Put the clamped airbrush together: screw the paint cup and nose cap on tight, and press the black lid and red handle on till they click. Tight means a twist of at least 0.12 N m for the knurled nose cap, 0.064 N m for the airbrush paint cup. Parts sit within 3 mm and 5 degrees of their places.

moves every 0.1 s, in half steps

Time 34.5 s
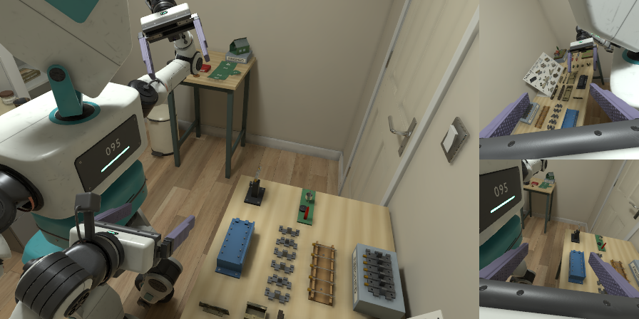C538 R465619354522549584597496477128e409644274 L467570426530543415406530483128e458602525

hold
B499500503
B496500512
B493500525
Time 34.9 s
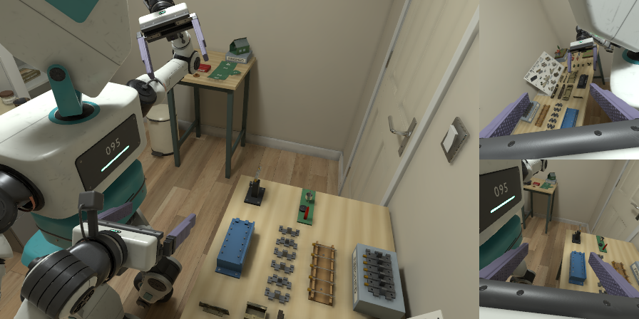C538 R465619356520549585598496479128e411644274 L466570428532544416407530480128e455602526

B490500538
B487499548
R501500503 L499500502 B483499557
B481499565
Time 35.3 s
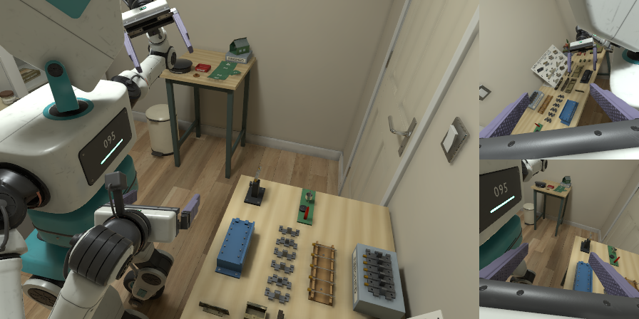C538 R465619369506549587600496495128e423644279 L454570440544544422411530466128e431602534

B480499571
B479498574
L500500500 B479498575
B479499575
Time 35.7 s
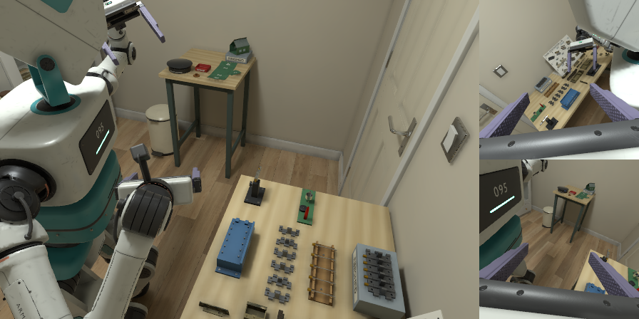C538 R461619387486549586598496518128e440644289 L434570454561543434421530447128e392603540

B480499573
B481499568
B483499560
B485499552
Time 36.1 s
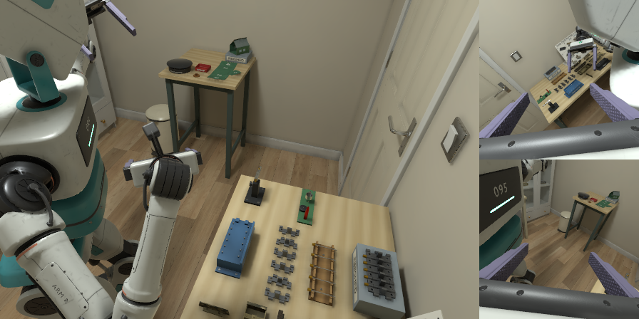C538 R455619402469549582593496537128e454644303 L414569462573543447433530432128e354603538

B488499542
R501500498 B492500531
L503500499 B495500518
B499500507
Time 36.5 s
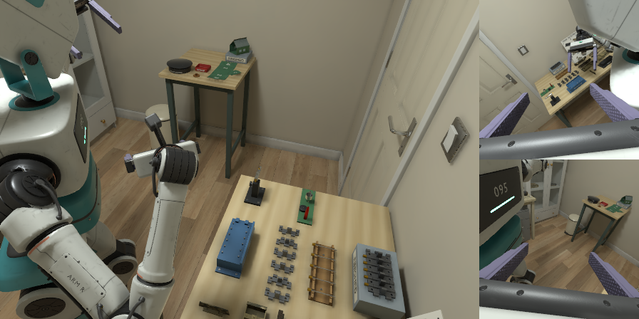C538 R451619407463549579589496545128e460644310 L406570464577543454439530427128e337602534

R501500498 L504500497 B509500502
B524500503
L505502503 B539500505
B550500507
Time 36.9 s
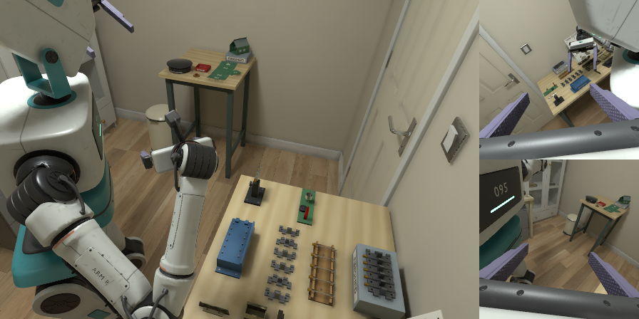C538 R462618412462549579589496545128e469644314 L417569469578543455440530426128e344602536

B556501508
B556501509
B551500508
B541500506
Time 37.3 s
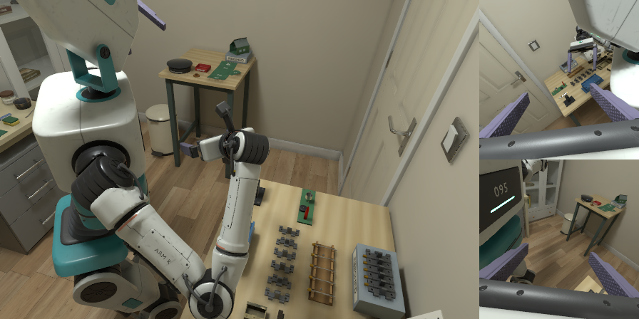C538 R485619423460549577588497548128e494644325 L438570479579544456442530424128e363602545

B528500504
B513500502
B502500496
B498500485
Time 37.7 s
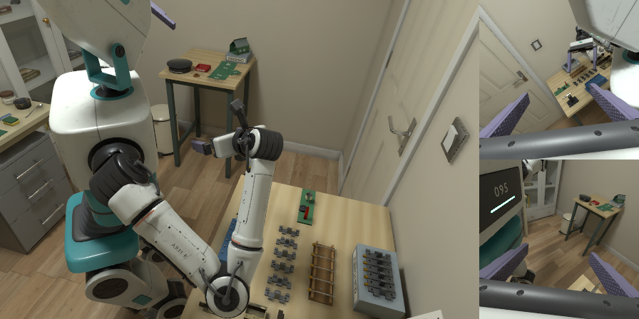C538 R489619425460549578588496547128e502644328 L443569480579543456441530425128e370602547

B498500472
B500500461
R501500498 L503500499 B501500451
B501500441
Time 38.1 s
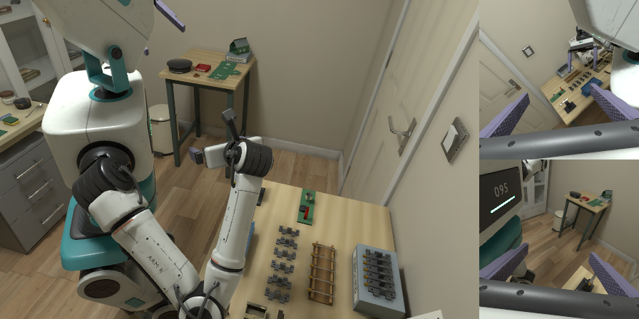C538 R490618414471549582593496535128e491644318 L451569475572543446432530433128e384602551

B500500434
L501500498 B500500429
B500500426
B500500424
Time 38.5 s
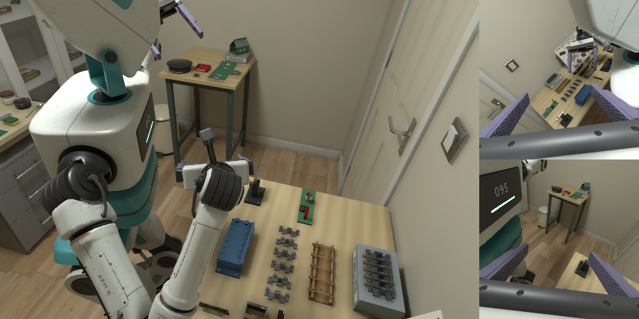C538 R488618396490549587599496514128e468644303 L463569464559543432419530450128e414602553

B500500425
B500500428
B500500433
B500500440
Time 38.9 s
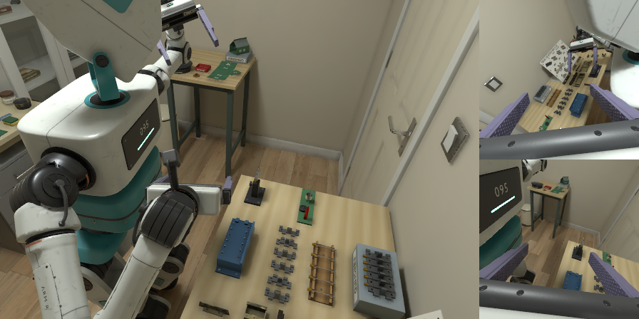C538 R482618379509549587600496492128e442644292 L473569451542544421410530468128e444602548

B500500449
L499500502 B500500460
B500500471
B500500483
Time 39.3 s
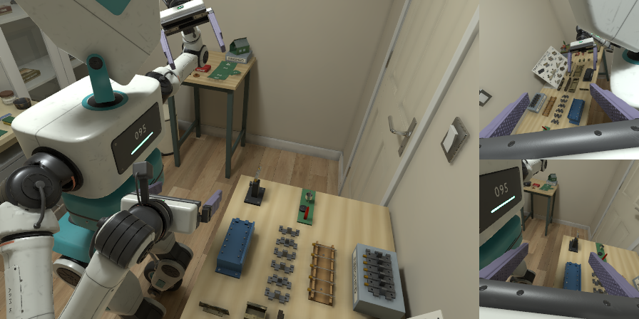C538 R477618371518549585598496481128e426644289 L476569444533544416407530479128e462602543

R502500501 L499500502
hold
hold
hold
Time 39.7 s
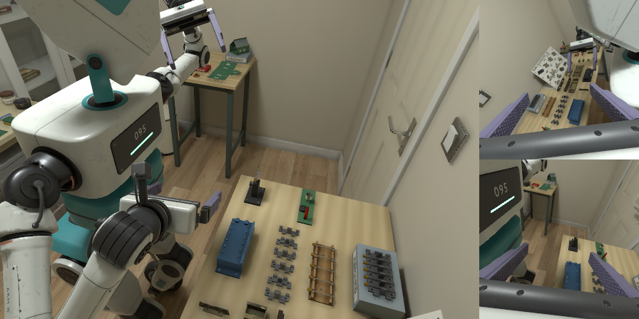C538 R477618371518549585598496481128e425644289 L476570444533543416407530479128e463602542

R501520480495504502500 L521524497502500501460
R502542461490508502500 L545548496504500502460
R504556448487510503500 L564566494509498509460
R503560445487512504500 L571574493516496513460
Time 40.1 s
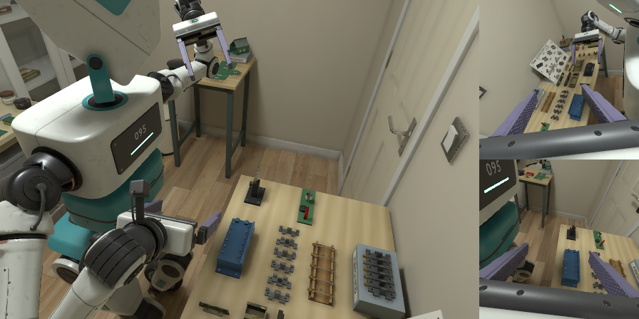C538 R478628363523555580597496475128e417645287 L487581443531549419406527480087e472610538

R500552451487510504500 L572578494518494514460
R500542460489508503500 L576578496518494514466
R502528474493506501500 L578578497518494514500
R502514487 L576576496519494512500
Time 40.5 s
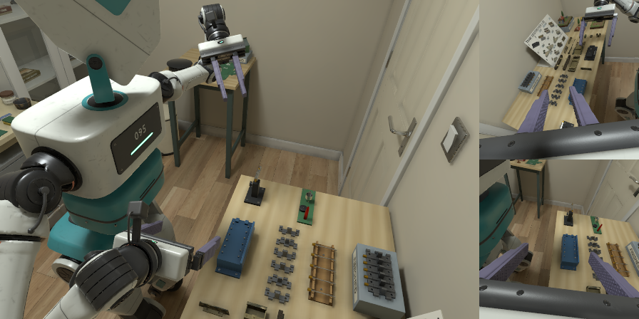C538 R478636355526561575595496470128e408645286 L503598442528562427404519480044e474615537

R500506496497500501500 L572570496517494511500
L569564497515494510500e497476505
L569566497515494510500e533506483
L573570497517494511500
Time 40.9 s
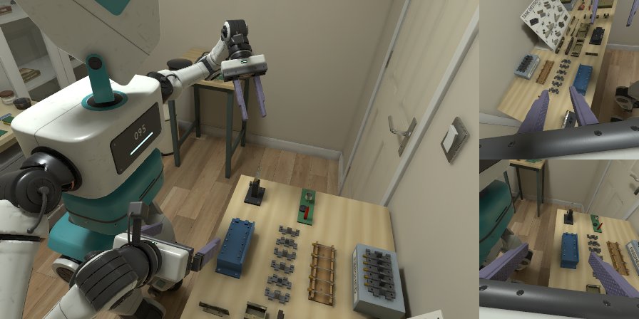C538 R478636355526561575595496470128e408645286 L518613441524573436403513479044e475612536

L578574497517492511500
L578574497517492511500
L578576497519492512500
L578576497520492510500
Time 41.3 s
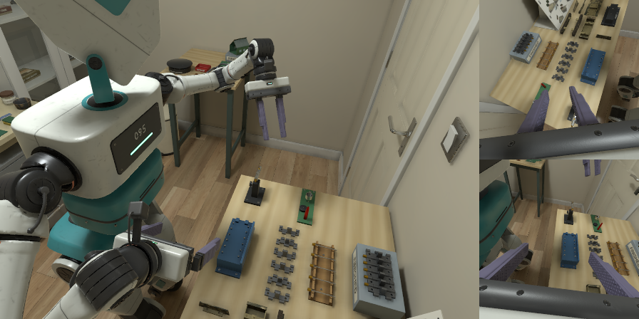C538 R478636355526561575595496470128e408645286 L535630440519583447403507475044e488619526

L575576498520492510500
L575574498520490510500
L575576498520490510500
L574578500521490511500
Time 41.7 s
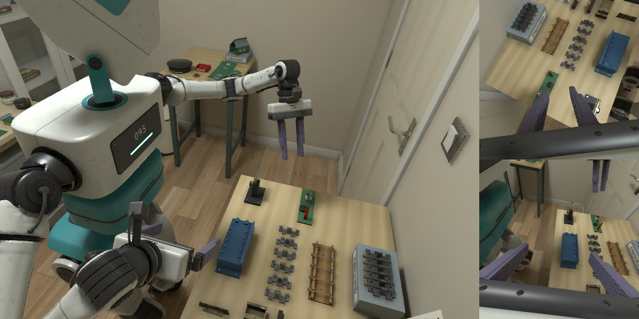C538 R478636355526561575595496470128e408645286 L551647439514591461404502470044e498624515

L573580501523490512500
L569582501524490510500
L564582501526488511500
L558582505528486512500
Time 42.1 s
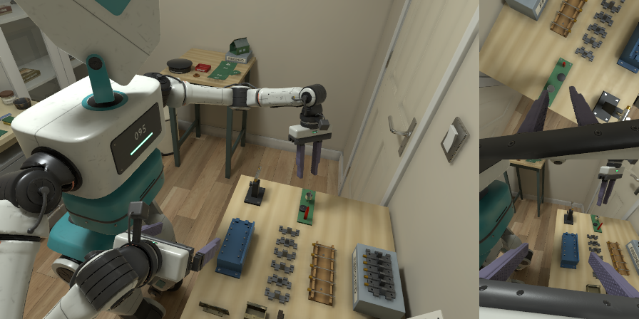C538 R478636355526561575595496470128e408645286 L566665439507598480407499463044e506625500

L546576506529486510500
L530566507527488509500
L517546506521492506500
L508526506514494503500
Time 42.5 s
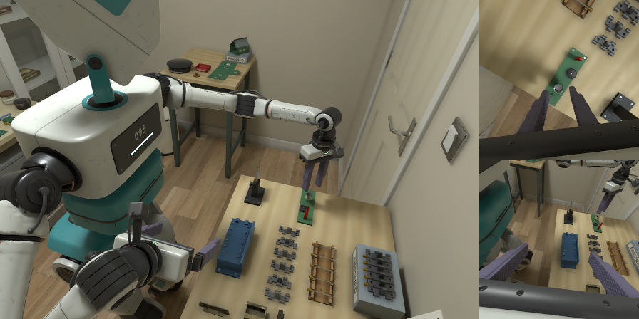C538 R478636355526561575595496470128e408645286 L571678440500600498410499457044e512624486

L503510504
hold
hold
L502504501
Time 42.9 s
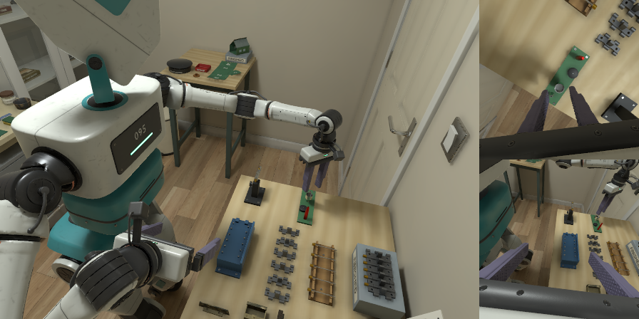C538 R478636355526561575595496470128e408645286 L571678441500600500410500456044e512625485

L500522500
L500540500
L500544500
L501540498
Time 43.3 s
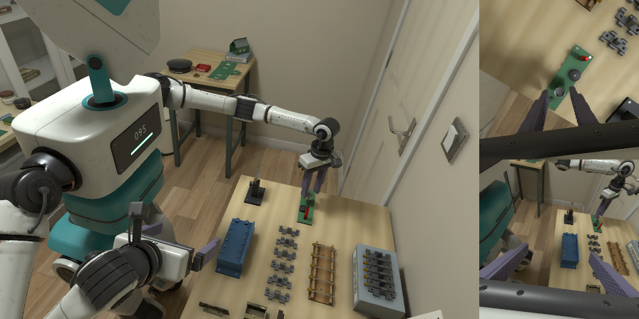C538 R478636355526561575595496470128e408645286 L571686441500600500410500456044e511627485

L500530500
L500520500
L500510500
hold
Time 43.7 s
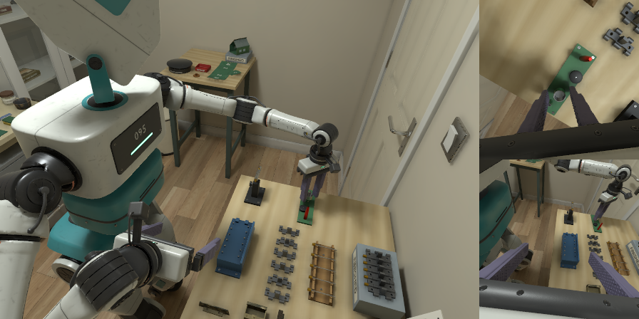C538 R478636355526561575595496470128e408645286 L571690441500600500410500456044e510629485

hold
hold
L500500500502500501472
hold
hold
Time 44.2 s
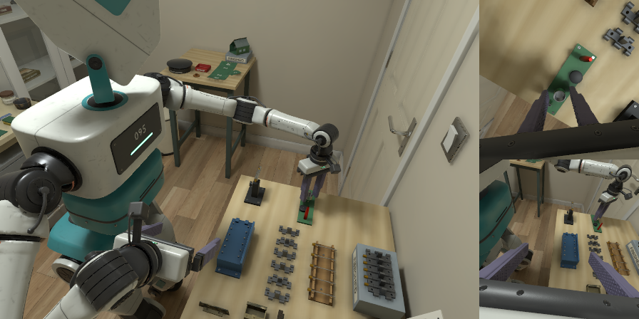C538 R478636355526561575595496470128e408645286 L571690440500600500410500456044e511629484

hold
hold
hold
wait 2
L500482500498498499490
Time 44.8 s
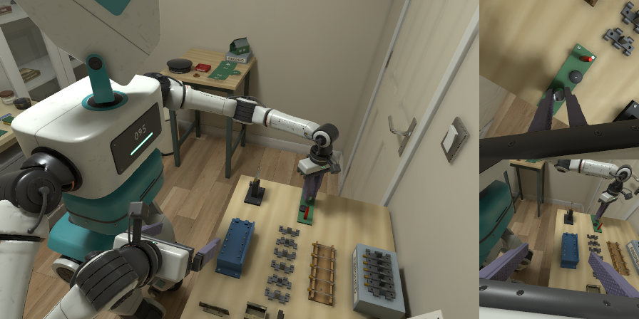C538 R478636355526561575595496470128e408645286 L571690440500600500410500456023e511629484

L500452500498494499500
L489424503500486500500
L474410507502478501500
L458410512499472502500e499464538
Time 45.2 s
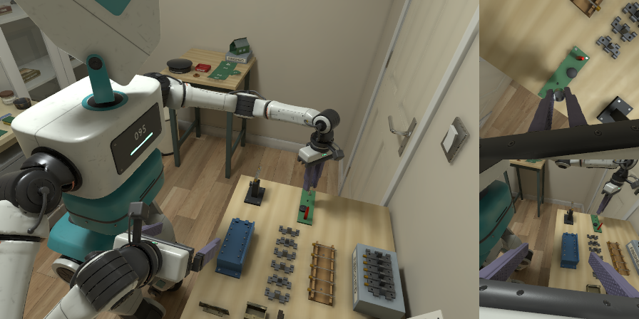C538 R478636355526561575595496470128e408645286 L569676441501600500415501447023e511624487

L442416517499470502500e492458555
L426426521499470502500e488450563
L417438523501470503500e481444569
L409450525501468503500e474444568
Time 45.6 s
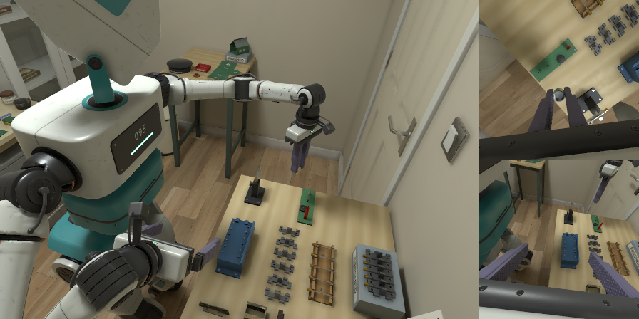C538 R478636355526561575595496470128e408645286 L554659445502600500429501429023e508614501

L403460527498466504500e467448569
L402476524498466504500e464458567
L407496524500464504500e460478556
L423516519500464504500e467494544
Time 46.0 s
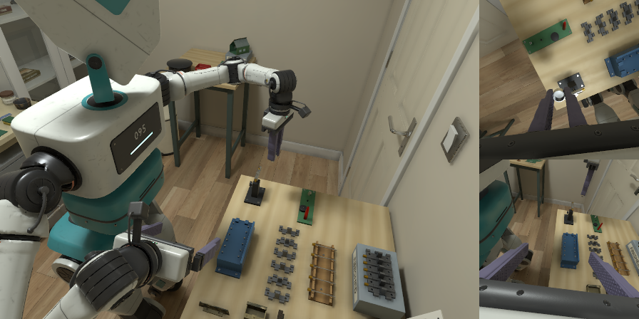C538 R478636355526561575595496470128e408645286 L533653451501600500450501413023e500605516

R500500500 L448536514500468504500
L470538507499476502500
L487526503500486500500
L497512501500494500500
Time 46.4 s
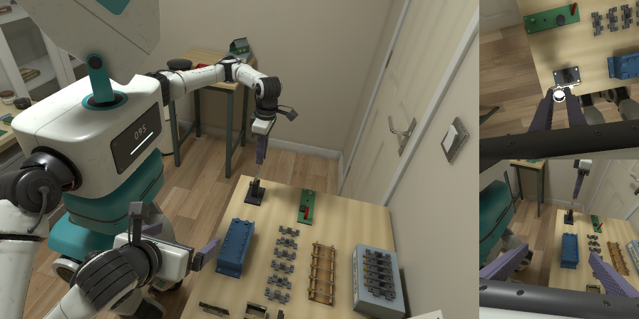C538 R478636355526561575595496470128e408645286 L525660453500600500467500406023e496607520

hold
hold
L500500500
hold
L500504500
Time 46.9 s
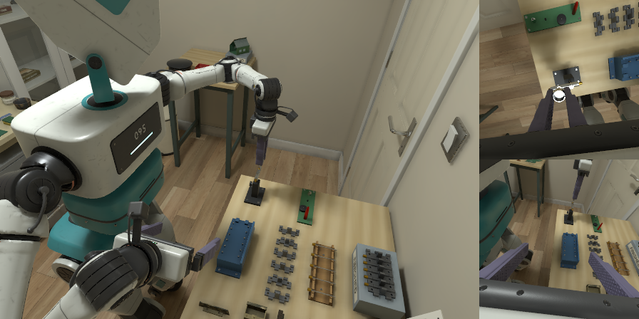C538 R478636355526561575595496470128e408645286 L525660453500600500467500405023e496607520

L500512500
L499516502
L500512500
L500508500
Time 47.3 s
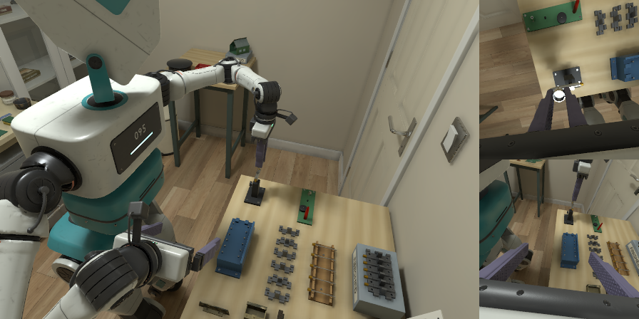C538 R478636355526561575595496470128e408645286 L525663453500600500467500405023e496608521

L500508500
L500506500
L500504500
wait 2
L500504500499542502500
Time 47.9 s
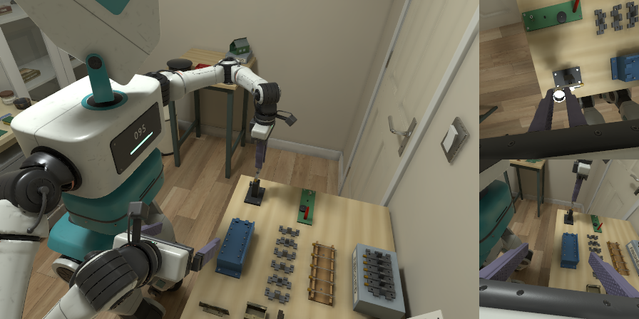C538 R478636355526561575595496470128e408645286 L525664453500600500467500405023e496608521

L500504500500584500500
L500504500500600500500
L500504500500602500500
L500504500500602500500
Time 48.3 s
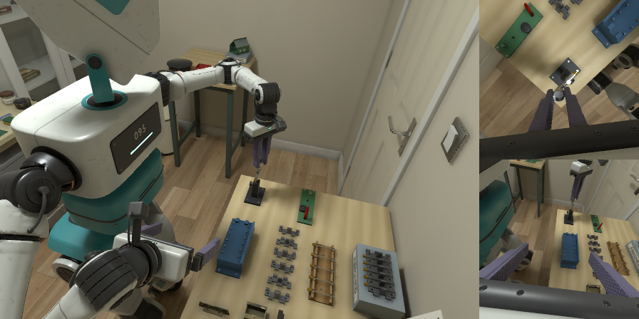C538 R478636355526561575595496470128e408645286 L525664453500600500415500448023e496609521

L500504500500602500500
L500504500500602500500e500496500
L500504500500602500500
L500504500500602500500
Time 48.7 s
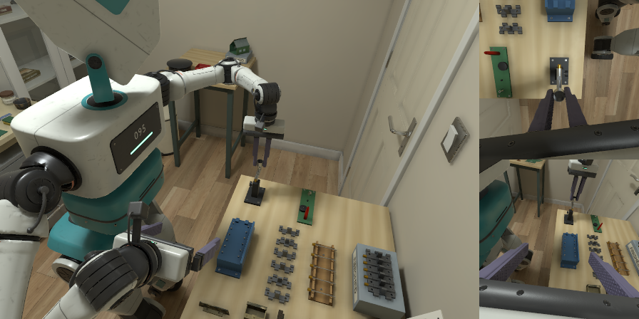C538 R478636355526561575595496470128e408645286 L525664453500600500402500521023e496609521

L500504500500602500500
L500504500500602500500
L500504500500602500500
L500504500500602500500
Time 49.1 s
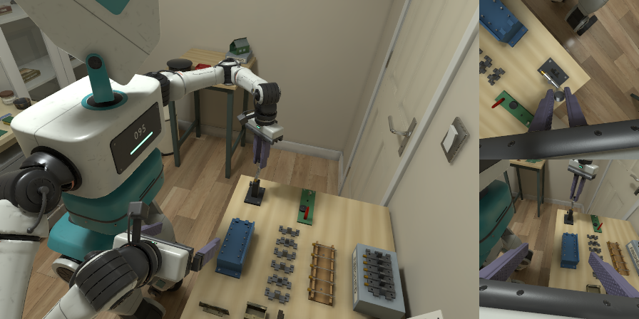C538 R478636355526561575595496470128e408645286 L525664453500600500444500583023e496609521

L500504500500602500500e499498502
L500502500500602500500
L500502500500602500500
L500500500500602500500
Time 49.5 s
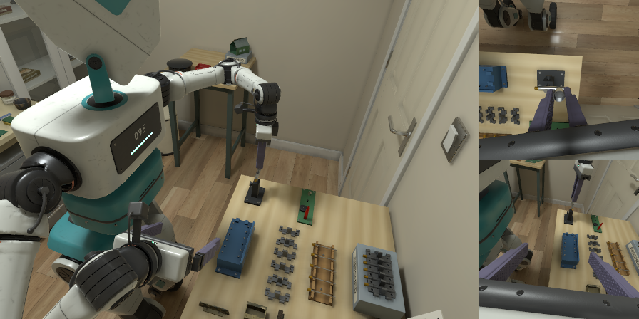C538 R478636355526561575595496470128e408645286 L525664453500600500518500598023e496609521

L500498500500600500500
L500498500500600500500e499496502
L500496500500594500500
L500496500500558500500
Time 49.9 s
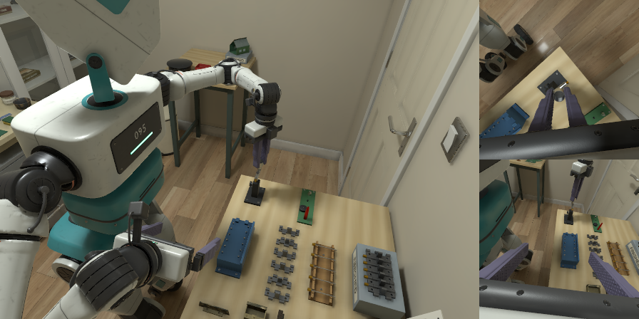C538 R478636355526561575595496470128e408645286 L525664453500600500580500560023e496609521

L500496500500520500500
hold
hold
L500496500500500500510
L500496500500500500508
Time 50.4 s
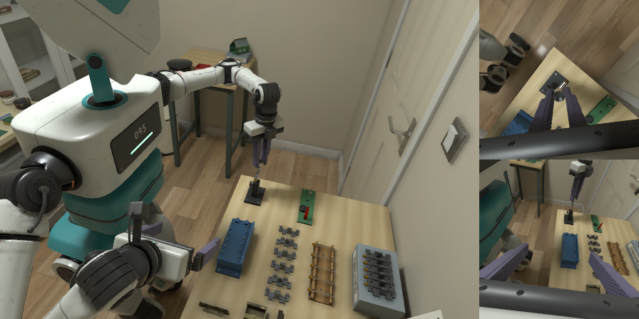C538 R478636355526561575595496470128e408645286 L525664453499600500585500553023e496609521

hold
hold
L500502500500492500500
L500504500500456500500
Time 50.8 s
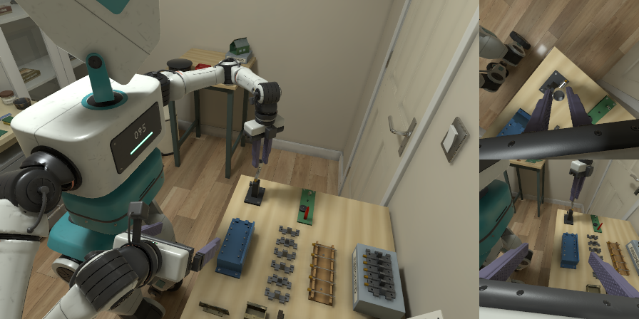C538 R478636355526561575595496470128e408645286 L525664453500600500581500559031e496609521

L500504500500418500500
L501502498500402500500
L501502498500398500500
L500502500500396500500e499496502
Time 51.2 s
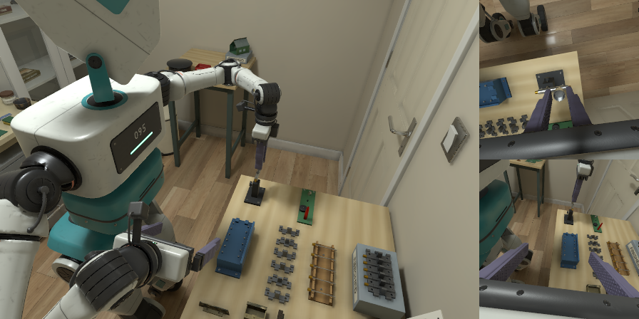C538 R478636355526561575595496470128e408645286 L525664453500600500520500598031e496610520

L499500502500396500500
L500500500500398500500
L500500500500398500500
L500500500500398500500
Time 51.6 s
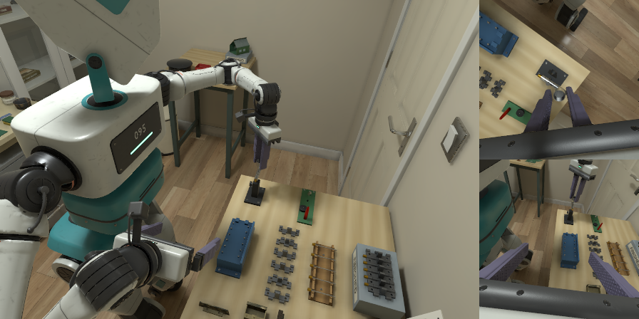C538 R478636355526561575595496470128e408645286 L525664453500600500445500584031e496609521

L500500500500398500500e498496504
L500500500500396500500
L500500500500396500500
L500500500500398500500
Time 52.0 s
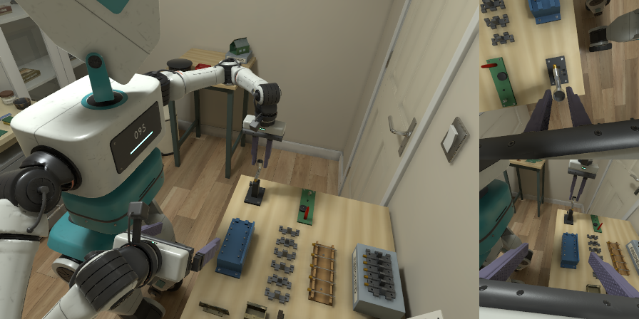C538 R478636355526561575595496470128e408645286 L525664453500600501402500521031e496609520

L500500500500398500500
L500500500500396500500e498496504
L500500500500396500500
L500500500500398500500
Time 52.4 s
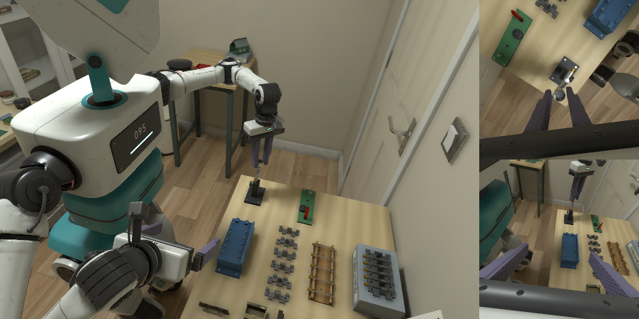C538 R478636355526561575595496470128e408645286 L525664453499600500416500446031e496609521

L498500499500398500500
L500500500500398500500
L500500500500398500500e498496504
L500500500501396498500
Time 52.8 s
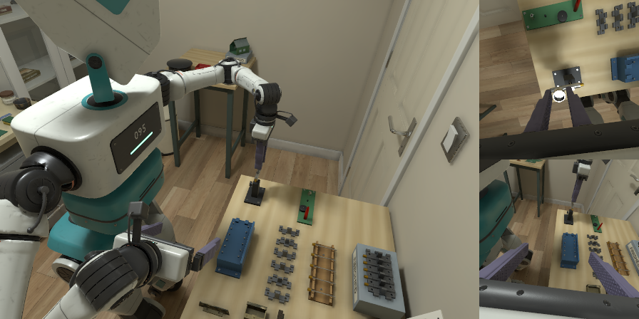C538 R478636355526561575595496470128e408645286 L525664453500600500478500402031e496609521

L500500500501396498500
L500500500500398500500
L500500500500398500500
L500500500500396500500e499496502
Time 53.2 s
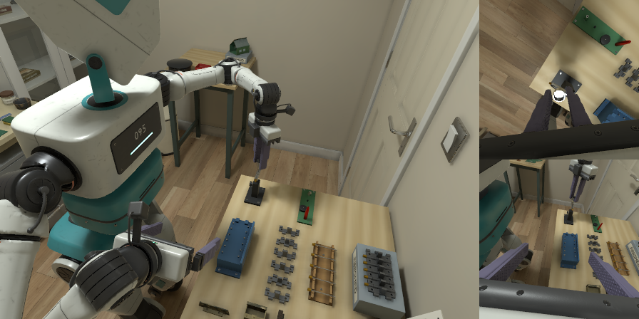C538 R478636355526561575595496470128e408645286 L525664453500600500553500415031e496609521

L500500500500396500500
L500500500500398500500
L500500500500398500500
L500500500500398500500
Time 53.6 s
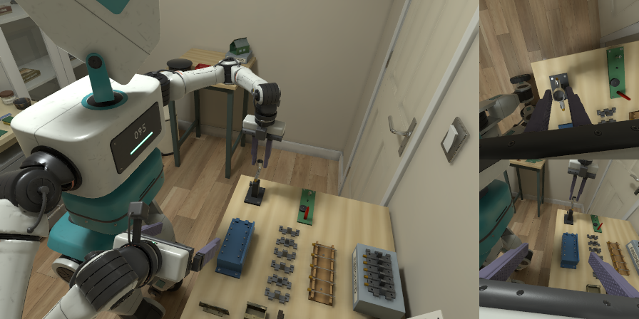C538 R478636355526561575595496470128e408645286 L525664453500600500595500468031e496609521

Re501500498 L500500500500404500500e500494500
L500500500499440502500
hold
L500500500500498500500
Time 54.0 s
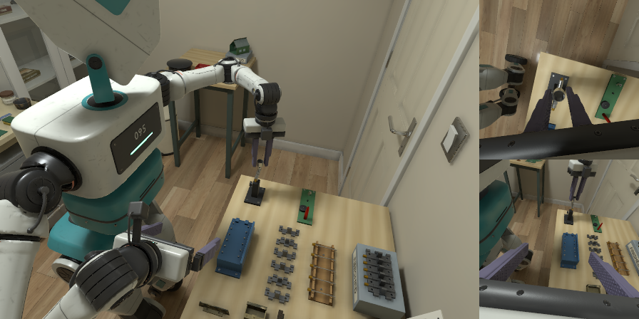C538 R478636355526561575595496470128e408645286 L525664453500600500599500514031e495608521

hold
L498500499500500500485
hold
L500500500
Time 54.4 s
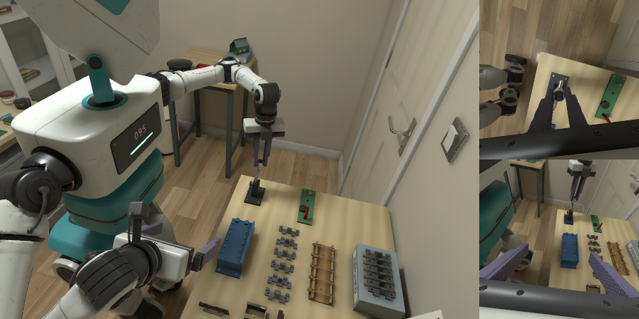C538 R478636355526561575595496470128e408645286 L525664453500600500599500514023e495608521

hold
L500500500500508500500
L500500500500544500491
L500500500500582500500
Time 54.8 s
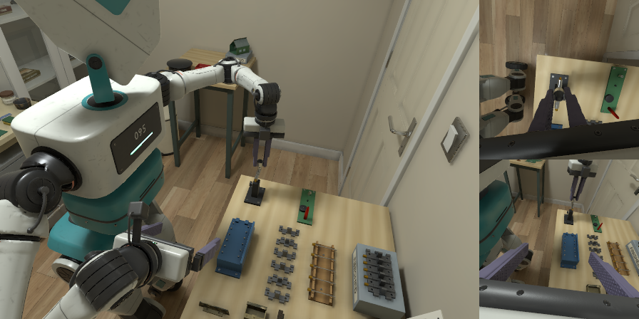C538 R478636355526561575595496470128e408645286 L525664453500600500600500491023e495608521

L500500500500598500500
L500500500500602500500
L500500500500604500500
L500500500500604500500
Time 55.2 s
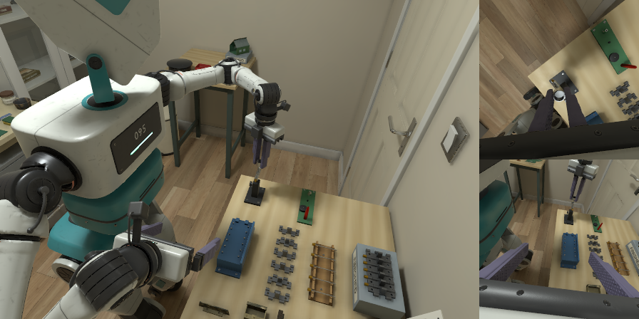C538 R478636355526561575595496470128e408645286 L525664453500600500565500424023e496609521

L500500500500602500500e499496502
Re503506504 L500500500500602500500
L500500500500602500500
L500500500500602500500
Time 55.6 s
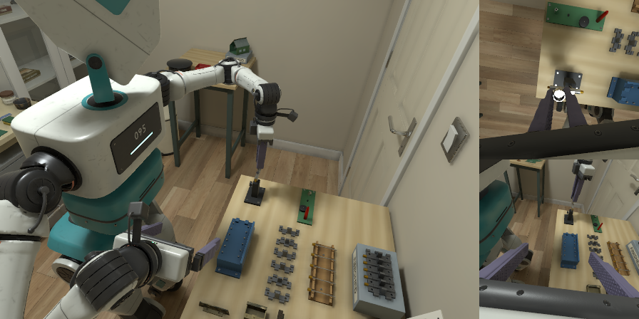C538 R478636355526561575595496470128e408646287 L525664453500600500493500400023e496609521

L500502500500604500500
L500502500500604500500
L500502500500602500500e499498502
L500502500500602500500
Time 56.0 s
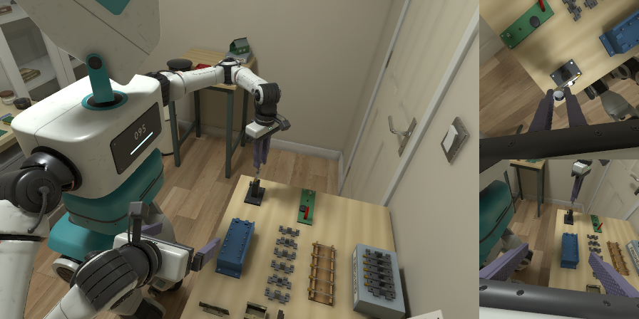C538 R478636355526561575595496470128e409646287 L525664453500600500425500434023e496609521

L500502500500604500500
L498502499500604500500
L498502499500602500500
L498502499500602500500e500496500
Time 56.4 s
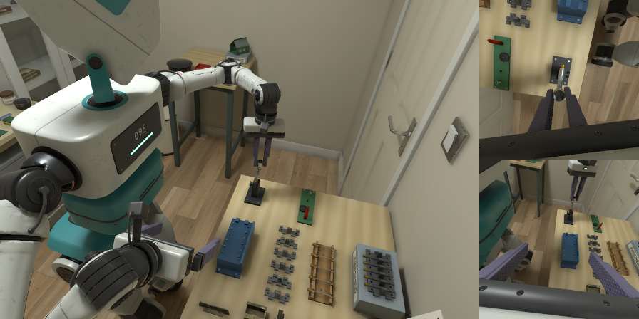C538 R478636355526561575595496470128e409646287 L525664453500600500400500506023e496609521

L498502499500604500500
L498502499500604500500
L498502499500602500500
L498502499500602500500
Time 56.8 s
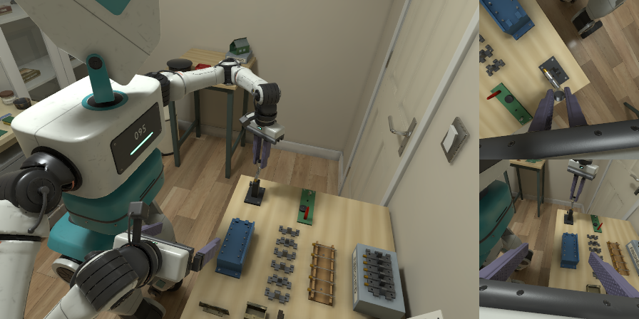C538 R478636355526561575595496470128e409646287 L525664453500600500434500575023e496609521

L498502499500604500500
L498502499500604500500
L498502499500604500500e500494500
L498502499500602500500
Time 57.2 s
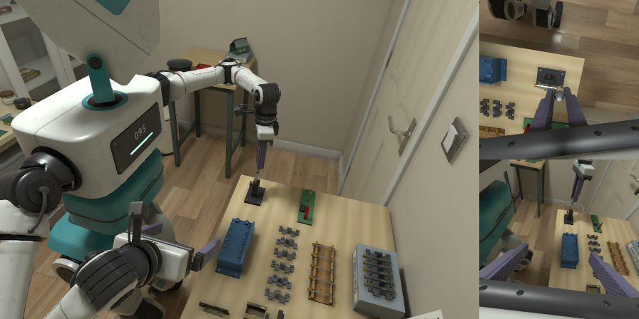C538 R478636355526561575595496470128e409646287 L525664453500600500506500600023e496609521

L498502499500602500500
L498502499500604500500
L498502499500604500500
L498502499500596500500
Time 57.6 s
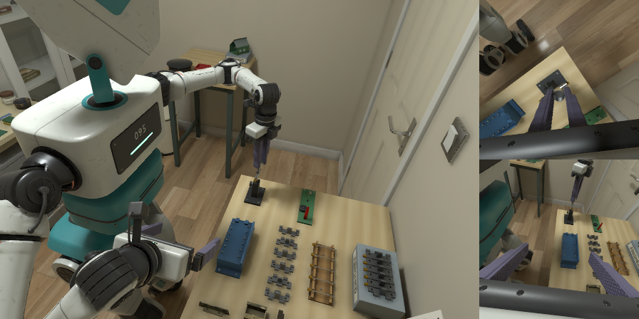C538 R478636355526561575595496470128e409646287 L525664453500600500574500567023e496609521

L498502499500560500500
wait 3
L498502499500500500510
L498502499500500500508
hold
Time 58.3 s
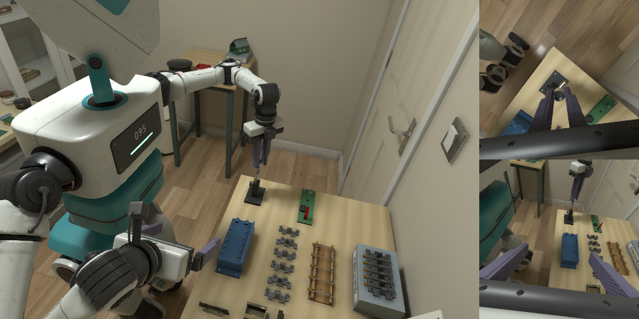C538 R478636355526561575595496470128e409646287 L525664453500600500585500553023e496610521

hold
hold
hold
L502500501500476500500
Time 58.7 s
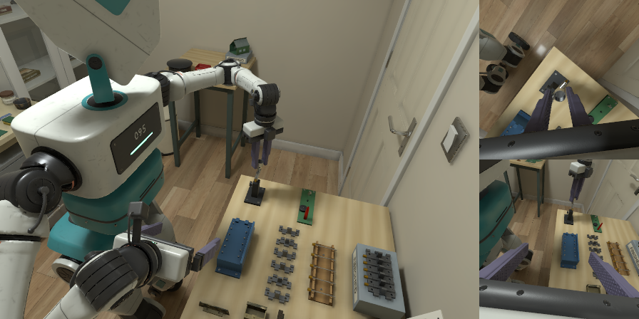C538 R478636355526561575595496470128e409646287 L525665453500600500585500553031e496610521

L502498501500434500500
L500498500500406500500e500496500
L500500500500398500500
L500500500500398500500
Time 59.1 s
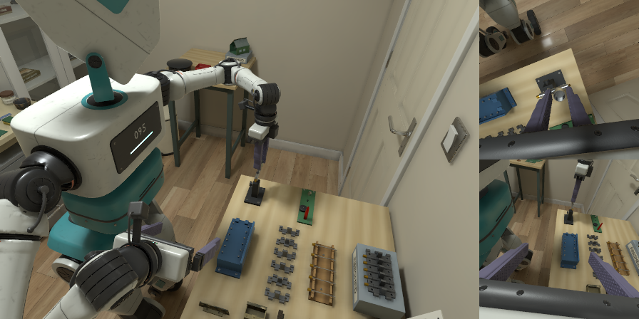C538 R478636355526561575595496470128e408645287 L525664453500600500539500592031e496609521

L500500500499398502500
L500500500500396500500e498496504
L500500500500396500500
L500500500500398500500
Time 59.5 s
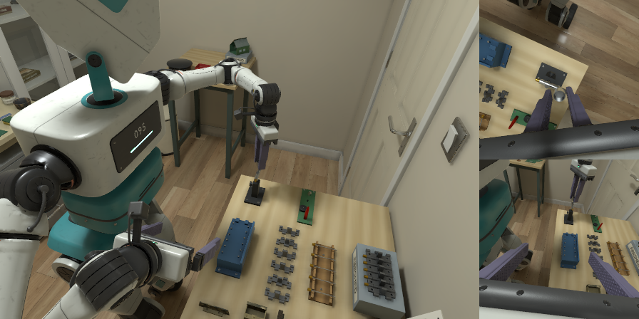C538 R478636355526561575595496470128e408645287 L525664453500600500462500593031e496609521

L500502500500398500500
L500500500500398500500
L498500499500398500500e501494503
Re504504497 L500500500500396500500
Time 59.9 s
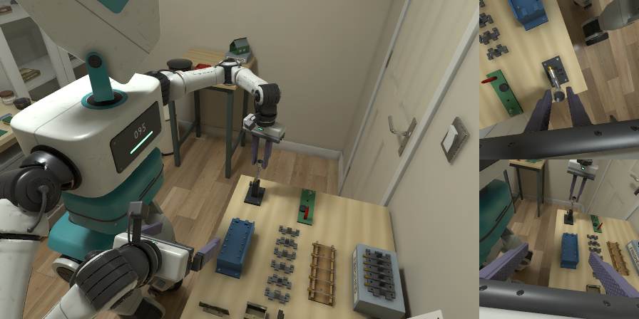C538 R478636355526561575595496470128e409646287 L525665453500600500408499540031e496609520

L502498501500396500500
L500498500498398499500
L498502499500398500500
L500500500500398500500
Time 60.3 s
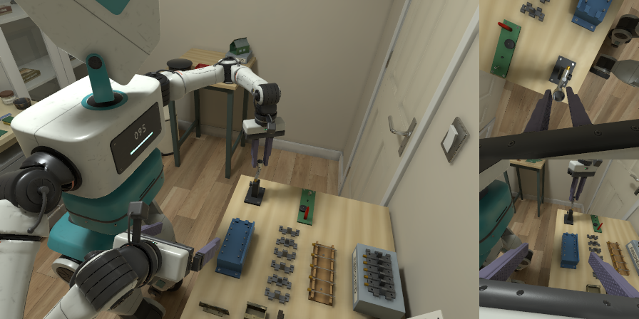C538 R478636355526561575595496470128e408645287 L525664453500600500407500463031e496608521

L500500500500398500500
L500500500500396500500
L500500500500396500500
L500500500501398498500
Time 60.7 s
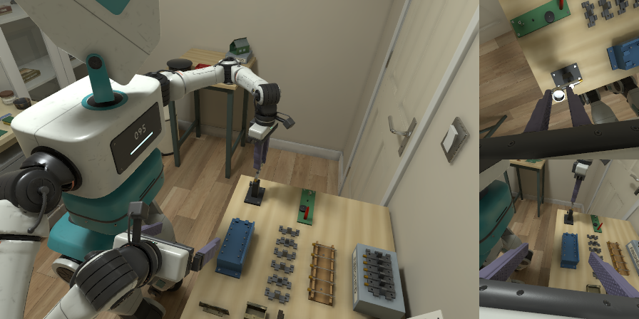C538 R478636355526561575595496470128e408645287 L525665453499600500460500408031e495608521

L500500500501398498500
L500500500500398500500
L500500500500398500500
L500500500500396500500
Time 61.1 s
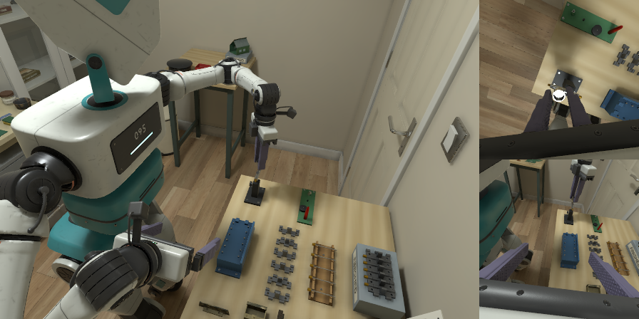C538 R478636355526561575595496470128e408645287 L525664453500600500526500404031e496609521

L500500500500396500500e499496502
L500500500500398500500
L500500500500398500500
L500502500500398500500
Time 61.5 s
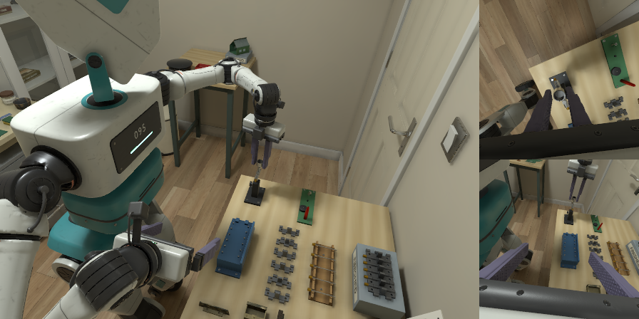C538 R478636355526561575595496470128e408645287 L525664453500600500591500459031e496609521

L500500500500398500500
L500500500500420500500
L500500500500462500500
hold
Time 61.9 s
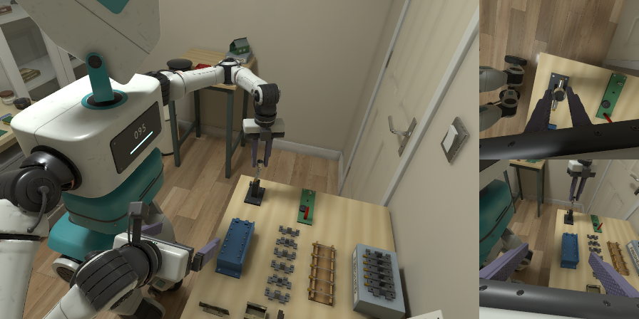C538 R478636355526561575595496470128e408645287 L525665453500600500599500513031e496609521

hold
L500500500500500500485
hold
hold
hold
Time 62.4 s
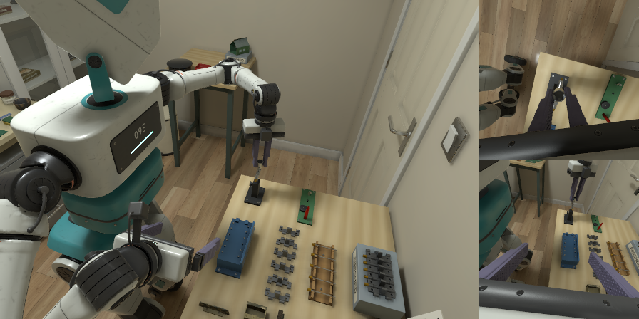C538 R478636355526561575595496470128e408645287 L525665453500600500599500514023e496609521

hold
hold
L498500499499508502491
L500498500499544502500e498494504
L500498500500582500500
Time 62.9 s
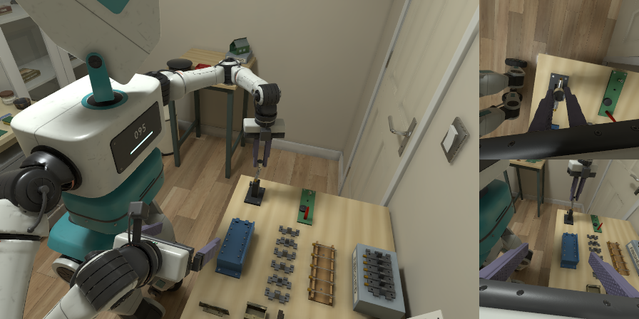C538 R478636355526561575595496470128e408645287 L525665453500600500600500499023e496608521

L500498500500598500500
L500498500500602500500
L500498500500604500500
L500498500500604500500
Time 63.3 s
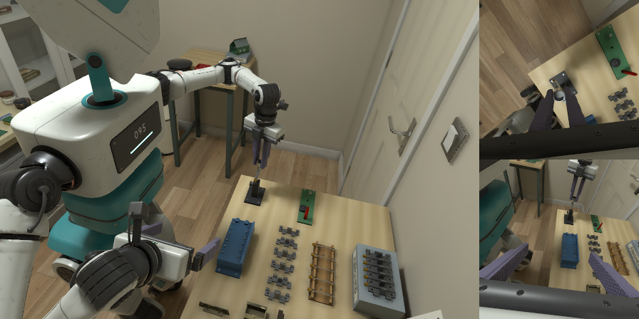C538 R478636355526561575595496470128e408645287 L525665453500600500571500430023e496609521

L500498500500602500500
L500498500500602500500e498496504
L500498500500602500500
L500498500500604500500
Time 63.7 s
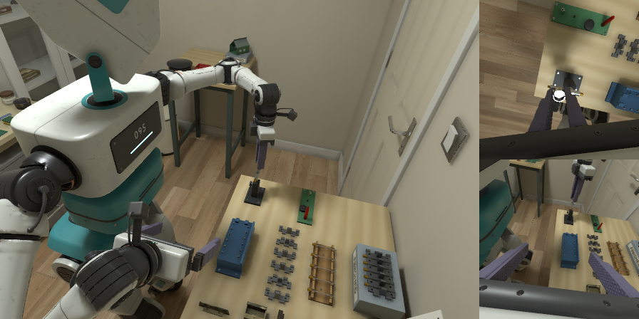C538 R478636355526561575595496470128e408645287 L525665453500600500502500400023e496609521

L500498500500604500500
L500498500500602500500
L500498500500602500500
L500498500500604500500e499496502
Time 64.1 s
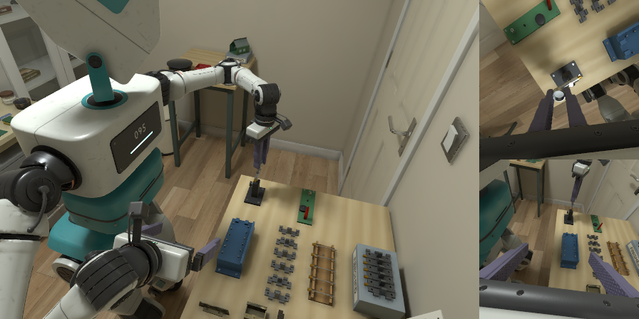C538 R478636355526561575595496470128e408645287 L525665453500600500431500428023e495609521

L500498500500604500500
L500498500500602500500
L500498500500602500500
L500498500500604500500
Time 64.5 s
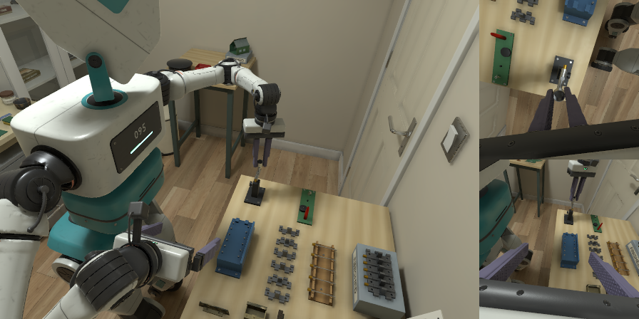C538 R478636355526561575595496470128e408645287 L525665453500600500400500498023e495609521

L500498500500604500500
L500498500500602500500e499496502
L500498500500602500500
L500498500500604500500
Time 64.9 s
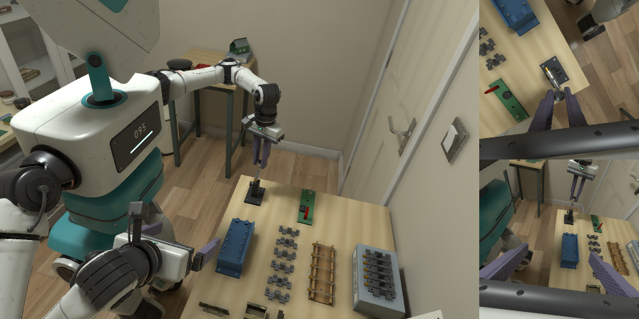C538 R478636355526561575595496470128e408645287 L525665453500600500427500569023e495609521

L500498500500604500500
L500498500500602500500
L500498500500602500500
L500498500500604500500
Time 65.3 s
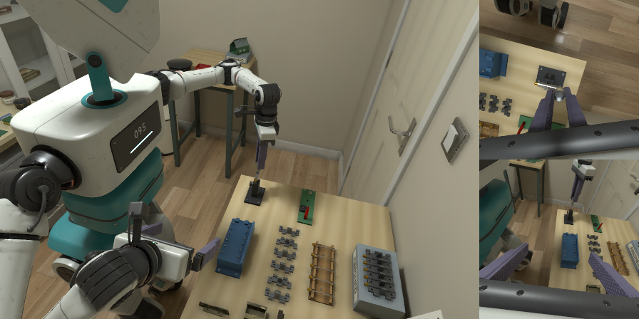C538 R478636355526561575595496470128e408645287 L525665453499600500497500600023e495610521

L500498500500604500500e502492501
L500498500500602500500
L500498500500602500500
L500500500498596499500
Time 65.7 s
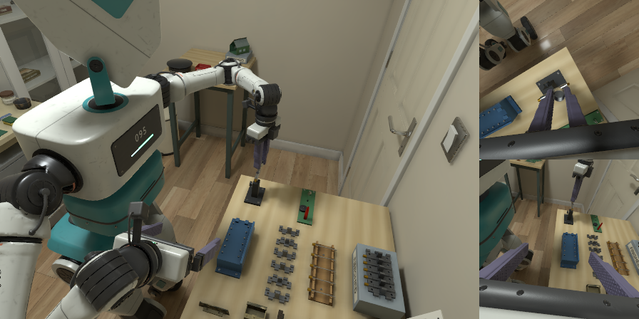C538 R478636355526561575595496470128e409646286 L525665453499600500568500573023e496609521

L500498500500560500500
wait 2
L500498500500500500500
hold
L500498500500500500510
L500498500500500500508
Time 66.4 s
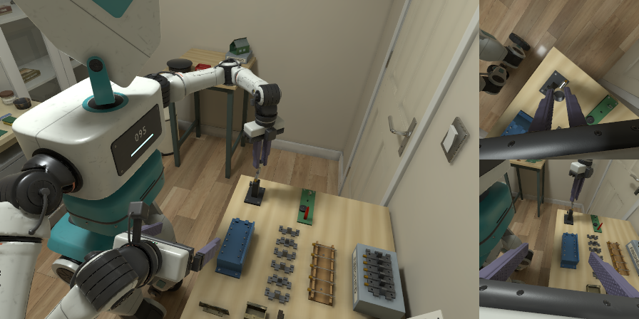C538 R478636355526561575595496470128e409646286 L525665453499600500585500552023e496610520

hold
hold
hold
hold
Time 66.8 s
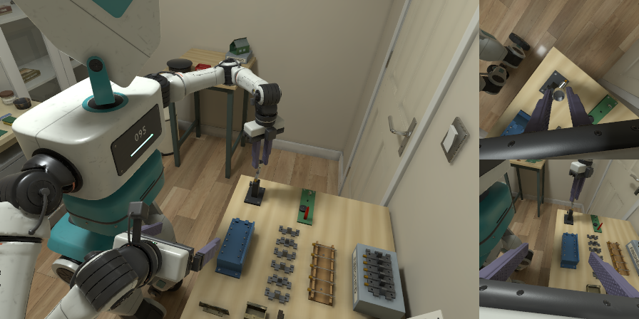C538 R478636355526561575595496470128e409646286 L525664453500600500585500552031e496609520

L500502500500492500500
L500502500500456500500
L499500502500418500500
L499500502500402500500
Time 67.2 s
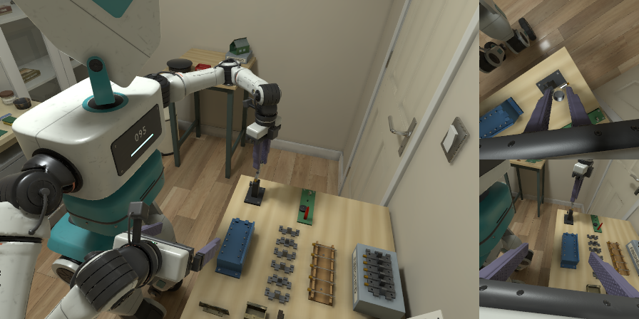C538 R478636355526561575595496470128e409646286 L525665453500600500556500583031e496610521

L500500500500398500500
L500500500500396500500
L500500500500398500500e500494500
L500500500500398500500
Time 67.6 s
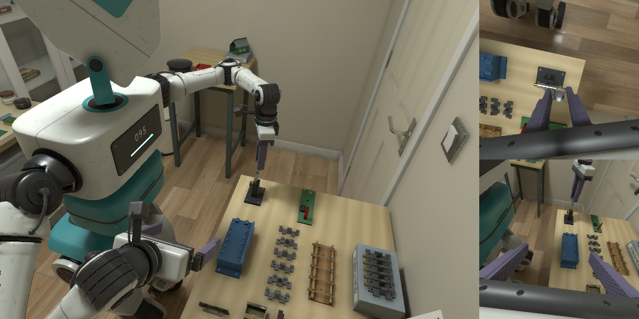C538 R478636355526561575595496470128e409646286 L525665453500600500482500598031e496610521

L500498500500396500500
L500500500500396500500
L500500500500398500500
L498500499500398500500
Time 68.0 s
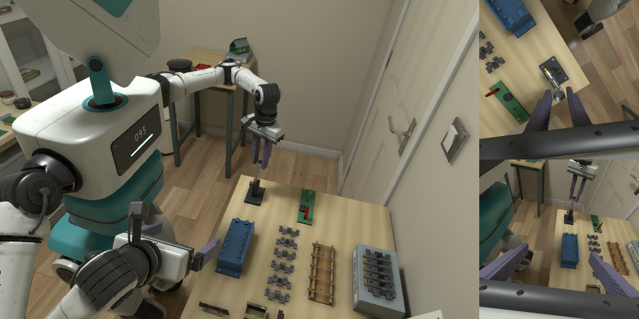C538 R478636355526561575595496470128e409646286 L525665453500600500418500557031e496610521

L500500500500398500500e498496504
L501500498500398500500
L500500500500396500500
L500500500500396500500
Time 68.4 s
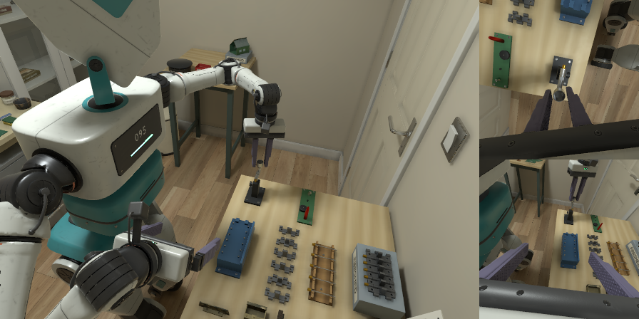C538 R478636355526561575595496470128e409646286 L525665453500600500402500483031e496609521

L500500500500398500500
L500500500500398500500e499494502
L500500500500396500500
L500500500500396500500
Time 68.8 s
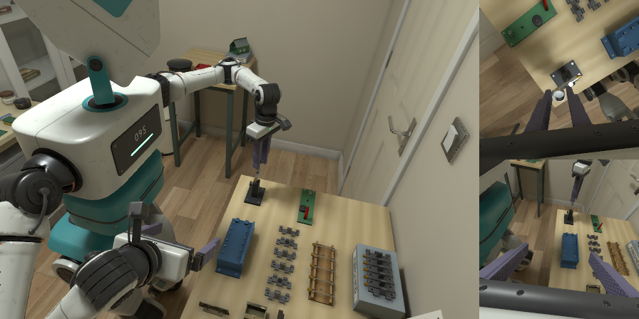C538 R478636355526561575595496470128e409646286 L525665453499600500443500418031e496609521

L500500500500398500500
L500500500500398500500
L500500500500398500500
L500500500500398500500
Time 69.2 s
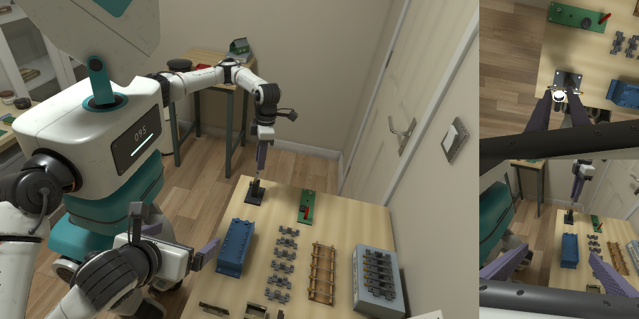C538 R478636355526561575595496470128e409646286 L525665453500600500516500401031e495609521

L500500500502396501500e503492499
L500500500502396501500
L500498500500398500500
L500500500500398500500
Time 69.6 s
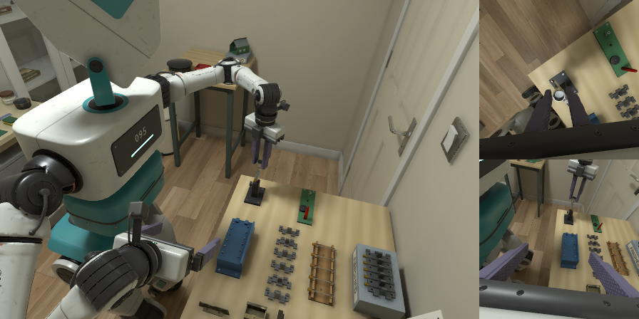C538 R478636355526561575595496470128e410646286 L525664453500600500581500442031e496608521

L500500500500396500500
L500500500500396500500
L500500500500404500500
L500500500500442500500
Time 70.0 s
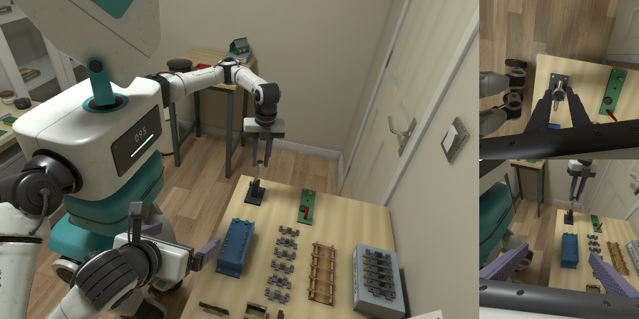C538 R478636355526561575595496470128e409646286 L525665453500600500600500510031e495609521

L500500500500480500500
hold
hold
L500500500502500501485
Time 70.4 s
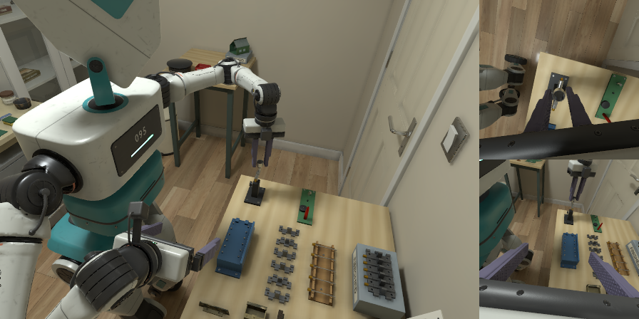C538 R478636355526561575595496470128e409646286 L525665453500600500599500513031e495609521

hold
hold
hold
hold
hold
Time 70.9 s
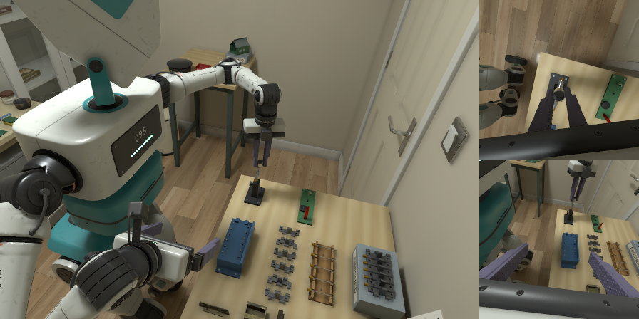C538 R478636355526561575595496470128e409646286 L525665453500600500599500514023e496609521

L500500500500508500491
L500502500500546500500e498494504
L500502500500586500500
L500502500500602500500
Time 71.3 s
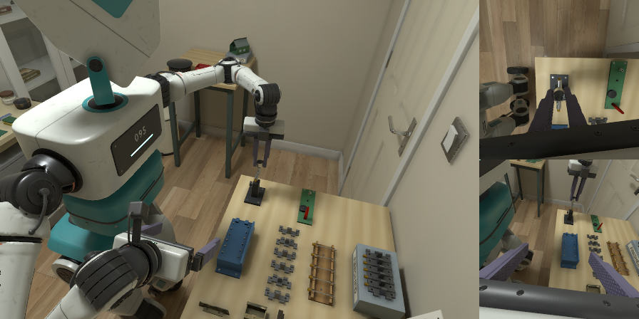C538 R478636355526561575595496470128e409646286 L525665453500600500598500480023e496608521

L500502500500606500500
L500502500500608500500
L500502500500606500500
L500502500499606502500
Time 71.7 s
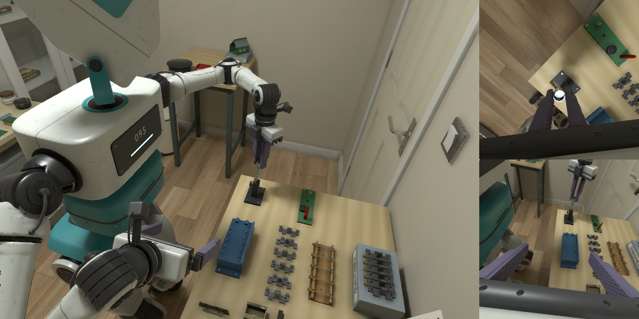C538 R478636355526561575595496470128e409646286 L525665453500600501553500415023e496609521

L500502500499608502500e499496502
L500502500500606500500
L500502500500606500500
L500502500500608500500
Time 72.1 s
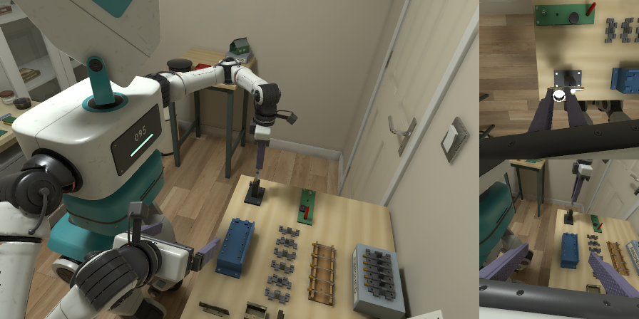C538 R478636355526561575595496470128e409646286 L525665453500600500476500403023e496609521

L500502500500608500500
L500502500499606502500
L500502500500606500500
L500502500500606500500e500496500
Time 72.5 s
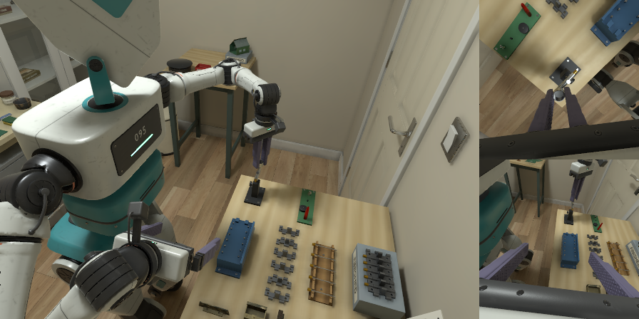C538 R478636355526561575595496470128e409646286 L525665453500600500413500451023e496610521

L500502500499606502500
L500502500500606500500
L500502500500600500500
L500502500500564500500
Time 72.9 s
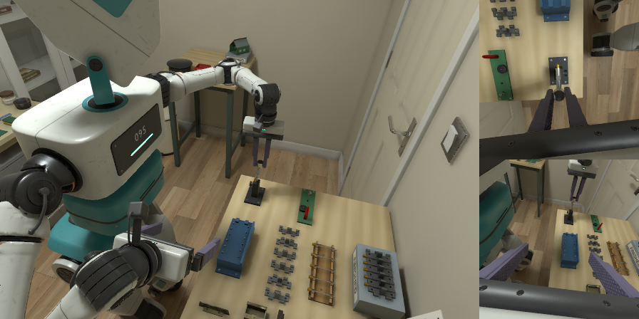C538 R478636355526561575595496470128e409646286 L525665453500600500403500526023e495609521

hold
hold
L500502500500502500500
hold
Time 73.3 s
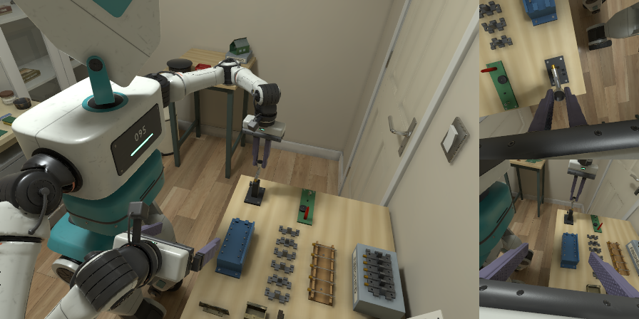C538 R478636355526561575595496470128e409646286 L525665453500600500407500536023e495610521

hold
L500502500500500500510
L500502500500500500508
hold
hold
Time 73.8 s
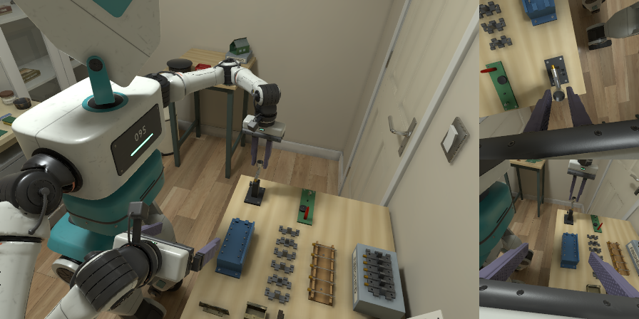C538 R478636355526561575595496470128e409646286 L525665453500600500407500536031e495610521

L500496500
L500472500500498500500
L507450499500492500500
L529460497500480500500
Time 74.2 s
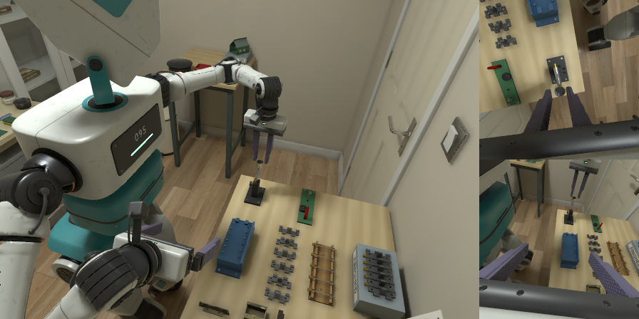C538 R478636355526561575595496470128e409646286 L527658453500600500405500532031e496608520

L555482494500470500500
L575510493500470500500e527496469
L589528494500472500500
L593538494500474500500
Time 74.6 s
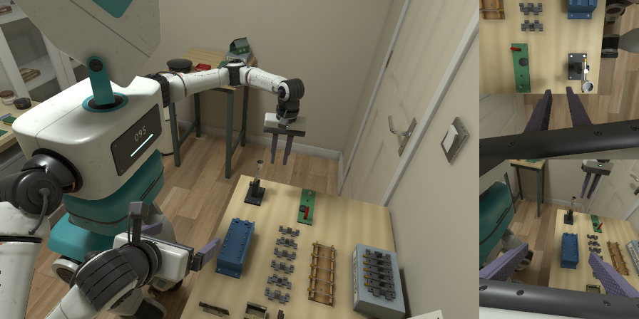C538 R478636355526561575595496470128e409646286 L541660452499600500401499512031e502607513

L590546492501476498500
L588552491501476498500
L587554493499476497500
L581556494500476496500
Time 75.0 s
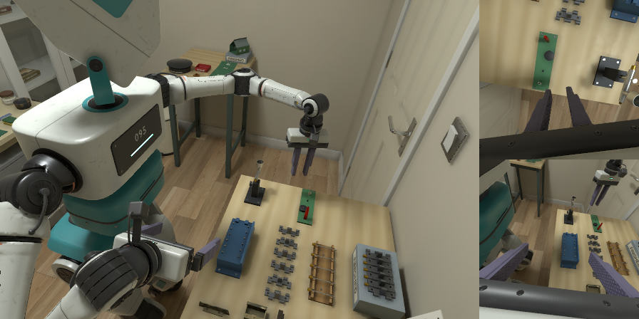C538 R478636355526561575595496470128e409646286 L562672450499600500400499491031e508611502

L574558495502476496500
L559554494501476498500
L542546497499478497500
L523530498499484497500
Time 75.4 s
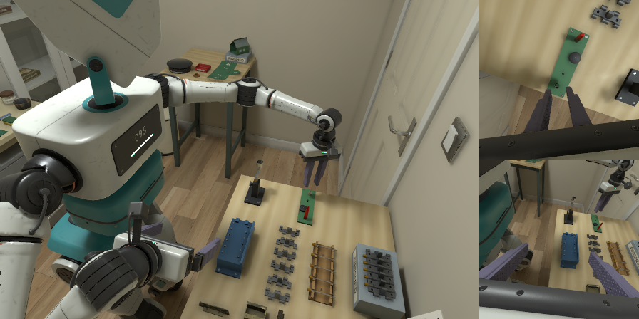C538 R478636355526561575595496470128e409646286 L573683449499600500403499474031e512615492

L510516498501490498500
L503506499
hold
hold
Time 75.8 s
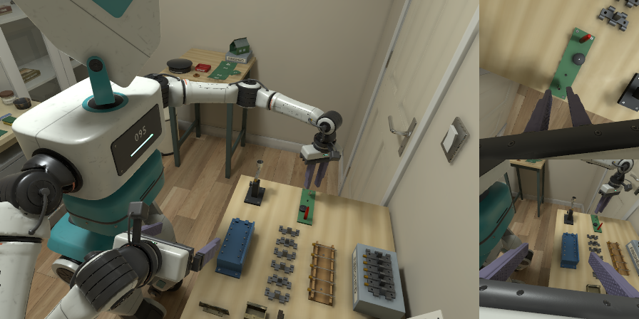C538 R478636355526561575595496470128e409646286 L574684449499600500404499472031e512616490

hold
L500518500
L500536500498500499500
L500542500
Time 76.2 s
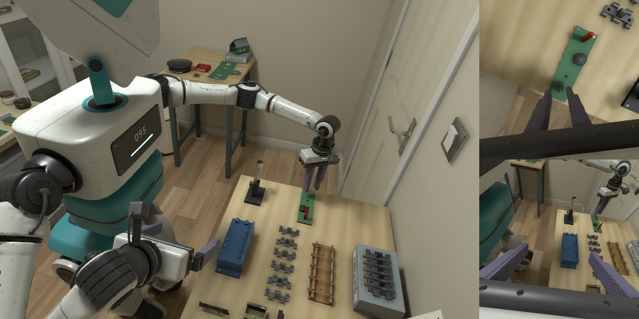C538 R478636355526561575595496470128e409646286 L574689449500600500404500472031e512617491

L500534500
L500526500
L501518498
L500510500
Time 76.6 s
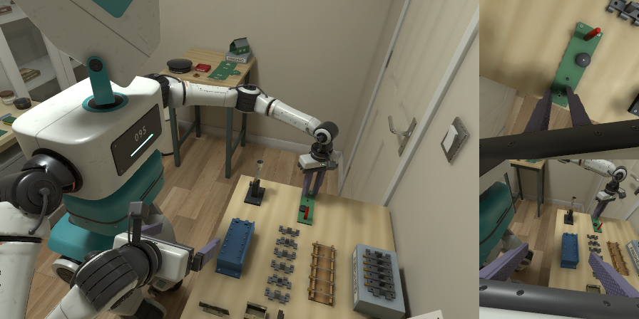C538 R478636355526561575595496470128e409646286 L574694449500600500404500472031e512620490

hold
L500500500
hold
L500500500500500500469
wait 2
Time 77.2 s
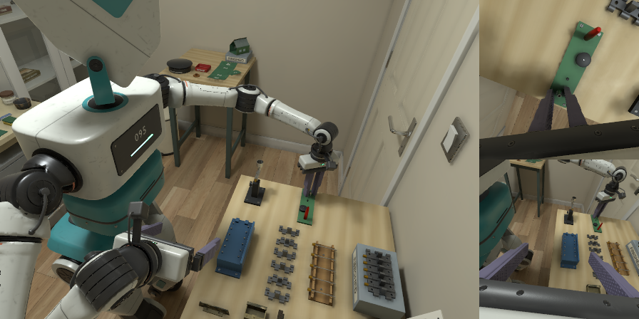C538 R478636355526561575595496470128e409646286 L574694449500600500404500472013e512620490

hold
hold
hold
L500496500
L496482498492496503500
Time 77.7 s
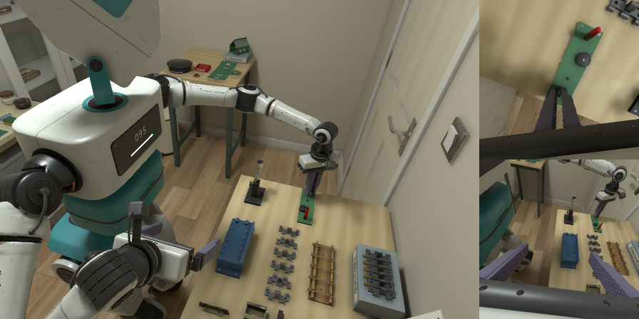C538 R478636355526561575595496470128e409646286 L574693449499600499404499471011e512620490

L493466496483492507500
L488464501476488512500
L483470503471486517500
L475476505470486519500
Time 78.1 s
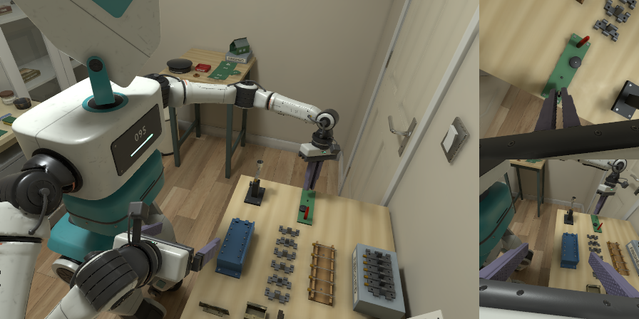C538 R478636355526561575595496470128e409646286 L571686449491597480408484464011e510619495

L469478509470486519500
L464480513469486518500
L460482518468486519500
L454482519469488520500
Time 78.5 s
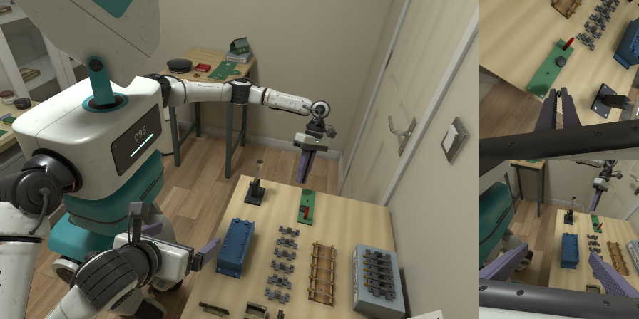C538 R478636355526561575595496470128e409646286 L563682452481588456416462461011e505621505

L451482522469488520500
L450484524469488520500
L450484524469488522500
L448486523470490523500
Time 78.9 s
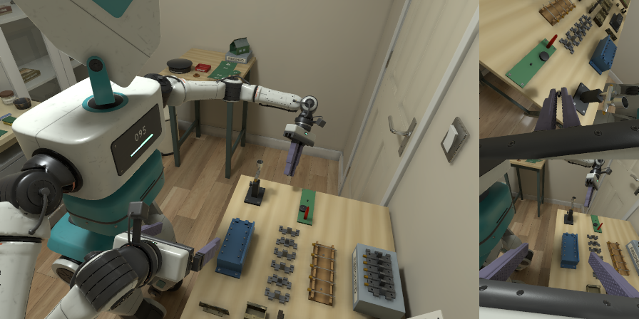C538 R478636355526561575595496470128e409646286 L552678457474572435427441465011e497625516

L447488525471490521500
L448488523469488520500
L449488521469488522500
L452488518470490523500
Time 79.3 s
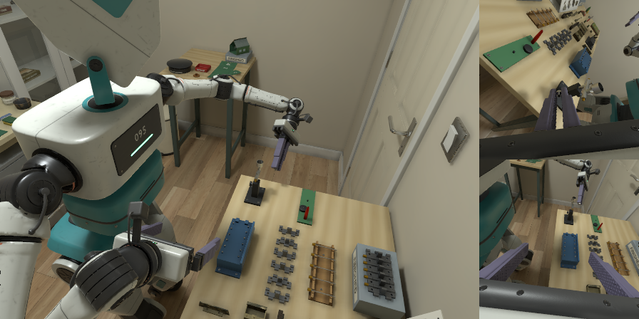C538 R478636355526561575595496470128e409646286 L540675462471550419441424474011e488627525

L456488516470492523500
L461490511470492523500
L464490509470490523500
L469490504472490524500
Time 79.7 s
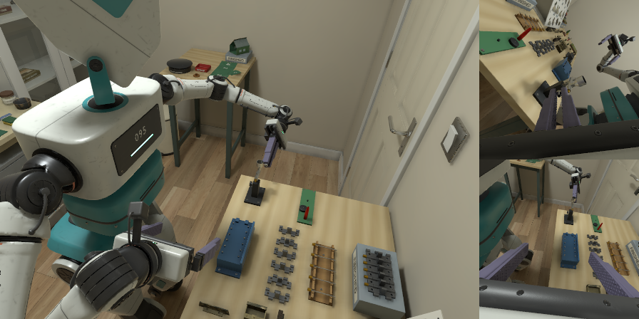C538 R478636355526561575595496470128e409646286 L532673464471525408457410489011e482630529

L473490500472492524500
L481492493474494520500e496518495
L487494491477496518500e499518493
L493496492484498514500e500516491
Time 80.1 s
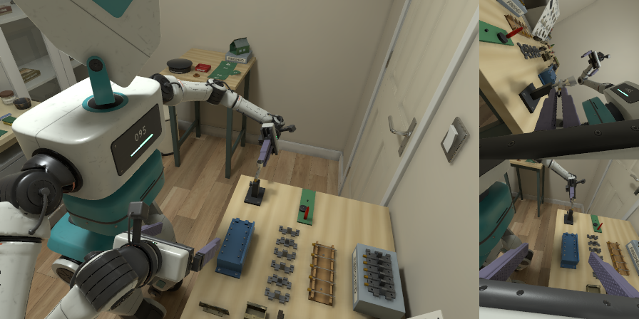C538 R478636355526561575595496470128e409646286 L528671463473504404471404505011e480634528

L498498495491498509500
L499498497
hold
hold
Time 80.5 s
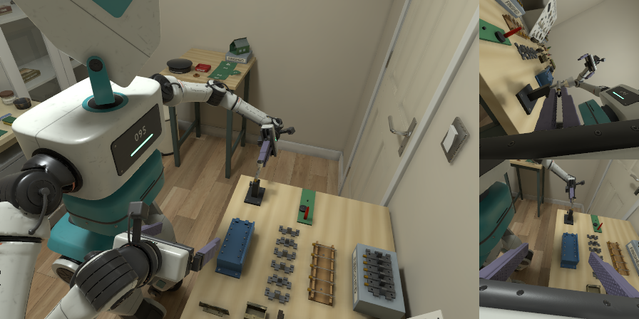C538 R478636355526561575595496470128e409646286 L528671463473500404473404507011e480635528

hold
L498502495
L497502489
L497500489
L498500490
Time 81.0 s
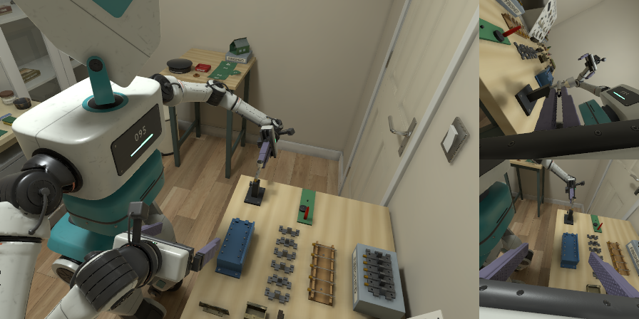C538 R478636355526561575595496470128e409646286 L527671461473500404473404507011e479635528

L497500492
L497500492
L498500495
L498500495
hold
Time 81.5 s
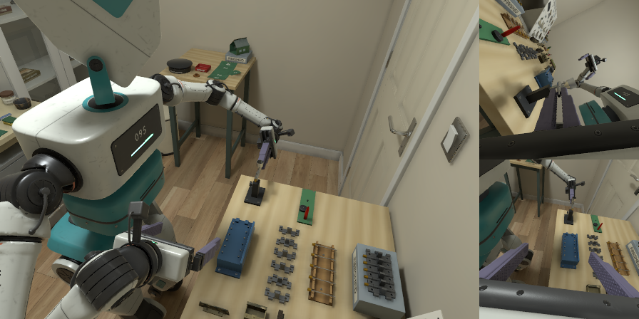C538 R478636355526561575595496470128e409646286 L527671459473500404473404507011e479635528

hold
L499500497489502461500
L499502497477502418500
L499502497472500405500
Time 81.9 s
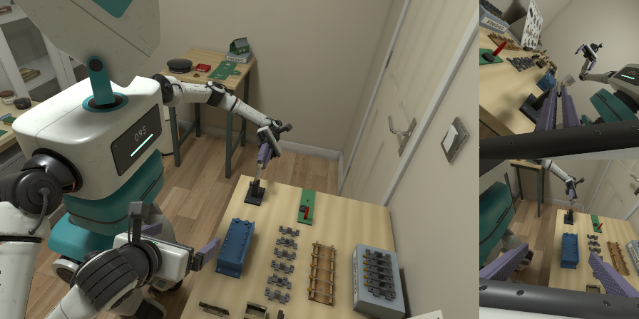C538 R478636355526561575595496470128e409646286 L527671459473500404439422517011e479636528

L499502497472500405500
L499502497473500403500
L499502497473500403500
L501502498473500403500e497510496
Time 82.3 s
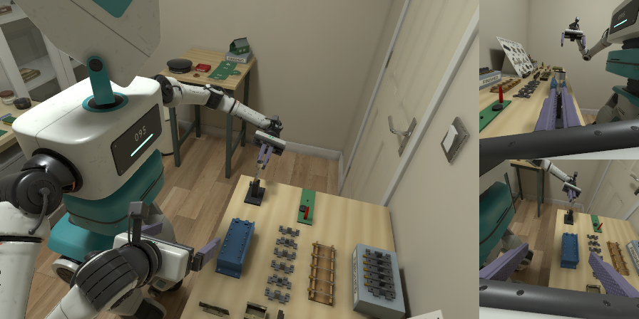C538 R478636355526561575595496470128e409646286 L527671459473500404405487526010e477639527

L500502500473500403500
L502502501473500403500
L502502501473502403500
L503502504475500404500
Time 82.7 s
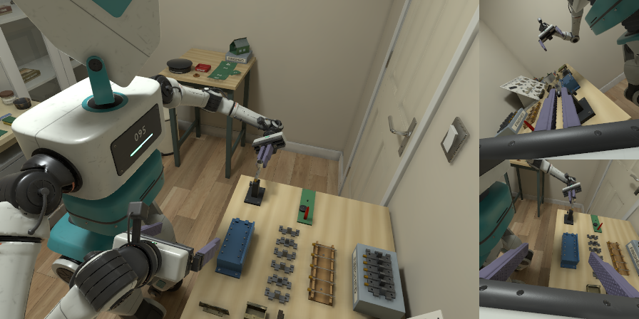C538 R478636355526561575595496470128e409646286 L527671459473500404422559522010e476642526

L503502504476500411500
L503502504485500445500
L503502504494500481500
hold
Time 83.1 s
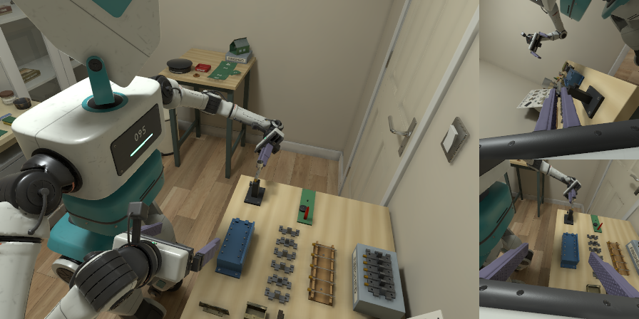C538 R478636355526561575595496470128e409646286 L527671459472500404447583515010e476644525

hold
L503502504502498501510
hold
hold
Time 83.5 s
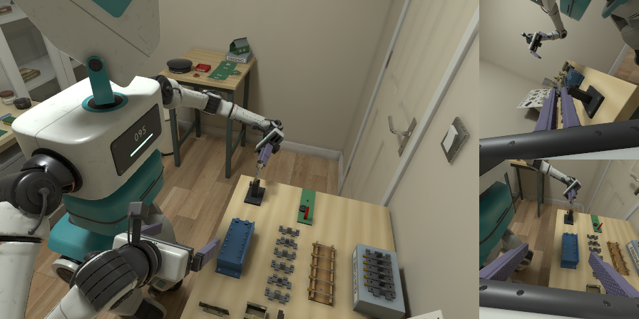C538 R478636355526561575595496470128e409646286 L527671459473500404447583515012e475644525

hold
hold
L500498500
L500498500503500508500
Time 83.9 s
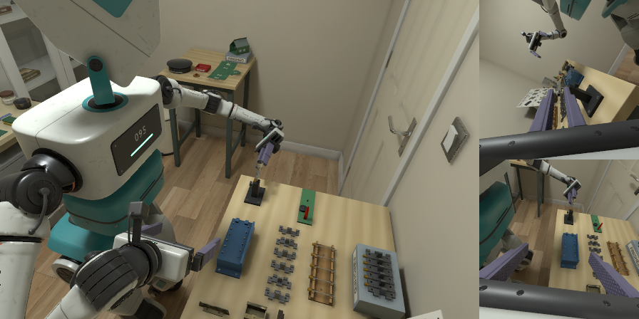C538 R478636355526561575595496470128e409646286 L527671460473500404446583515020e475644526

L498500499511500544500e504486506
L497500496523500583500
L499500497530500600500
L500500500529500602500
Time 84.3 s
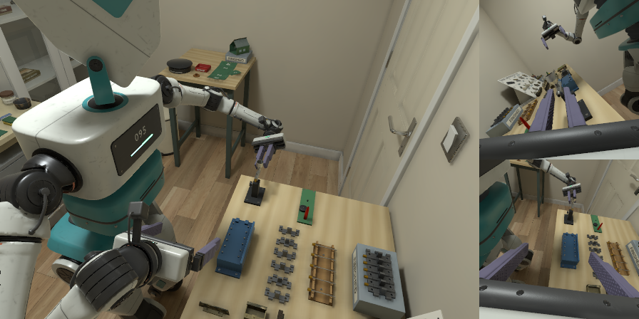C538 R478636355526561575595496470128e409646286 L527671459473500404409533526020e477641527

L499500502528500604500
L500500500530500605500
L500500500530500603500
L500500500529500602500
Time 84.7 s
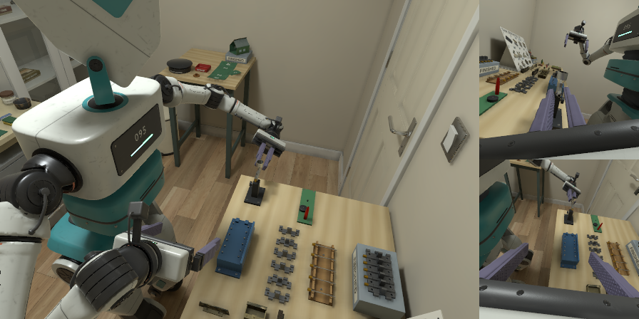C538 R478636355526561575595496470128e409646286 L527671459473500404415454524020e478638527

L500500500530500605500
L502500501530500605500
L500500500529500602500
L500500500529500602500e507482504
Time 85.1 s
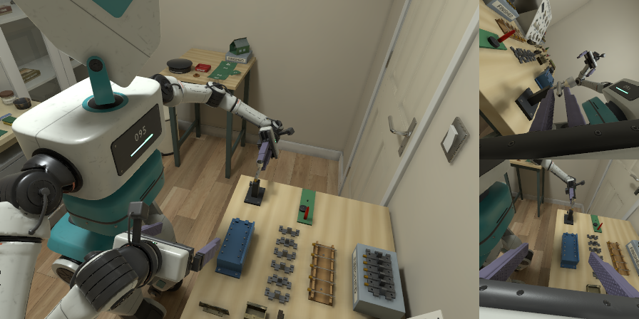C538 R478636355526561575595496470128e409646286 L527671459473500404474404508020e479636528

L500500500530500603500
L500500500530500603500
L500500500530500603500
L500500500530500603500
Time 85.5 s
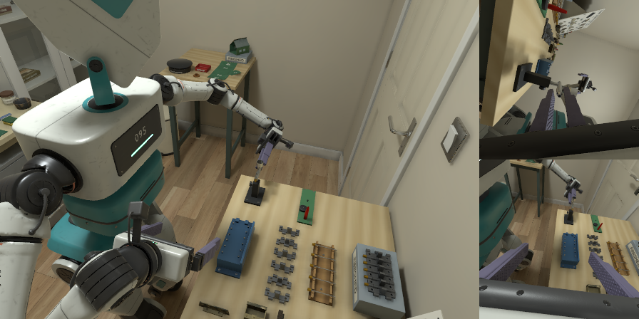C538 R478636355526561575595496470128e409646286 L527671459473500404550415486020e481633528

L500500500528500604500
L500500500528500604500
L500500500530500603500
L500500500530500603500
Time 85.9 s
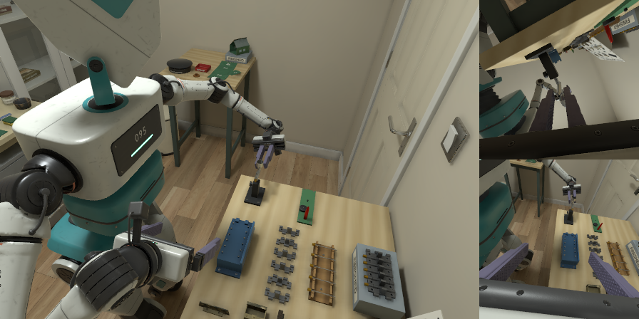C538 R478636355526561575595496470128e409646286 L527671459473500404594480474020e482632528

L500500500530500603500
L500500500530500603500
L500500500528500604500e508486497
L500500500528500604500
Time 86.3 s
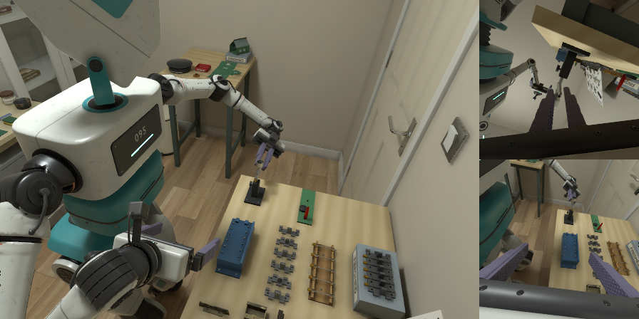C538 R478636355526561575595496470128e409646286 L527671459473500404579558478020e483630528

L500500500530500603500
L500500500530500603500
L500500500529500602500
L500500500528500604500
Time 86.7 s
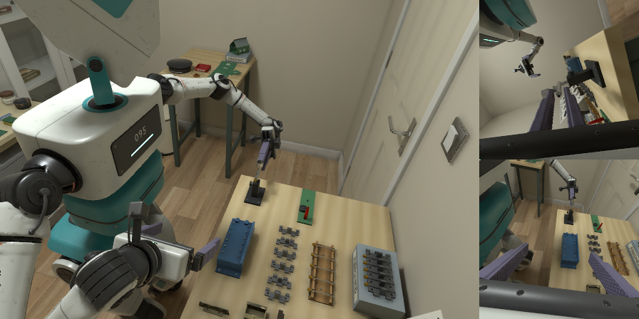C538 R478636355526561575595496470128e409646286 L527671459473500404514599496020e484628528

L500500500530500605500
L500500500527500597500
L500500500517500560500
hold
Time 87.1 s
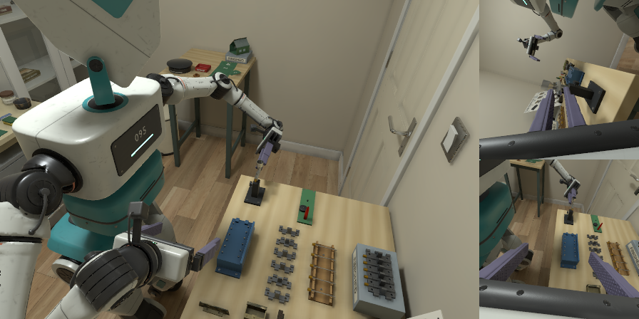C538 R478636355526561575595496470128e409646286 L527671459473500404458590511020e485627527

hold
hold
L500500500500500500480
hold
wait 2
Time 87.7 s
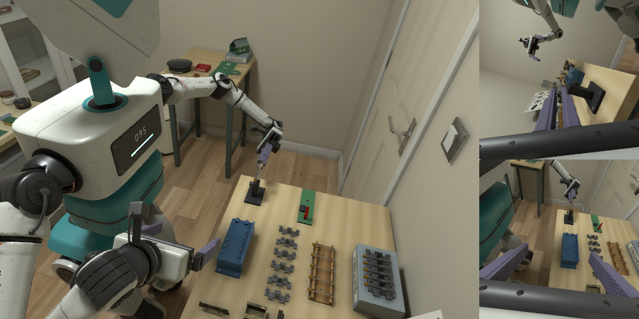C538 R478636355526561575595496470128e409646286 L527671459473500404458590511011e485627527

hold
hold
L500500500494500477500
L500500500482500435500
L500500500474500406500
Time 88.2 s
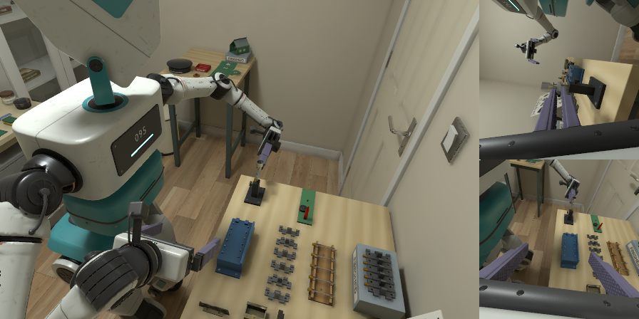C538 R478636355526561575595496470128e409646286 L527671459473500404480598505010e484627528

L500500500471500398500
L500500500472500396500
L500500500472500396500e499502502
L500500500471500398500
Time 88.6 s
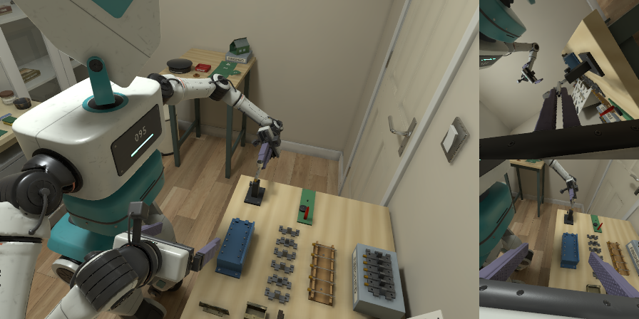C538 R478636355526561575595496470128e409646286 L527671459473500404555582485010e483629528

L500500500470500397500
L500500500470500395500
L500502500472500396500
L500502500471500398500
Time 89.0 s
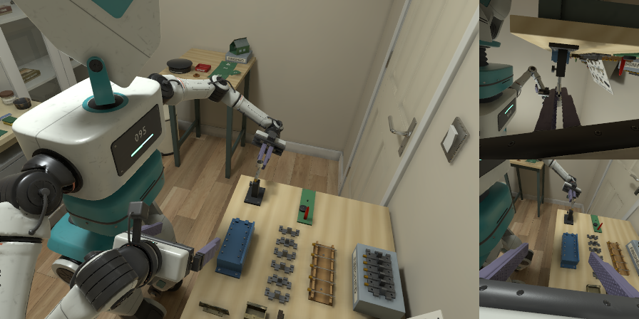C538 R478636355526561575595496470128e409646286 L527671459473500404595515473010e482630528

L500502500470500397500
L500502500470500395500
L501502498472500396500
L501502498471500398500e498502499
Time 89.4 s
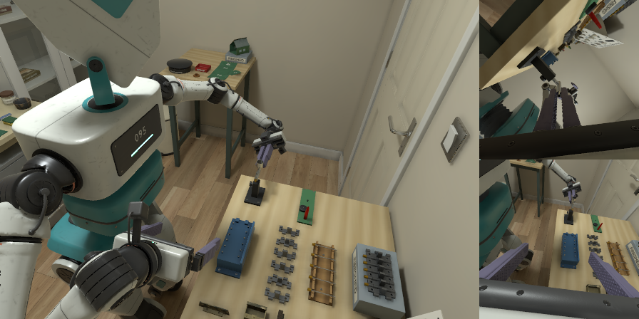C538 R478636355526561575595496470128e409646286 L527671459473500404575438479010e481633528

L501500498471500398500
L501500498472500396500
L501500498470500395500
L501500498470500397500
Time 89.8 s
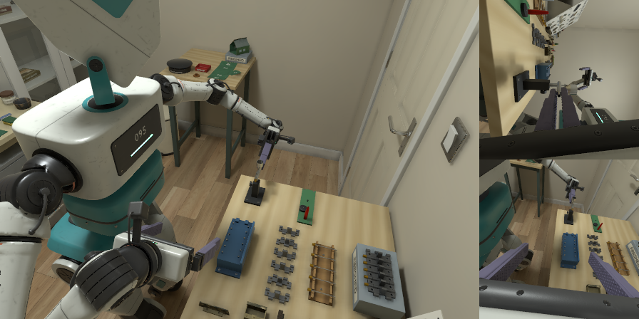C538 R478636355526561575595496470128e409646286 L527671459473500404508400497010e480634528

L501500498470500397500
L501500498470500397500
L501500498470500397500
L501500498470500397500
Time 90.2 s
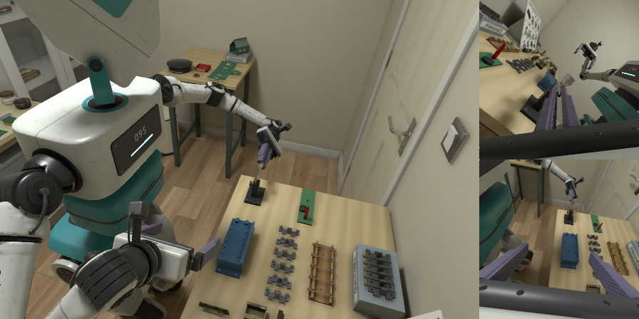C538 R478636355526561575595496470128e409646286 L527671459473500404435426518010e478637528

L501500498470500397500e496506498
L501500498471500398500
L501500498471500398500
L501500498470500395500
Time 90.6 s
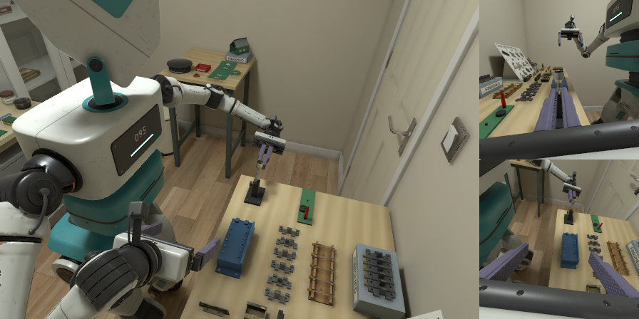C538 R478636355526561575595496470128e409646286 L527671459473500404404498527010e477639527

L499500497470500395500
L499500497470500397500
L499500497471500398500
L499500497477500421500
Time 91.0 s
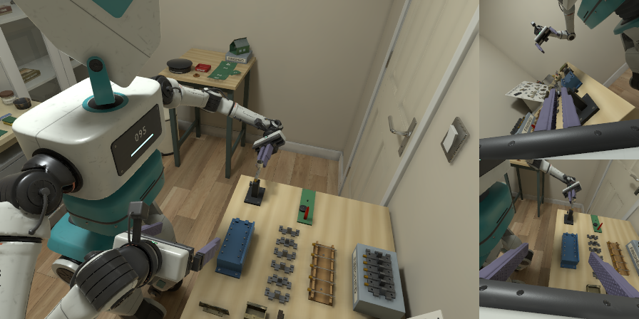C538 R478636355526561575595496470128e409646286 L527671459473500404433571519010e476643527

L499500497489500461500
hold
hold
L498500499499500502510
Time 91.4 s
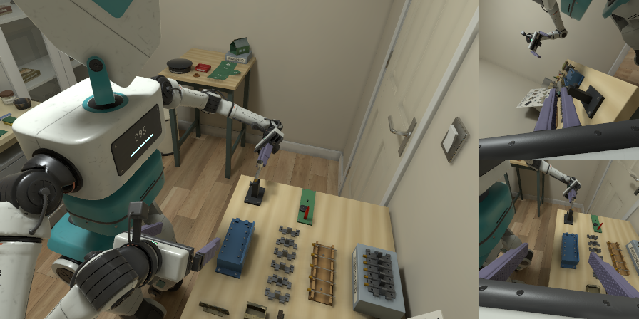C538 R478636355526561575595496470128e409646286 L527671459473500404446583515010e475644526

hold
hold
hold
hold
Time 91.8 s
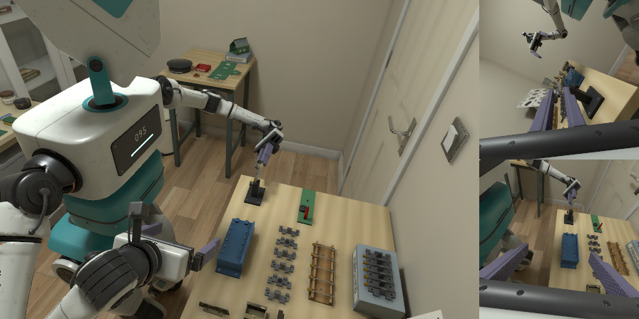C538 R478636355526561575595496470128e409646286 L527671459473500404446583515020e475644526

hold
L502500501504500506500
L502500501514500543500
L500500500523500583500
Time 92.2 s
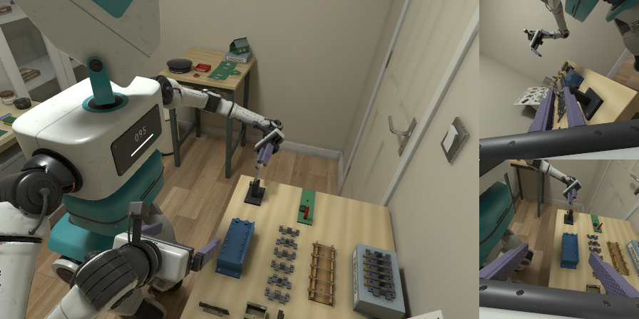C538 R478636355526561575595496470128e409646286 L527671459473500404441579517020e475643526

L500500500528500600500e511480505
L500500500529500602500
L502498501530500603500
L500500500530500605500
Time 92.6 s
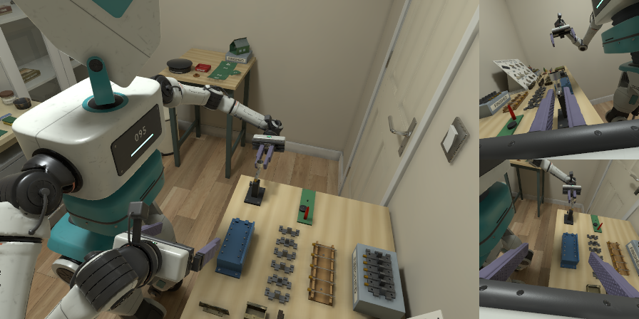C538 R478636355526561575595496470128e409646286 L527671459473500404404503527020e477639527

L500500500528500604500
L500500500529500602500
L500500500530500603500
L500500500530498603500
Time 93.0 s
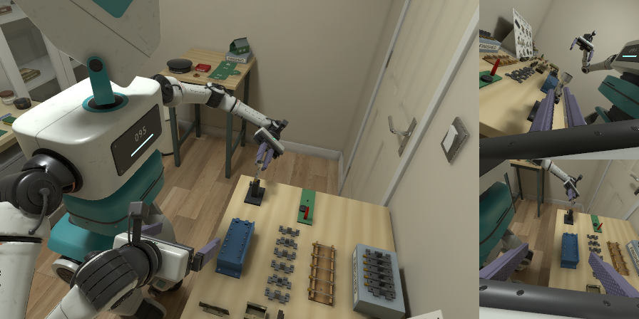C538 R478636355526561575595496470128e409646286 L527671459473500404432429519020e478637528

L500500500529498602500
L500500500529500602500
L500500500528500604500e513482500
L500500500530500605500
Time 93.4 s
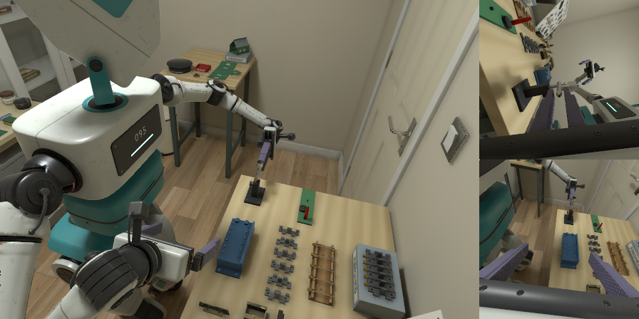C538 R478636355526561575595496470128e409646286 L527671459473500404503400499020e480634528

L502500501530500603500
L500500500529500602500
L500500500529500602500
L500500500530500603500
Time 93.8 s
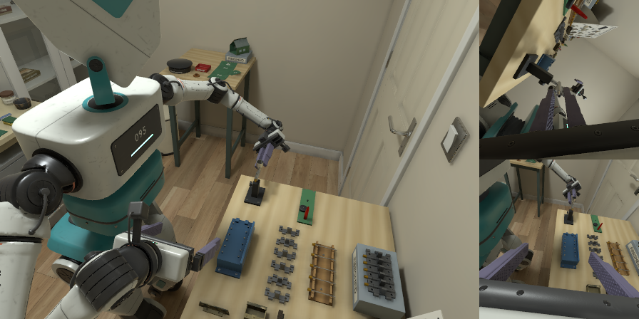C538 R478636355526561575595496470128e409646286 L527671459473500404572434480020e481632528

L500500500530500603500
L500500500529500602500
L500500500529500602500
L500500500530500605500
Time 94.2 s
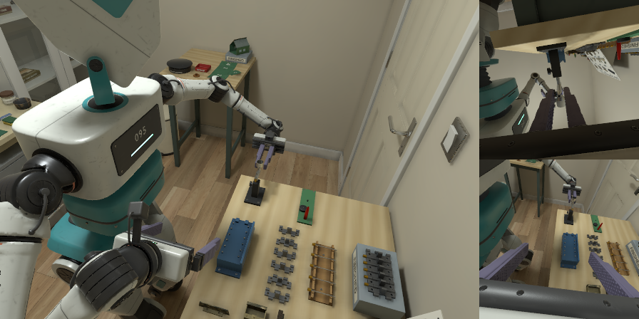C538 R478636355526561575595496470128e409646286 L527671459473500404596509473020e482630528

L500500500530500605500
L500500500530500603500
L500500500529500602500
L500500500529500602500
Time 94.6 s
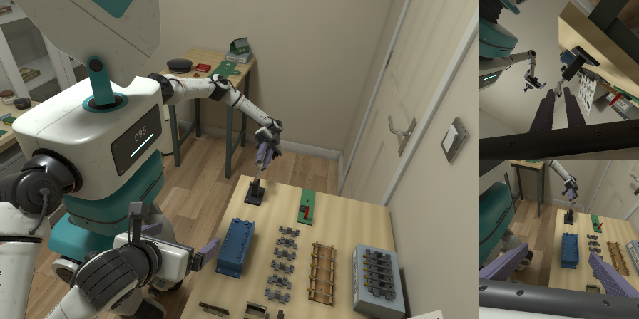C538 R478636355526561575595496470128e409646286 L527671459473500404559579484020e483629528

L500500500529500602500
L500500500530500605500
L500500500530500605500e511488497
L500500500527500597500
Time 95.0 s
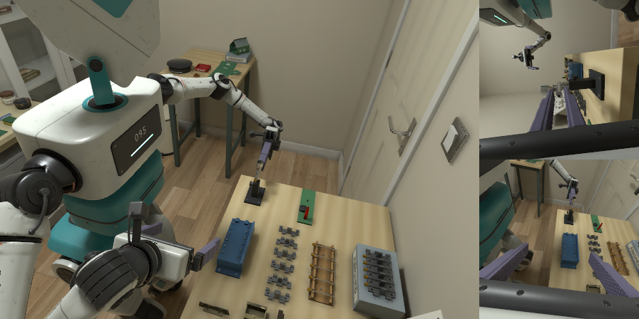C538 R478636355526561575595496470128e409646286 L527671459473500404484599505020e484627528

L500500500517500560500
L500500500
hold
hold
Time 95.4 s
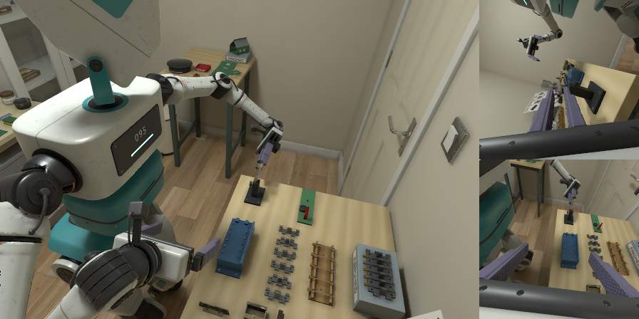C538 R478636355526561575595496470128e409646286 L527671459473500404459590512020e485626527

L500500500500500500480
hold
hold
hold
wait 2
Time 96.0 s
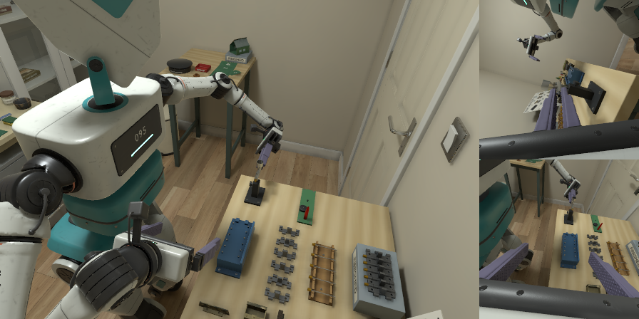C538 R478636355526561575595496470128e409646286 L527671459473500404459590512011e485626527

L500500500497500492500
L500500500487500455500
L500500500477500418500
L500500500472500400500
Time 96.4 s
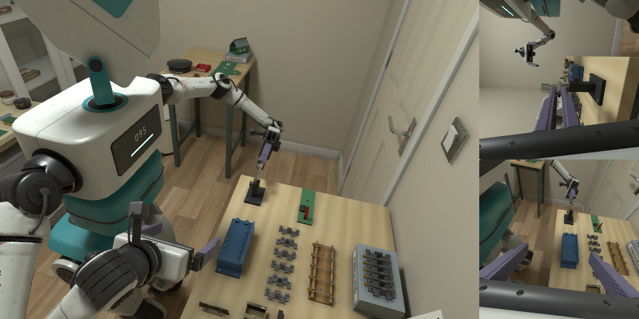C538 R478636355526561575595496470128e409646286 L527671459473500404490599503011e484627528

L500500500471500398500
L500500500471500398500
L500500500470500397500
L500500500470500395500
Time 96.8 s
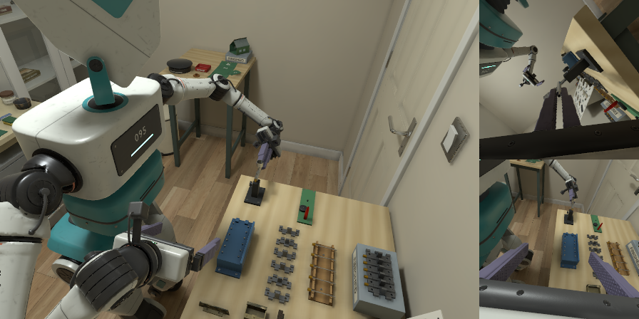C538 R478636355526561575595496470128e409646286 L527671459473500404563576482011e483629528

L500500500472500396500
L500500500471500398500e497502501
L500500500470500397500
L500500500470500397500
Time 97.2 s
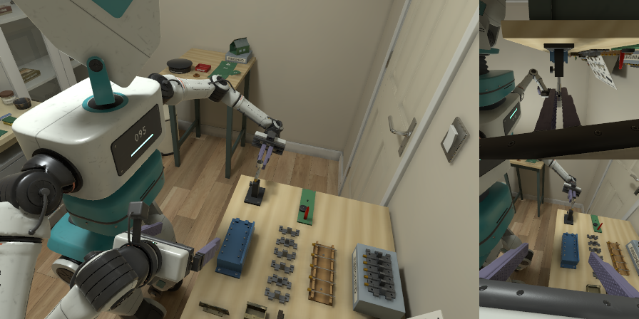C538 R478636355526561575595496470128e409646286 L527671459473500404596504473011e482630528

L500500500471500398500
L501500498471500398500
L501500498470500397500
L501500498470500395500
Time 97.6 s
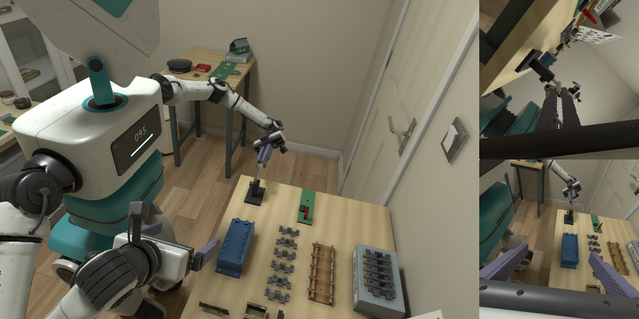C538 R478636355526561575595496470128e409646286 L527671459473500404569430480011e481633528

L501500498470500395500
L501500498470500397500
L501500498471500398500e497504501
L501500498471498398500
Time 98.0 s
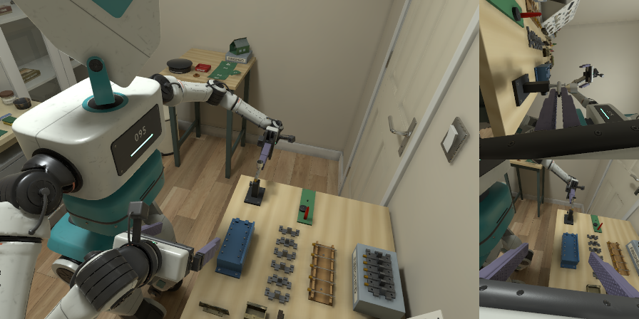C538 R478636355526561575595496470128e409646286 L527671459473500404498400500011e480634528

L501500498470500397500
L501500498470500397500
L501500498470500397500
L501500498471500398500
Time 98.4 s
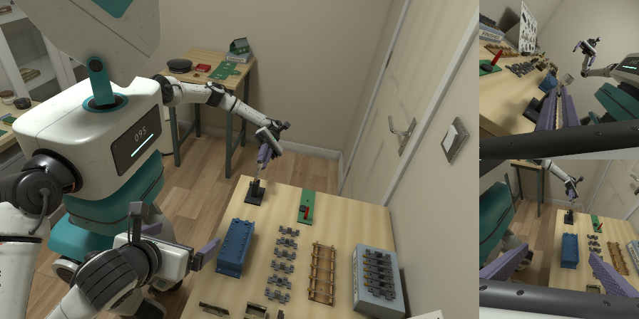C538 R478636355526561575595496470128e409646286 L527671459473500404429433520010e478637528

L501500498471500398500
L501500498470500397500e495508497
L499500497470500397500
L499500497470500397500
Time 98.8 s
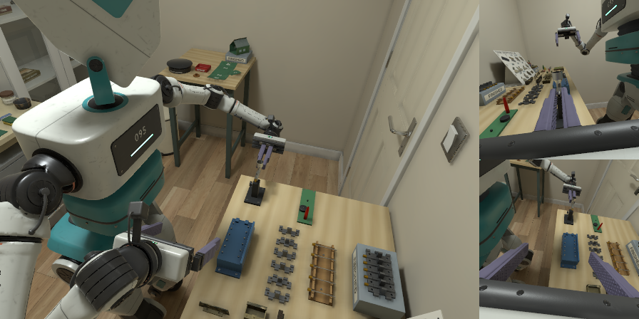C538 R478636355526561575595496470128e409646286 L527671459473500404404508527010e477639527

L499500497470500397500
L499500497471500398500
L499500497473500403500
L499500497483500440500
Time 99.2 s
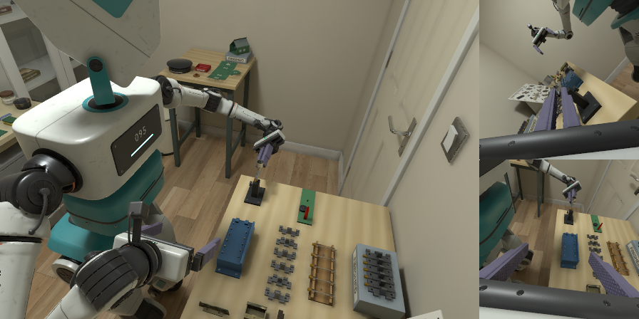C538 R478636355526561575595496470128e409646286 L527671459473500404438577517010e475643526

L499500497495500479500
hold
hold
L498500499500500500510
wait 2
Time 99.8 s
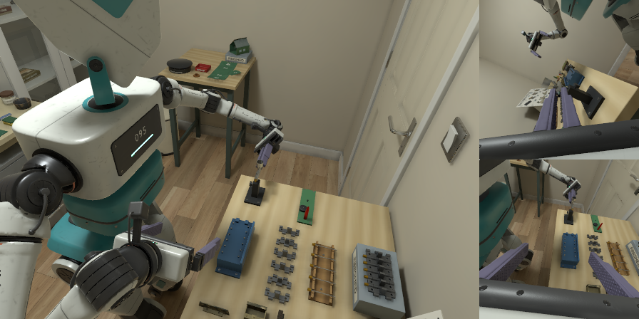C538 R478636355526561575595496470128e409646286 L527671459474500404446583515010e475643526

hold
hold
hold
L502500501503500508500
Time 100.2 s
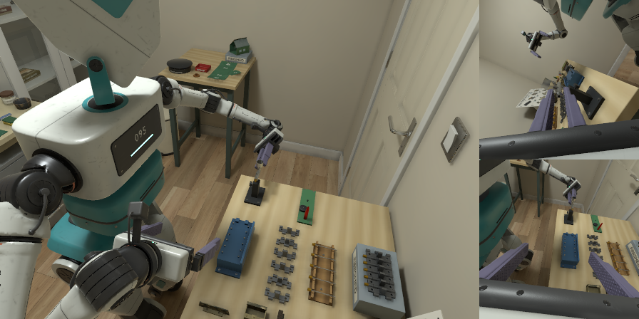C538 R478636355526561575595496470128e409646286 L527671459473500404446583515020e475643526

L502500501513500545500
L500500500523500583500e509482505
L500500500527500601500
L500500500530500605500
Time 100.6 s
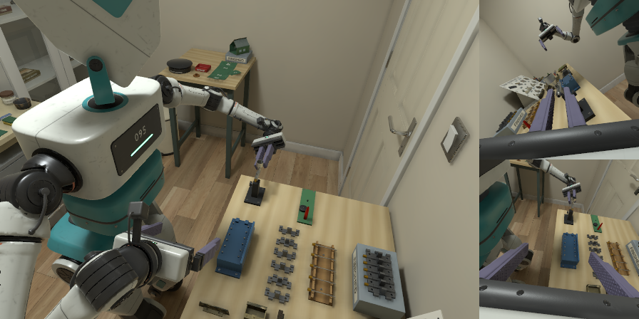C538 R478636355526561575595496470128e409646286 L527671459473500404412541524020e476641527

L500500500530500605500
L502500501530500603500
L500500500530500603500
L500500500530500605500
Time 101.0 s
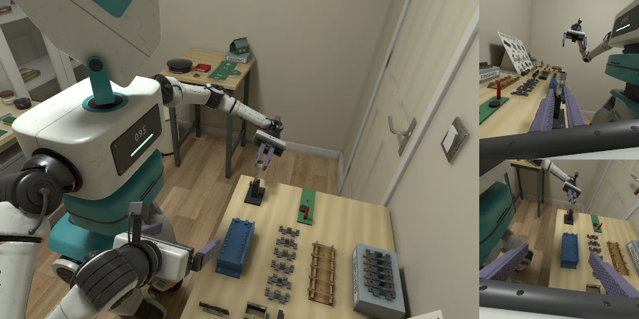C538 R478636355526561575595496470128e409646286 L527671459473500404411461525020e478638528

L500500500530500605500
L500500500530498605500
L500500500530498603500
L500500500528500604500e511484501
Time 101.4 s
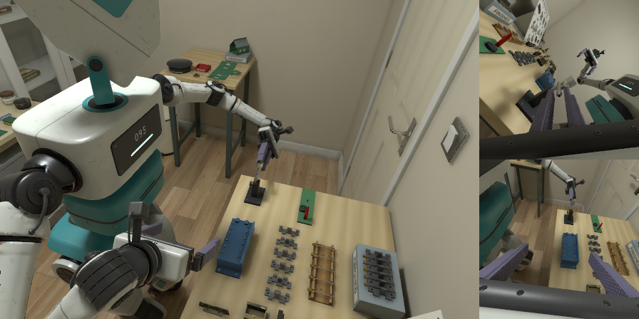C538 R478636355526561575595496470128e409646286 L527671459473500404467406509020e479636528

L500500500528500604500
L502500501530500603500
L500500500530500603500
L500500500530500605500
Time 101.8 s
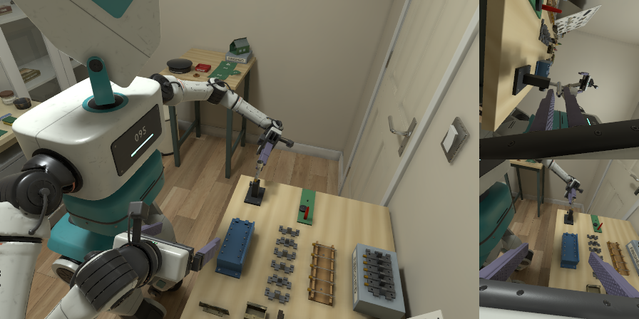C538 R478636355526561575595496470128e409646286 L527671459473500404544411487020e481633528

L500500500530500605500
L500500500530500603500
L500500500530500605500
L500500500530500605500
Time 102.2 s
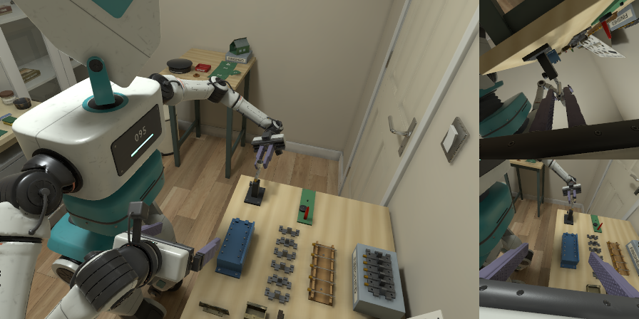C538 R478636355526561575595496470128e409646286 L527671459473500404593474474020e482631528

L500500500530500603500
L500500500530500603500
L500500500528500604500
L500500500528500604500
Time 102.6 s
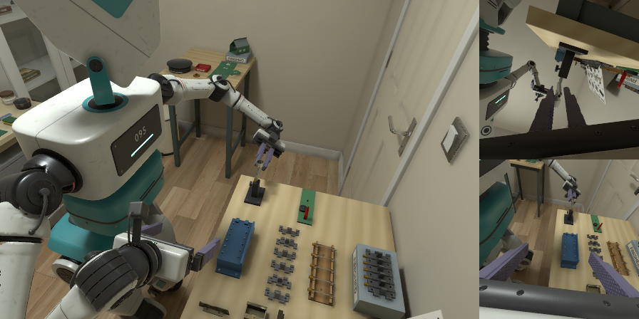C538 R478636355526561575595496470128e409646286 L527671459473500404582553477020e483630528

L500500500530500605500e507486499
L500500500530500605500
L500500500530500603500
L500500500527500597500
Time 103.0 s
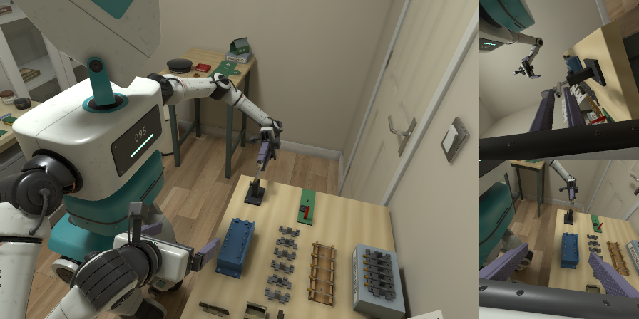C538 R478636355526561575595496470128e409646286 L527671459473500404518598495020e484628528

L500498500517500560500
L500500500507500522500
hold
hold
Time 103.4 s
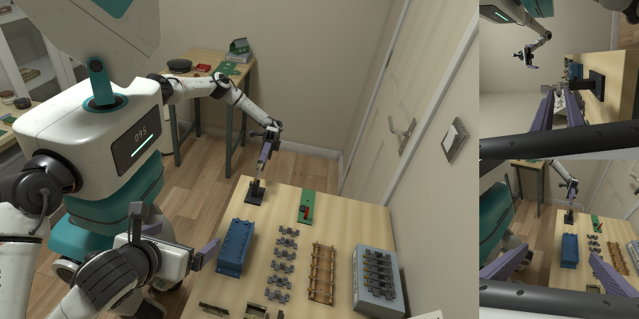C538 R478636355526561575595496470128e409646286 L527671459473500404491600503020e484627528

L500500500498500499480
hold
hold
hold
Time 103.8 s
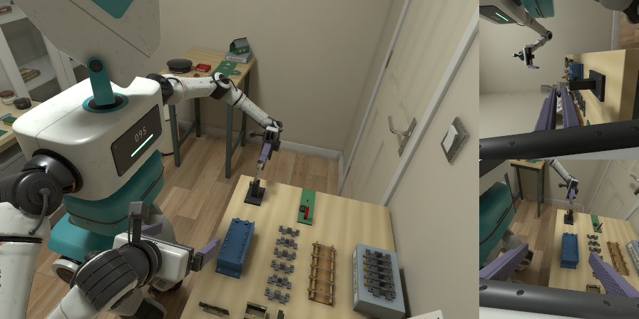C538 R478636355526561575595496470128e409646286 L527671459473500404491600502011e484627528

L498500499499500493500
L498500499490500459500
L498500499478500424500
L498500499473502408500
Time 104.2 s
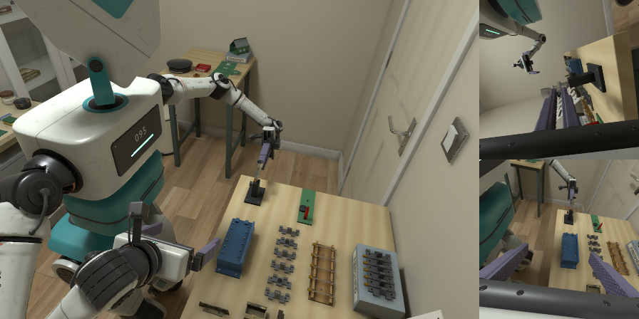C538 R478636355526561575595496470128e409646286 L527671459474500404522597494010e483628528

L498500499473502403500
L498500499473500403500
L498500499473500403500
L498500499473500403500e500504500
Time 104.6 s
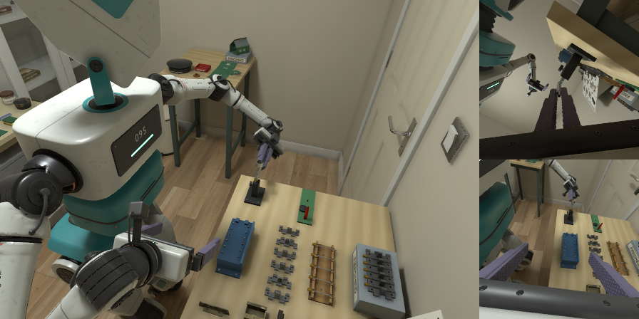C538 R478636355526561575595496470128e409646286 L527671459473500404580555478010e482630528

L499500497473500403500
L499500497473500403500
L499500497473500403500
L498500499473500403500
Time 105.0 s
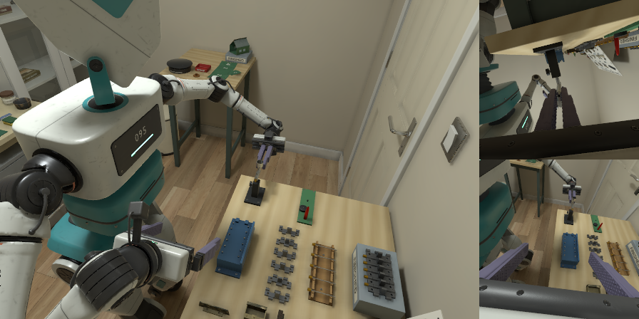C538 R478636355526561575595496470128e409646286 L527671459473500404595482474010e482631528

L499500497473500403500
L499500497473500403500
L499500497473500403500
L499500497473500403500
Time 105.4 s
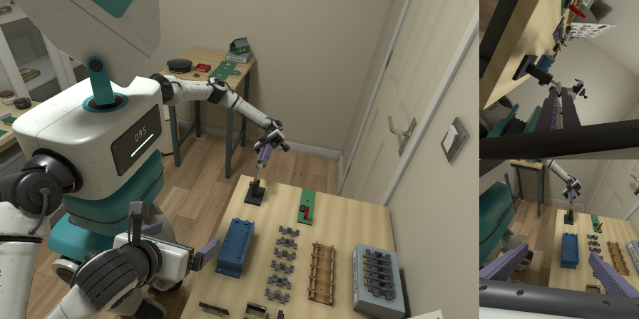C538 R478636355526561575595496470128e409646286 L527671459473500404556419484010e480633529

L499500497470500404500e499506497
L499500497471502402500
L499500497473500403500
L499500497472500405500
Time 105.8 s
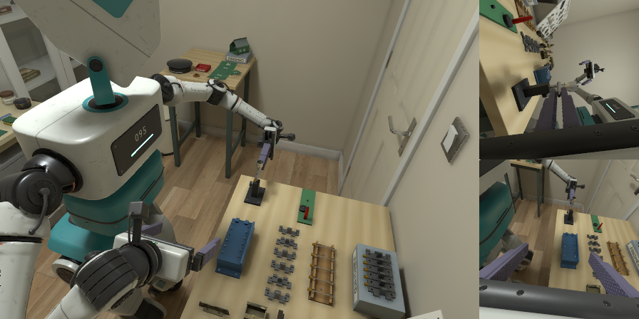C538 R478636355526561575595496470128e409646286 L527671459473500404486401504010e479634528

L499500497473500403500
L499500497473500403500
L499500497473500403500
L499500497473500403500
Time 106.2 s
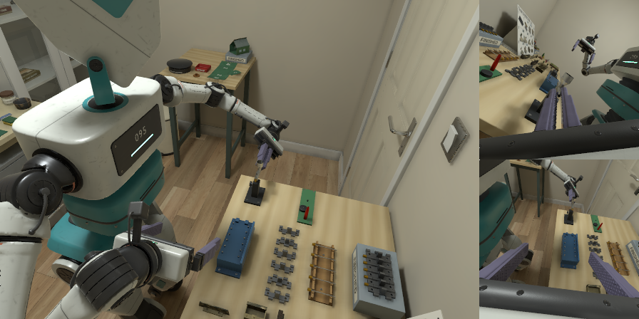C538 R478636355526561575595496470128e409646286 L527671459473500404424438521010e478637528

L499500497474500410500
L499500497482500444500
L499498497493500478500
hold
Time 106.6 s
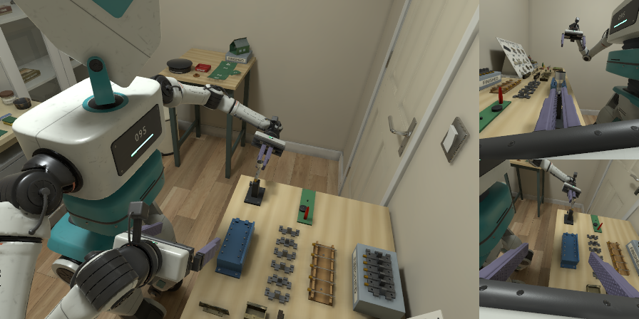C538 R478636355526561575595496470128e409646286 L527671459474500404406478526010e477639528

hold
L499498497492502471500
L499498497483502442500e502502496
L499498497480500429500
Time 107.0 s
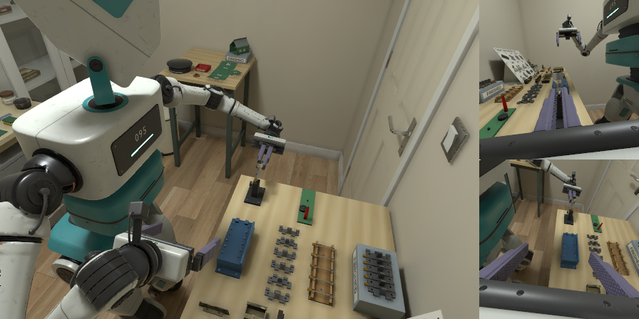C538 R478636355526561575595496470128e409646286 L527671459473500404404500527011e477639527

L499498497482500435500
L498500499489500461500
L498500499496500487500
L499500497499500497500
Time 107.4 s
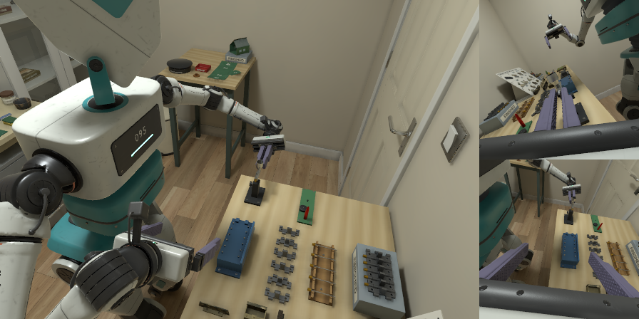C538 R478636355526561575595496470128e409646286 L527671459473500404409533525010e476640527

hold
L498500499500500500529
hold
hold
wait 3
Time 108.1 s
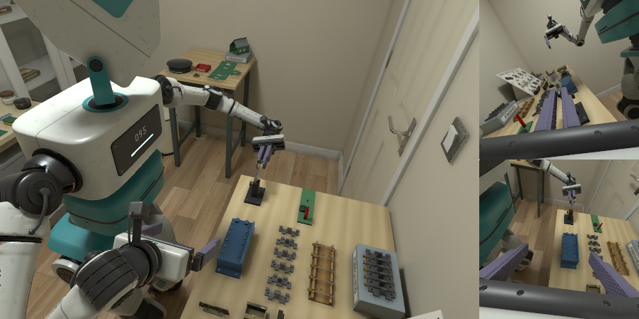C538 R478636355526561575595496470128e409646286 L527671459473500404409533525017e476640527

L501500498
hold
L502500505
L508500529504498502500
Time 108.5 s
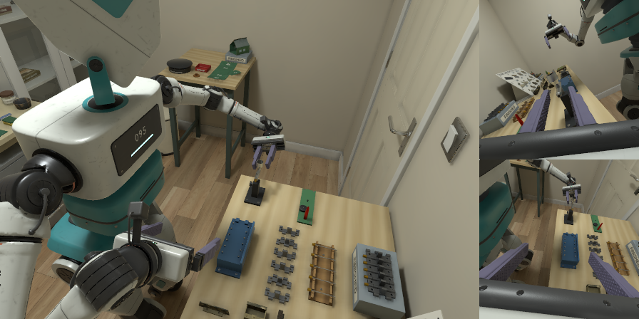C538 R478636355526561575595496470128e409646286 L527671459473500404409533525039e476640527

L517502549510496503500
L526504547520492506500
L530506529529490508500
L537504510533486510500
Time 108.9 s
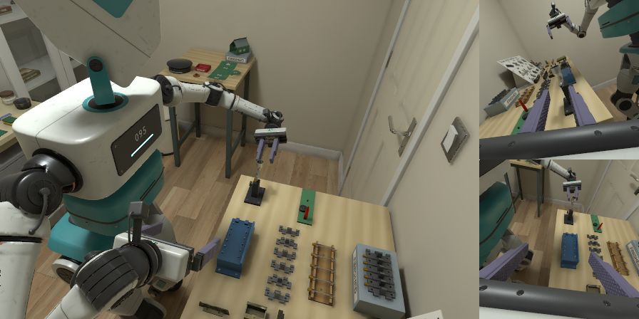C538 R478636355526561575595496470128e409646286 L532672468478512403407526524039e477636529

L541506494535484511500
L545506478533484510500
L547504465531482509500
L550506456531480509500
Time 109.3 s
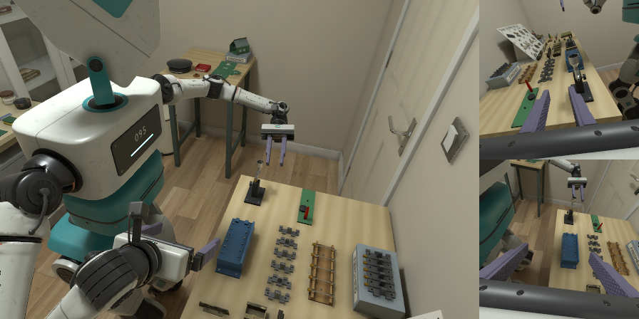C538 R478636355526561575595496470128e409646286 L542673463488535407402513517039e477630532

L550506447531480509500
L551508440531478509500
L550512438532478507500
L546514436530476507500
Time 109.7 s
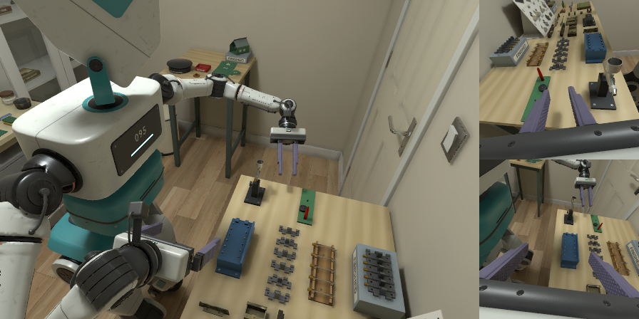C538 R478636355526561575595496470128e409646286 L552675451498556417400503504039e482628529

L543516437528476507500
L538520443528474507500
L535522448527474505500
L527524460525476504500
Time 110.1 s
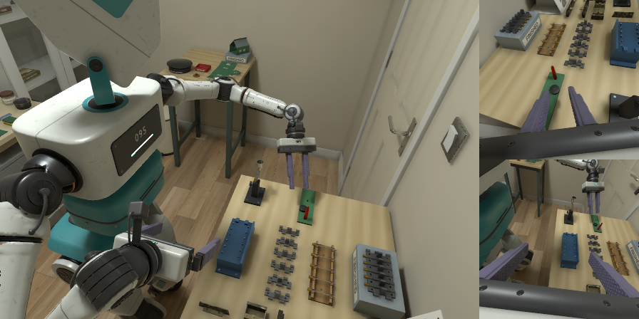C538 R478636355526561575595496470128e409646286 L561679438509573432401499486039e490628522

L520526470521478502500
L511520483515484501500
L504510493509490500500
L503504499
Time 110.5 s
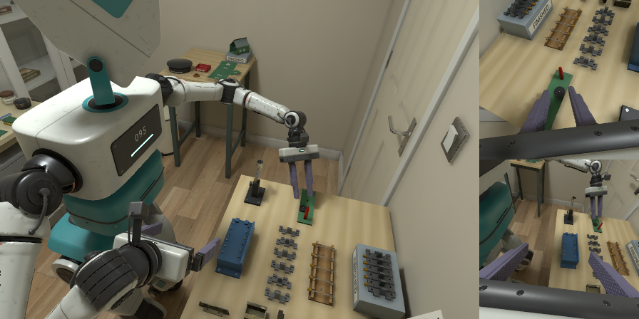C538 R478636355526561575595496470128e409646286 L564683433516580443404501474039e494628518

hold
hold
hold
L500516491499500502500
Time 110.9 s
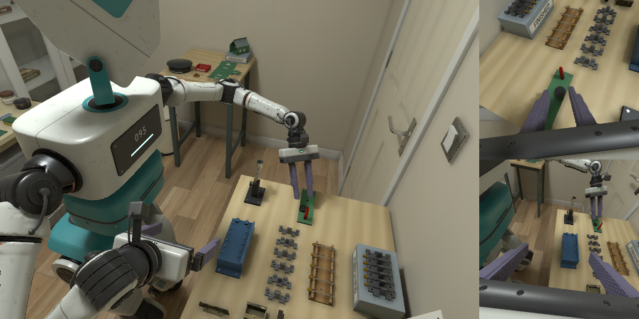C538 R478636355526561575595496470128e409646286 L564684433516580443404501473039e494628518

L503532481
L505536478
L506532480
L504524484
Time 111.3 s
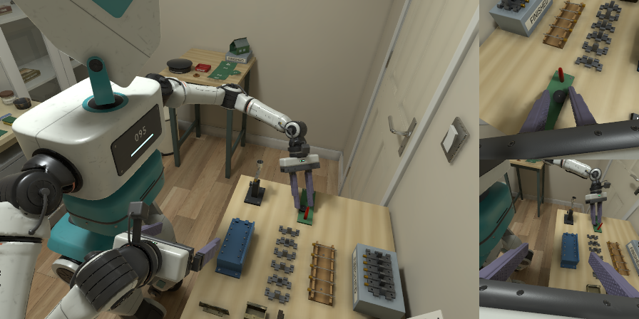C538 R478636355526561575595496470128e409646286 L565691429516580443404500474039e496631514

L503516490
hold
L501502498
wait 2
L500500500500500500461
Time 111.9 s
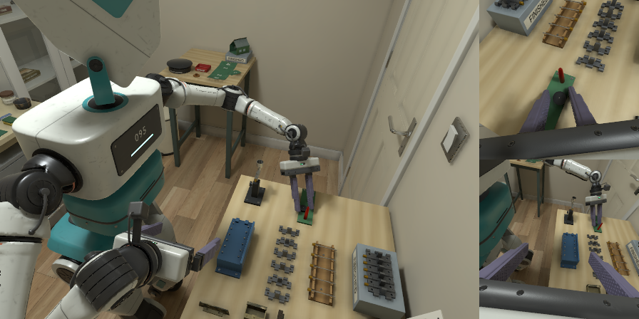C538 R478636355526561575595496470128e409646286 L566693428516580443404500473039e497632513

hold
hold
hold
L499494502
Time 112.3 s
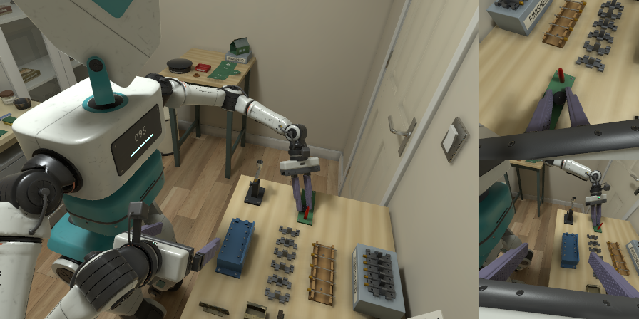C538 R478636355526561575595496470128e409646286 L566693428516580443404500473027e496632513

L494468504500498500500e497478514
L487438509500496500500
L468422519500496500500
L449420530500496500500
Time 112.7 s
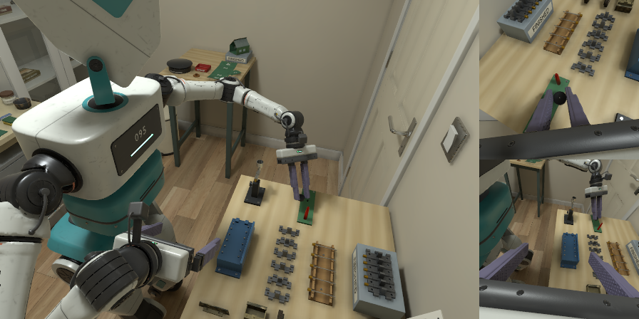C538 R478636355526561575595496470128e409646286 L560679431518581443404501470027e494626519

L436422537499494502500
L430428541499496502500
L425434542499496502500
L421438545499496502500
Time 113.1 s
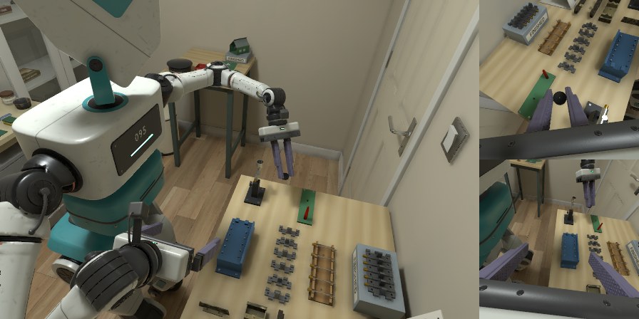C538 R478636355526561575595496470128e409646286 L545664440521580444406501466027e482617531

L420444547499496502500
L421456545499496502500
L433474540499494502500
L446490531501494503500
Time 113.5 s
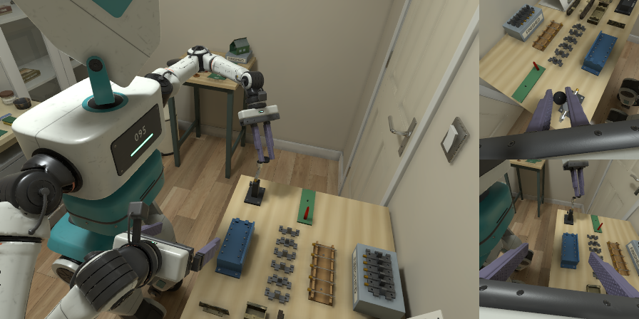C538 R478636355526561575595496470128e409646286 L529655449523580445408500462027e465606541

L469502518500496500500
L487508507500498500500
L497508501
hold
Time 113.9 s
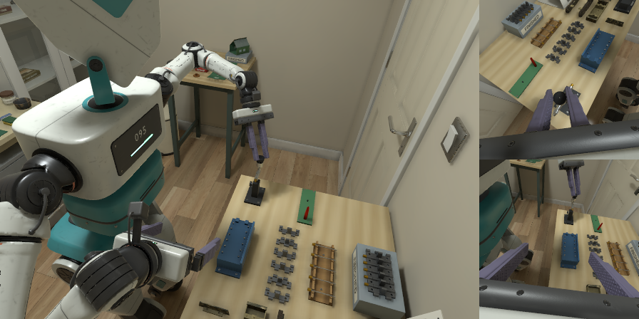C538 R478636355526561575595496470128e409646286 L526657451524580445408500460027e459603543

hold
hold
L501506498514500507500
L502512496527500514500
L505512496529500513500
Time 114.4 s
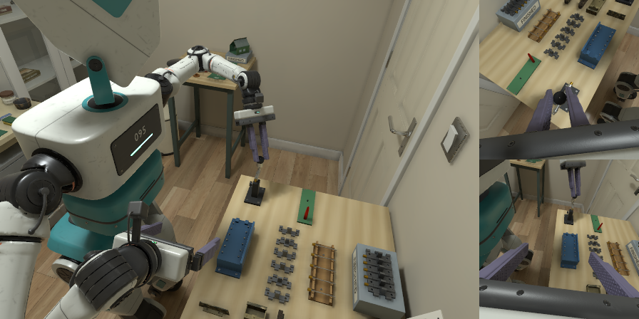C538 R478636355526561575595496470128e409646286 L526658450519586453408499461027e467607540

L504508497527500509500
L500508500517500506500
L500508500
L498506504
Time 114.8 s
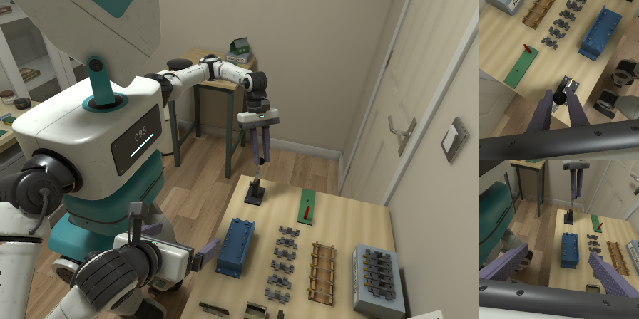C538 R478636355526561575595496470128e409646286 L527660450514593465408499461027e477612535

L497506505
L496504507495500497500
L498502508489500495500
L499500506486500493500
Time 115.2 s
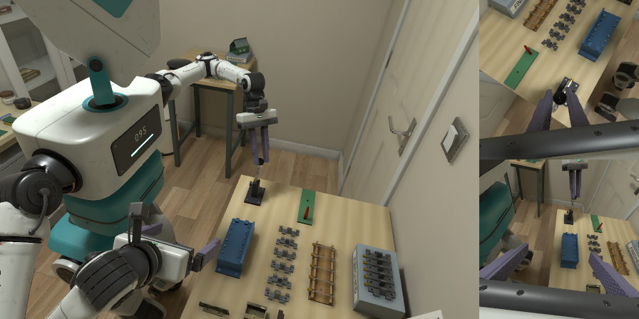C538 R478636355526561575595496470128e409646286 L526660450517590460408499461027e472610538

L499500506482500491500
L498500504479500492500
L499500502479500492500
L502500501489500495500
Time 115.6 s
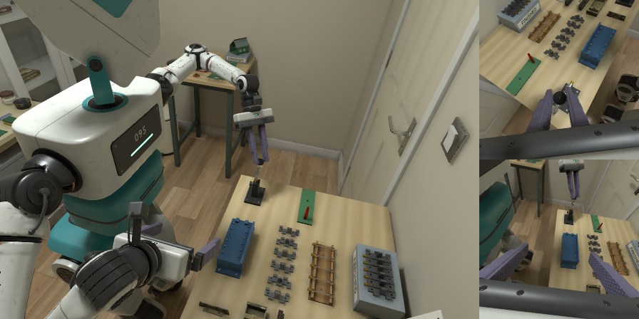C538 R478636355526561575595496470128e409646286 L526660451522582447408499461027e461604543

L502502501
L502502501500500500500
hold
hold
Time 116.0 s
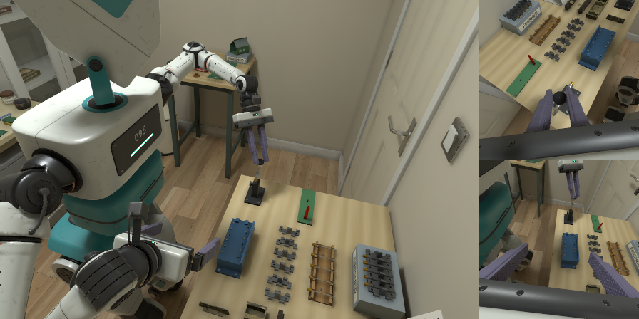C538 R478636355526561575595496470128e409646286 L526660451523581445408500461027e460603543

L502508501
L502512501
L501516503
L501520503
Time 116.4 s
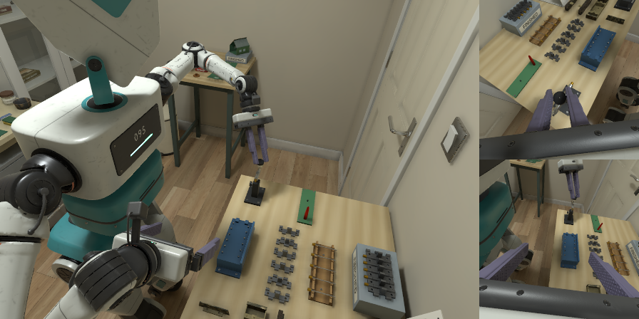C538 R478636355526561575595496470128e409646286 L526660451523580445408500461027e460603543

L502522501
L502524501
hold
hold
L501518503
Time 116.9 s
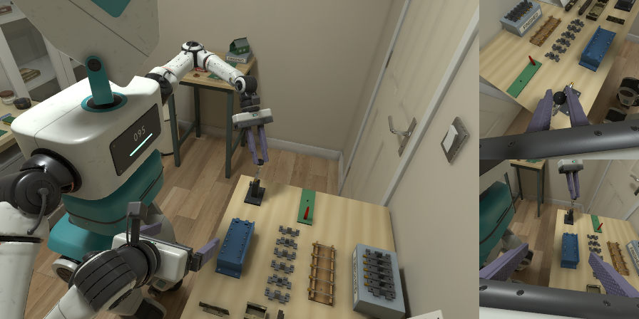C538 R478636355526561575595496470128e409646286 L526660451524580445408500461027e459603543

L501510503
L502504501
L502498501
L502496501
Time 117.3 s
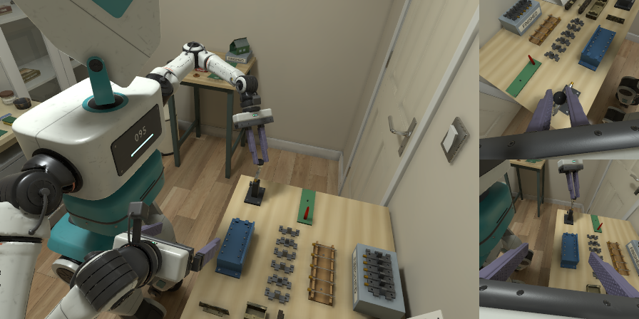C538 R478636355526561575595496470128e409646286 L526660451523581445408499461027e460603543

L502494501
hold
hold
L502494501498498499511
hold
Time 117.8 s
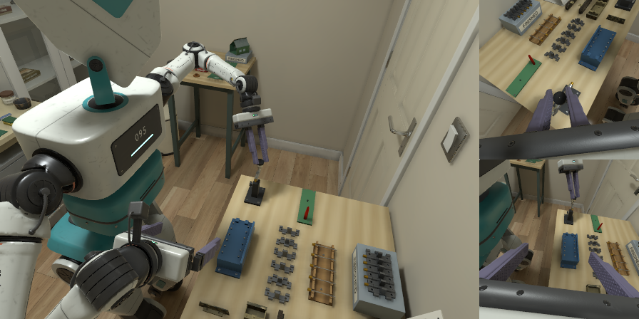C538 R478636355526561575595496470128e409646286 L526660451523580445408499460027e460603543

L502494501501500498500
hold
hold
L499500502499500502500
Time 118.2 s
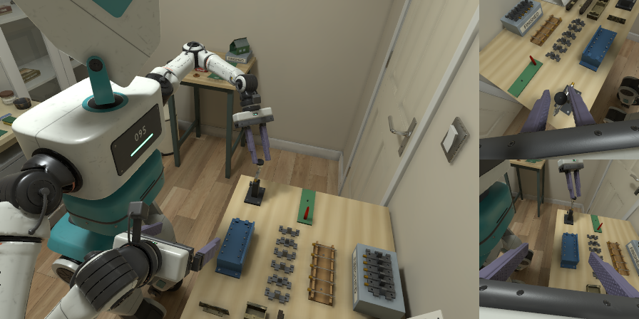C538 R478636355526561575595496470128e409646286 L527659451524581446408500460038e460603543

L501492507499504502500
L503472517497508501500
L521474506496512500500
L558502478494516499500
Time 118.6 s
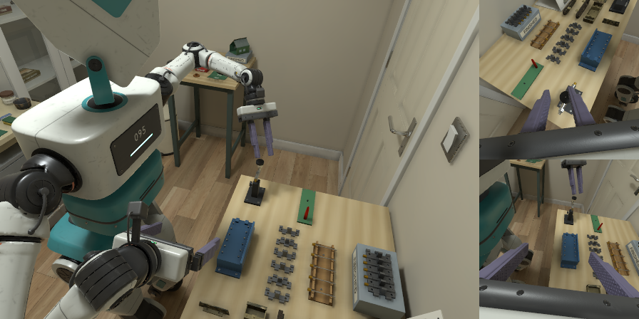C538 R478636355526561575595496470128e409646286 L530655452520579442406499467038e460603543

L581530456496516498500
L583542448498512499500
L579546446501508498500e585552447
L577550445503508499500
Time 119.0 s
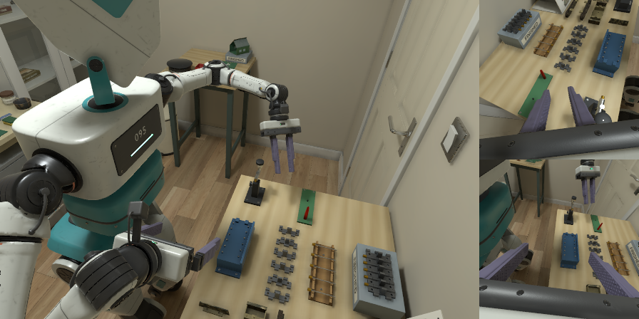C538 R478636355526561575595496470128e409646286 L548664441514578439403499476038e480616533

L575552446504508497500
L568558447505508498500
L559554451505508498500
L543546459505508498500
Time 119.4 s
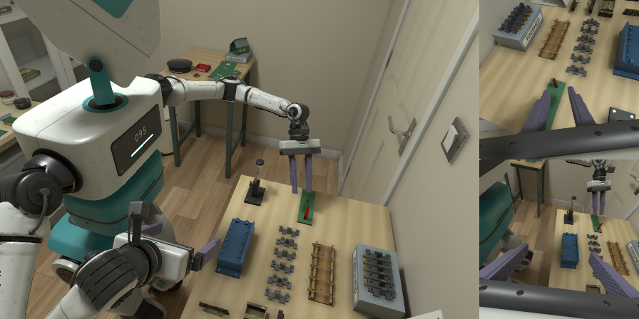C538 R478636355526561575595496470128e409646286 L562676429509580441401499483038e496625518

L528536472505508498500
L513522484
L505510494503502499500
L501504498
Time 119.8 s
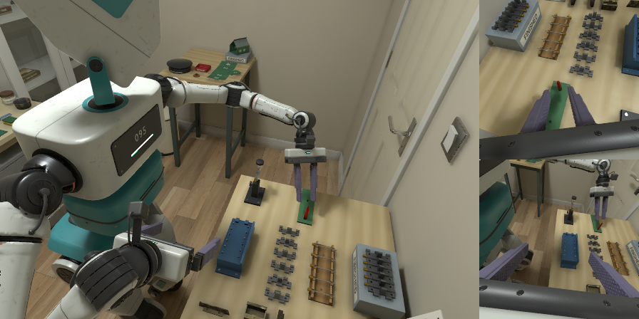C538 R478636355526561575595496470128e409646286 L565680426507582443401500487038e500628511

hold
hold
hold
L501518489
L503534477
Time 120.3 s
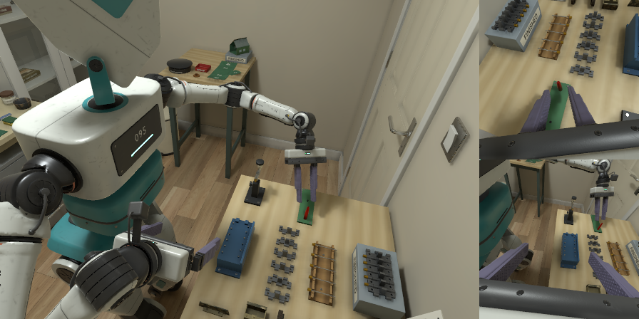C538 R478636355526561575595496470128e409646286 L565682425508582443401500487038e500628510

L503542472
L503538472
L502530479
L502522483
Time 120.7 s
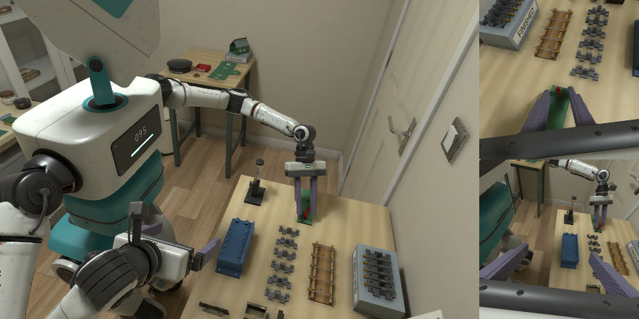C538 R478636355526561575595496470128e409646286 L565690419508582443401500487038e502632505

L501516489
L502510492
L502506496
hold
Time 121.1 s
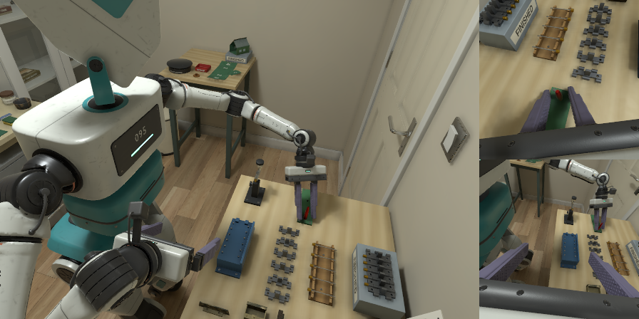C538 R478636355526561575595496470128e409646286 L566692418508582443401500487038e502633504

hold
hold
L500498500500500500462
hold
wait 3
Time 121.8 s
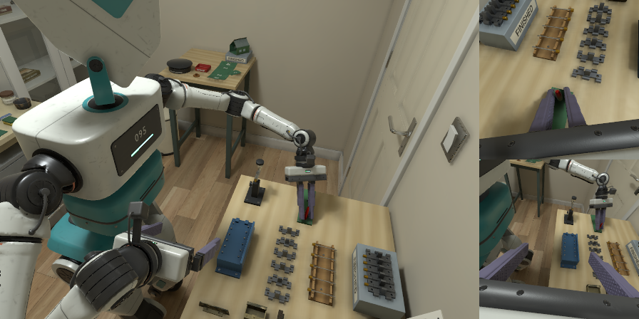C538 R478636355526561575595496470128e409646286 L566692418508582443401500487011e502633504

hold
hold
hold
L499488502503500499500
L499464502507500499500
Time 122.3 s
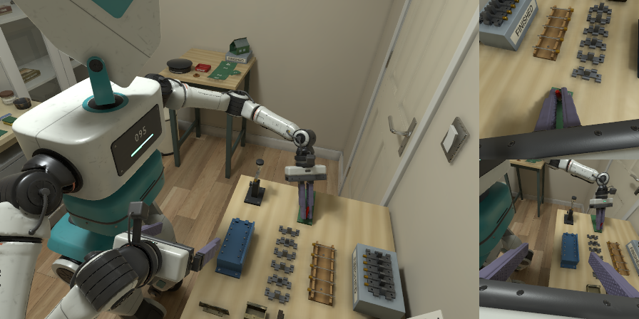C538 R478636355526561575595496470128e409646286 L565691418508582443401500487011e502632504

L496450503515500497500
L491456504526502493500
L484466505533502492500
L475472505536500491500
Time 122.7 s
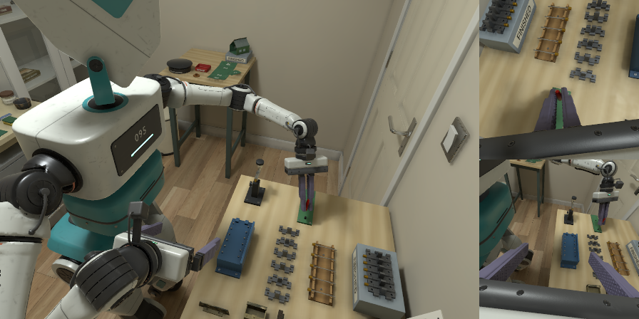C538 R478636355526561575595496470128e409646286 L564682419511590458401507488011e506625502

L468476506536500491500
L462478503536502491500
L455482504535502493500
L451486504535500493500
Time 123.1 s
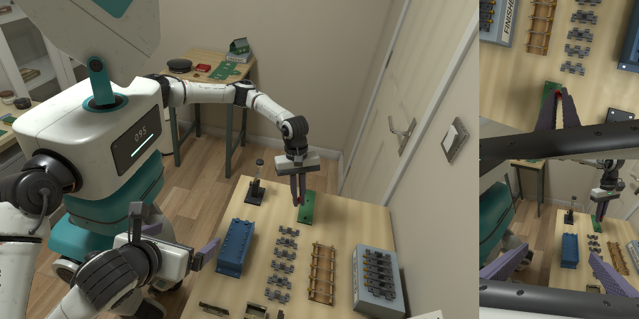C538 R478636355526561575595496470128e409646286 L555677420518597484402517492011e509619497

L448490505536498491500
L445492506536500491500
L443492507535500493500
L441494506535498493500e516478447
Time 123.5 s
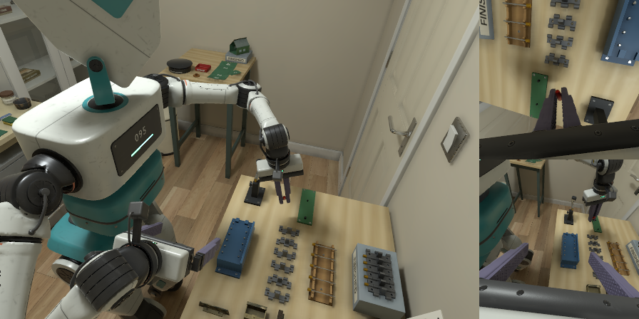C538 R478636355526561575595496470128e409646286 L543675421525596510403525497011e513616488

L443496507536500491500e516462438
L445498510536500491500e513456435
L448500514534500490500e509458433
L450500515534500490500e503464428
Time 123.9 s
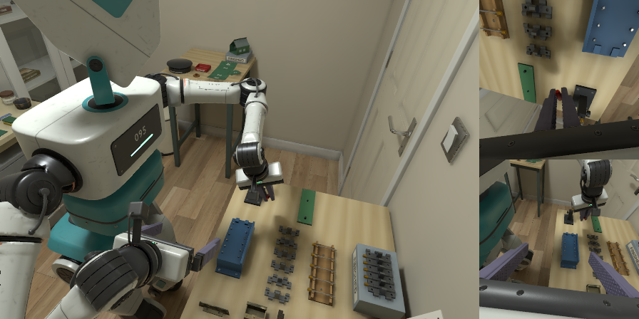C538 R478636355526561575595496470128e409646286 L531674423532588535405532505011e516607474

L456498516534500490500e500466426
L461498518534500490500e496474428
L469496522534500490500e493478431
L476498526535500493500e489480434
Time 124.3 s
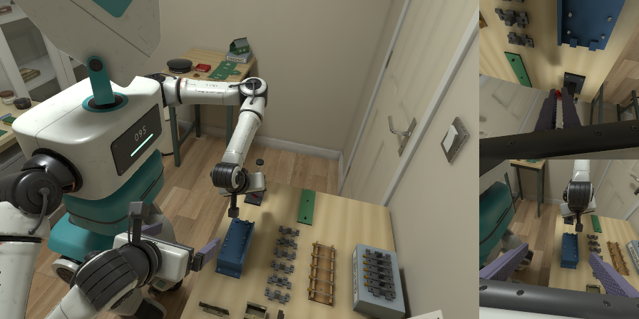C538 R478636355526561575595496470128e409646286 L523674428539573556408537515011e515601458

L485496526533500492500e488484440
L494496526530500493500e486482448
L498496521523500494500e487482460
L500496513514500498500e490486475
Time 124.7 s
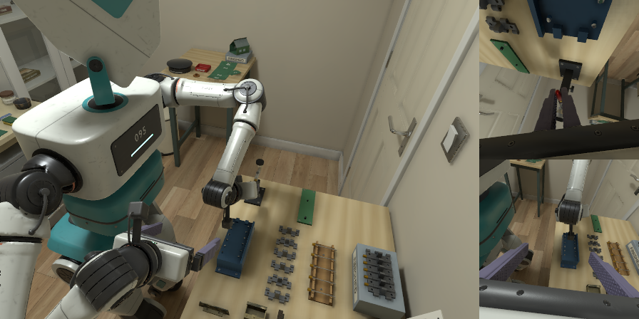C538 R478636355526561575595496470128e409646286 L521673433542556571410538523011e512597447

L501498507507500499500e497494489
L501500503e499498497
hold
hold
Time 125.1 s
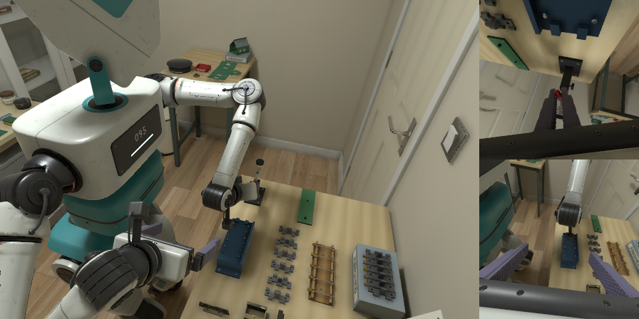C538 R478636355526561575595496470128e409646286 L521673434542553573411538525011e512596445

hold
L502502505e499490502
L503504511e499488502
L503504511e499488502
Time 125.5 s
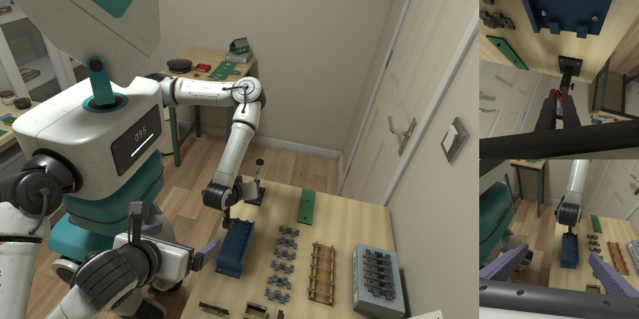C538 R478636355526561575595496470128e409646286 L521673435543553573411538525011e511595445

L502502510e496484498
L502500510e495480497
L503500511e496480500
L503502511e497484501
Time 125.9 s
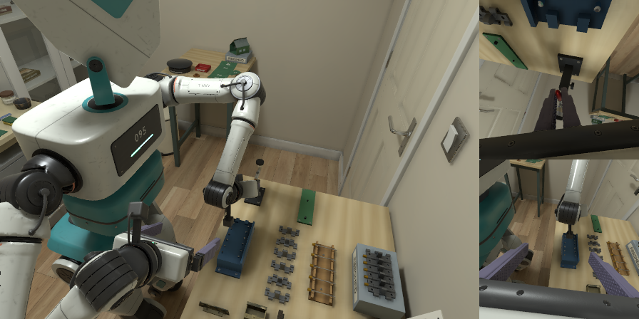C538 R478636355526561575595496470128e409646286 L522673437543553573411538525011e510591445

L502500510e497486501
L501500507e497488501
Le499496502
hold
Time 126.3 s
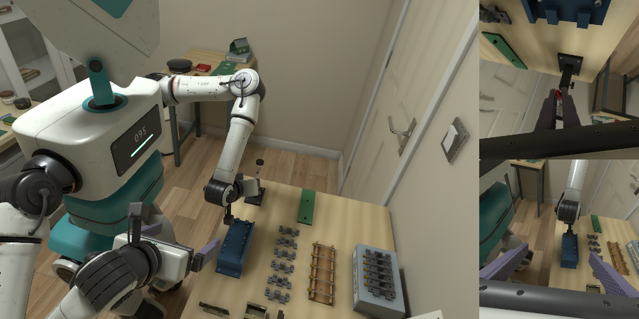C538 R478636355526561575595496470128e409646286 L522673438543554573411538525011e510589445

hold
L503500511
L503500515
L505500521
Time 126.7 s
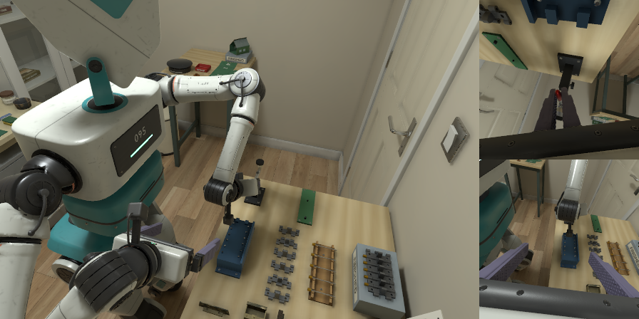C538 R478636354526561575595496470128e409646286 L522673438543555572411538525011e510589445

L508500524
L508500529
L510500530
L509500531
L508502529
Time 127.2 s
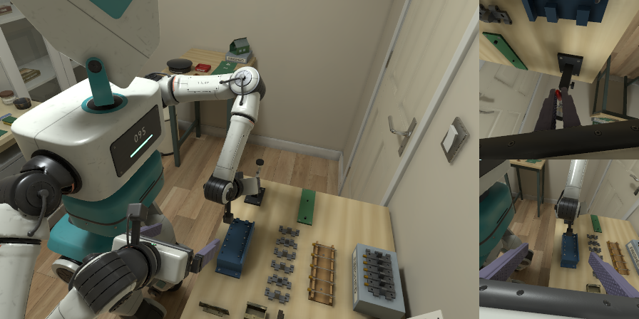C538 R478636354526561575595496470128e409646286 L522673438543555571411538525011e510588446

L507502522
L504502513
L502502505
L500500500
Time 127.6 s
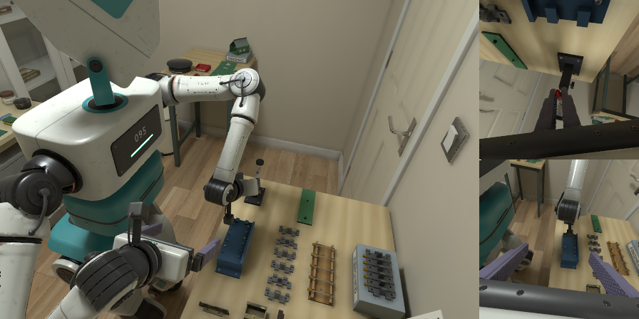C538 R478636355526561575595496470128e409646286 L522673438543554572411538525011e510589445

L499500497
hold
L497500496500500500500
hold
hold
L498500495500500500529
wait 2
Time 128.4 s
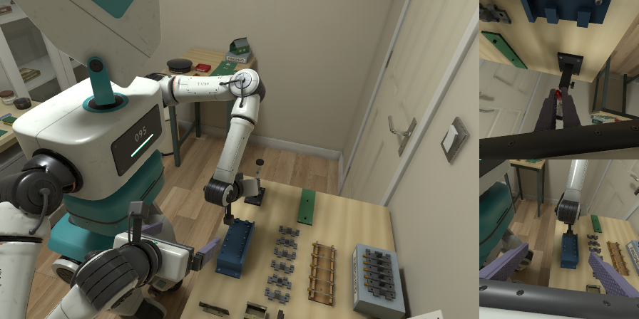C538 R478636355526561575595496470128e409646286 L522673438543554573411538525011e510589445

hold
hold
hold
hold
hold
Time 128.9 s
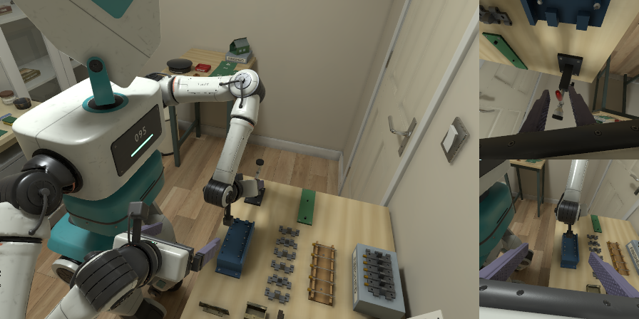C538 R478636355526561575595496470128e409646286 L522673437543554573411538525040e510589444

L494492490e493488487
L482476473e480468469
L475452460e466446460
L475430460e462434469
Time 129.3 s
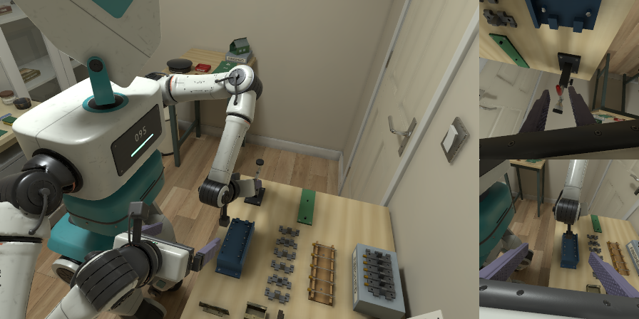C538 R478636355526561575595496470128e409646286 L519668432543554573411538525040e506583439

L480418465e457426478
L483414471e456426489
L487420478e457434496
L489434483e457444496
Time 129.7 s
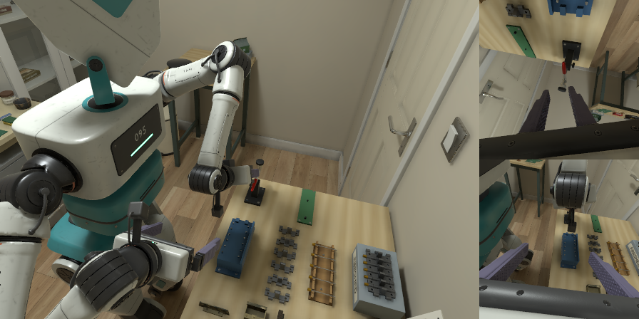C538 R478636355526561575595496470128e409646286 L515650426543554572411538525040e496567436

L491452487e468462497
L496472491e485482499
L499488497
hold
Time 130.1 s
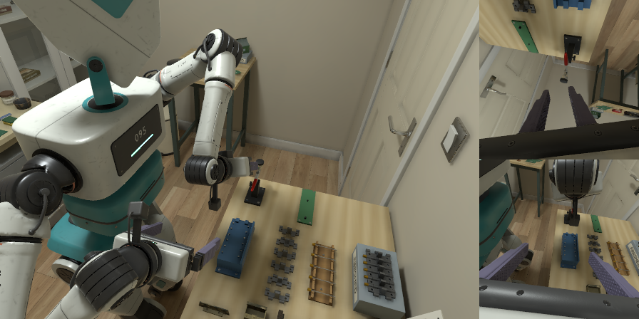C538 R478636355526561575595496470128e409646286 L513642424543554573411537525040e492562435

L500500500
hold
hold
hold
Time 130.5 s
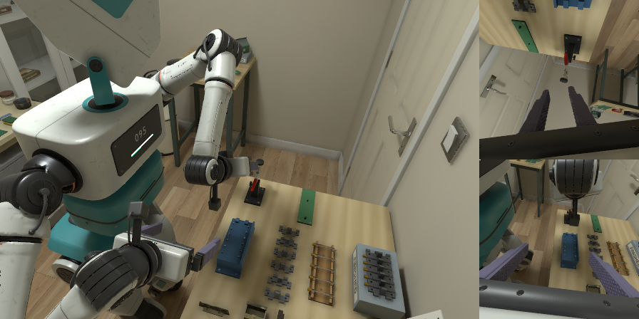C538 R478636355526561575595496470128e409646286 L513642424543554573411538525040e492562435

hold
hold
hold
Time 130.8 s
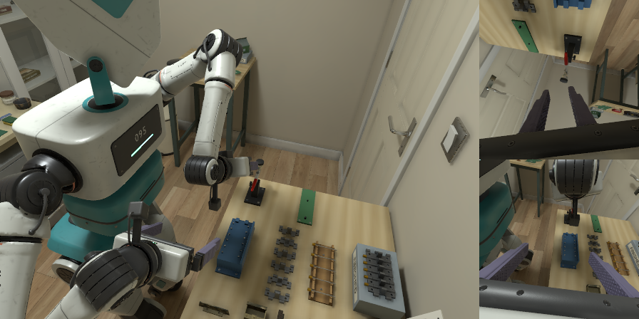C538 R478636355526561575595496470128e409646286 L513642424543554573411538525040e492562435

hold
hold
hold
hold
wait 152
done
